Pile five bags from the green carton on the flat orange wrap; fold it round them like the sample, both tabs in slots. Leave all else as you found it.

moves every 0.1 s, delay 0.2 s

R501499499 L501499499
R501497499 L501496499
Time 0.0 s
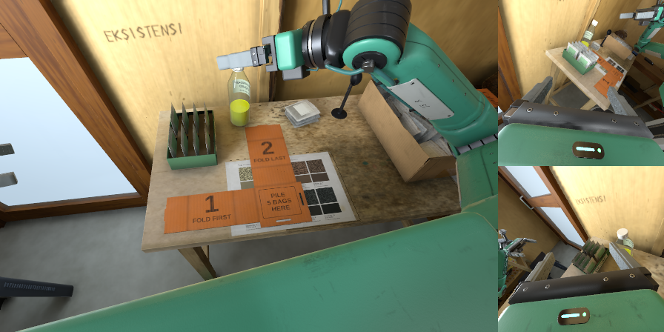C554 R495556357419540544556528578110e617585332 L392585318575537556565476428110e360612207

R501490499e500491500 L501490499e499490501
R501481499e499483500 L500481499e500482501
R501475499e499477501 L501475499e499476501
R501473499e498477502 L501473499e498476502
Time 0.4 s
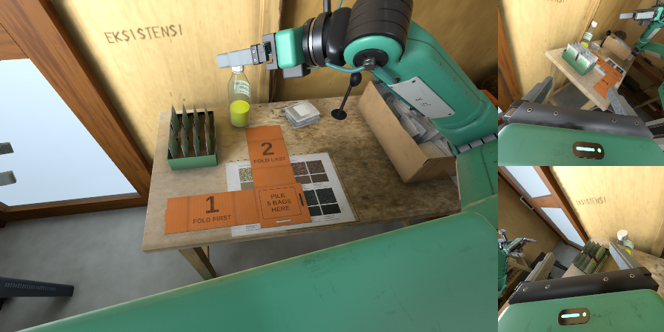C554 R495555357419540544556528578110e617584332 L392584317575537556565476428110e359611207

R501475499e499477502 L501475499e498477502
R500479499e500480500 L500478499e499479501
R500485499e502483497 L501485499e502482499
L501493499e503491499
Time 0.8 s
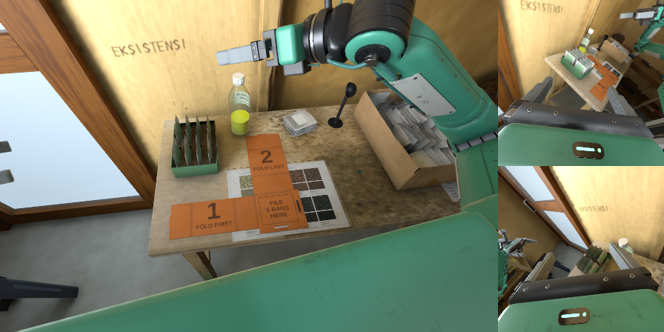C554 R495554356419540544556528578110e617585333 L392583317575537556565476428110e359612208

hold
hold
hold
hold
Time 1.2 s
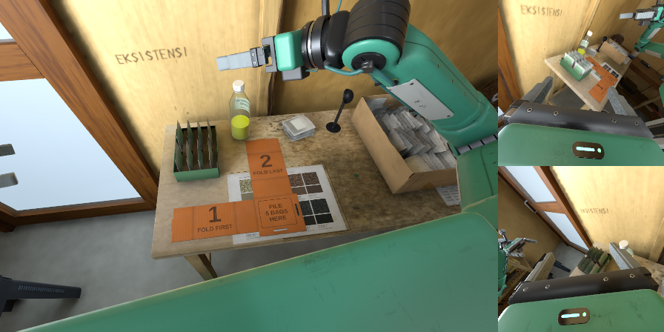C554 R495556357419540544556528578110e617585332 L392585317575536556565476428110e360612207

B499499500
B496495500
B489487501
B482478501
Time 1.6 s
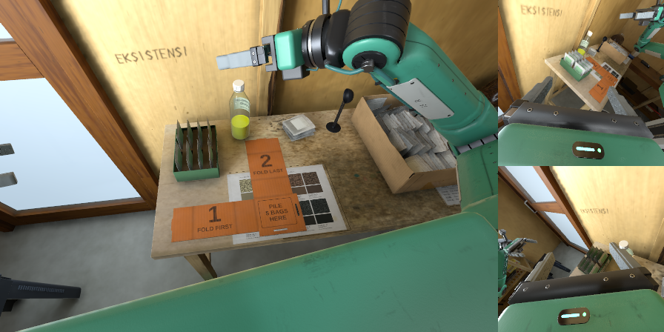C554 R495556356419540544556528578110e618585332 L392585317575536556565476428110e360612207

B476471502
B470464502
B465458502
B461453502
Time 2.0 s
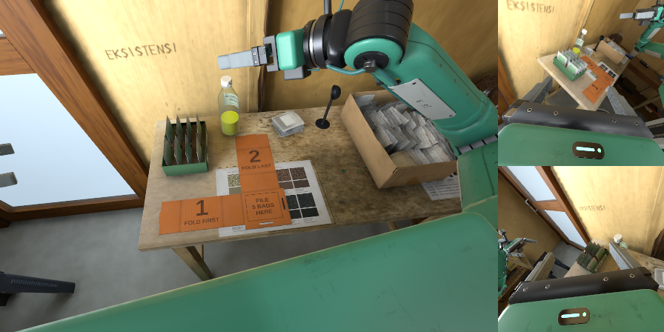C554 R495556356419540544556528578110e616584332 L393585317575536556565476428110e358612208

B458449503
R503499499 B456447503
B456447503
B456448503
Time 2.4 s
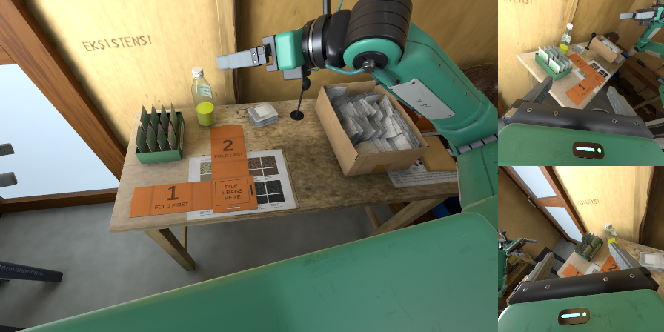C554 R495556356419540544556528578110e617585332 L392585317575537556565476428110e360612207

B458450503
B461453503
B465457502
B469463502
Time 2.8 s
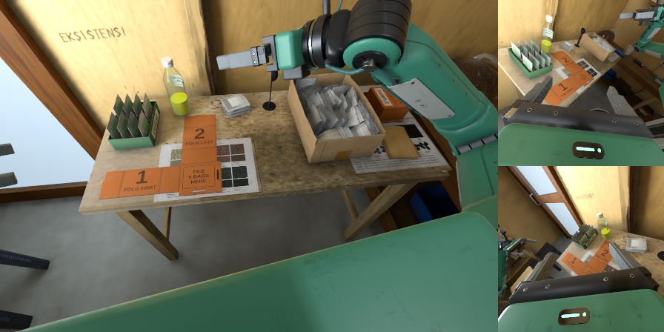C554 R495556357419540544556528578110e614585333 L392585318575537556565476428110e356612209

B475469502
B482478501
B488485500
B494493500
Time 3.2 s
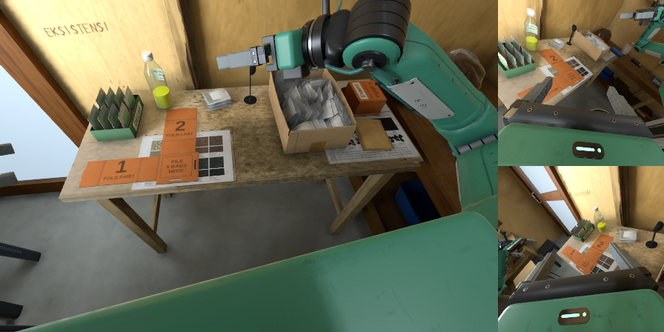C554 R495556357419540544556528578110e615585333 L392584318574537556566476428110e357612209

hold
hold
hold
hold
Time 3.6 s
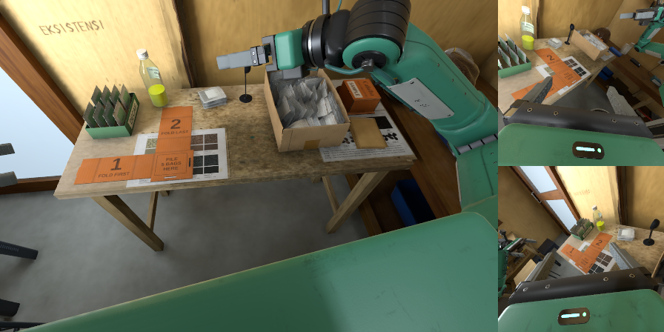C554 R495556357419540544556528578110e617585332 L392585318574537556566476428110e359611207

hold
hold
hold
L501497505498498502500
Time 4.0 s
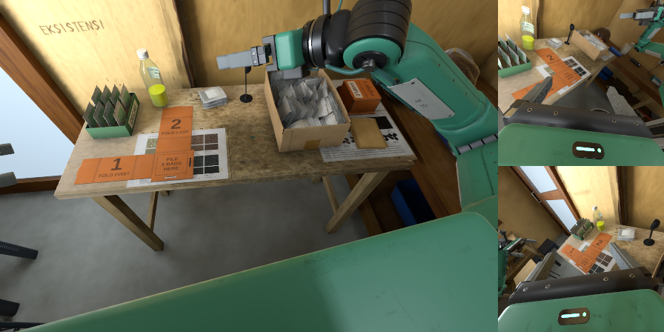C554 R495556357419540544556528578110e617585332 L392585317575537556565476428110e360612207

L501495513495495504500
L501496523493492506500
L501499531491489507491
L501502535490488507500
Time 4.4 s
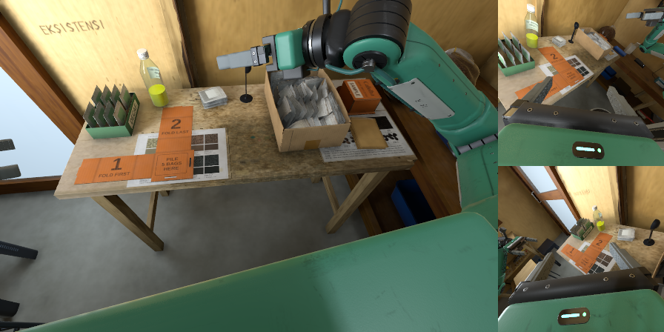C554 R495556357419540544556528578110e617585332 L392584321570542557570475433110e357608209

L500504537489487508484e481469532
L500506537489487508500e489481540
L500508537490488508485e496492546
L500510538490488508500e502499551
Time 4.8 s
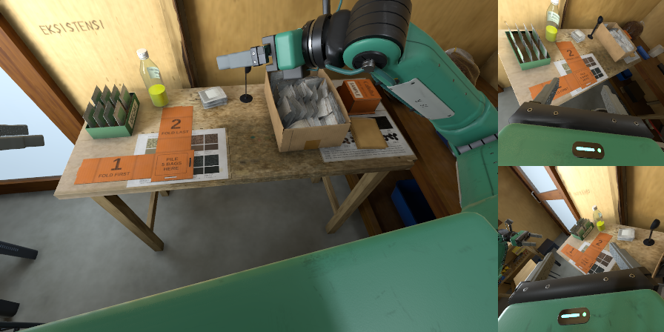C554 R495556357419540544556528578110e617585332 L392586336555558560582474450085e348594219

L500511538489488508485e507503554
L501511538489488508500
L502512538490488508484
L501513538490487508500
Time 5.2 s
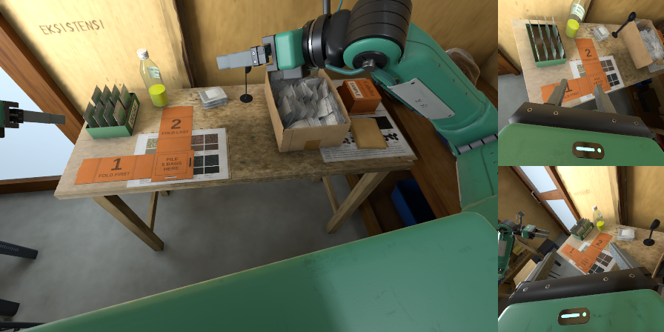C554 R495556356419540544556528578110e617585332 L392591352537573557592478468055e348593239

L501514538489487508485
L501515538489488508500
L501517538489488508500
L501519538490488508500
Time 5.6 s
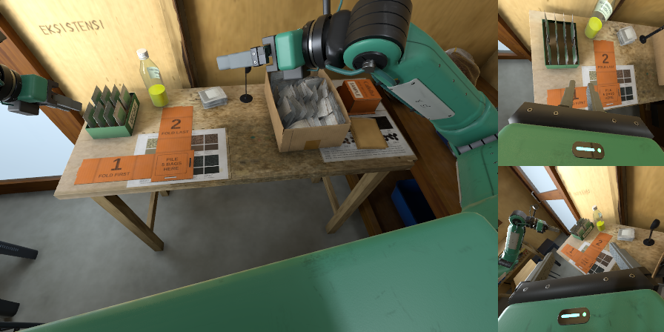C554 R495556356419540544556528578110e617585332 L392597369518585550598485488024e354593261

L502521538490489508500
L502521533492491507500
L502520527494493505500
L501517518
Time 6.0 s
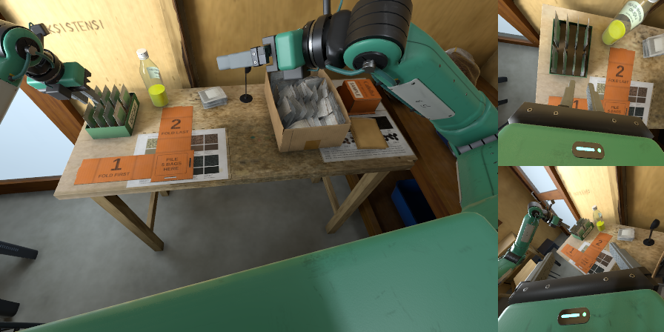C554 R495556356419540544556528578110e617585331 L392606385501593538600496506024e363590280

L501513512499499501500
L500507505
hold
L500500499
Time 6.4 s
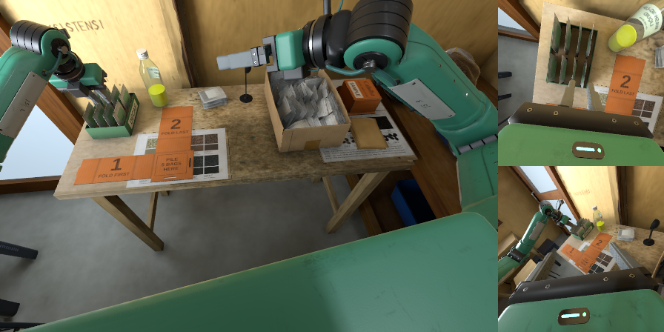C554 R495556356419540544556528578110e617584331 L392613393496594533599500511024e370589289

hold
hold
hold
L500498498
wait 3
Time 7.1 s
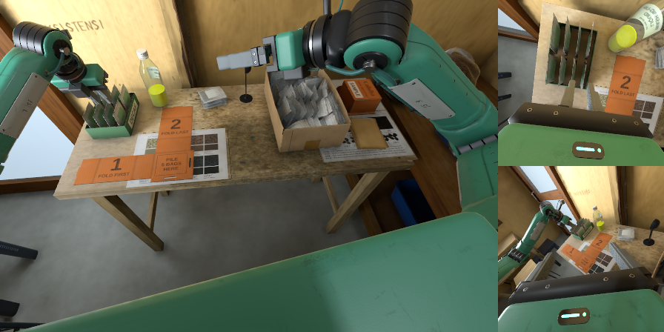C554 R495556356419540544556528578110e617585331 L392613393496594534599500511024e370589289

L504510502
L508521505501501500500
L506526507
L501523507
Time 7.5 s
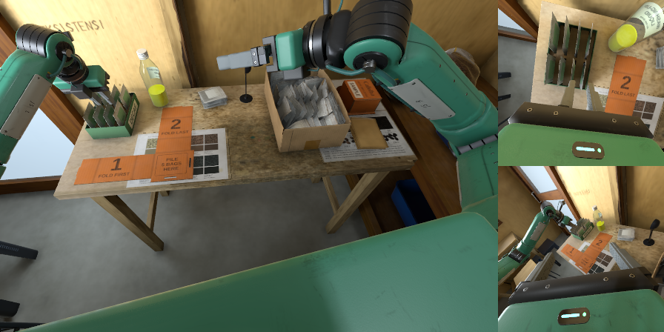C554 R495556356419540544556528578110e617585331 L393616394496594534599500511024e371590289

L500521507
L500520507e510510504
L500517505
L500513504
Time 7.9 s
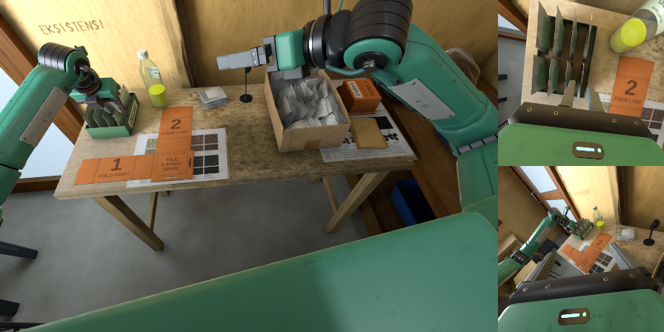C554 R495556356419540544556528578110e617584331 L394626397497594534600500510024e373593290

hold
hold
L500499499
L500499499500500500496
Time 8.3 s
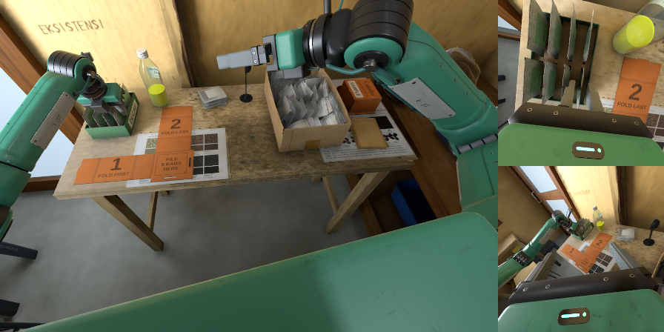C554 R495556356419540544556528578110e617584331 L394630399496594534600500510024e376596290

hold
L500499499500500500496
hold
L500499499500500500496
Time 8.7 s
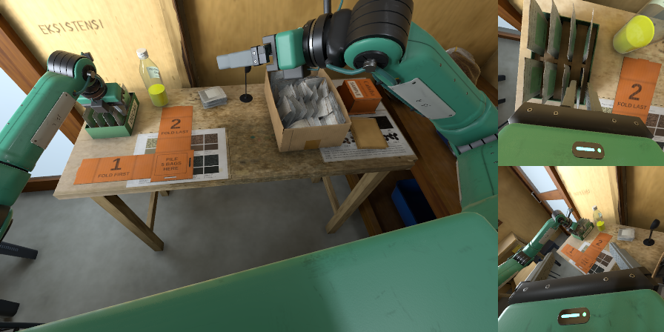C554 R495556356419540544556528578110e617584331 L394630399496594534600500510015e376596291

hold
L500498499500500500497
hold
L500499499501500500497
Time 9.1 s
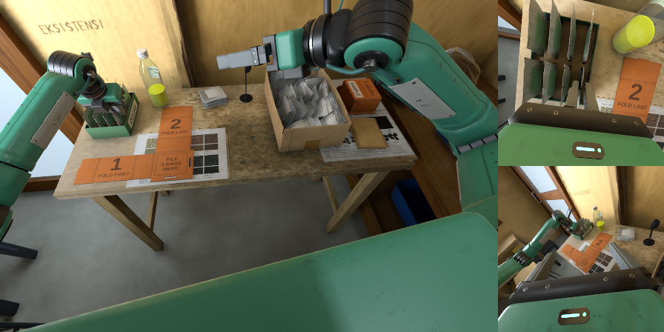C554 R495556356419540544556528578110e617584331 L394630399496594534600500510007e376596291

hold
hold
hold
L500494499
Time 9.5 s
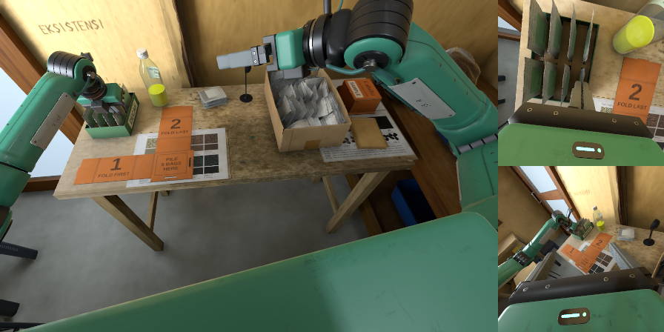C554 R495556356419540544556528578110e617584332 L394630399496594535600500510002e376596290

L500487499
L500476499
L500467498
L500460498
L500459499
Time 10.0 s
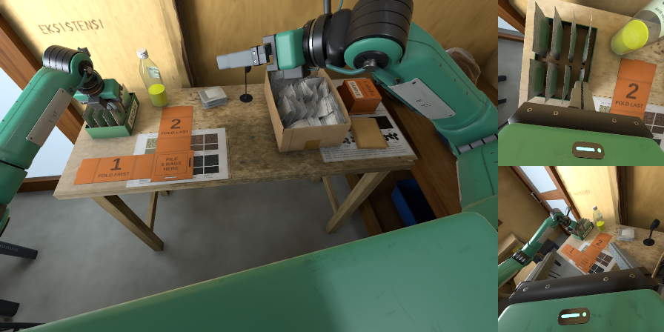C554 R495556356419540544556528578110e617584331 L394625399496594535600500510002e375594291

L501463499
L501472499
L500482499
hold
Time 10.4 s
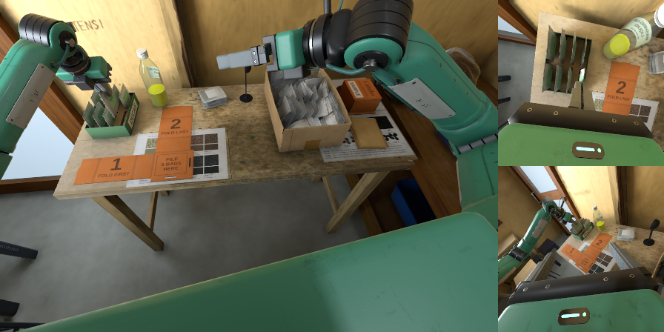C554 R495556356419540544556528578110e617584331 L394609399496594535599500510002e374587294

L500498499
hold
hold
hold
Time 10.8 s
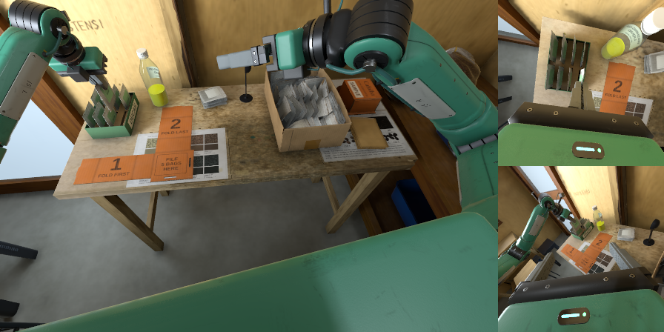C554 R495556356419540544556528578110e617584331 L394605399496594535599500510002e374584295

hold
L507496492500499500500
L516493484
L525497475500498500500
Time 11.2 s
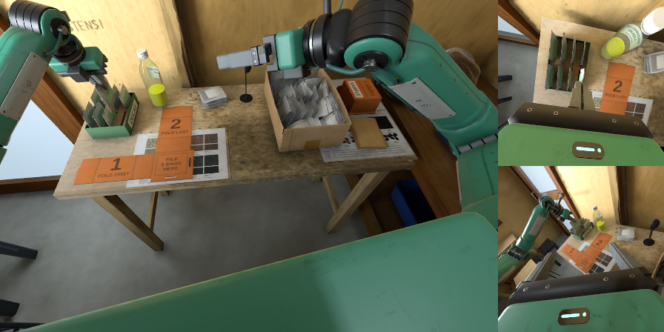C554 R495556356419540544556528578110e617584331 L394605398496594535599500510002e374584295

L532503468500497500500e500517491
L535510465499497499500
L536514466500498498500
L535516469500498492500
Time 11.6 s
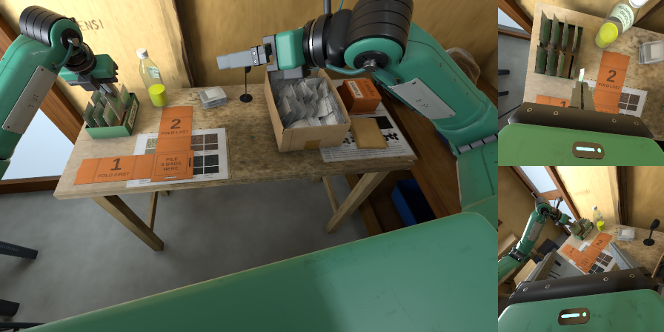C554 R495556356419540544556528578110e617584332 L406605387495594535599500513002e372589291

L534516471501498486500
L529515475501498483500
L526515478501499482500
L523513482501499482500
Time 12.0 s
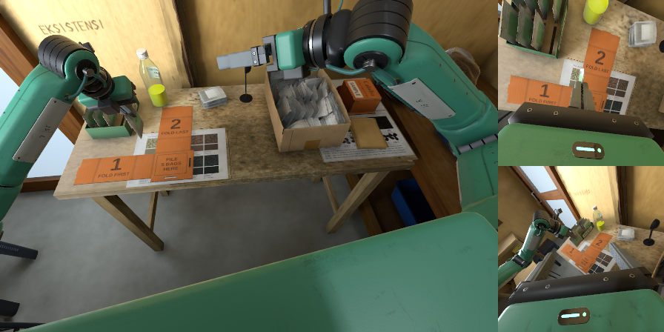C554 R495556356419540544556528578110e617584331 L422613374510593536597484517002e372601283

L522513483501499482500
L520512484502499482500
L519512485502500482500
L518512486501500482500
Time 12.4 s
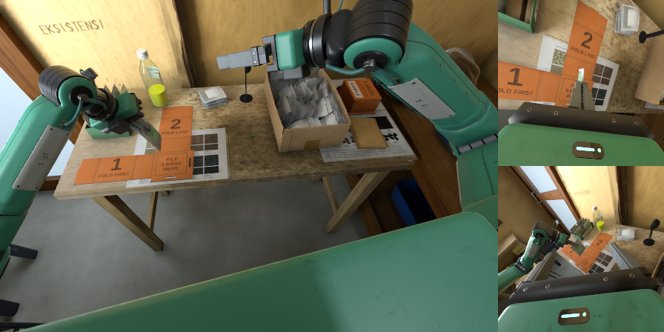C554 R495556356419540544556528578110e617584332 L430618368530588538591462518002e372609276

L517513488501500482500e509525476
L514512490502500484500
L511511492502500487500
L508509494501500491500
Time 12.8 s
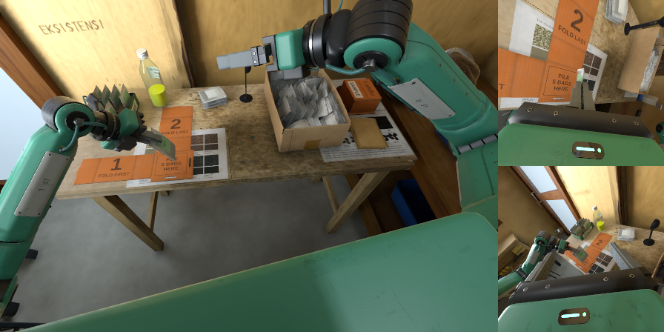C554 R495556356419540544556528578110e617584332 L438623362551576540578439517002e374619265

L505507495500500493500
L503503497
L501501498
hold
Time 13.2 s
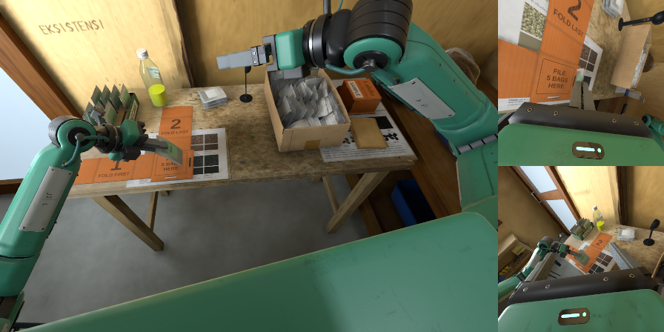C554 R495556356419540544556528578110e617584332 L440627360560569541569430516002e377624258

hold
hold
hold
hold
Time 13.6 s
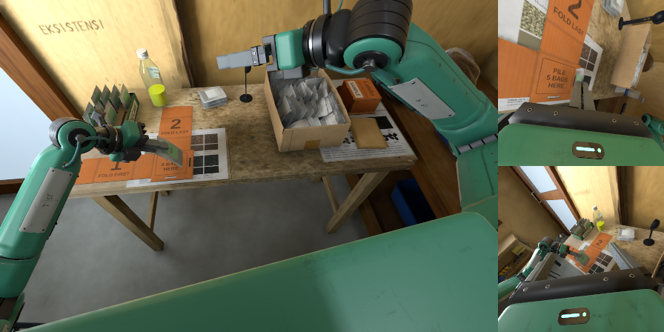C554 R495556356419540544556528578110e617584332 L441627360560569541569430516002e377625258

hold
L502507500501500500500
L502515500
L497517499
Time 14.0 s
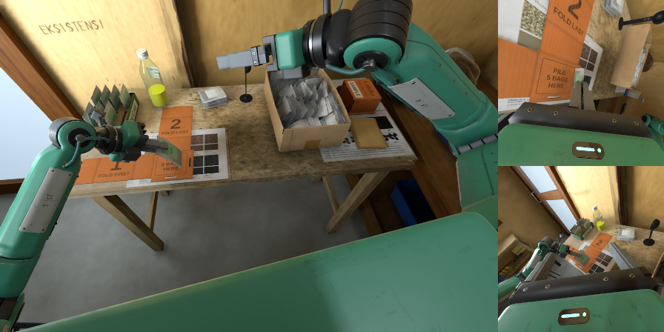C554 R495556356419540544556528578110e617584332 L441627360560569541569430516002e377625258

L490514498
L488512498
L489514498
L491516498
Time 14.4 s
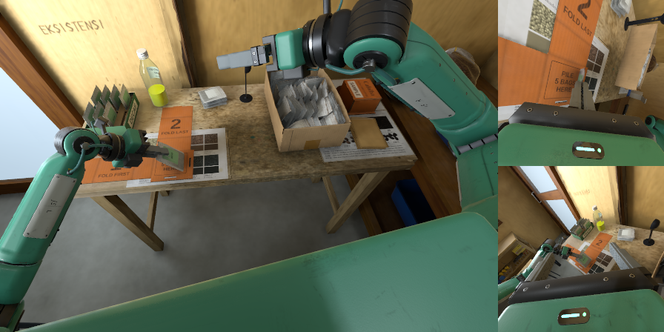C554 R495556356419540544556528578110e617584332 L438634360560568541569430516002e377626255

L493515498500500500512
L496509499
hold
hold
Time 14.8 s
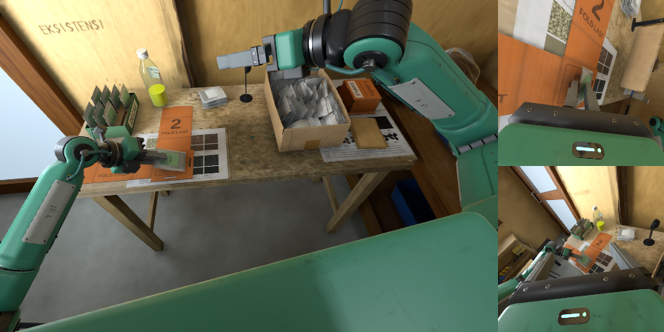C554 R495556356419540544556528578110e617584332 L435641360560568541569429516014e377627252

hold
hold
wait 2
L491499498
L482499497
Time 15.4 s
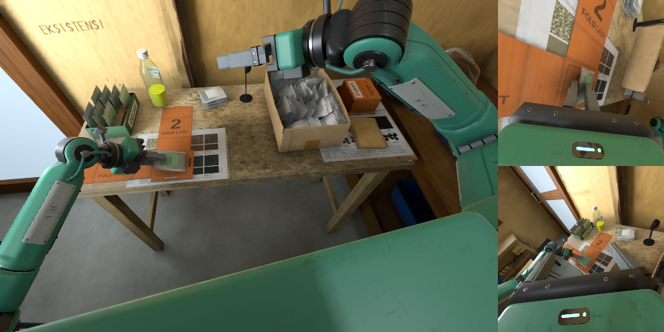C554 R495556356419540544556528578110e617584332 L435641360560568541569430516014e377627251

L477498497
L478496498500500501503
L481492502500500507500
L484487507499500514507
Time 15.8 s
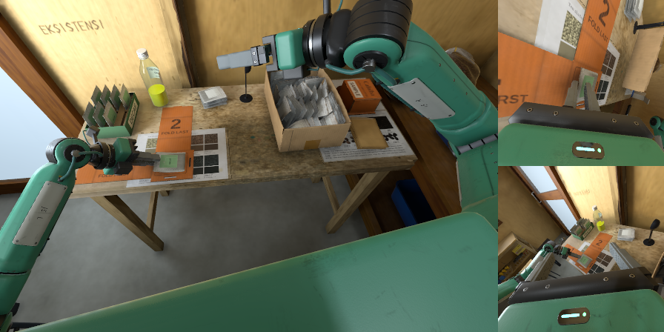C554 R495556356419540544556528578110e617584332 L429641359560568541569429516014e374626249

L486486511498500518500
L485486512498500518508
L484485512498500518500
L483484512499501518500
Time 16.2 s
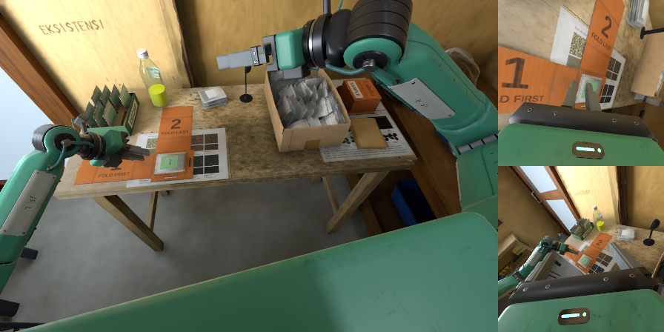C554 R495556356419540544556528578110e617584332 L422637362548578540580442517021e370620255

L482484513499501518500e500483526
L482484514499501518500
L481482515498501518500
L478481516498501518500
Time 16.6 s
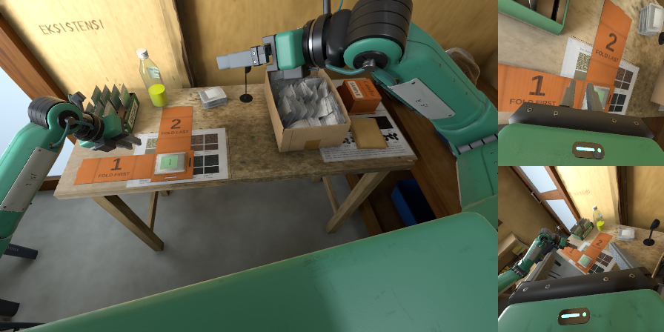C554 R495556356419540544556528578110e617584332 L414631367526589537592465517022e368612265

L475479520499501517500
L472477524499502516500
L470476528499503510500
L469477530500503504500
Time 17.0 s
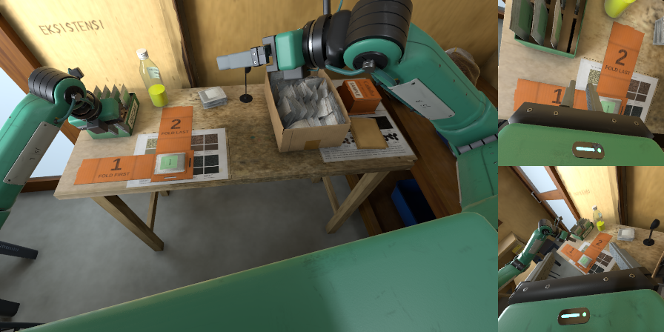C554 R495556356419540544556528578110e617585331 L405623375503594535598491515022e368603276

L471484529501502500500
L476492524501502500500
L483502517500502500500
L490507510
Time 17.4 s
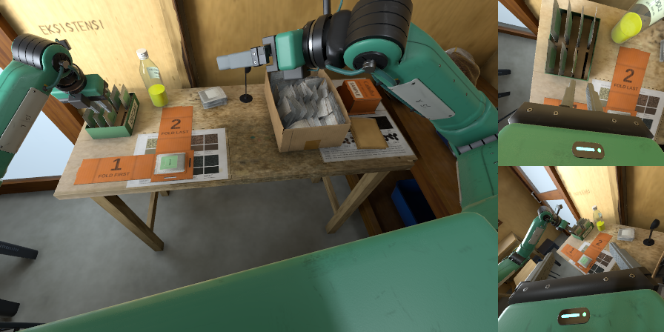C554 R495556356419540544556528578110e617585331 L392615388496594534599500512022e369593285

L496506504
L499502501501500500500
hold
hold
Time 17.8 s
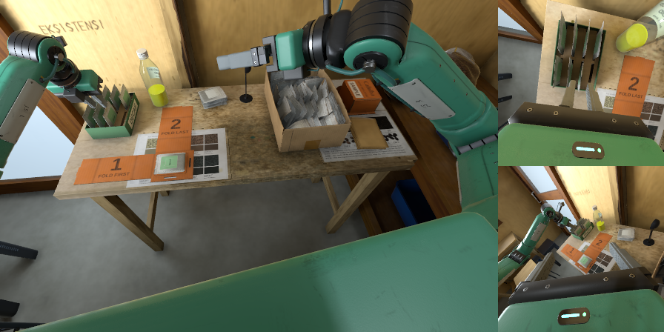C554 R495556356419540544556528578110e617584331 L387617393497594534600500510022e370592287

L500509502
L499520506
L500526508
L500524508
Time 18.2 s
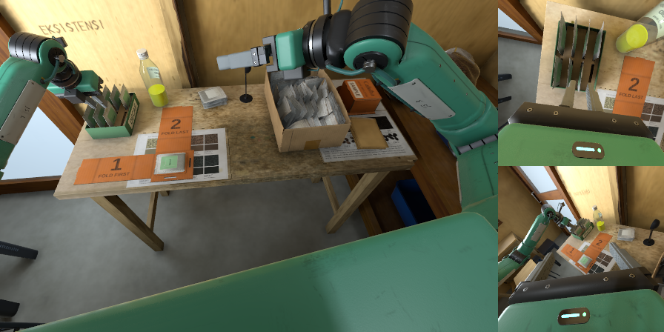C554 R495556356419540544556528578110e617584331 L386618394497594534600500510022e370592287

L499518506
L499513505
L500506502
hold
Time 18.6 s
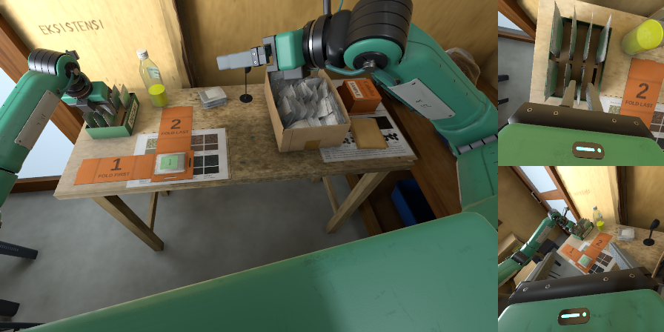C554 R495556356419540544556528578110e617584331 L386629397497594534600500510022e373595288

hold
L500499499500500500496
hold
hold
hold
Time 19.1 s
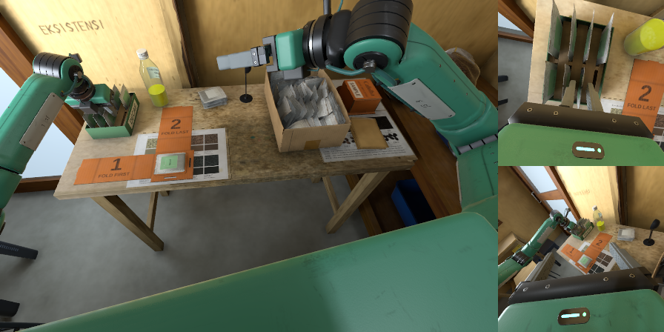C554 R495556356419540544556528578110e617584331 L386631398497594534600500510022e374595289

hold
L500498499501500500496
hold
L500499499500500500496
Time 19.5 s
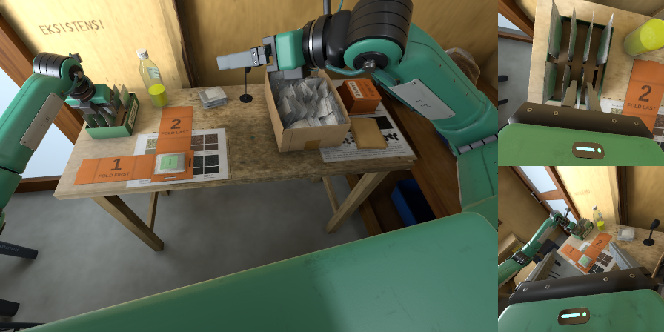C554 R495556356419540544556528578110e617584331 L386631398497594534600500510014e374595289

hold
L500499499500500500497
hold
L500499499500500500497
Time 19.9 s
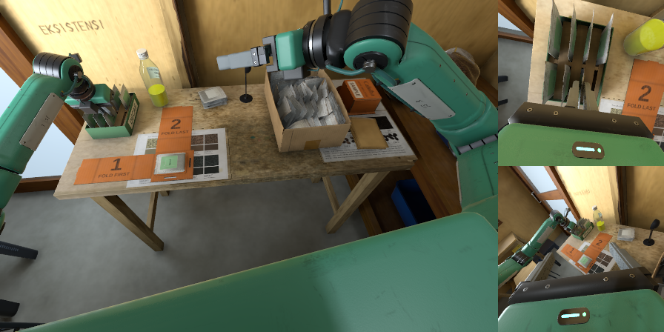C554 R495556356419540544556528578110e617584331 L386631398497594534600500510003e374595288

hold
hold
L500497499
L500491499e503500503
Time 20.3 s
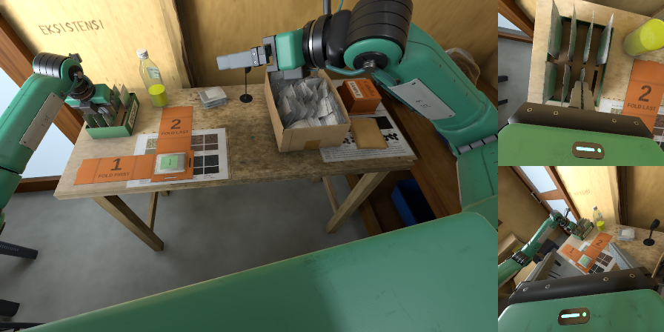C554 R495556356419540544556528578110e617584331 L386631398497594534600500510002e374595289

L500482499500500500506
L501471498
L500463498
L500460498
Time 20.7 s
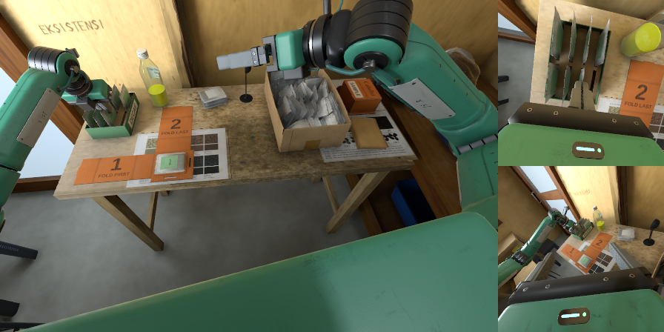C554 R495556356419540544556528578110e617584331 L386624398497594534600500510002e373593290

L500460499
L501468499
L500476499
L500487499
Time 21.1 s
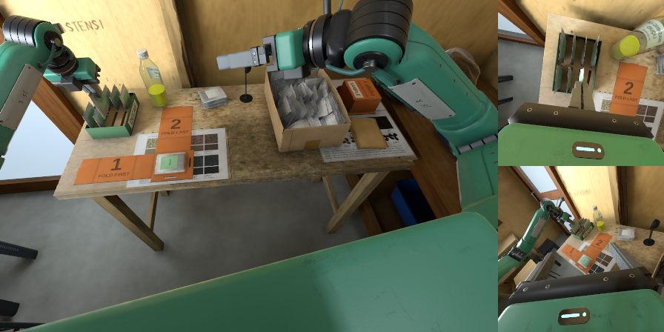C554 R495556356419540544556528578110e617584331 L386610398497594534600500510002e372588292

hold
hold
hold
hold
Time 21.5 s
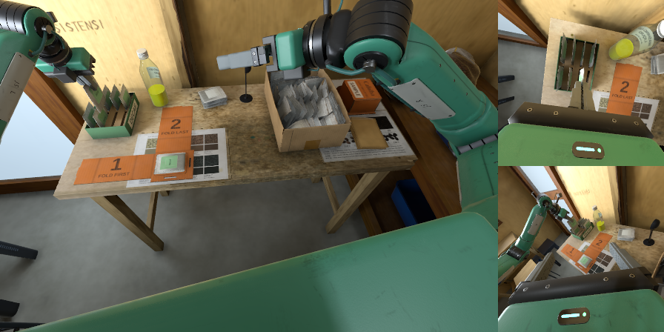C554 R495556356419540544556528578110e617584331 L386605398497594534600500510002e372585293

hold
L508496493
L518493486500499500500
L529495477500498500500
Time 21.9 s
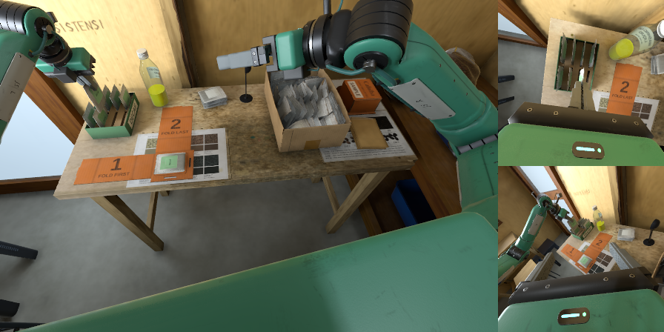C554 R495556356419540544556528578110e617584331 L386605398497594534600500510002e372585293

L538501470500497500500e502517493
L541507467500497500500
L541511468500498499500
L541514469500498494500
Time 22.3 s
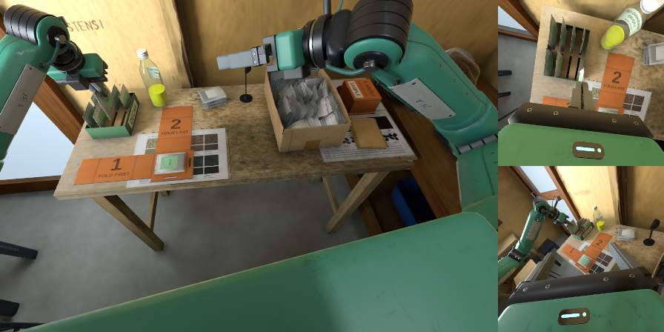C554 R495556356419540544556528578110e617584331 L400604388495594535599500513002e371589290

L541515471500498488500
L537514475501498483500
L533514478501498482500
L529513480501499481500
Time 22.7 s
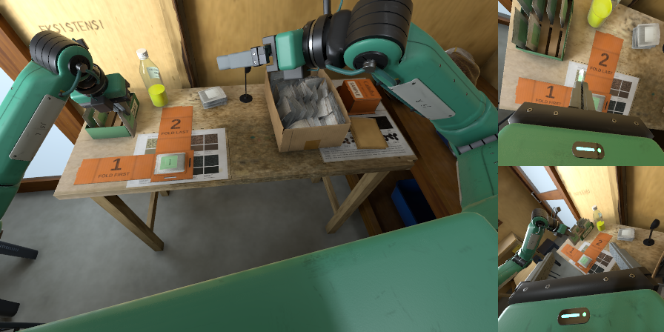C554 R495556356419540544556528578110e617584331 L417610375505593535598489516002e372598285

L527512483502499481500e507528480
L525512484502499481500e508528478
L523512485502500482500e508526478
L522512486502500482500
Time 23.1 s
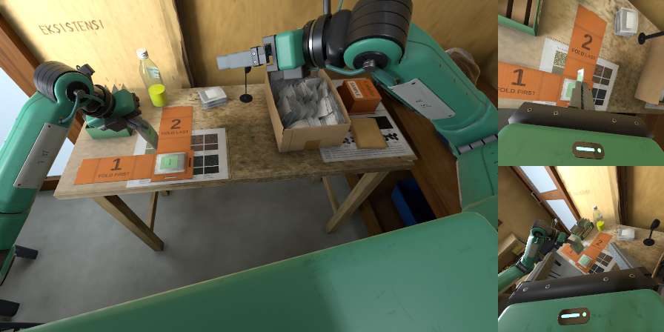C554 R495556356419540544556528578110e617584332 L429616368529588538591463518002e374610277

L520512487501500482500
L517511489501500484500
L513510491502500487500
L510509494501500490500
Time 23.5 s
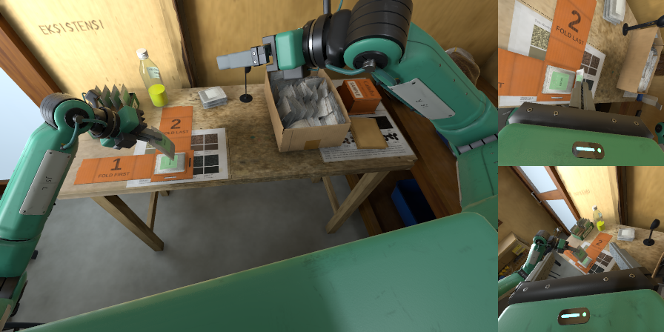C554 R495556356419540544556528578110e617584332 L438621362550577540578440517002e377620267

L506507496501500493500
L503505497
hold
L499499499500500500500
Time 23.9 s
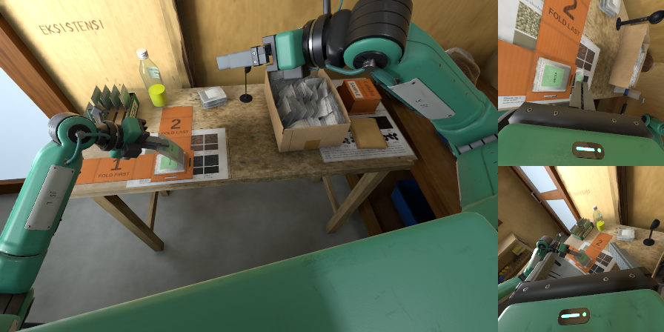C554 R495556356419540544556528578110e617584332 L442625360560569541570430516002e380626260

hold
hold
hold
hold
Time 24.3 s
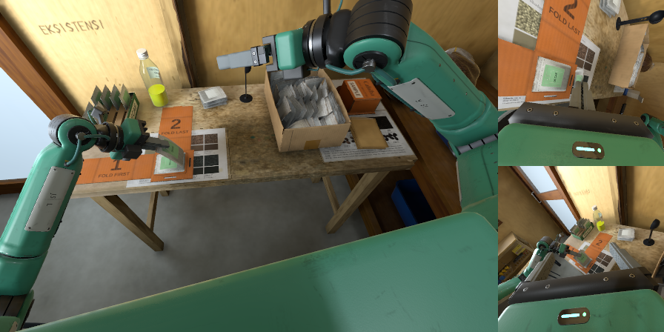C554 R495556356419540544556528578110e617584332 L442625360560569541569430516002e380627259

hold
L502509500500500499490
L502517500
L497518499
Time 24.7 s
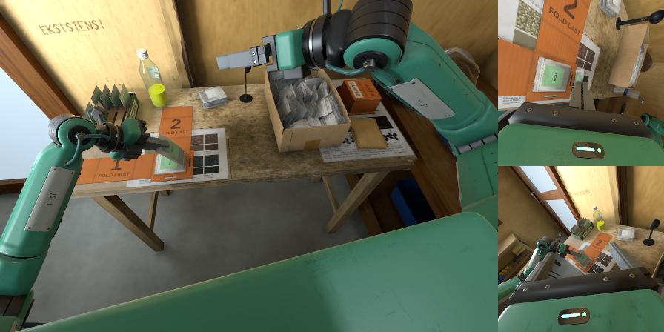C554 R495556356419540544556528578110e617584332 L442625360560569541569430516002e380627259

L490514498
L487513498
L489513498
L491515498
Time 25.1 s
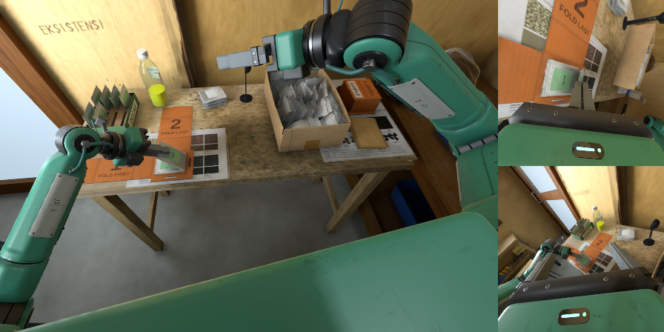C554 R495556356419540544556528578110e617584332 L440633360561568541569429516002e380628256

L494515498500501500512
L496510499
hold
hold
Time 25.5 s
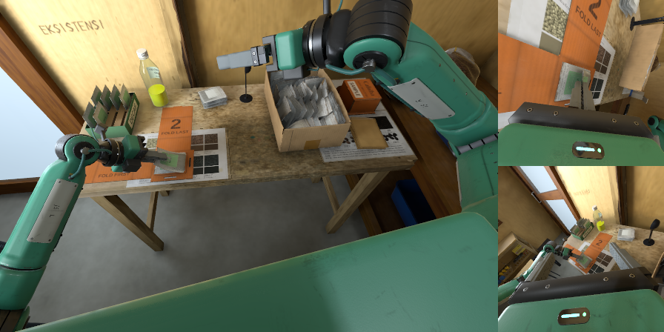C554 R495556356419540544556528578110e617584332 L436639360561568540569429516002e379629252

hold
hold
hold
hold
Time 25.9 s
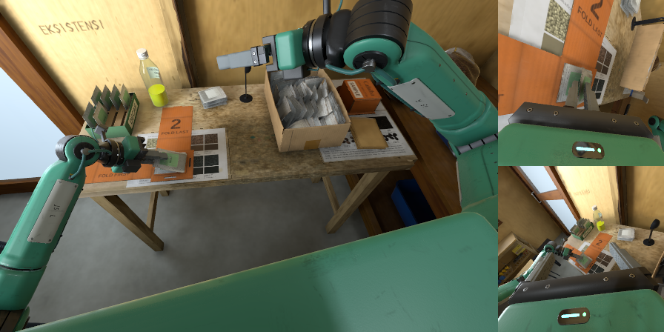C554 R495556356419540544556528578110e617584332 L436639360561568540569429516014e379629252

hold
hold
hold
hold
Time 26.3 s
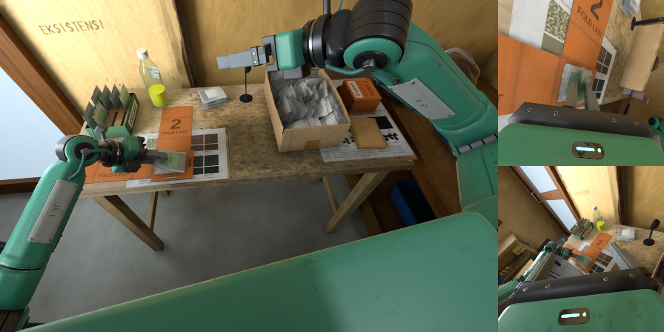C554 R495556356419540544556528578110e617585332 L436639360561568540569429516014e379629252

L493499498
L486499498
L485499498
L488499498
L491501498
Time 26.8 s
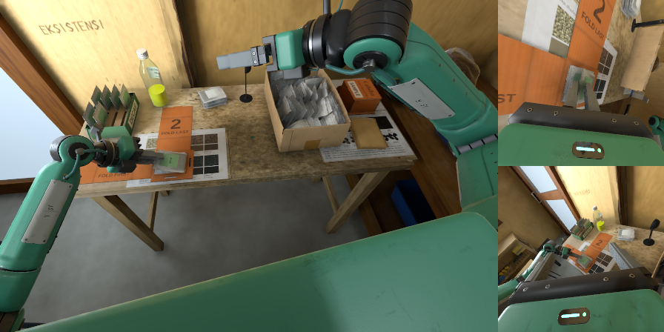C554 R495556356419540544556528578110e617584332 L432639359561568540569429516014e377628251

L493503498e501502497
L495505498
L495505498
L492502498
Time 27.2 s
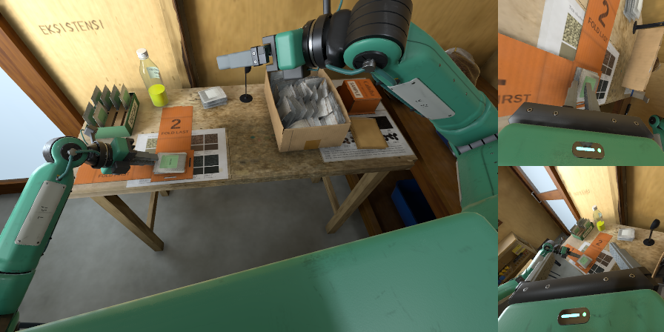C554 R495556356419540544556528578110e617584332 L429640359561568540569429516014e377628250

L489498499500500502504
L486492504499500508500
L485487508499500514507
L483485511499500518500
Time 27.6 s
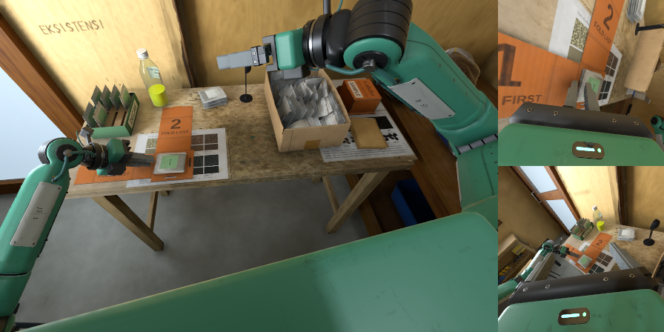C554 R495556356419540544556528578110e617584332 L425641359559570540570431516014e376627249

L482485511498500519508
L481484512498500519500
L480484512499500518500
L479483513499501518500
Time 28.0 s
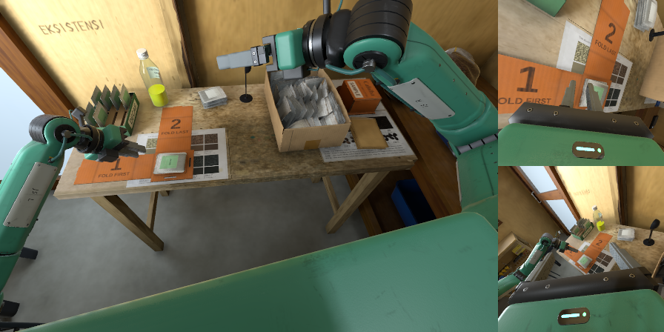C554 R495556356419540544556528578110e617584332 L417635364540583538586451517022e371620257

L477482514499501519500
L476482516498501519500
L474481517498501518500
L471477521499502516500
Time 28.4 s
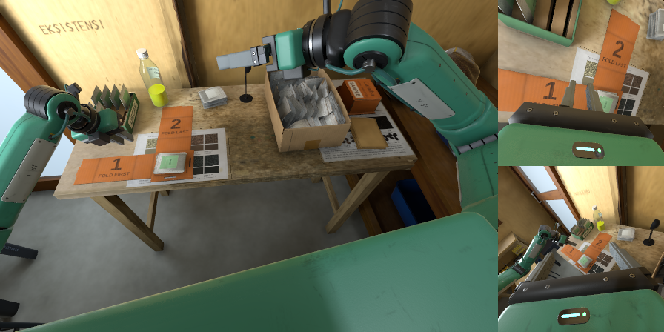C554 R495556356419540544556528578110e617584332 L408629370516592536596477516022e368611267

L467475524499502514500
L464475527499502509500
L463477529500503503500e503479521
L467485526501503500500e505486517
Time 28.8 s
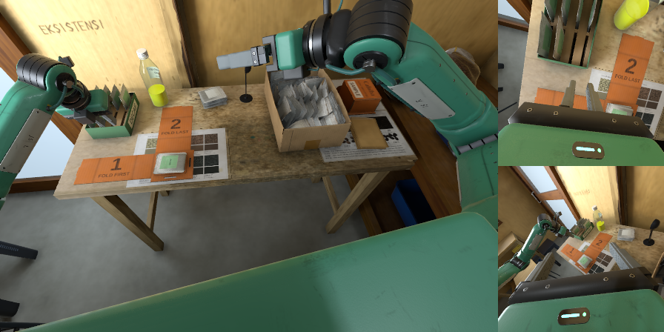C554 R495556356419540544556528578110e617584332 L393618381496594533599500514022e367598280

L472493522501502500500e505489514
L481502516
L488507510501501500500
L494506504
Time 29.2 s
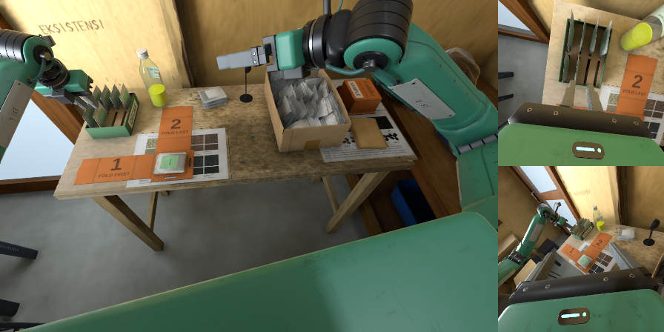C554 R495556356419540544556528578110e617584331 L382615390497594534599500511022e369593285

hold
hold
hold
L500510503500500501500
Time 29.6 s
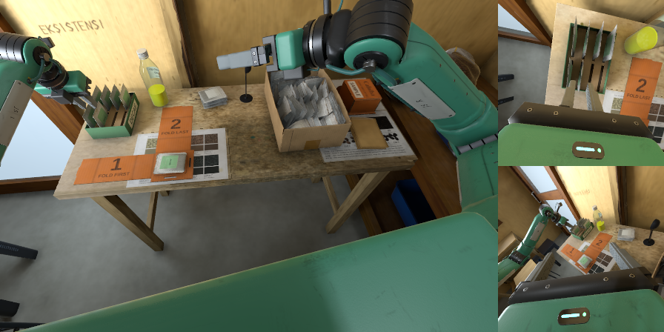C554 R495556356419540544556528578110e617584331 L379617392497594534600499510022e369593285

L500521507
L500526508
L500524508
L500519506
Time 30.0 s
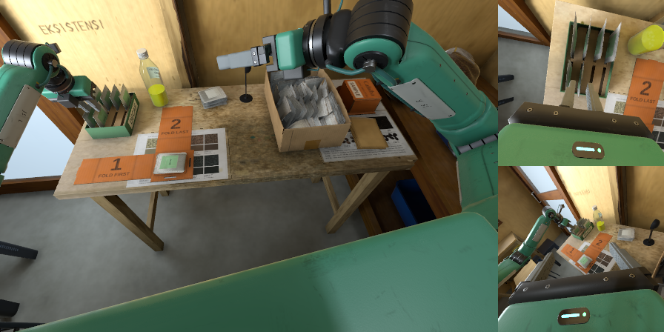C554 R495556356419540544556528578110e617584331 L379624395496594534600500510022e371595286

L500513504
L500507502
hold
hold
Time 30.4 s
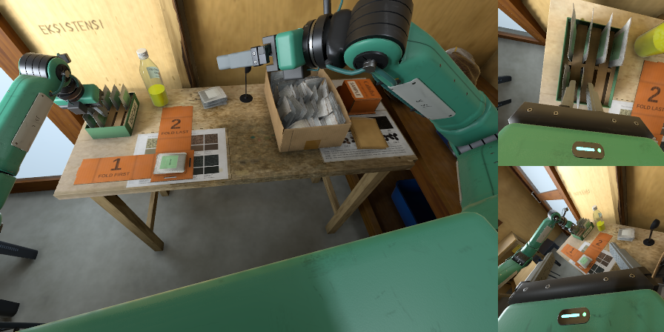C554 R495556356419540544556528578110e617584331 L379631397496594534600500510022e373596287

L500498499500500500496
hold
L500498499500500500496
hold
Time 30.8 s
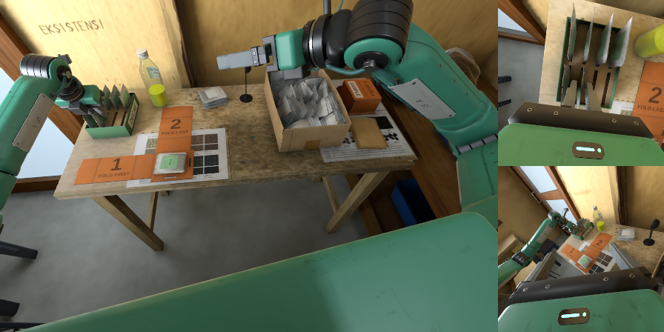C554 R495556356419540544556528578110e617584331 L379631397496594534600500510018e373596287

L501499499500500500496
hold
L500499499500500500497
hold
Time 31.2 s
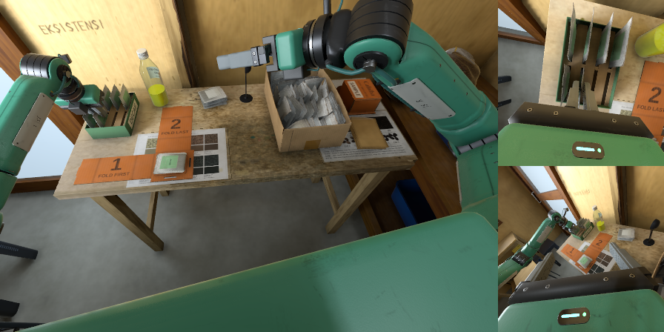C554 R495556356419540544556528578110e617584331 L379631397496594534600500510010e373596287

L500499499500500500497
hold
L500497499
L500490499
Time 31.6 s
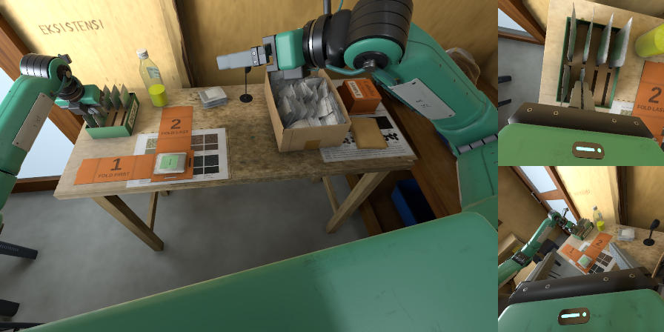C554 R495556356419540544556528578110e617584331 L379631397496594534600500510002e373596287

L500482499
L501471498500500500506
L501463499
L500459499
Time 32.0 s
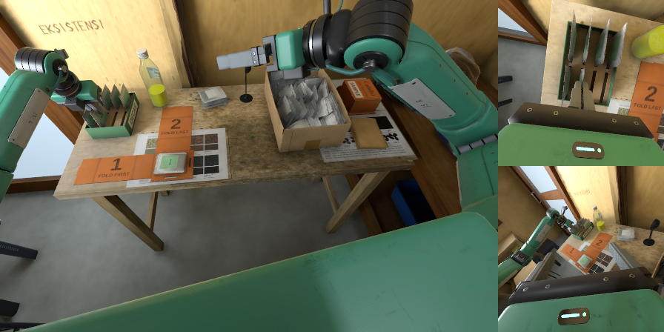C554 R495556356419540544556528578110e617584331 L379626397496594534600500510002e373595288

L500461499
L500468499
L500476499
L500486499
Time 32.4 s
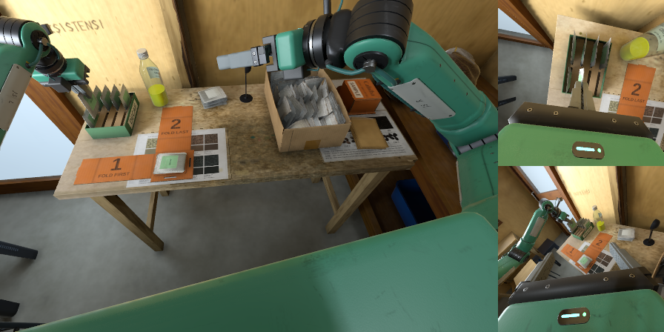C554 R495556356419540544556528578110e617584331 L379610397496594534600500510002e371588290

Le504501503
hold
hold
hold
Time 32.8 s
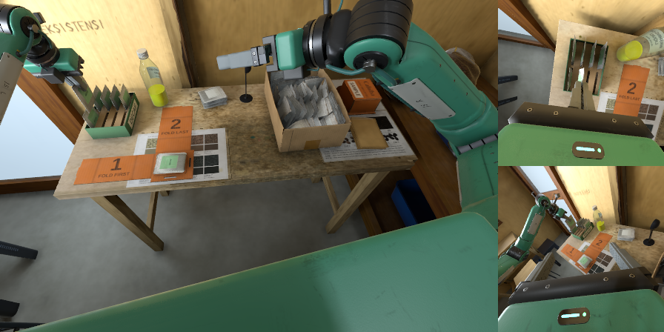C554 R495556356419540544556528578110e617584331 L379605397496594534600500510002e371585292

L501499498
hold
L503498497
L511495492500499500500
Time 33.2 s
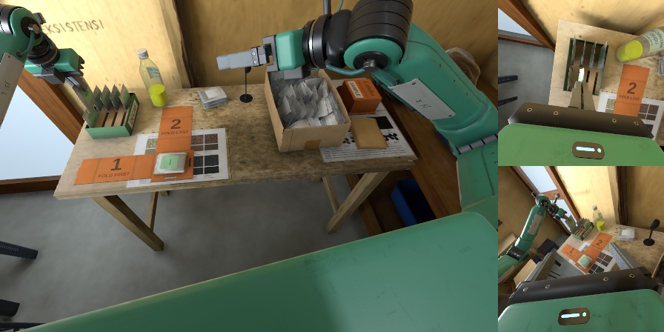C554 R495556356419540544556528578110e617584331 L379605397496594534600500510002e371586292

L522493484
L534496477500498500500
L543500471500497500500
L546506470
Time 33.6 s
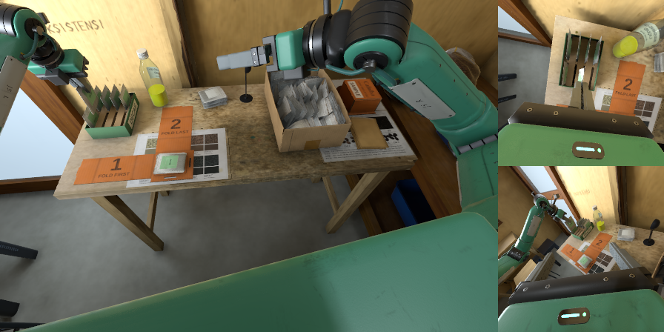C554 R495556356419540544556528578110e617584331 L385604393496594534599501511002e371587291

L546509470500498498500
L546512471500498493500
L545513472500498488500e509528489
L542513474501498484500
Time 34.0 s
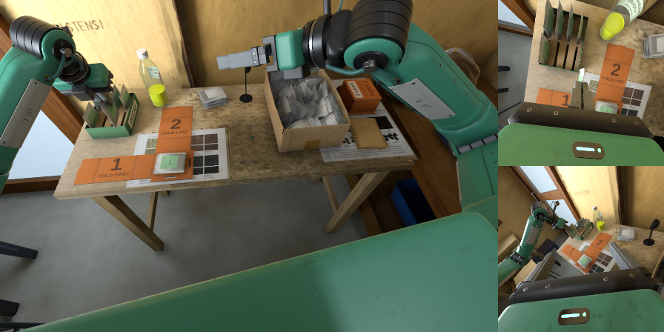C554 R495556356419540544556528578110e617584331 L405607381496594534599499514002e371594287

L538513477501498481500
L533512481501499481500
L531512483502499481500
L529511484502499481500
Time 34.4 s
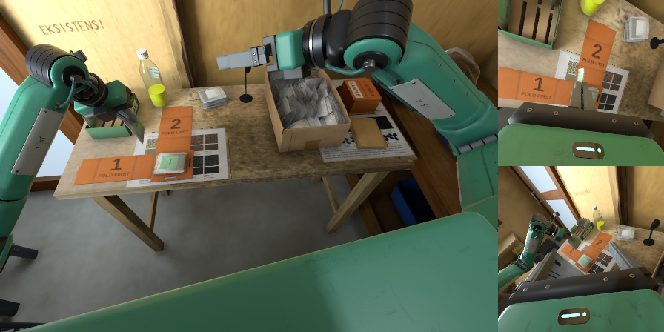C554 R495556356419540544556528578110e617584332 L423613370520591536595472517002e375608279

L527511485502499481500
L525512486501500481500
L522512488501500482500
L518511490502500484500
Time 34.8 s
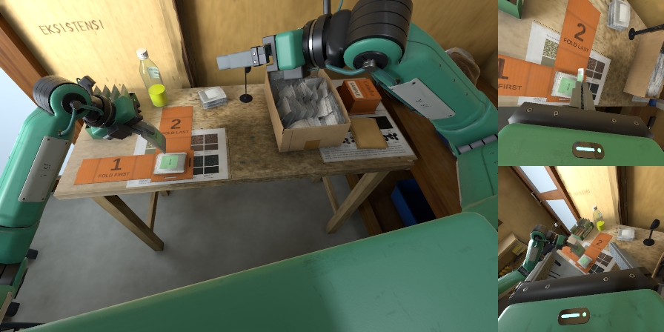C554 R495556356419540544556528578110e617584332 L434617364541583539585450518002e377617272

L514510492502500487500e512520482
L510509494501500491500
L506507496501500494500
hold
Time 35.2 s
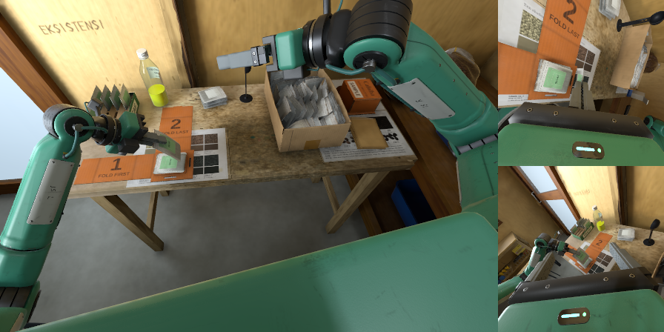C554 R495556356419540544556528578110e617584332 L441622361558571540572433517002e382626263

hold
hold
hold
hold
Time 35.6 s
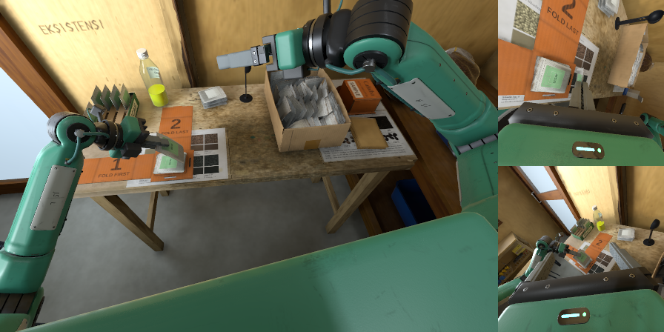C554 R495556356419540544556528578110e617584332 L442623360560569541570430516002e383629260

hold
hold
L501508500500500499490
L500517500
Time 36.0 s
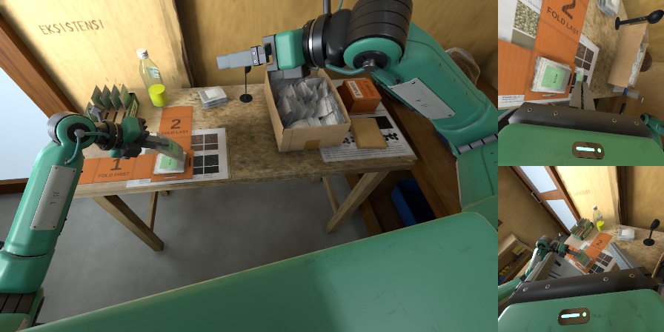C554 R495556356419540544556528578110e617584332 L442623360560569541570430516002e383628260

L496518499
L490513498
L487513498
L488514498
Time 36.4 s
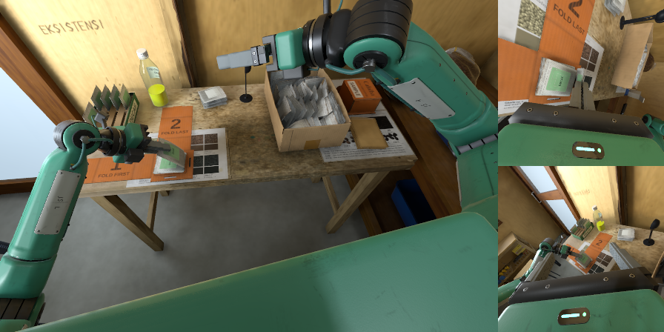C554 R495556356419540544556528578110e617584332 L441630360561569541569429516002e384630258

L491515498
L494515498500500500512
L497509499
hold
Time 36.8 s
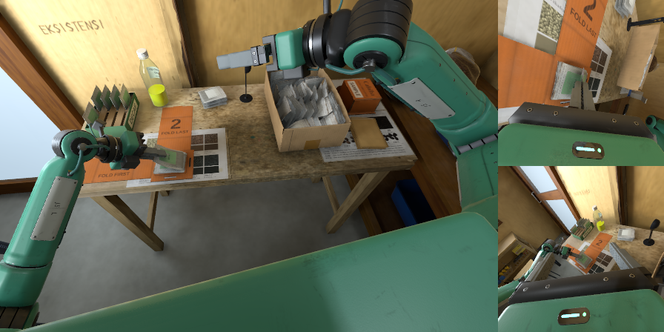C554 R495556356419540544556528578110e617584332 L437636360561568541569429516002e382631254

hold
hold
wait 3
L493499498
L486499498
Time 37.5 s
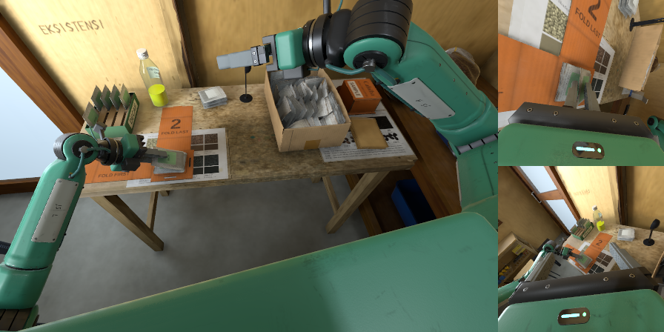C554 R495556356419540544556528578110e617584332 L436638360561568541569429516014e382631253

L484499498
L487500498
L490503498
L492506498
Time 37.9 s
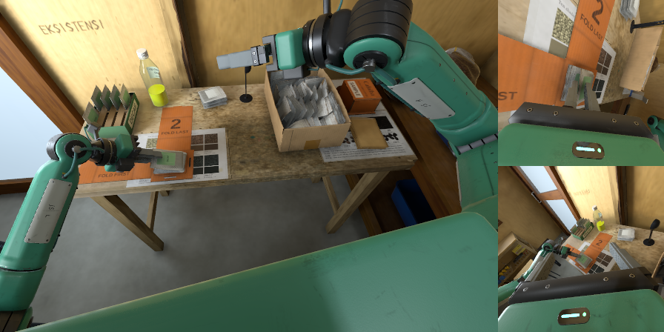C554 R495556356419540544556528578110e617584332 L432638360561568541569429516014e380630251

L492507498
L492506498
L491503499e501501499
L491499500500500501503
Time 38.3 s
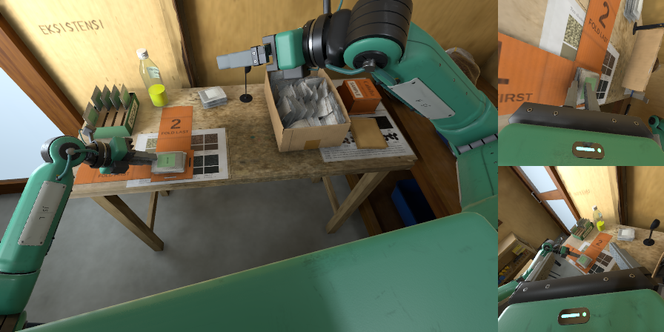C554 R495556356419540544556528578110e617584332 L427640359561568540569429516014e379630249

L488492503499500508500
L483487507499500515504
L480484511499500518500
L478485512498501519500
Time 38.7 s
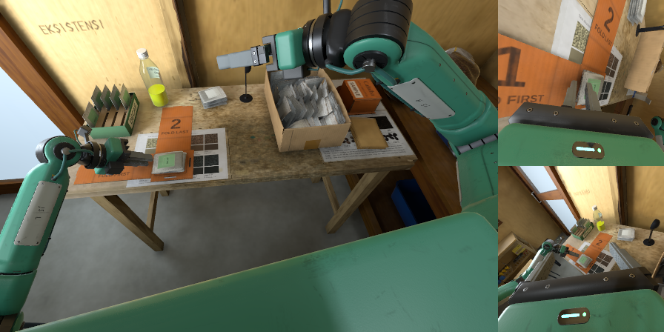C554 R495556356419540544556528578110e617584332 L424640359558571540572433517017e378628250

L477484512498501519500
L476484512499500519500
L475483513499500519500
L474482514498501519500
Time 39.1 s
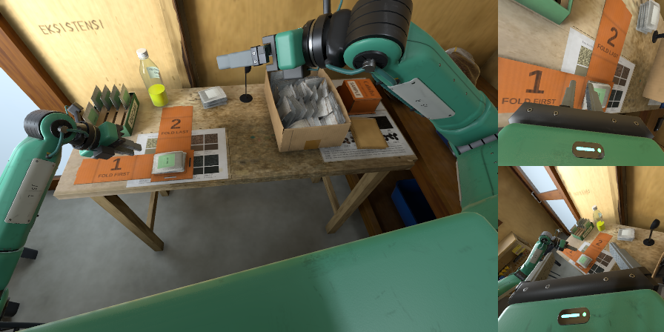C554 R495556356419540544556528578110e617584332 L414634365537585538588455517021e372619260

L471481516498501519500
L469480518499501518500
L465477521499502516500
L461475524499502513500
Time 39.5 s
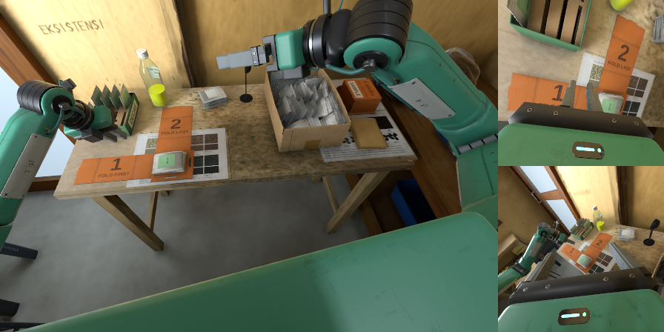C554 R495556356419540544556528578110e617584332 L403627371512593535597481517021e369609270

L459477526499503507500e500477521
L459479527500503503500e502479520
L463486525
L470494521501502500500
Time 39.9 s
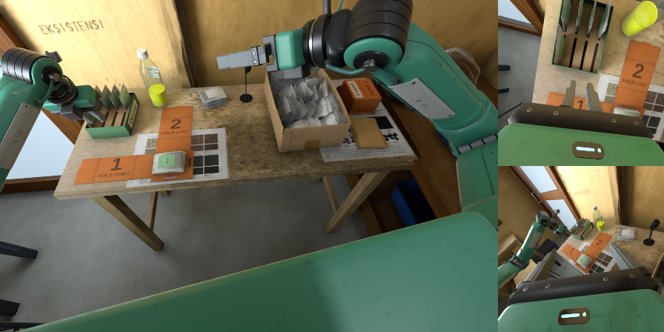C554 R495556356419540544556528578110e617584332 L387618381496594533599499513021e367599279

L479503514
L487508509
L494507504
hold
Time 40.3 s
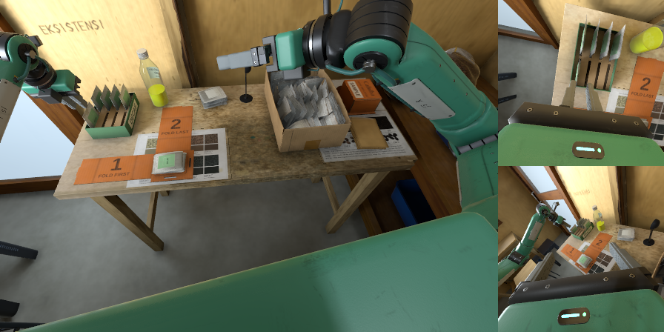C554 R495556356419540544556528578110e617584331 L373615390497594533599500511021e368593284

hold
hold
L500509503500501500500
L499519507
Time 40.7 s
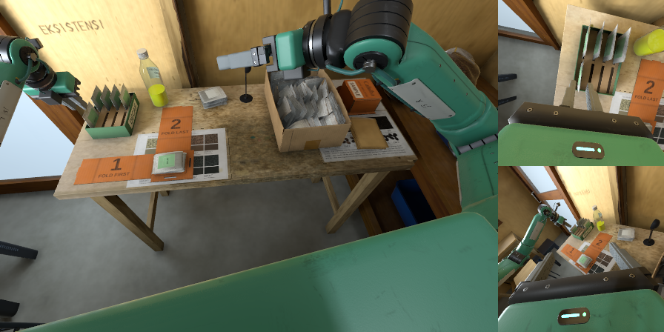C554 R495556356419540544556528578110e617584331 L372617391497594534599500511021e368593284

L499525508501501501500
L499523507
L500519506
L501513504500500500500
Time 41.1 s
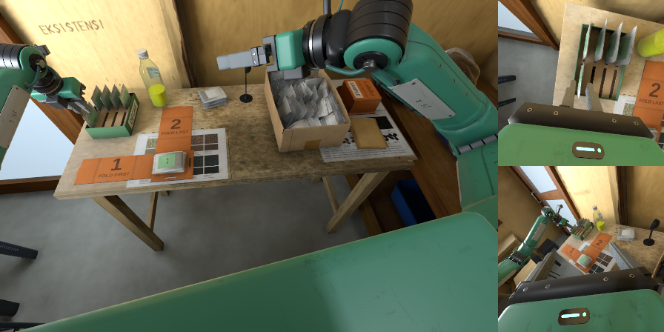C554 R495556356419540544556528578110e617584331 L371624394497594534600500509021e370595285

L500507502
L500501500
hold
L500498499500500500496
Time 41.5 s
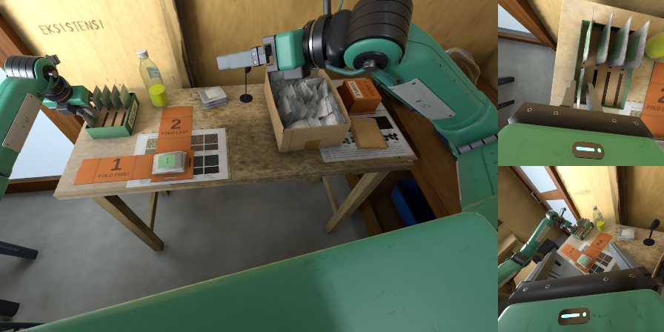C554 R495556356419540544556528578110e617584331 L371631396497594534600500509021e372596286

hold
hold
L500499499500500500496
hold
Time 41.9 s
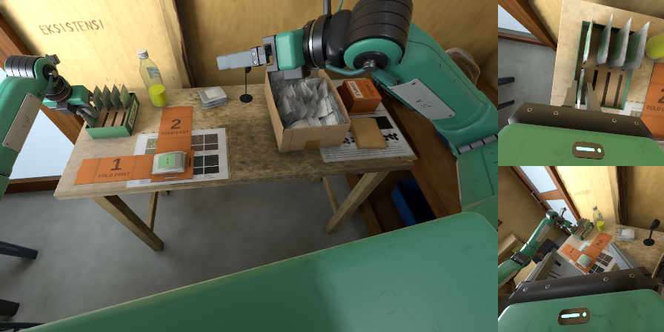C554 R495556356419540544556528578110e617584331 L371631396496594534600500509017e372596286

L500499499500500500497
hold
L501499499500500500497
hold
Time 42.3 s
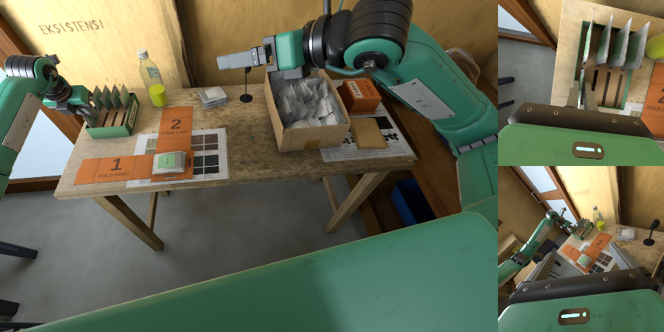C554 R495556356419540544556528578110e617584331 L371631396497594534600500509010e372596286

L500499499501500500497
hold
hold
L500497499
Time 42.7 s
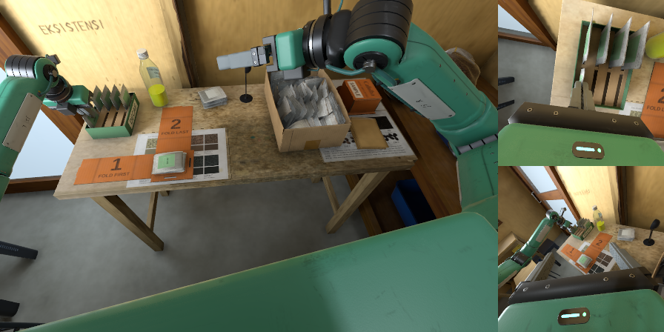C554 R495556356419540544556528578110e617584331 L371631396497594534600500509002e372596286

L501490499
L501481499500500500506
L500471498
L500464498e500488508
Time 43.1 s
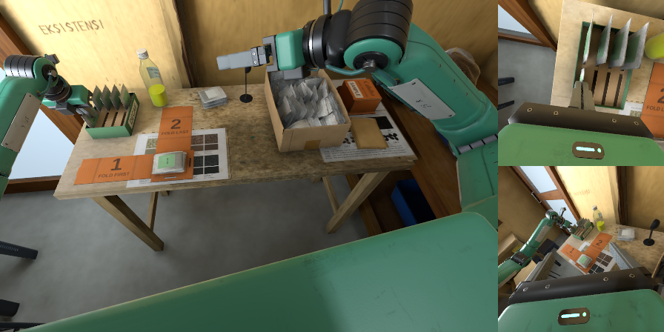C554 R495556356419540544556528578110e617584331 L371629396497594535600500509002e371596286

L500459499
L501460499
L501467499
L501476499
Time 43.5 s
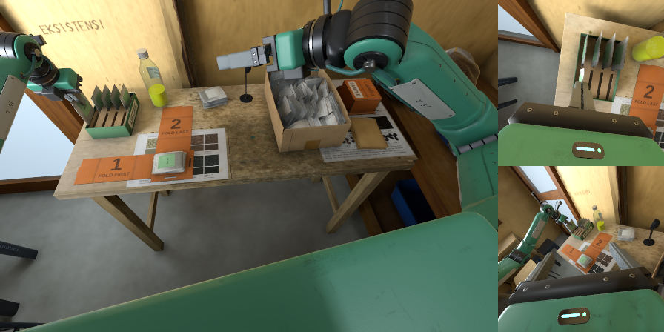C554 R495556356419540544556528578110e617584331 L371615396497594535600500509002e370591288

L500488499
L500495499
hold
hold
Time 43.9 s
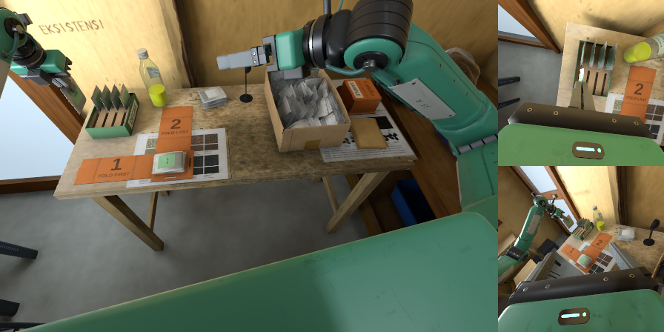C554 R495556356419540544556528578110e617584331 L371605396496594534600500509002e370586290

hold
hold
hold
L509496494
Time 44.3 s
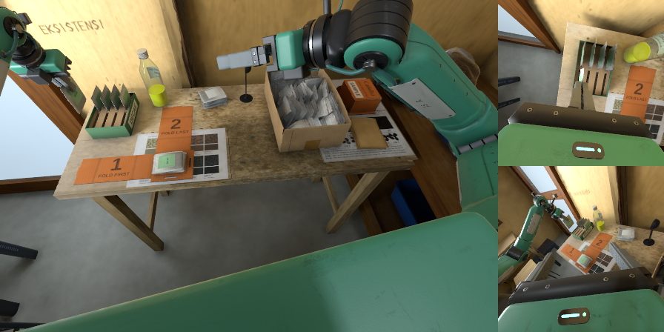C554 R495556356419540544556528578110e617584331 L371605396496594534600500509002e370586290

L519493489500499500500
L530493482500498500500
L539497477500498500500
L543502475499498500500e505518495
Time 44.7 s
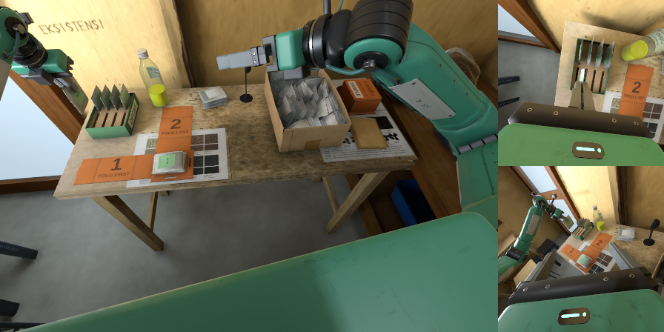C554 R495556356419540544556528578110e617584331 L375604394496594535600500510002e369587289

L544504475499498499500
L545507475500498498500
L545509475500498496500e500509493
L545510476500498491500e499509491
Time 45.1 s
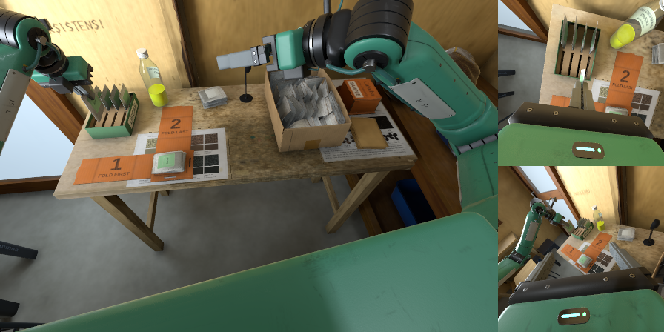C554 R495556356419540544556528578110e617584332 L392604385495594534599500513002e370593286

L544510477501498486500
L541511478501499483500
L536510481501499482500
L534510483501499482500
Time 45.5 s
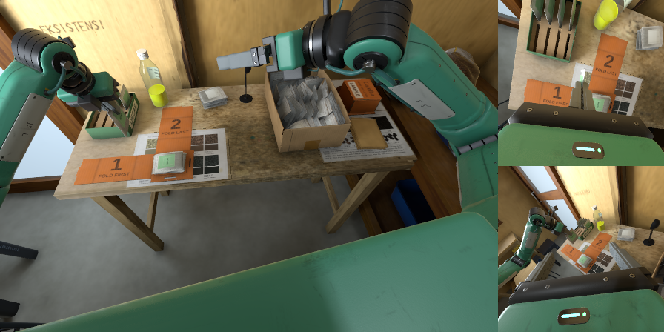C554 R495556356419540544556528578110e617585331 L411609375505593535598489516002e370599282

L531510485501499482500
L529510486502499483500
L527510487502500483500
L525510488502500482500
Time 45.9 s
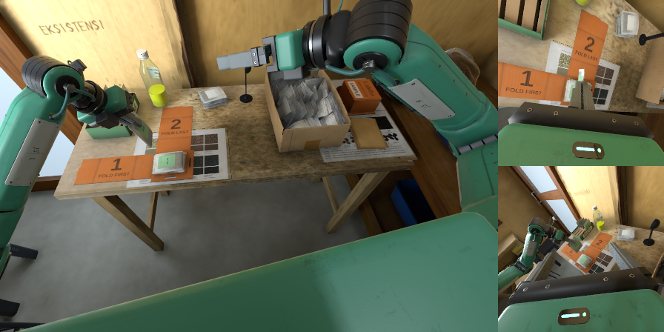C554 R495556356419540544556528578110e617585331 L426613368528589537592464517002e373610276

L524511489501500482500
L520511490501500485500
L516510492502500488500e512520484
L511508494502500490500
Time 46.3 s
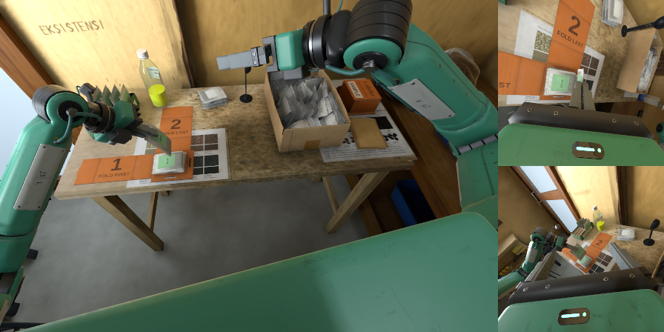C554 R495556356419540544556528578110e617585331 L437618363549578539579442517002e377620267

L507507496501500493500
L503503498
L501501498500500499500
hold
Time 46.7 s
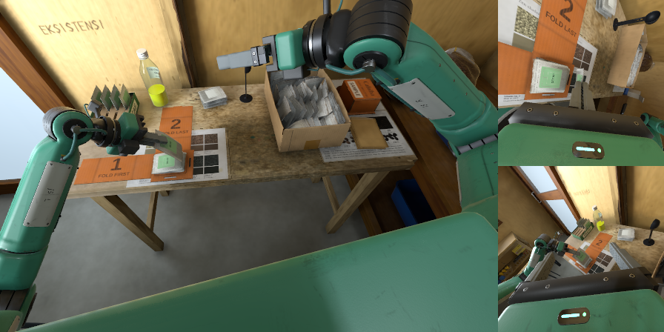C554 R495556356419540544556528578110e617584332 L442621361560569541570430515002e381626261

L500499499
hold
hold
hold
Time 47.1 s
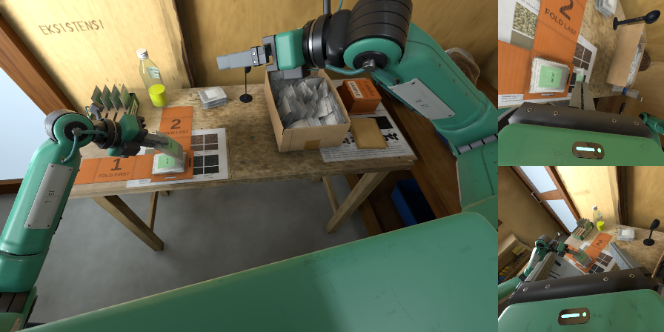C554 R495556356419540544556528578110e617584332 L442622360560569541570430515002e381627261

L501509500500500500490
L501518500
L497519499500500499500
L491514498
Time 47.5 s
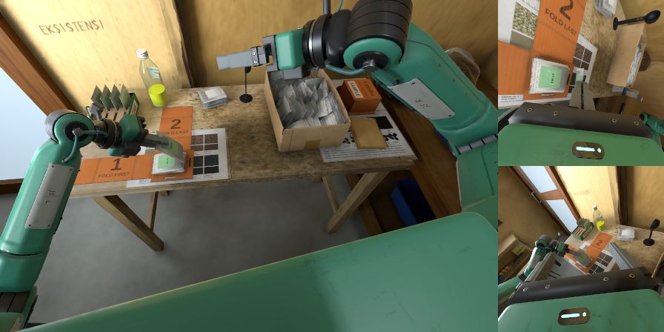C554 R495556356419540544556528578110e617585332 L442623361560569541570430515002e381627260

L487513498
L488514498
L491515498
L493515498500500500512
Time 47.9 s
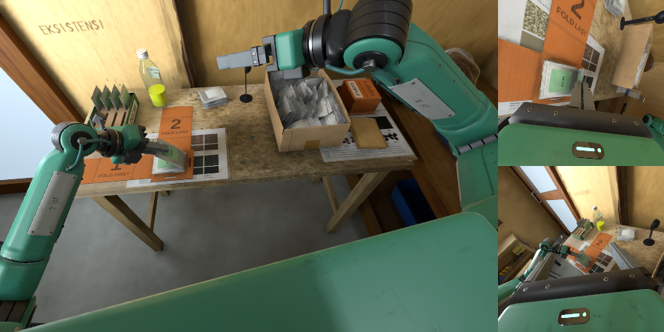C554 R495556356419540544556528578110e617585332 L439630360561568541569429516002e381628256

L496509499
L499503499
hold
hold
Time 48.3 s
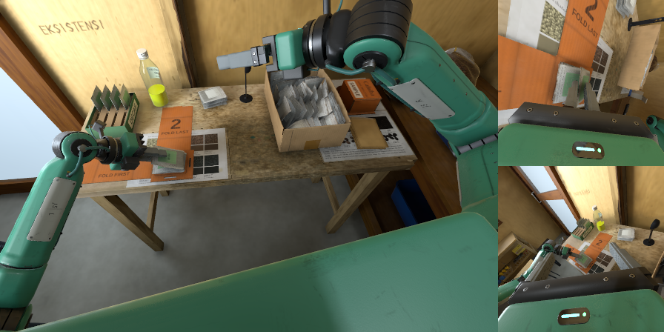C554 R495556356419540544556528578110e617585332 L436636360561568541569429516014e380629253

hold
hold
hold
L492498498
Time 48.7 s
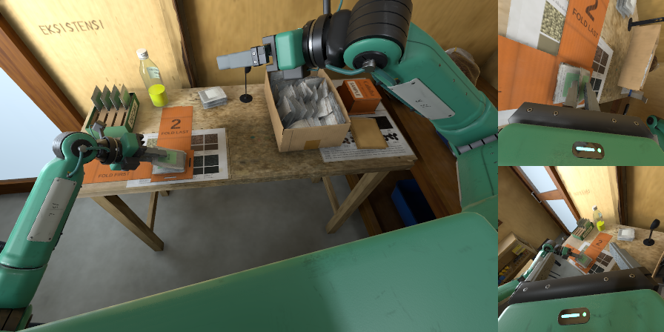C554 R495556356419540544556528578110e617585332 L436637360561568541569429516014e380629253

L484499498
L481499498
L484500498
L488502498
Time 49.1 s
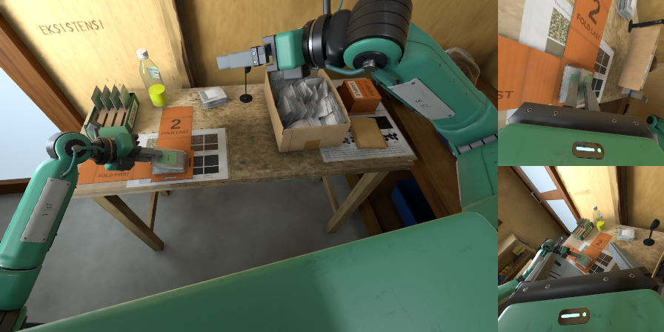C554 R495556356419540544556528578110e617585332 L431636360561568541569429516014e378628252

L491505498
L492507498
L492507498
L492504498
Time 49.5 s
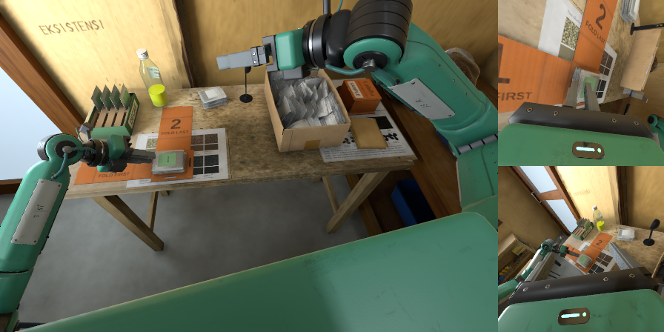C554 R495556356419540544556528578110e617585332 L427638359561568541569429515014e377627250

L491499500500500502503
L490492507499500508500e497493514
L489487515498500515506
L488484520498500519500
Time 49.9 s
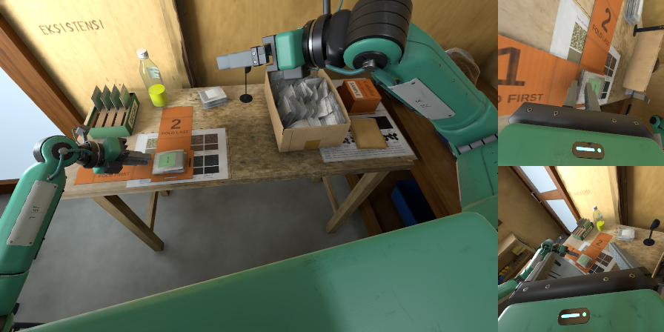C554 R495556356419540544556528578110e617585332 L424639359559570541570431516017e375627249

L486485521498500520500
L485484521499500519500
L485483523499500519500
L484483524499501519500
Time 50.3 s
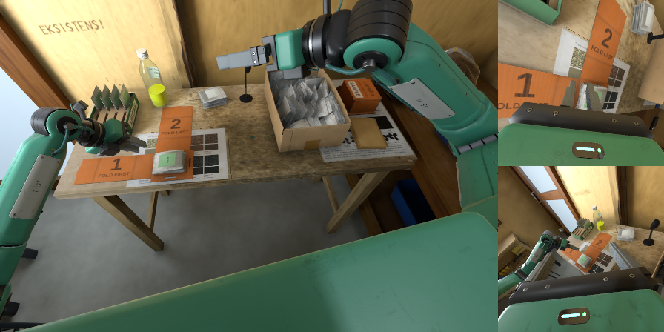C554 R495556356419540544556528578110e617584332 L418634368539584538586453517021e373620261

L482482527498501520500
L481481529498501520500
L481480532499502518500
L478478538499502515500
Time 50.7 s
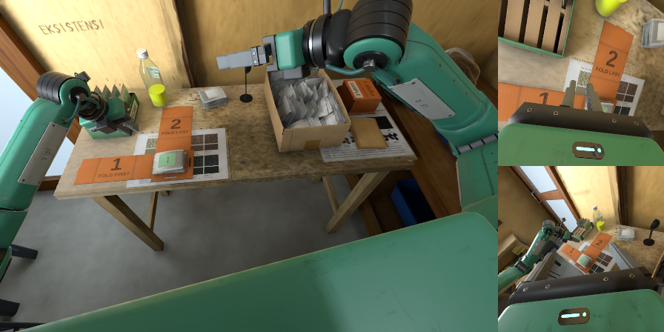C554 R495556356419540544556528578110e617584332 L410626380511593535597482516021e374606279

L477477542499502512500e516470538
L477478546500502507500e519471536
L479482546501503502500e520471534
L481489541501503500500e520474529
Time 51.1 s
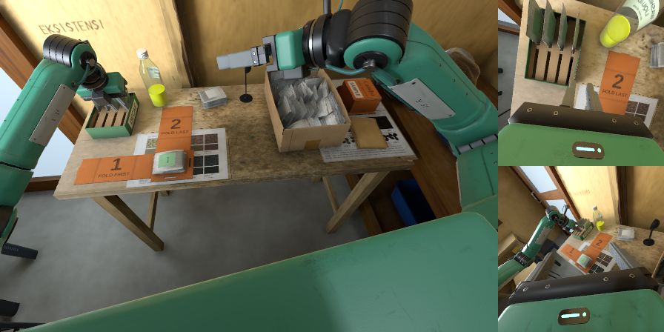C554 R495556356419540544556528578110e617584331 L401618396496594533599499514021e377597291

L483496534
L488504524501501500500
L493508515
L497507506
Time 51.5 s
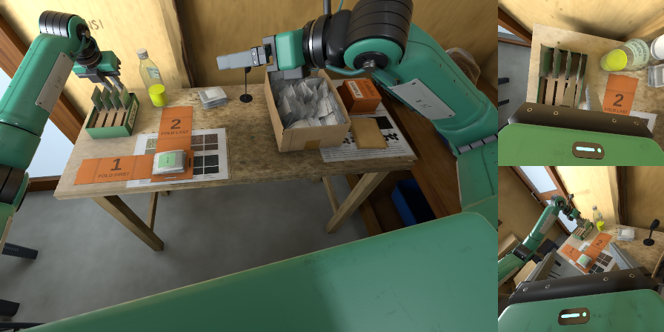C554 R495556356419540544556528578110e617584331 L393615412496594533599500510021e385586303

L499503501
hold
hold
L499509503
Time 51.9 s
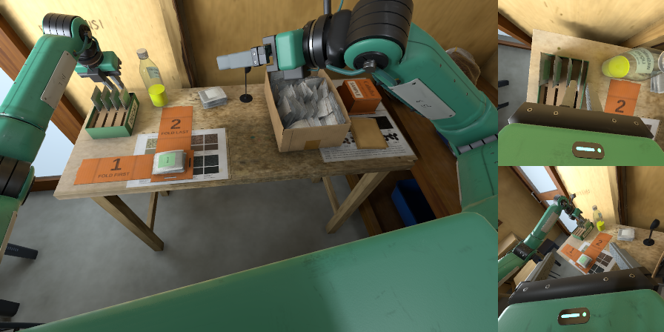C554 R495556356419540544556528578110e617584331 L392617415496594534599500510021e387584305

L499519508500499500500
L499524509
L500522508
L499518506
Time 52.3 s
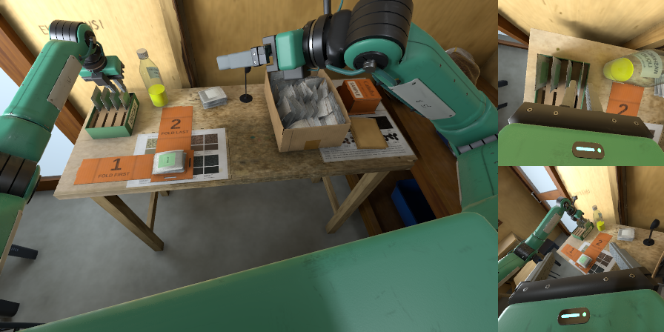C554 R495556356419540544556528578110e617584331 L392623418496594534599500511021e389584307

L500513504
L499506501
hold
hold
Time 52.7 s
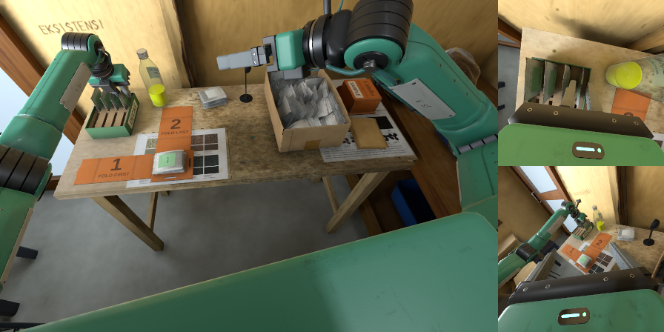C554 R495556356419540544556528578110e617584331 L391630420496594534599500511021e393585309

L500499499500500500496
hold
L501499499500500500496
hold
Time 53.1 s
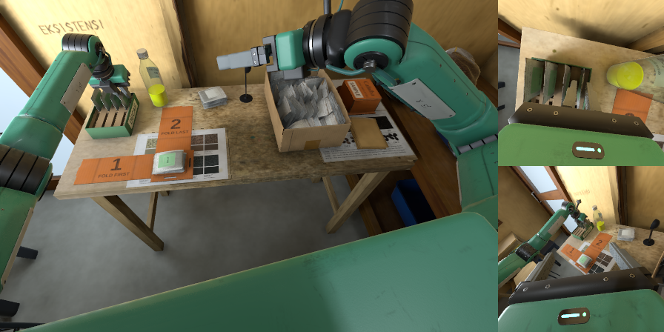C554 R495556356419540544556528578110e617584331 L391630421496594534599500511017e393585309

L500498498501500500497
hold
L499499498500500500497
L500499499
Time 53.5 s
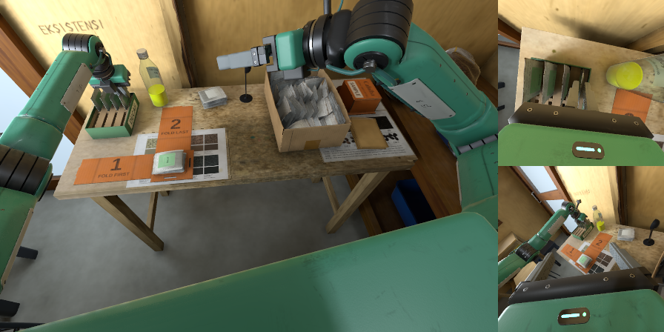C554 R495556356419540544556528578110e617584331 L391630420496594534599500511010e393585309

L500499499500500500497
hold
L500497498
L500491499
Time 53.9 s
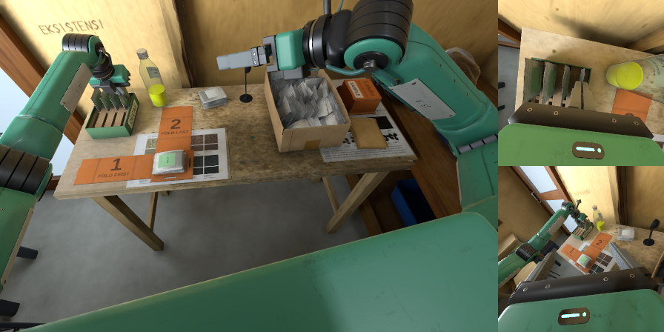C554 R495556356419540544556528578110e617584331 L391630420496594534599500511002e393585309

L500482499
L500471498500500500506
L500463498
L500458499
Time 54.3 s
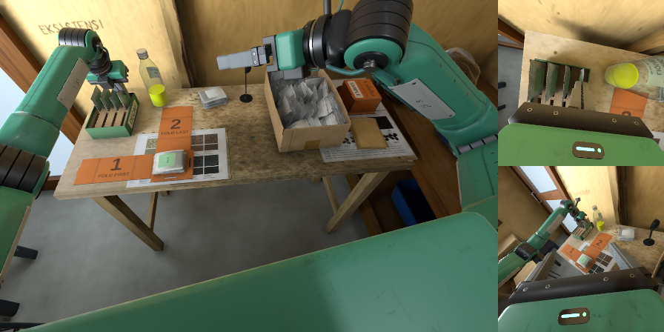C554 R495556356419540544556528578110e617584331 L391624420496594534599500511002e392582309

L500460498
L500467498
L500476499
L500488499e506495504
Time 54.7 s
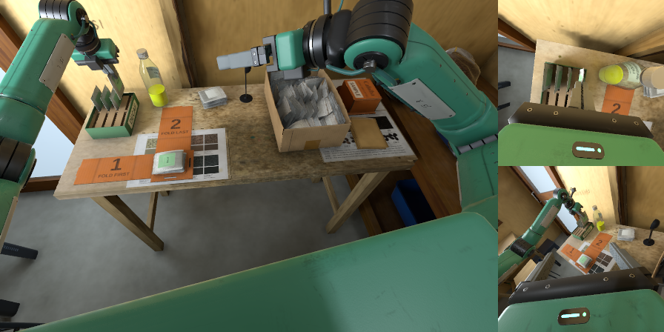C554 R495556356419540544556528578110e617584331 L391609420496594534599500511002e391577310

hold
hold
hold
hold
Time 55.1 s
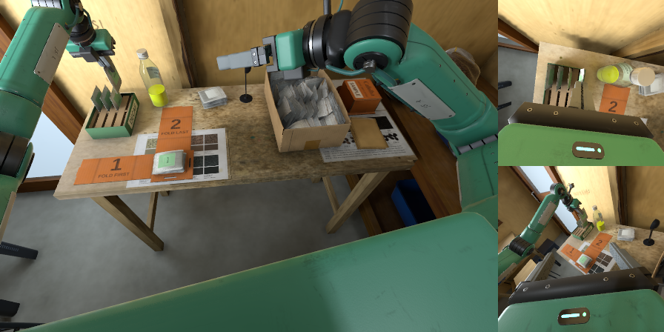C554 R495556356419540544556528578110e617584331 L391605421496594534599500511002e391574311

hold
hold
L506495491
L513492481500499500500
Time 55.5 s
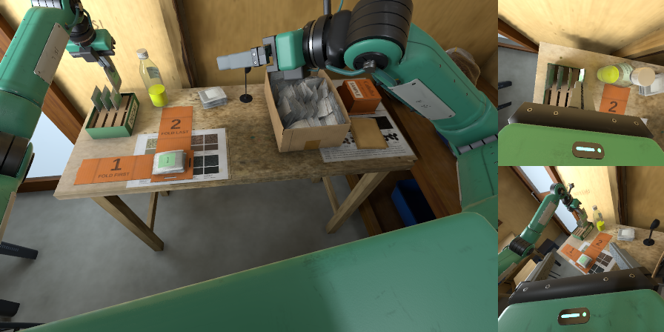C554 R495556356419540544556528578110e617584331 L391605421496594534599500511002e391574311

L521493470
L525497463500498499500
L529501459
L530504458499498499500
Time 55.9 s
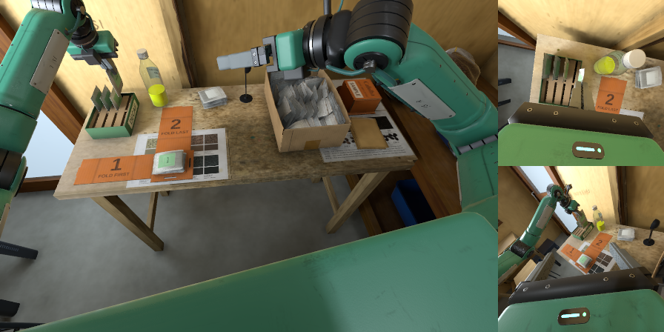C554 R495556356419540544556528578110e617584331 L398603412495594534599501512002e387579307

L531506458499498498500e494526484
L531508459500498496500
L531510460500499491500
L531510462501499486500
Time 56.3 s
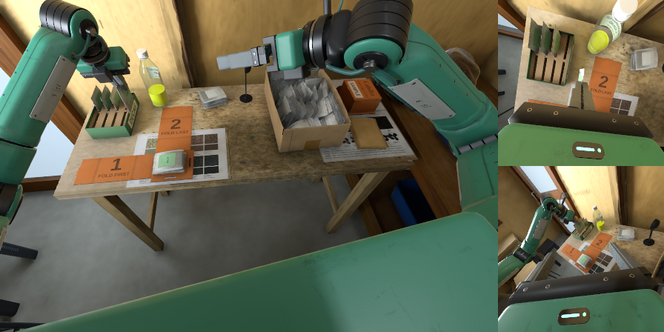C554 R495556356419540544556528578110e617584331 L411605395496594535599498515002e381590299

L530510465501499483500
L527510469501499483500
L525510472501499482500e503530476
L523510474501499482500e505531475
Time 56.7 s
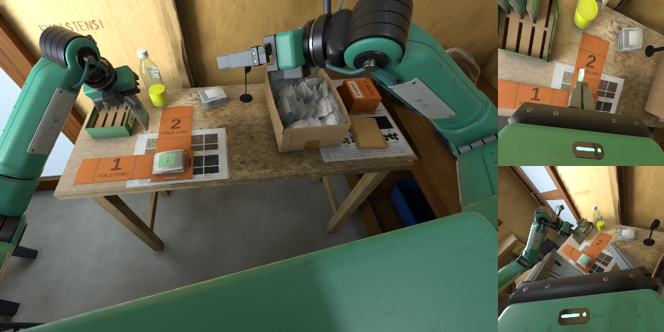C554 R495556356419540544556528578110e617584332 L423609380514592536596479516002e379602289

L522510476501500482500
L520510478501500482500
L519511479501500482500
L518511480502499483500
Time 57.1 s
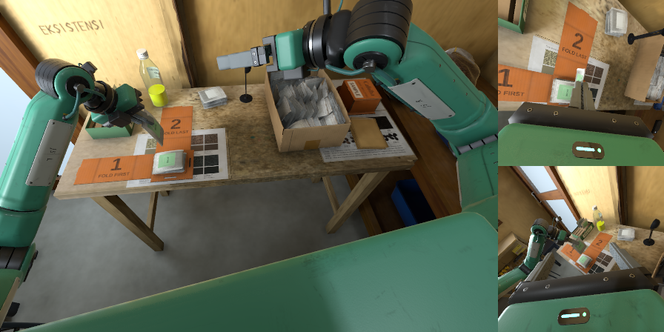C554 R495556356419540544556528578110e617585331 L433613370536585538588455517002e380614279

L515510484502499485500
L511509487501500487500
L508508491501501490500
L505507494501500493500
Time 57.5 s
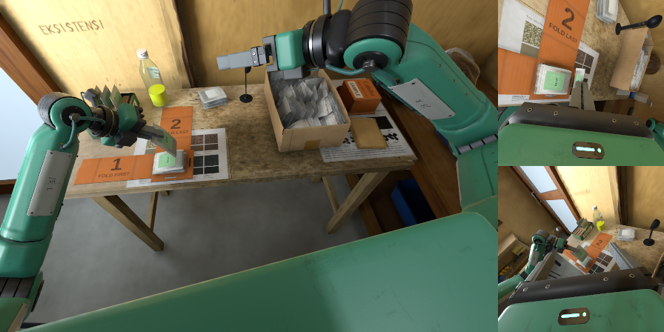C554 R495556356419540544556528578110e617585332 L440618362554573540575435517002e382624267

L503504496
L501501498
hold
hold
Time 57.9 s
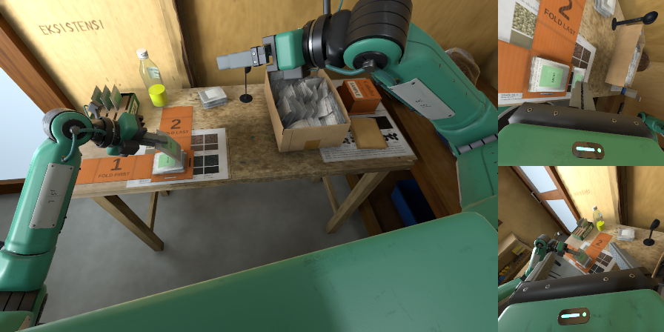C554 R495556356419540544556528578110e617585332 L442620360561568541569429516002e384629261

hold
hold
hold
hold
L502508500500500500490
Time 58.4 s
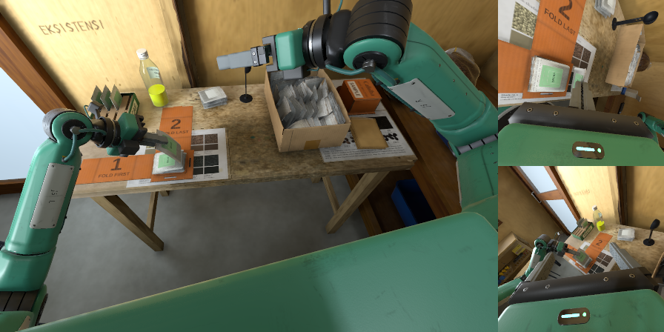C554 R495556356419540544556528578110e617585332 L442621360560568541569429516002e384629261

L502516500
L497517500
L490513499
L488513498
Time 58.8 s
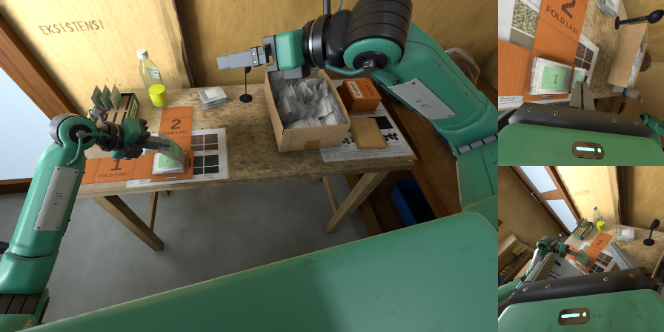C554 R495556356419540544556528578110e617585332 L442626361561568541569429516002e385630259

L488514498
L491515498
L493515498500500501512
L496510499
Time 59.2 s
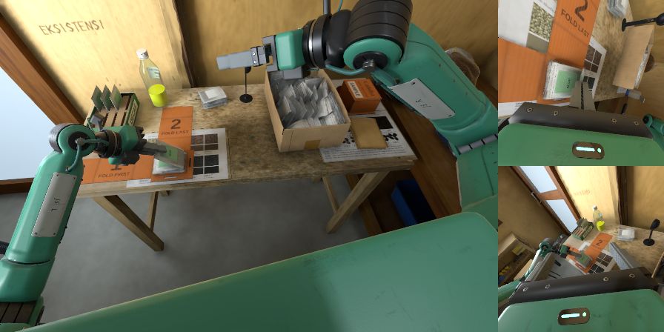C554 R495556356419540544556528578110e617585332 L437632360561568541569429516002e383631255

L499503499e504503500
hold
hold
hold
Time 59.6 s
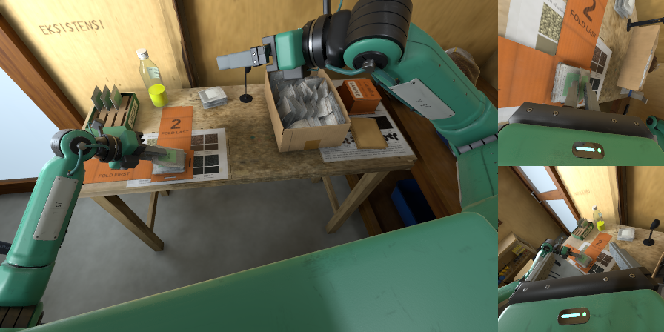C554 R495556356419540544556528578110e617585332 L437635360560569541569430516014e384632254

hold
hold
L491499498
L483499498
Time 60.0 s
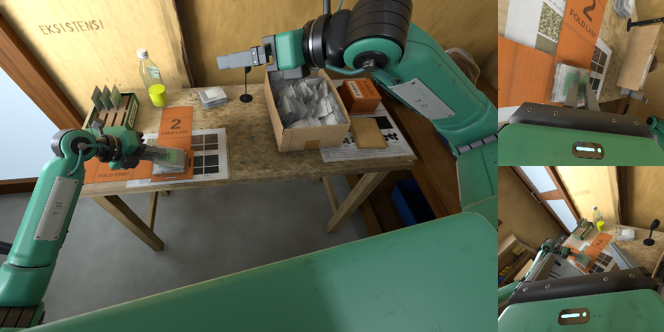C554 R495556356419540544556528578110e617584332 L437635360560569541569430516014e384632254

L480499497
L484499497
L489502498
L491506499
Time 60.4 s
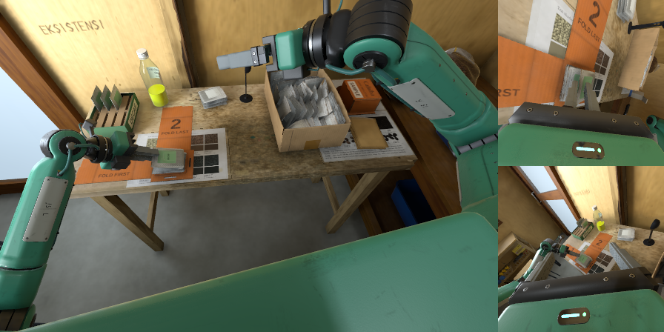C554 R495556356419540544556528578110e617584332 L430635359560569541570430516014e382631252

L492508499
L492506498
L492503498
L492498498
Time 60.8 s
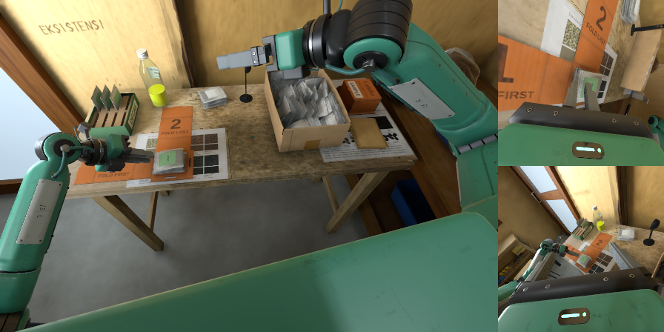C554 R495556356419540544556528578110e617584332 L426637359560569541569430516014e380630250

L490488498
L489478498
L489472498
L490474498
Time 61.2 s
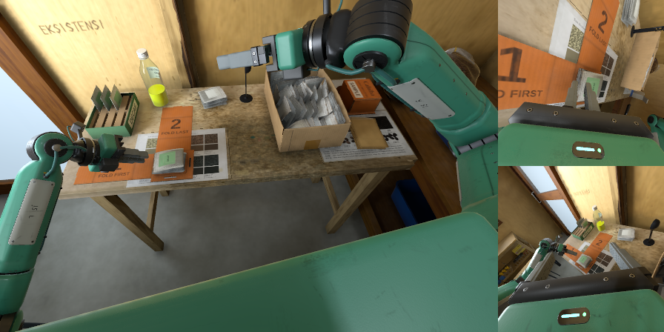C554 R495556356419540544556528578110e617585332 L422635358560569541570430516014e378629249

L493483499
hold
hold
hold
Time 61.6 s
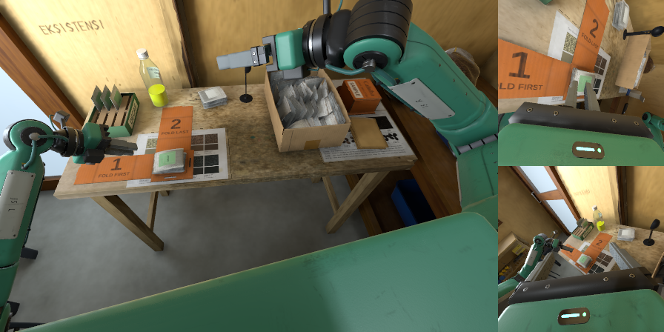C554 R495556356419540544556528578110e617585332 L419627358560569541570430516014e375625251

hold
R493499503501497498500 L497498498501504501503
R484502509502493496500 L494496497502508503510
R473513516502489493500 L490495498503512505500e495492509
R466524521503486491500 L487494497504515507506
R463532522503486491500 L486494497504516508500
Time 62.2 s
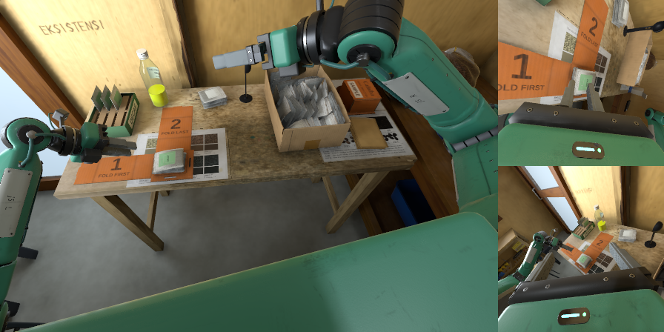C554 R492556358418541540553525581110e614584334 L418626358561570538572431511024e373624252

R465535521503487492500 L486495496504516508507
R467537520503488493500 L487496496504516508500
R468538520503488493500 L486497496504516508506
R469539520503488493500 L486497497505517509500
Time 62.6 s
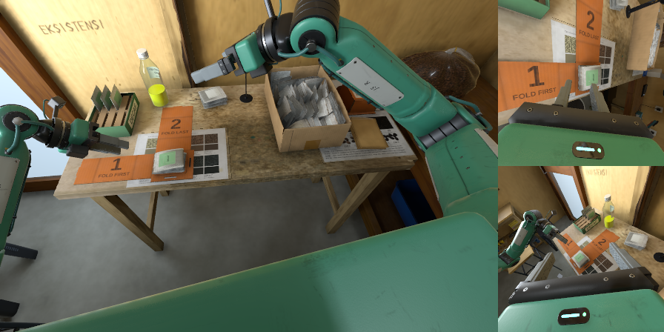C554 R477569367418551526538516591110e602587340 L412624357561574528579439490037e370619256

R469540520502489493500 L486498497505517508507
R470541520502490493500 L486499497504516508500
R471541519503490493500 L485500496504516508506
R471541519503489493500 L485500497504517509500
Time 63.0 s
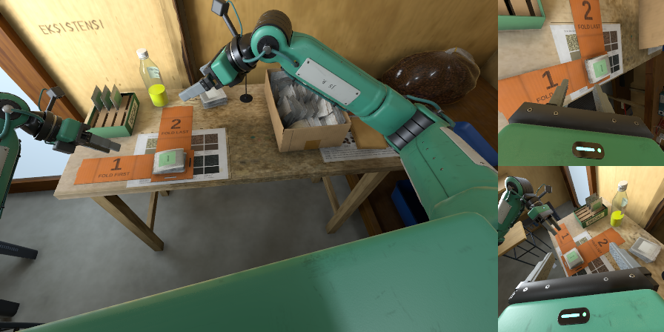C554 R461588377420559512521509597110e585592345 L405624355557580518580451464050e366612260

R472540519503490494500 L486501497504516508507
R472541519502490494500 L486501497504516508500
R473542519502491494500 L486503497504516508507
R473541518503491494500 L486503498504516508500
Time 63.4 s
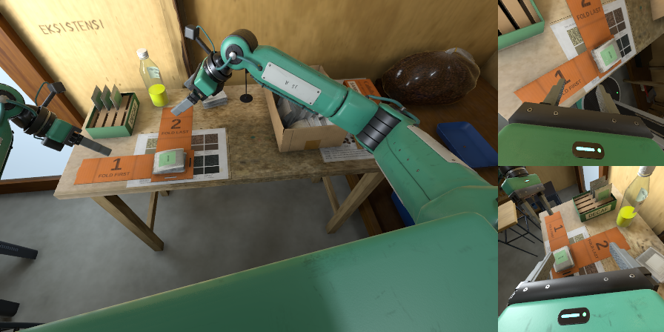C554 R448606385425567502506503600110e569594347 L399624354550586510574463443063e363607262

R474542517503491494500 L486505497504516509506
R478537516502493495500 L485505498504516509500
R483531513501496497500 L485505498504516508507e492486502
R488523509 L485506498504517508500e492486501
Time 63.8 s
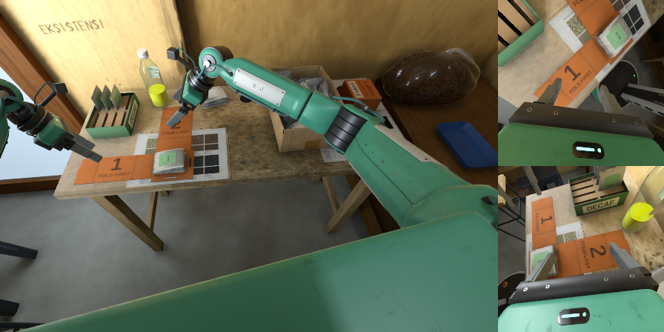C554 R438622392431572495493501600110e556594347 L393626354543590504563474427076e362604263

R493516506 L485507498505517508506
R497507503501500500500 L486507498505516508500
L486508498504516509507
R501499499 L485509498504516509500
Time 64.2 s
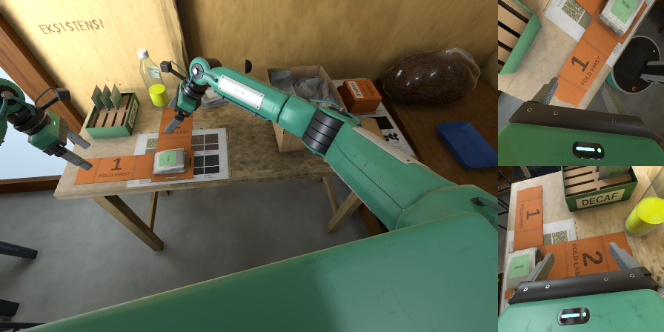C554 R432634397433574493489500599110e544594346 L386630353531595501543487411089e358599262

L486510499504516508504
L487509499504514507500
L489507499503512506500
L493505499502508504500
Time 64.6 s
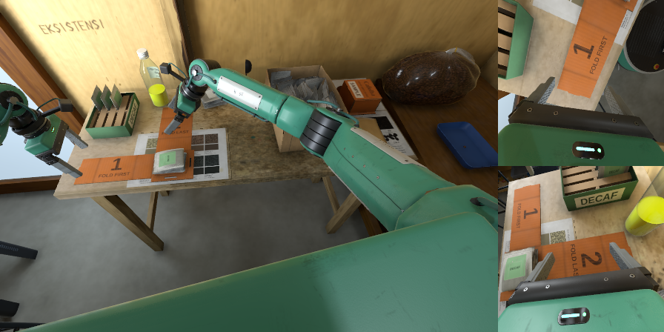C554 R431634397433574493489500599110e544594346 L380634353521598500524495403100e357597262

L495504499502506503500
L498502499501503502500
L500499499500501501503
hold
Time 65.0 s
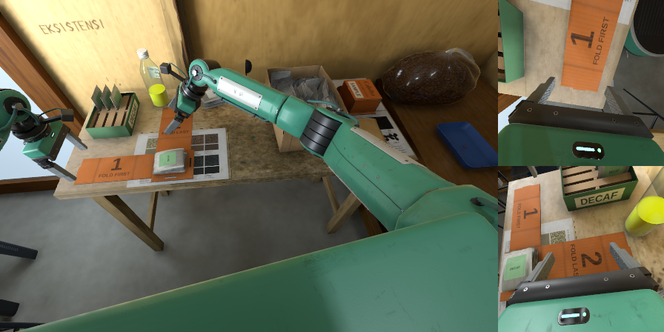C554 R431634397433574493489500599110e544594346 L376637352515599501511500401100e356596260

hold
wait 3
R501498499
R502497499 L502498500
hold
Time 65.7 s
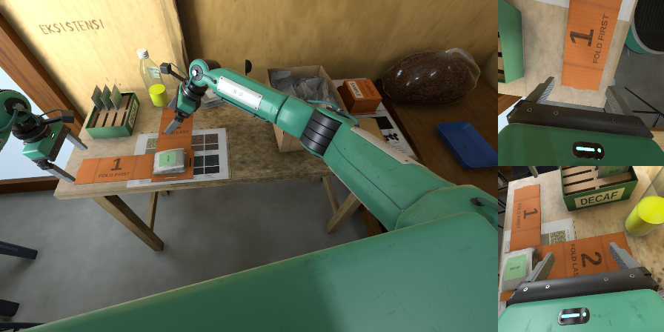C554 R432634397433574493489500599110e544594346 L376637352514599501510500401103e356596260

hold
hold
R499505499 L500506499
R497511499 L500513498501500501500
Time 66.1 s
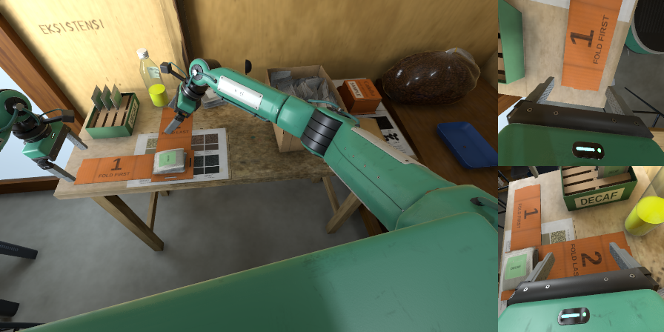C554 R432634397433574493489500599110e544594346 L376637352514599501510500401103e356596261

R497515499 L500518498
R498514499 L500516498
R499514499 L501513499
R500514499 L501509499
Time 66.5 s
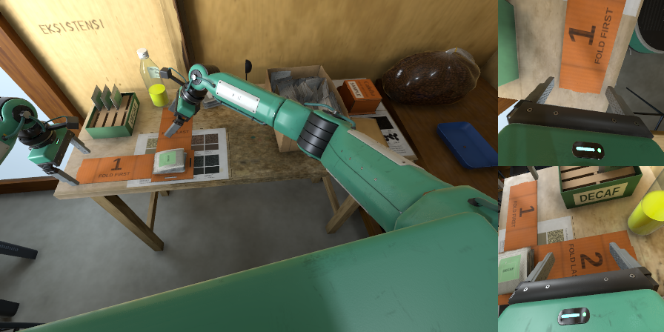C554 R430639397433574493489500599110e542596345 L376644352513599502510500401103e356598259

R501511499
R502509499
L501501500
hold
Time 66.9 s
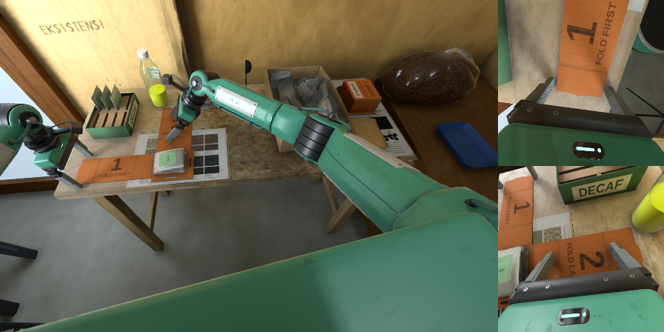C554 R430642397433574493489500599110e540597344 L375646352513599502510500401103e356599259

hold
hold
L501501500500500500494
hold
L501501500501500500494
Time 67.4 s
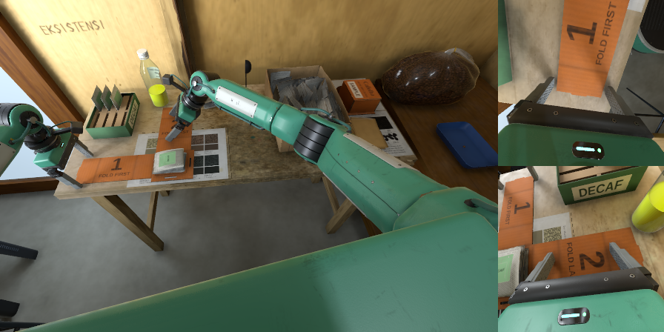C554 R429642398432573493489500599110e540598344 L375646353513599501510500401103e356599260

L501501501501500500494
hold
L500501501501500500494
hold
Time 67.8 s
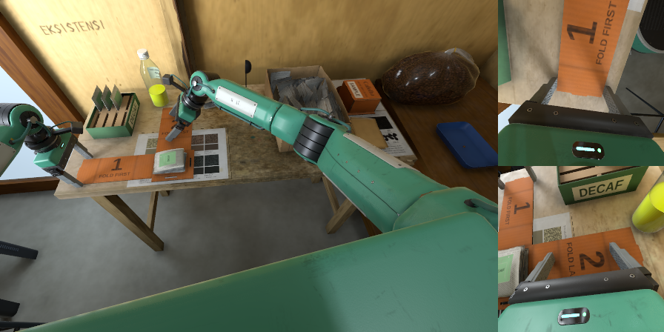C554 R429642398432573493489500599110e540598344 L375646352513599501510500401092e356599260

L500501501501500500494
L501500501
R502509500500500498500 L501499501
L501498501501500502500
L501497501501500505500
L501495501500500509500
L501494501500500513500
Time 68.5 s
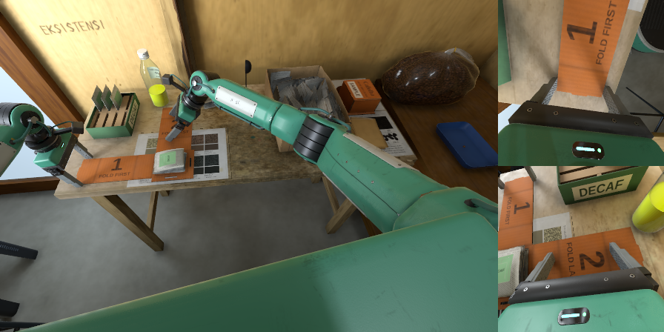C554 R430642398433573493489500599110e540597344 L375646352511599501510500401091e357599260

L502494501499500516500
L502494501499500516500
L503494501499500516500e506501512
L503495501500500517500
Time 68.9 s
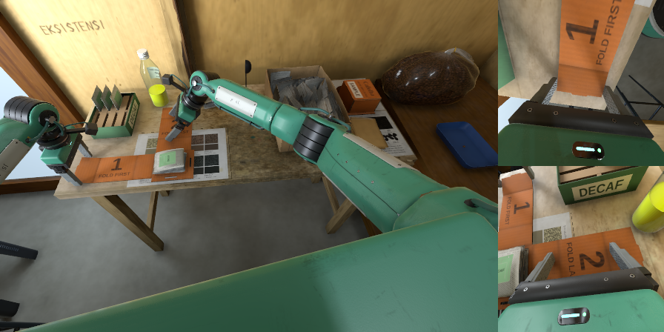C554 R429642398433573493489500599110e540597344 L375644352491600499510499401091e357597263

L504495501500500517500
L504495502499500516500e503490515
L505494502499500516500e501483517
L505494502500500516500e502484517
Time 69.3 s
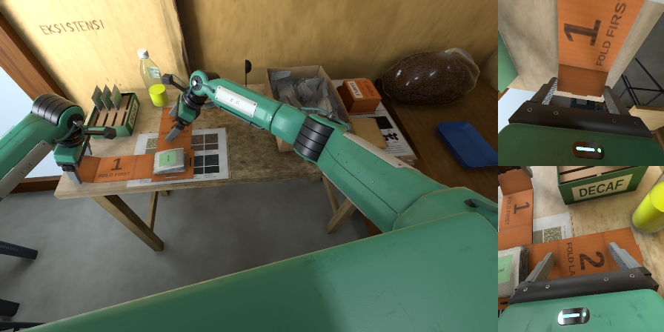C554 R429642398433573492489500599110e540597344 L376642352467594496510500401091e359597268

L505495501500500516500e504486518
L506496501500500516500e505485519
Le502485513
L501500501501501496500e494486500
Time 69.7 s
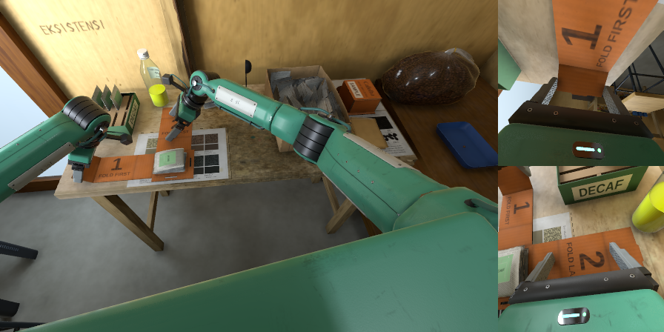C554 R429642398433573492489500599110e540597344 L378639353443582494510500401091e360588277

L499502501502501486500
L499503501503501484500
L499503501503500485500
L499503501503500485500
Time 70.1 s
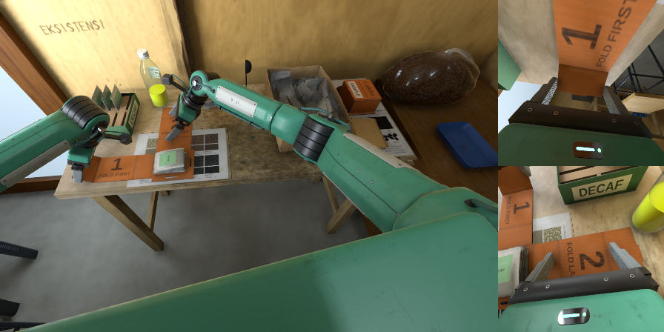C554 R430642398433573493489500599110e540597344 L377640353451587495510499401091e358585276

L499502501502500488500
L500501501502500494500
hold
hold
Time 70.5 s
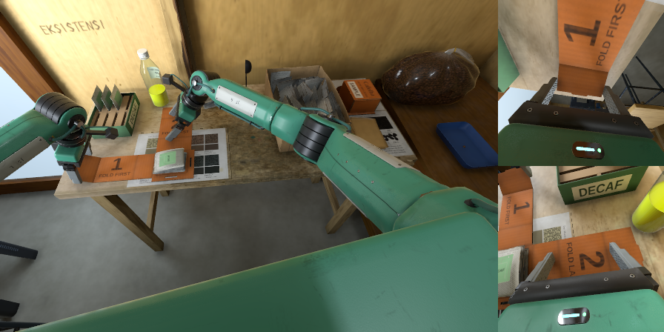C554 R430642398433573493489500599110e540597344 L376641353469595497510500401091e355585271

hold
L501500501501500500511
hold
hold
hold
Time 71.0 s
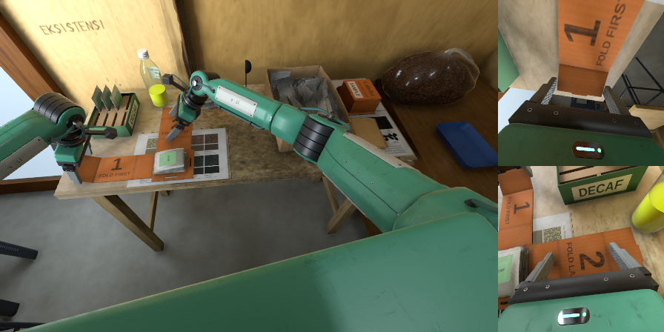C554 R430642398433573493489500599110e540597344 L376642353469595497510500400102e355585270

L500499500500500496500
L500499500501500489500
L500499500502500484500
L499499499502500483500
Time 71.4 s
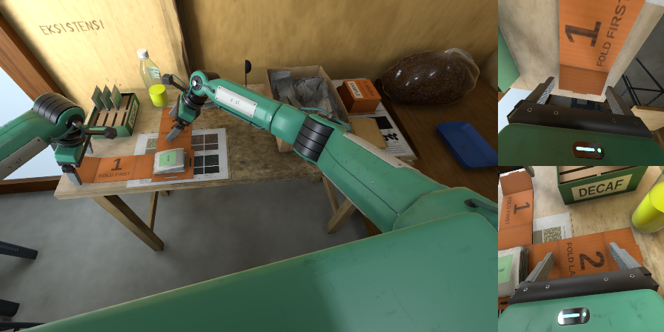C554 R429642398432573493489500599110e540597344 L376642353471596497510500400102e354585270

L500499500502500483500
L500500500502500483500
L500499500502500482500
L499499500502500483500
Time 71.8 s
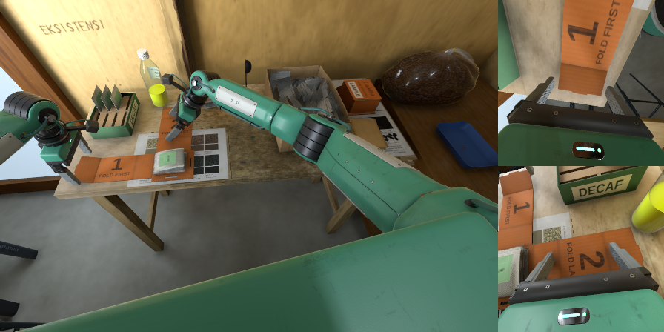C554 R430642398433573493489500599110e540597344 L376641353498600500510501401102e351585263

L499500500502500483500
L500500500502501482500
L500500500501501482500
L500500500501500483500
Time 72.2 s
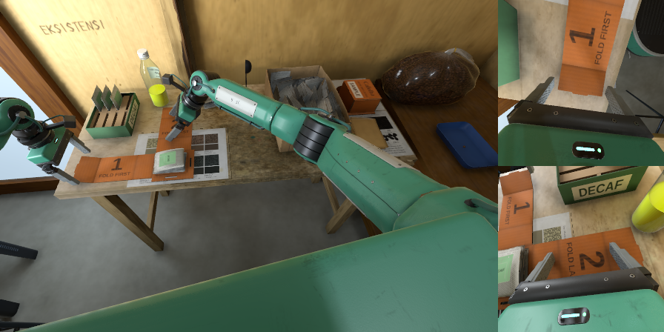C554 R430642398433573493489500599110e540597344 L376641353520598503511501401102e350586259

L500501500502500483500
L500501500502500483500
L500502499502500483500
L501501500502500483500
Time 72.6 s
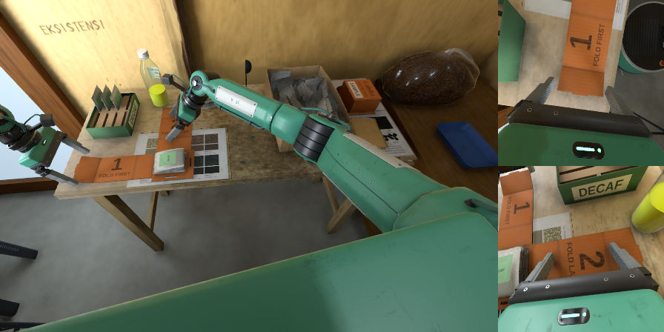C554 R430642398433573493489500599110e540597344 L375642353545589505510501401102e351589257

L500502500502500482500
L500502500502500482500
L500502499501500483500
L500502500501500483500
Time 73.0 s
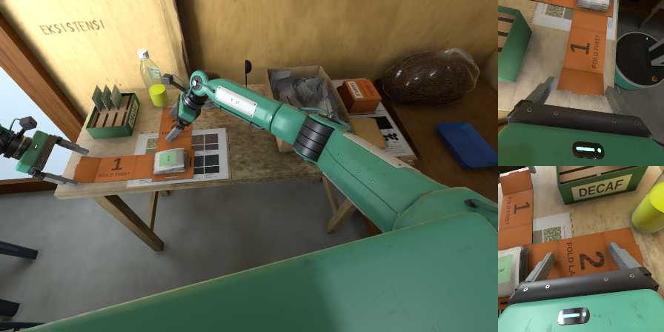C554 R430642398433573493489500599110e540597344 L375642353566575508511501401102e352593257

L501502500501501487500
L501501500501500493500
hold
hold
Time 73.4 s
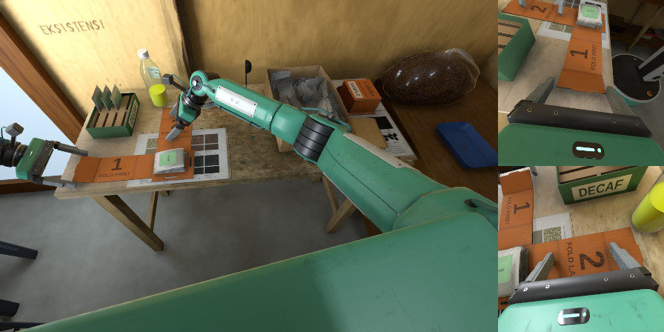C554 R430642398433573493489500599110e540597344 L375644353582557509511500401102e356598260

hold
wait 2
L500500500
hold
hold
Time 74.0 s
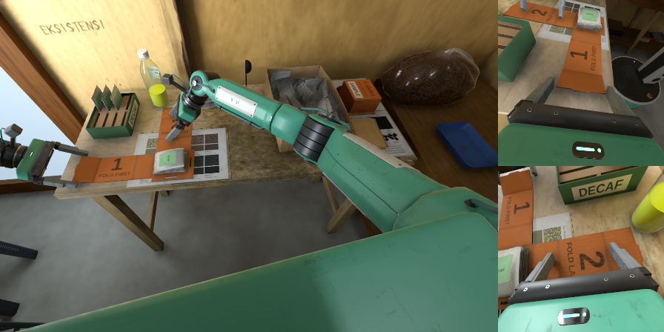C554 R430642398433573493489500599110e540597344 L375644353583556509511501401102e356598260

hold
L501499501500501500497
hold
L501500500500500501497
hold
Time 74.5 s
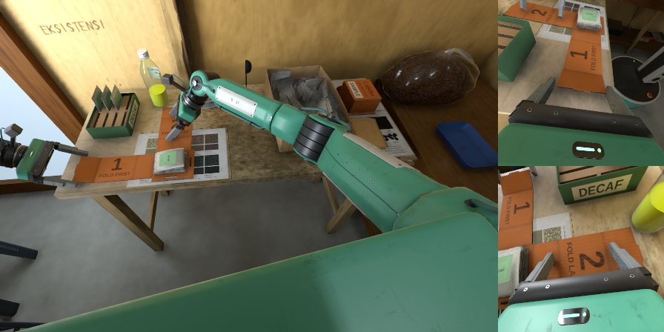C554 R430642398433573493489500599110e540597344 L375644353583556509510501401099e356598260

L501500500500500500497
hold
L501499501500500500497
hold
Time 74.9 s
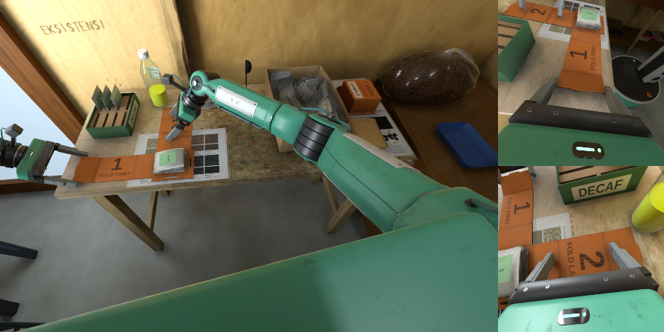C554 R430642398433573493489500599110e540597344 L375644353582556509510501401094e356598260

L501499501500499500497
hold
L501499500500499502500
L501498500499499506500
L502497499498499511500
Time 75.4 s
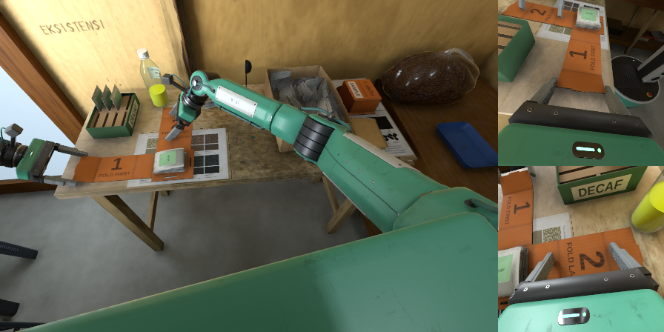C554 R430642398433573493489500599110e540597344 L375644353582556508510500400092e356598260

L502496499498499515500
L503495500498499517500
L503494500498500518500
L504494500498500518500
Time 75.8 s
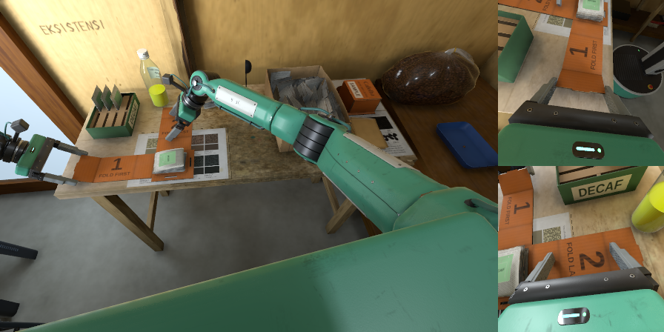C554 R430642398432573493489500599110e540597344 L375643352571570508510500401092e354595258

L505494501498500518500
L510491501498500515500
L518486502499500511500
L526481503
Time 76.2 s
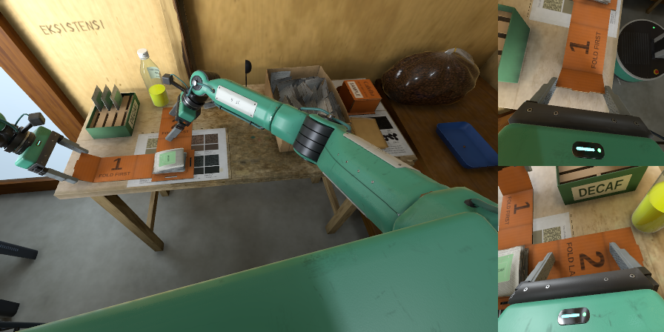C554 R430642398433573492489500599110e540597344 L376640353550586505511500401092e351590257

L531477504500500499500
L534476504500499494500e502497507
L536476504501499491500
L537477505502499488500
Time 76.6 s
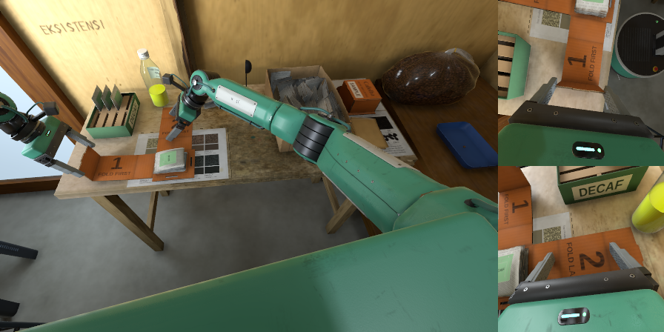C554 R430642398433573492488500599110e540597344 L386632353545589504510499400092e350587259

L538478505502500486500
L539480505503499485500
L541483505503499485500
L542488505503500484500
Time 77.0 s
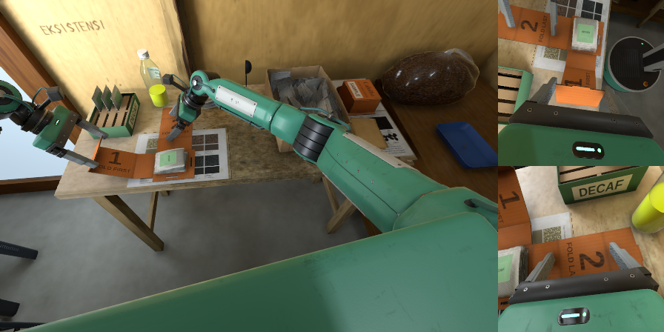C554 R430643398433573492488500599110e540597344 L400623355558581504510498401092e352587261

L542495505503501484500
L543500505503501484500
L542505505504500485500
L539511505504500485500
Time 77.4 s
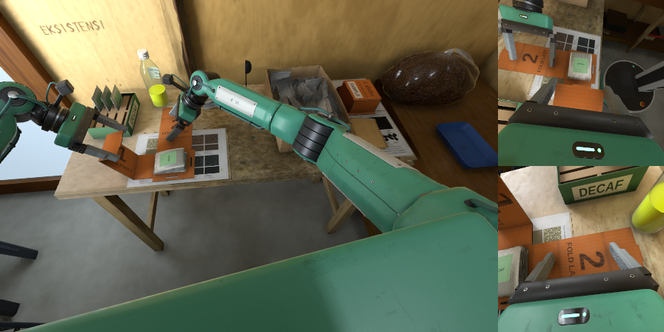C554 R430643398433573492488500599110e540597344 L417619357574567507511498401092e355592263

L536516504504501485500
L529515503503501487512
L517509502503502492500
L508504501502501494500
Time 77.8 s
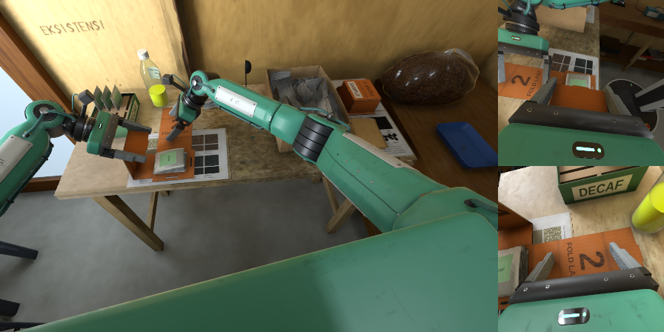C554 R429643398433573492488500599110e539597344 L432623359586550510512499401092e360602264

L507507500501501493500
L511511501501501490500
L515515501501501486500
L516509502502501484500
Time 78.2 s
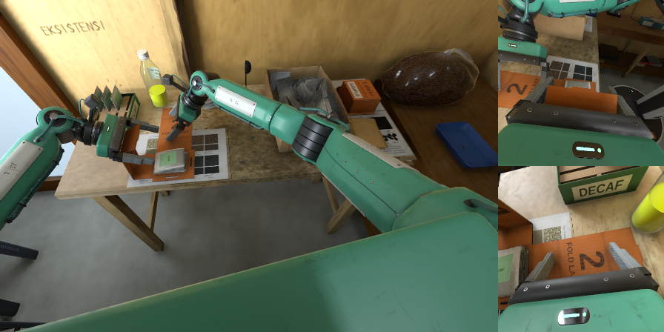C554 R429643398432573492488500599110e539597344 L436624359589544510511500401104e363606265

L517508501502500484500
L515508501502500487500
L511506501501500490500
L508504501501500493500
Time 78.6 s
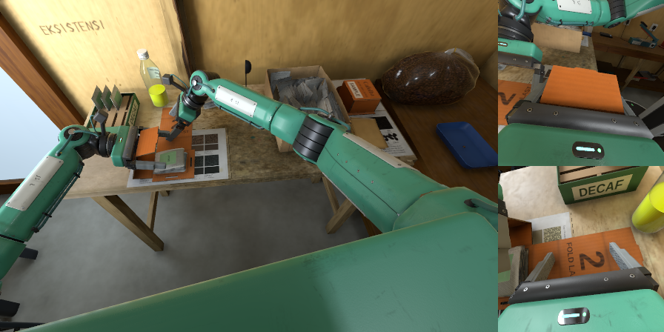C554 R430643398433573492488500599110e540597344 L443629360597521511511500401104e372617263

hold
hold
hold
hold
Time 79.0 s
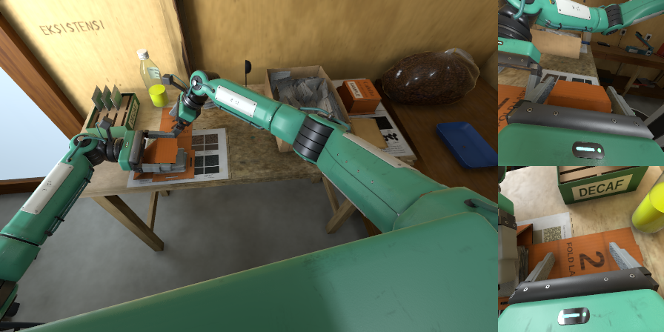C554 R430643398433573492488500599110e540597344 L445630360598515511511501401104e374620263

hold
L502500500
L503500500499501500494
R502508499
R502507499 L501499500500500500494
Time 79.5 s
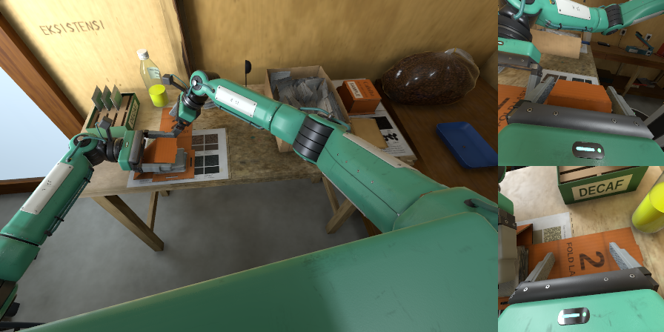C554 R430643398433573492488500599110e540597344 L445630360598515511511501401104e374620263

L503499500500500504500
L505499501499500508494
L508499501499500513500
L509499501498500516494
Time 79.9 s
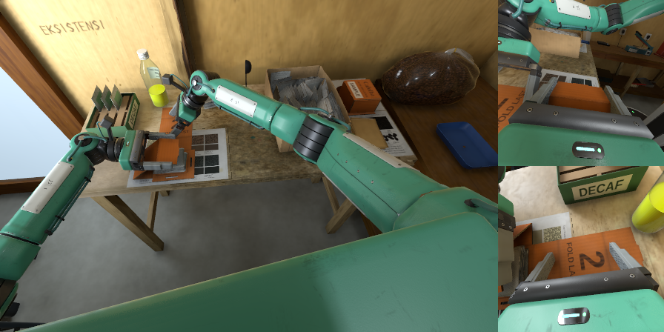C554 R430643398433574492488500599110e540597344 L446630360598518510510500401093e374619264

L510499501498500519500
L509500500498501519500
L508500500498501519500
L507501500498501520500
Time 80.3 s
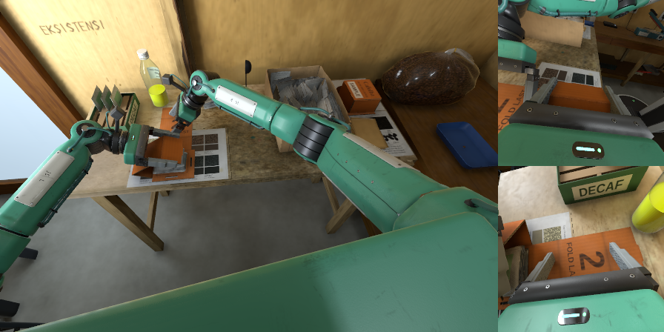C554 R430643398433574492488500599110e540597344 L449630361592538510511499401092e370613267

L507502500498501520500
L506502500498501520500
L506502499498501519500
L506502499498501519500
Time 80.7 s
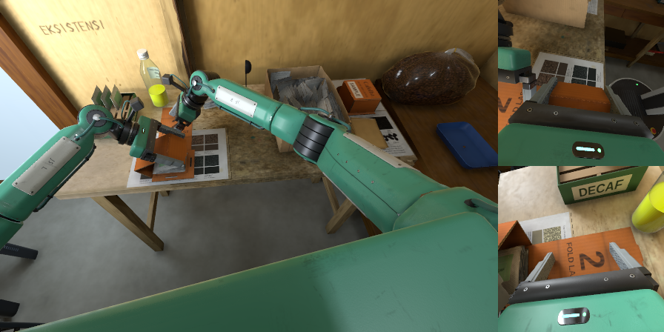C554 R430643398433574492488500599110e540597344 L452631361578562508511500401092e368604274

L506503500498501519500
L505504500498500520500
L504505500498500520500
L504505500498500520500
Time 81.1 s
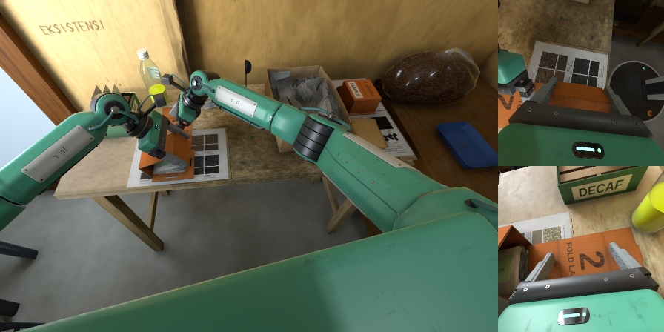C554 R430643398433574492489500599110e540597344 L454633361556583506511500401092e370596284

L504506500498501519500
L504507500498501519500
L504509500498501520500
L503510500498500519500
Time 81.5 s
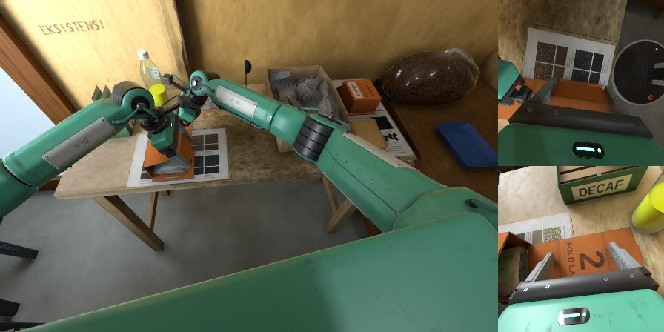C554 R430643398433574492489500599110e540597344 L456635361534594504511500401092e374591292

L501510499498500515500
L500507499499500511500
L500504499499500507500
hold
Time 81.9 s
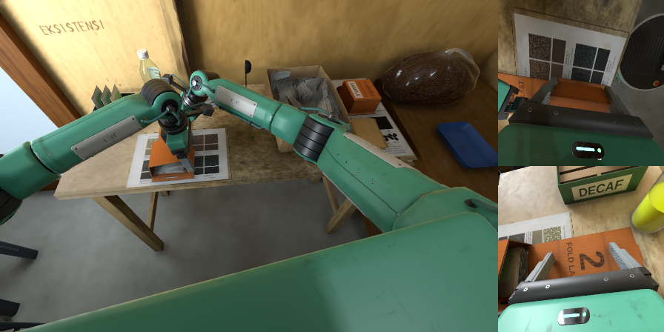C554 R429643397433573492489500599110e540597344 L456640361509600501511500401092e381588300

hold
hold
hold
L500502499500500499500
L499504499500500498500
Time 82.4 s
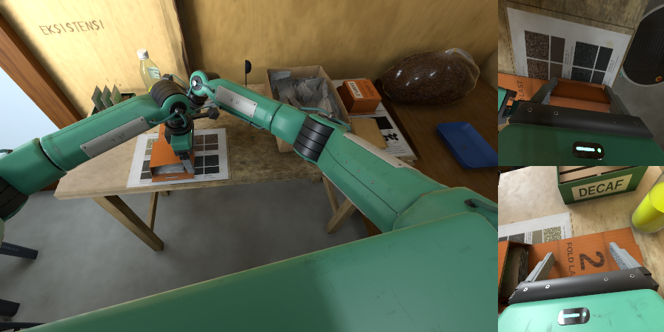C554 R430643397433573492489500599110e540597344 L456641361504600500511500401092e383587302

L498505499500500498500
L498504499
L498503499
L498502499
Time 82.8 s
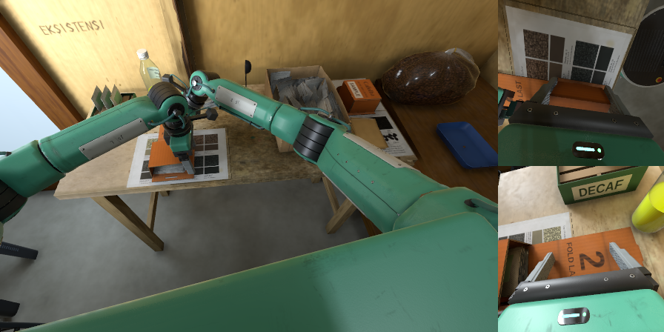C554 R429643398433573492489500599110e540597344 L456642361505600500511500401092e382588301

L498501499
L498502499
L498502499
L498501500
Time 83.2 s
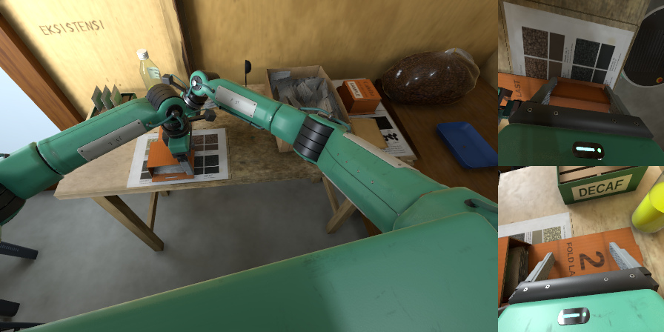C554 R429643398433573492489500599110e540597344 L455643361506600500511500401092e382588300

L499502500
L500504500
hold
hold
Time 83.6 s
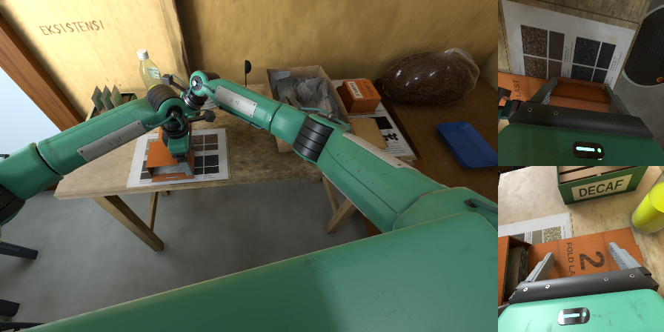C554 R429643398432573492489500599110e540597344 L454643361505600500511500401092e381588300

hold
L500503500500500499518
hold
hold
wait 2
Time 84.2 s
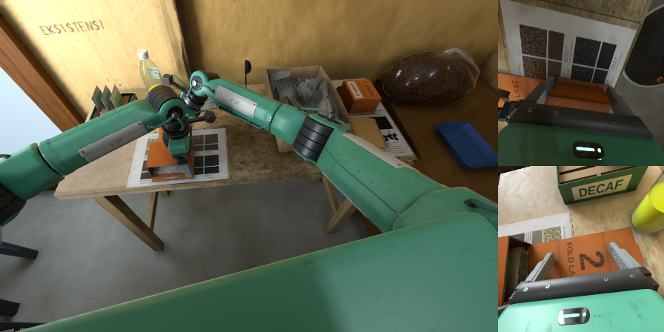C554 R429643398433573492489500599110e540597344 L454644361505600500511499401110e382589300

R506500500 L497493499500500499500
R512491502500500499463 L491486498501500498500
R522477506500500500500 L483482498501500493500
R530463509500500502460 L479483497502500486500
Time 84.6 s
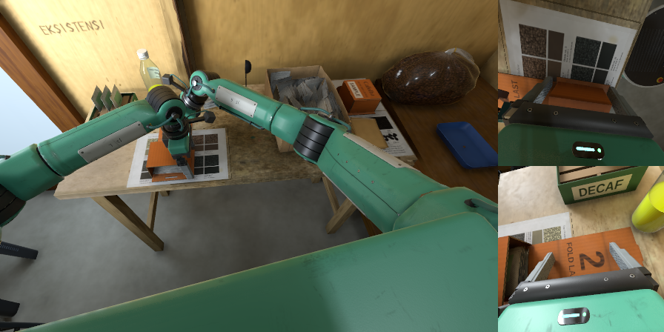C554 R430642397433574492489500599110e540597344 L454644361506600500511499401110e381588299

R539462513500501505460 L477487496502500482500
R543469514499501508460 L478491496502501482500
R536488511499500508460 L480495497501501482500
R524506508499500507500 L481497498502500482500
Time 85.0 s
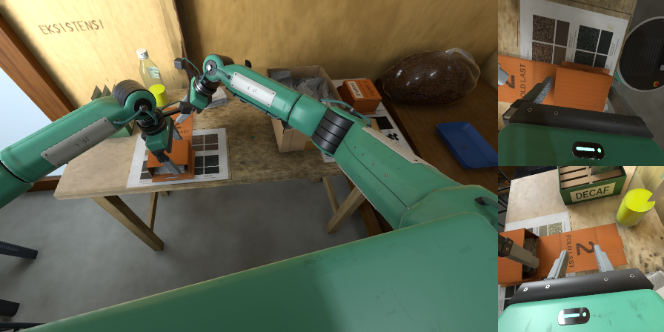C554 R442630401431572493489500599041e553595347 L446637360523597503511500401110e371588290

R512511504 L480498498502500482500
R505505500500500502500 L481499497502500482500
L483500497502500481500
R501500499 L485501497502500481500
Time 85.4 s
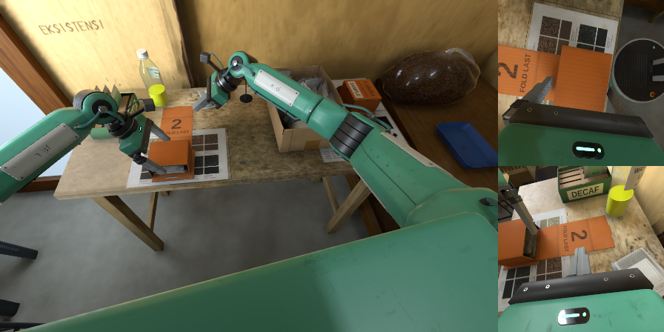C554 R453630405424565492490500599000e562598345 L437636359548588505510500401110e362592277

L487501498502500482500
L490501499502500482500
L494502499501500485500
L498501499501500488500
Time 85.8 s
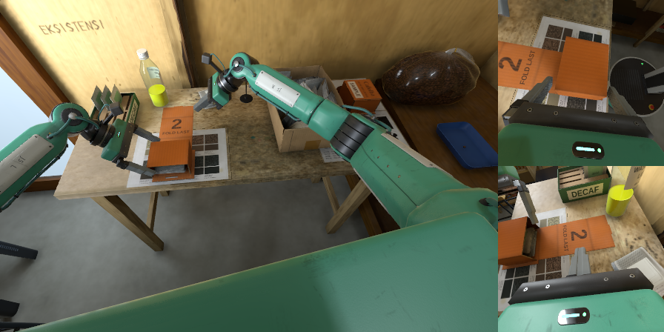C554 R453630406424564492490500599000e563599345 L431636358570571507510500401110e359597267

L501500499501500493500
hold
hold
hold
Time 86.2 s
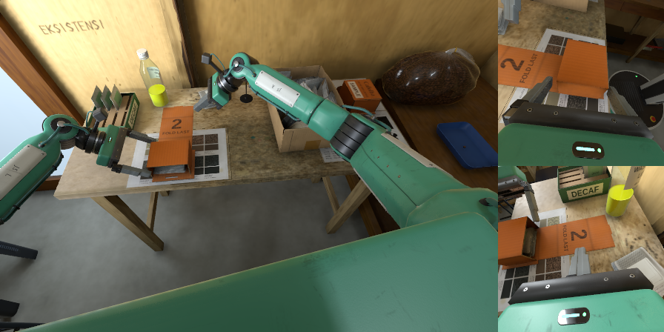C554 R453630406424564492490500599000e563599345 L429637358581558508510500401110e360602263

hold
hold
L501499498
hold
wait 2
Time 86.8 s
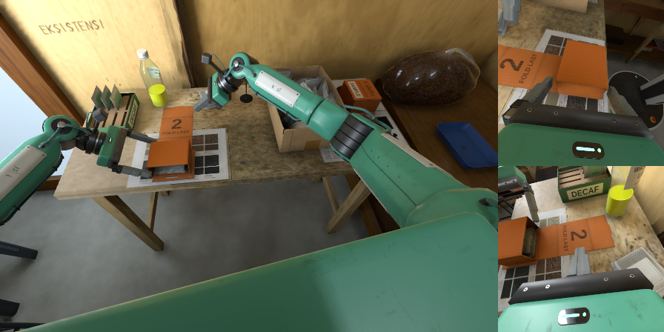C554 R453630406424564492490500599000e563599345 L429637358581558508510500401110e360602263

L502499500
L503499500501499500493
hold
L501499499500500500500
L501499499500500500493
L501499499
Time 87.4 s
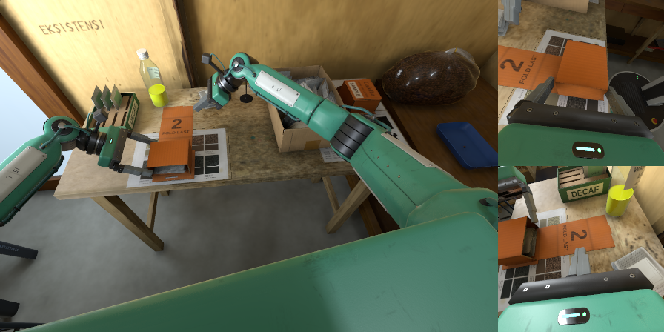C554 R453630406424564492490500599000e563599345 L430637358581557509511500401103e360602263

L501499499500500500493
hold
L501499499500500500493
hold
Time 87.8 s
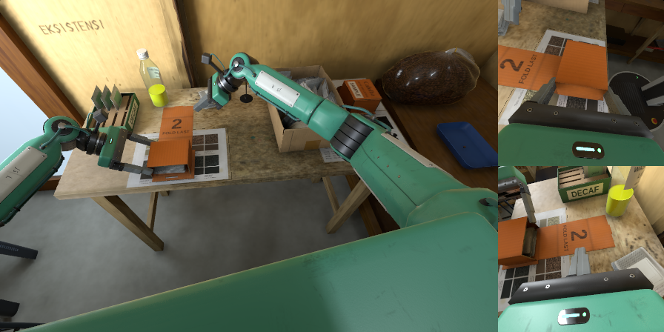C554 R453630406424564492490500599000e563599345 L430637358581557509511500401092e360602263

hold
hold
L501498499502500501500
L502498498504500503500
L502497497507500503500
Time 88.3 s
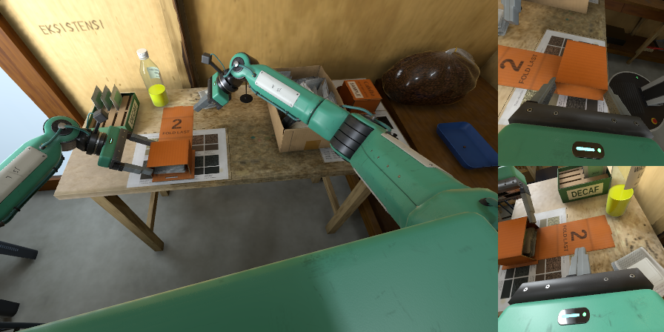C554 R453630406424564492490500599000e563599345 L430637358581557509511500401091e360602263

L501496495510500503500
L501495495511500503500
L501495495511501503500
L501496495511501503500
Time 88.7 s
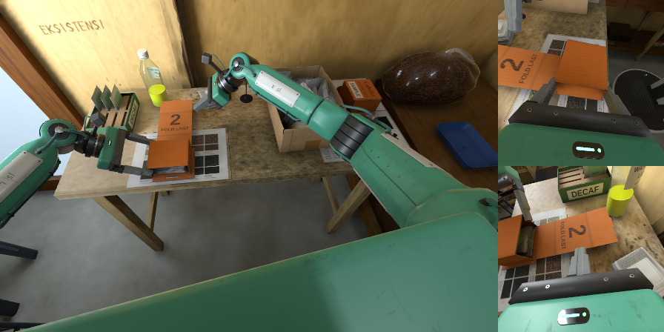C554 R453630406424564492490500599000e563599345 L430635357580558516512512401091e358602260

R499500499 L501496494511500502500
R491507498500499500500 L501497496507500502500
R483515497 L501499498
R478519497500499500500
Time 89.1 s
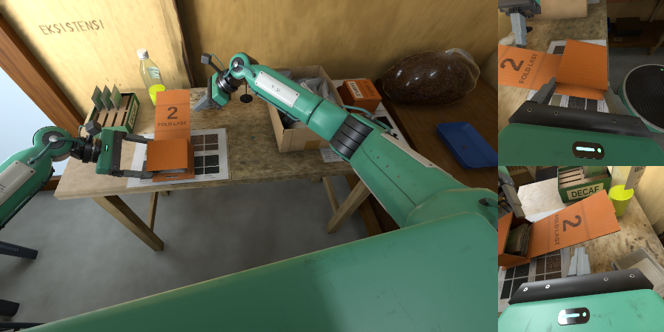C554 R452631406424564492490500599000e562599345 L430633355578557525512527404091e356602254

R478518497500499500500
R482514496
R488510497
R494505498
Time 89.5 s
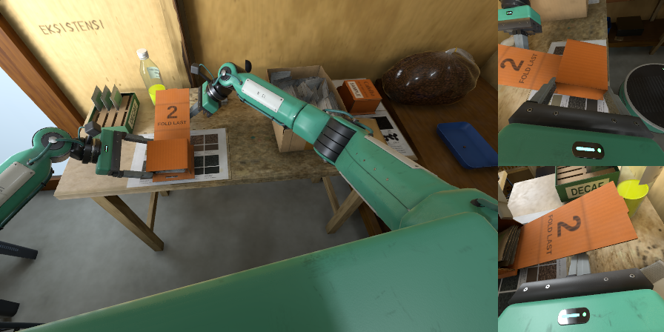C554 R443638404424564490488500599000e553600344 L430633355579556525511527404091e356602253

hold
hold
hold
R501492501 L501503501494501500500
R501486502 L500505504489501500500
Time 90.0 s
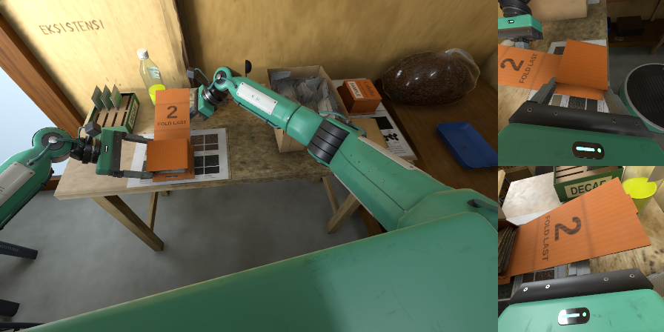C554 R441641404424564491488500599000e549600344 L430633355579556525511527404091e356602253

R501485501 L500506505486500500500
R501486497 L501507505486500499500
R502483493 L501506504488500499500
R502478489 L502505503490501500500
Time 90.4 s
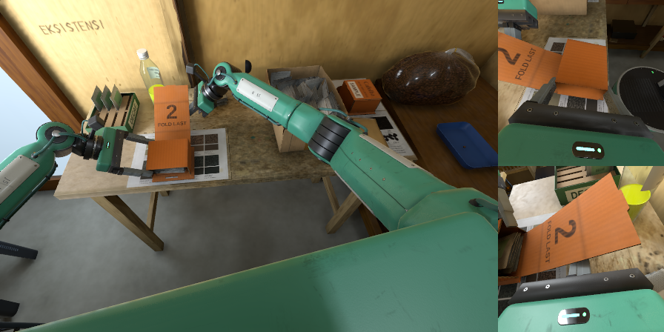C554 R441637405424564491488500599000e550599344 L430635356579558518511515402091e358602258

R502474485500499500500
R502472482e511499501
R503474479
R504477476
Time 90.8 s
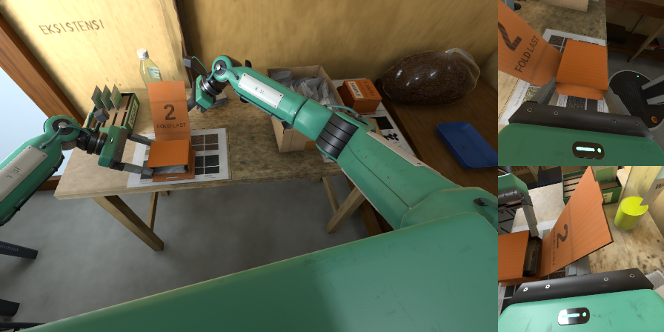C554 R441629401424564490487500599000e555597345 L430637358580559509511500401091e360602263

R504479475
R504482473500500500500
R503485470500500498500
R503487470500500497500
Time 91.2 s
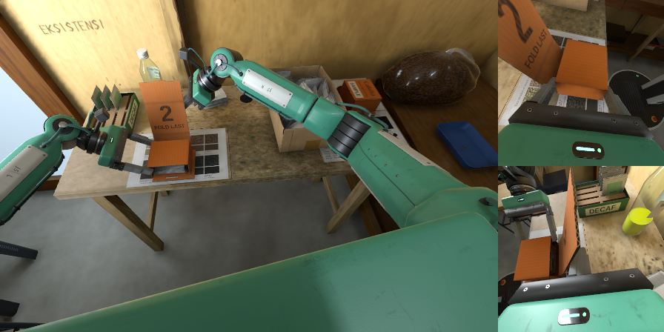C554 R443619391424564490487500599000e562597346 L430637358580559509511501401091e360602263

R502491469500500495500
R502498468501500493500
R501503468501499492500
R501509468501499491500
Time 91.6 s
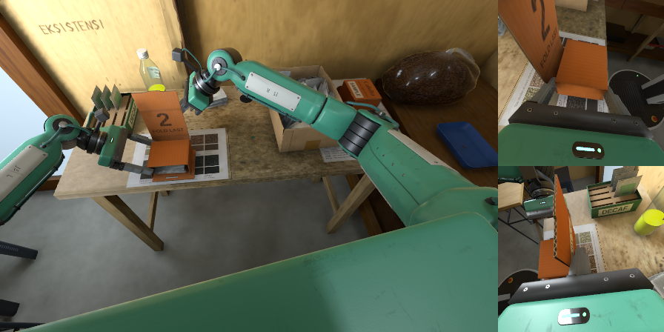C554 R444614379427568491488500599000e567596346 L430637358580559509510501401091e360602264

R501514471501500491500
R501517475500500493500
R501513484
hold
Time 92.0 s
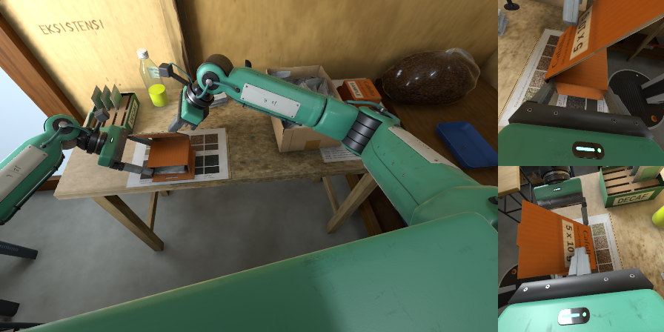C554 R444618367436577493488499599000e568595347 L430637358580559508510501400091e360602264

hold
hold
hold
L501500500500499501511
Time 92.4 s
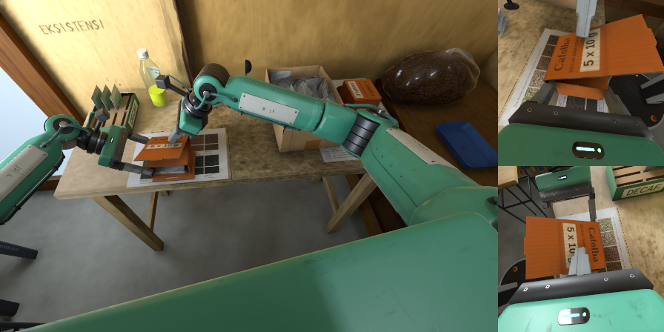C554 R444621363438578492488500599000e567596346 L430637358580559508510500400091e360602264

hold
hold
hold
L496496500
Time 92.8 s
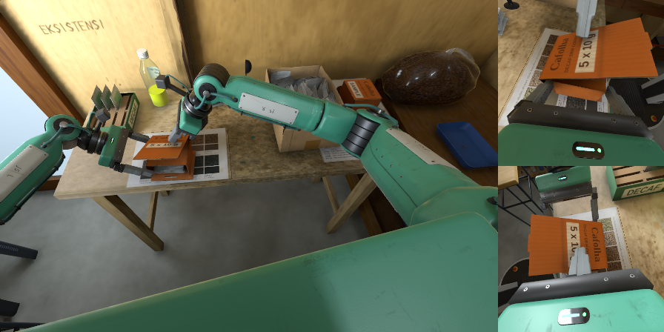C554 R444621363438578492488500599000e567596346 L430637358580559509510500401102e360602264

L489491499
L484487498
L483485497
R501503496 L489483501497500500494
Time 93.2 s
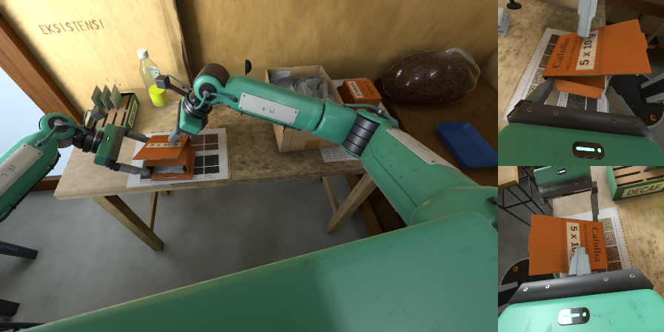C554 R444621363438578492487500599000e567596346 L427635358580560509511500401102e359601263

R502510490 L499480509492500500500
R502512490 L510481515489500500494
R502507495 L518484517490500500500
L522488516491500500494
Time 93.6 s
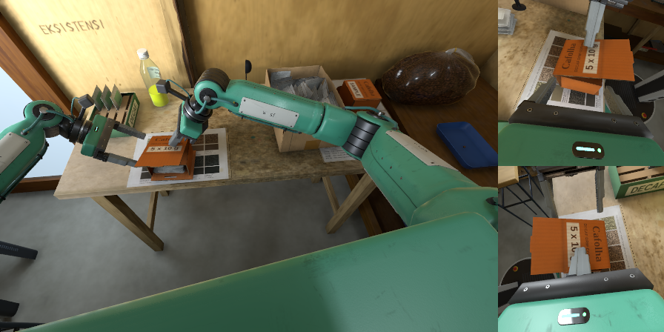C554 R445624360439579492487500599000e568597346 L424628360580560504511493401090e358597265

L524491515492500500500
L525493515493500500494
R501499499 L526495514493500500500
L521500509495500500500
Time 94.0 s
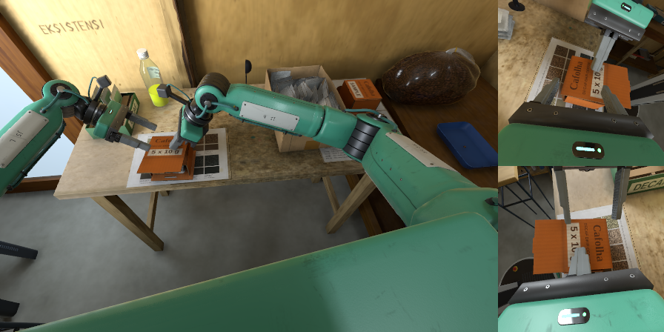C554 R445625360438578492487500599000e568598345 L432624367580560497511480403078e365595277

L511508500
L504512492
L501511487
L501508488e495502493
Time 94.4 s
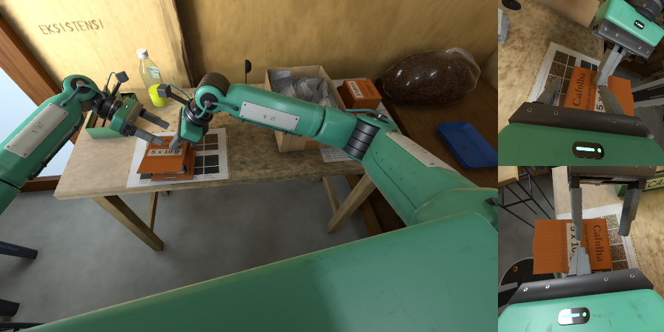C554 R445625360438578492487500599000e568598345 L439626369580559493511474404078e370596283

hold
hold
hold
hold
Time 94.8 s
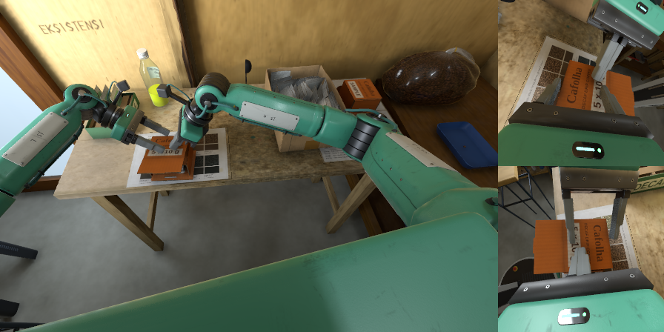C554 R445625360439578492487500599000e568598345 L439628366580559493511474404078e368596281

R501493499
R500488499502500499519
R498485496508500499500
R495485492515501499540
R491485486519501498528
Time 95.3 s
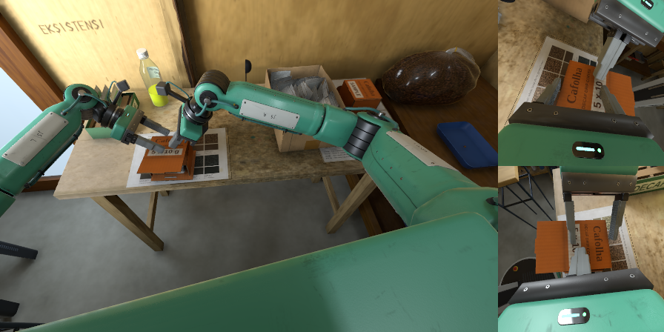C554 R445622360439579493488499599006e568597346 L439628366580559493511474404078e368596281

R487486482520501498536
R486489480519501498500
R488492483518501498522
R493496489515501499500
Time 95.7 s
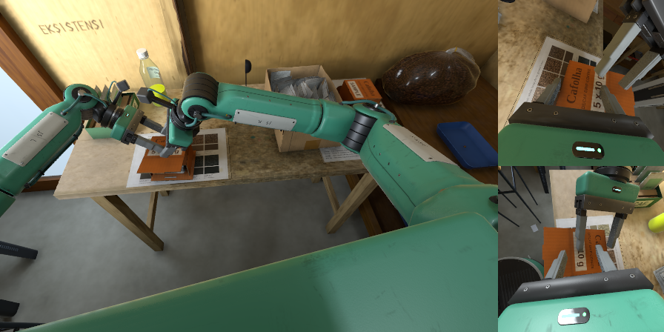C554 R441617355441579513488475596068e564593348 L439628366580559493511474404078e368596281

R498499496511500499500
R500500499506500499500
hold
R501500499
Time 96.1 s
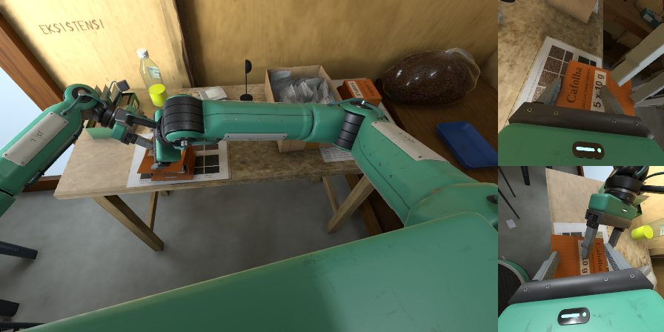C554 R437615350442575531489455588090e559591349 L439628366580559493511474404078e368596281

hold
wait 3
R501500499
hold
hold
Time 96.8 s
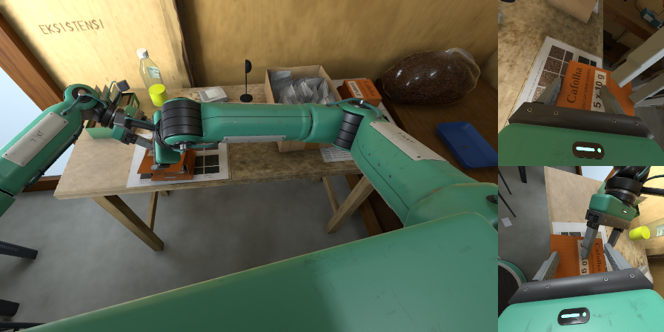C554 R437615350443575533489453588090e559591349 L439628366580559493511474404078e368596281

hold
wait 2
R500508499501504501500 L501499499500503500500
R499517499501507501500 L501499500500506500500
R499523500500506500500 L502499501500505500500
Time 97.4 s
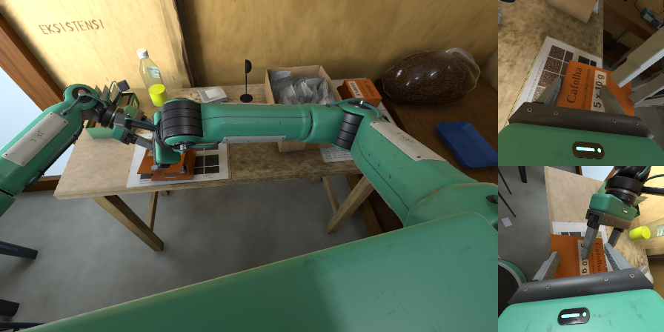C554 R437615350443575533489453588090e559592348 L439628366580559493511474404078e368596281

R500523502 L502499500
R501519503
R501514504
R501509507
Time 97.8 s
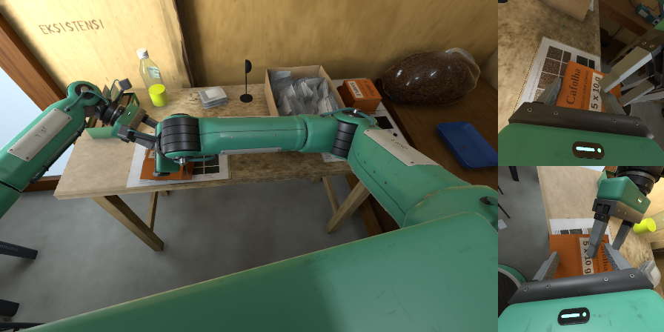C554 R437624350445575537495453588090e557597346 L440628367580559488505474404078e370596284

R501508508 L500500499
R501506507501500500500 L500500498
R501505505 L501499497
R501504504 L501499497
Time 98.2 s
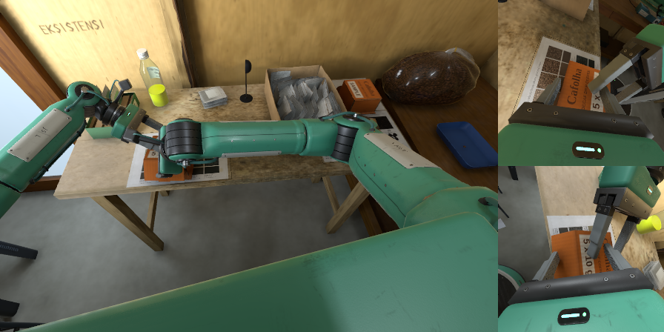C554 R436628353445575537495453588090e558599345 L439628366580559488505474404078e370596283

R501504505 L501499497
R501502505 L501499496
R501501505 L501499496
R501500505 L501499496
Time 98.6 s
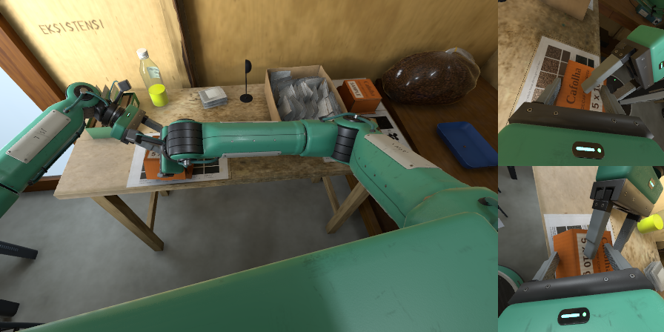C554 R436630354445575537495453588090e559599345 L439628366580559489505474403079e369596283

R501500505 L502499496
R501499504
hold
hold
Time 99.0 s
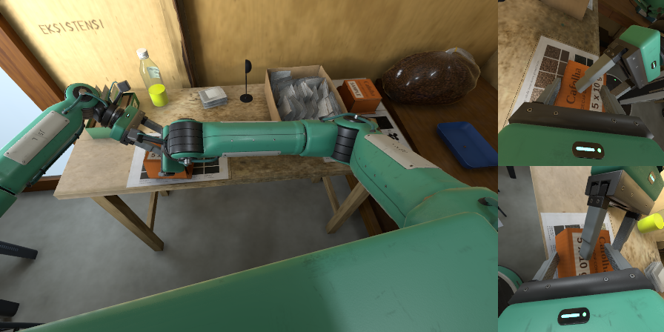C554 R436631356445575537495453588090e559599345 L439628365580559489505475403079e369596282

hold
hold
R501498502 L501499497
R501498504
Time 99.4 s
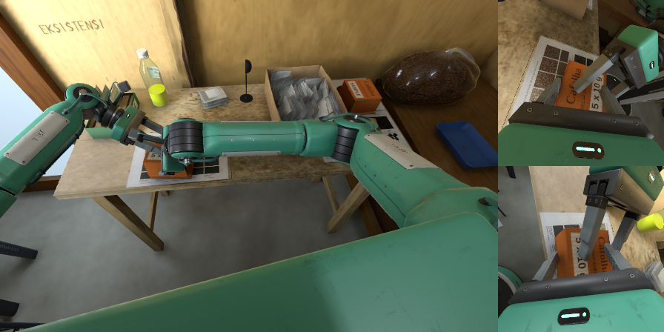C554 R436631356445575537495453588090e559599345 L440628365580559489505475403079e369596282

hold
hold
hold
hold
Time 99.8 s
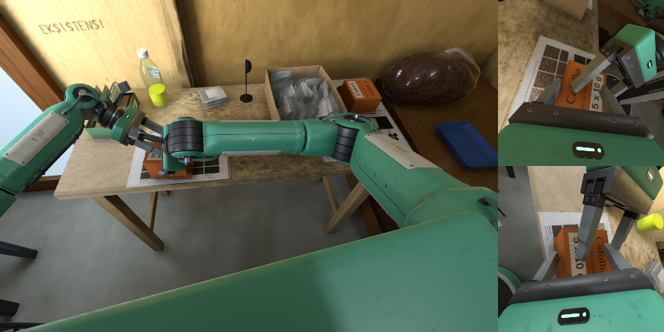C554 R436631357445575537495453588090e559599345 L440628364580559489505475403079e368596281

L501503498
R501499501 L501506498
L501507498
L501506498
R501499501 L501506498
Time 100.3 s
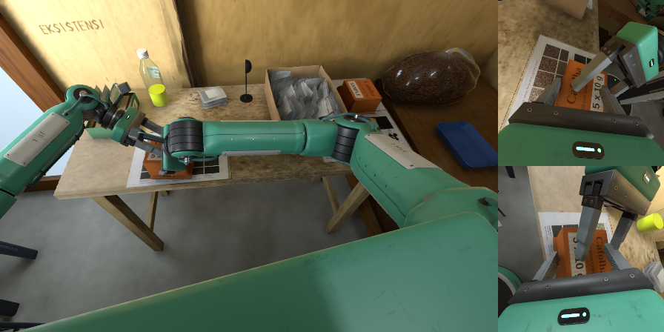C554 R436631357445575537495453588090e559599345 L439629364580559489505475403079e368597281

L501506498
hold
hold
hold
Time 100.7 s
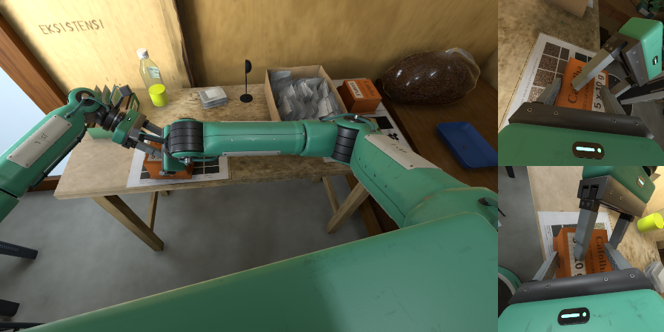C554 R436632357445575537495453588090e559599345 L439631364580559489505475403079e369598281

hold
R501497499 L501500499
R501496498 L501498499
R501495496 L501496499
R501495495 L501493499
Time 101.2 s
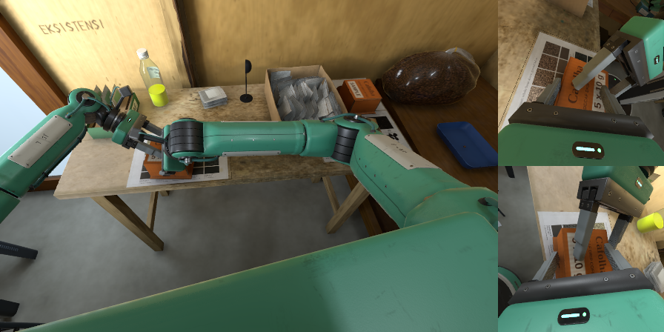C554 R436631357445575537495453588090e559599345 L439631364580559488505474404078e369598281

L501494500
hold
hold
hold
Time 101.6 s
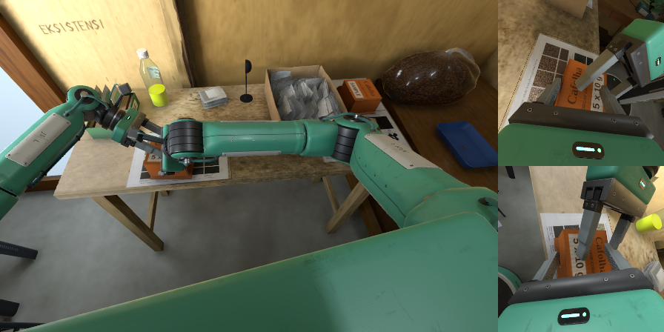C554 R436630356445574537495453588090e559599345 L439630364580559488505474404078e369597282

R502491496497500500500 L499490501
R504482492494500499500 L495480502
R507471489492500498500 L488469504
R511465486491500498500 L482463504
R513462486491501499500 L478461504
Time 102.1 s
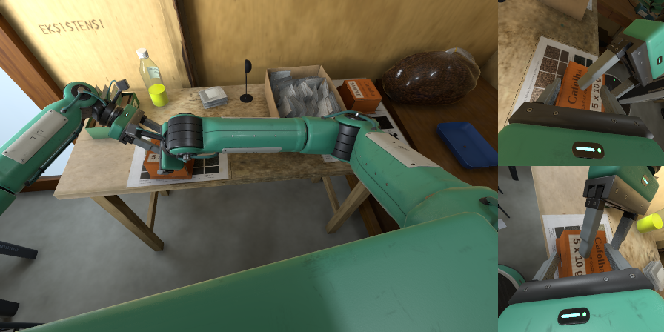C554 R437627355445576534495456590090e559597346 L438626365580559488505474404078e368595282

R515462486492501499500 L476462504
R516461486493500499500 L475461504
R516463487494500499500 L476463503
R513469489495500499500 L480470502
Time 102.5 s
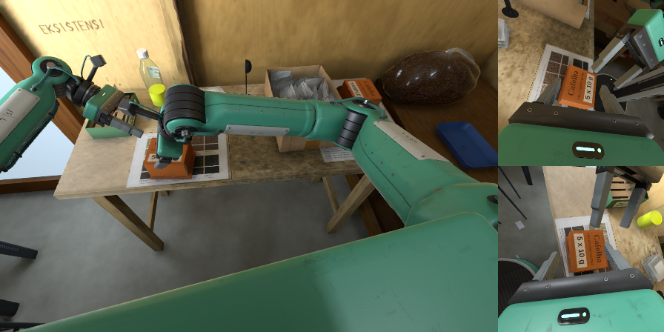C554 R442612349447581525495468595090e560590349 L429611367580559488505474404078e365588283

R510478492497500499500 L486478501
R506488496 L493488500
R502496499499500500500
R501499499
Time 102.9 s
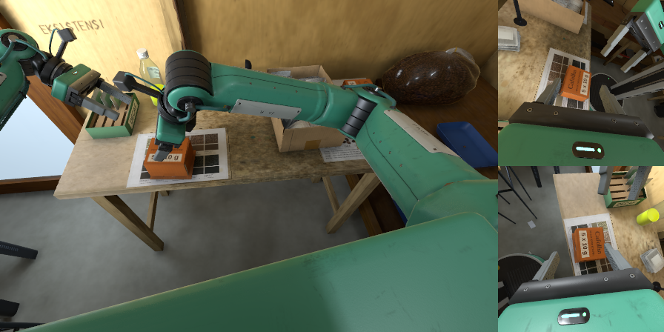C554 R448598345449584519495475597090e562584351 L420597369580559488505474404078e363581284

hold
R501499499
hold
hold
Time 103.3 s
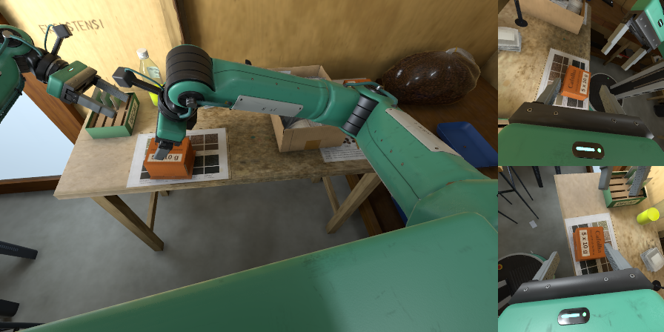C554 R448598345449584518495476597090e562584351 L420597369580559488505474404078e363581284

hold
hold
hold
hold
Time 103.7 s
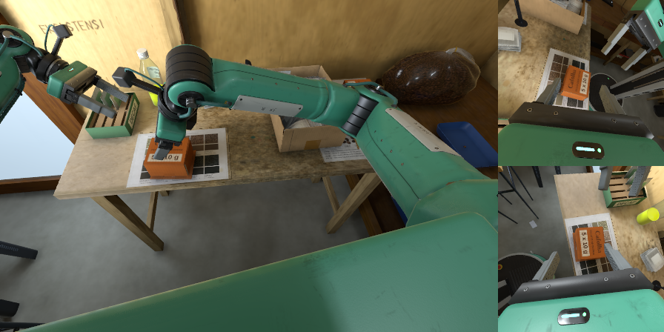C554 R448598345449584518495476597090e562584351 L420597369580559488505474404078e363581284

hold
hold
hold
hold
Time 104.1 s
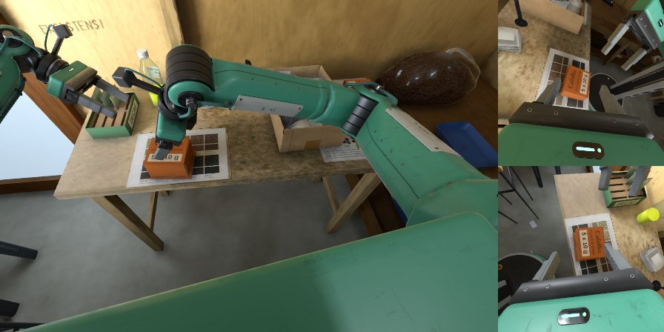C554 R448598345449584518495476597090e562584351 L420597369580559488505474404078e363581284

done
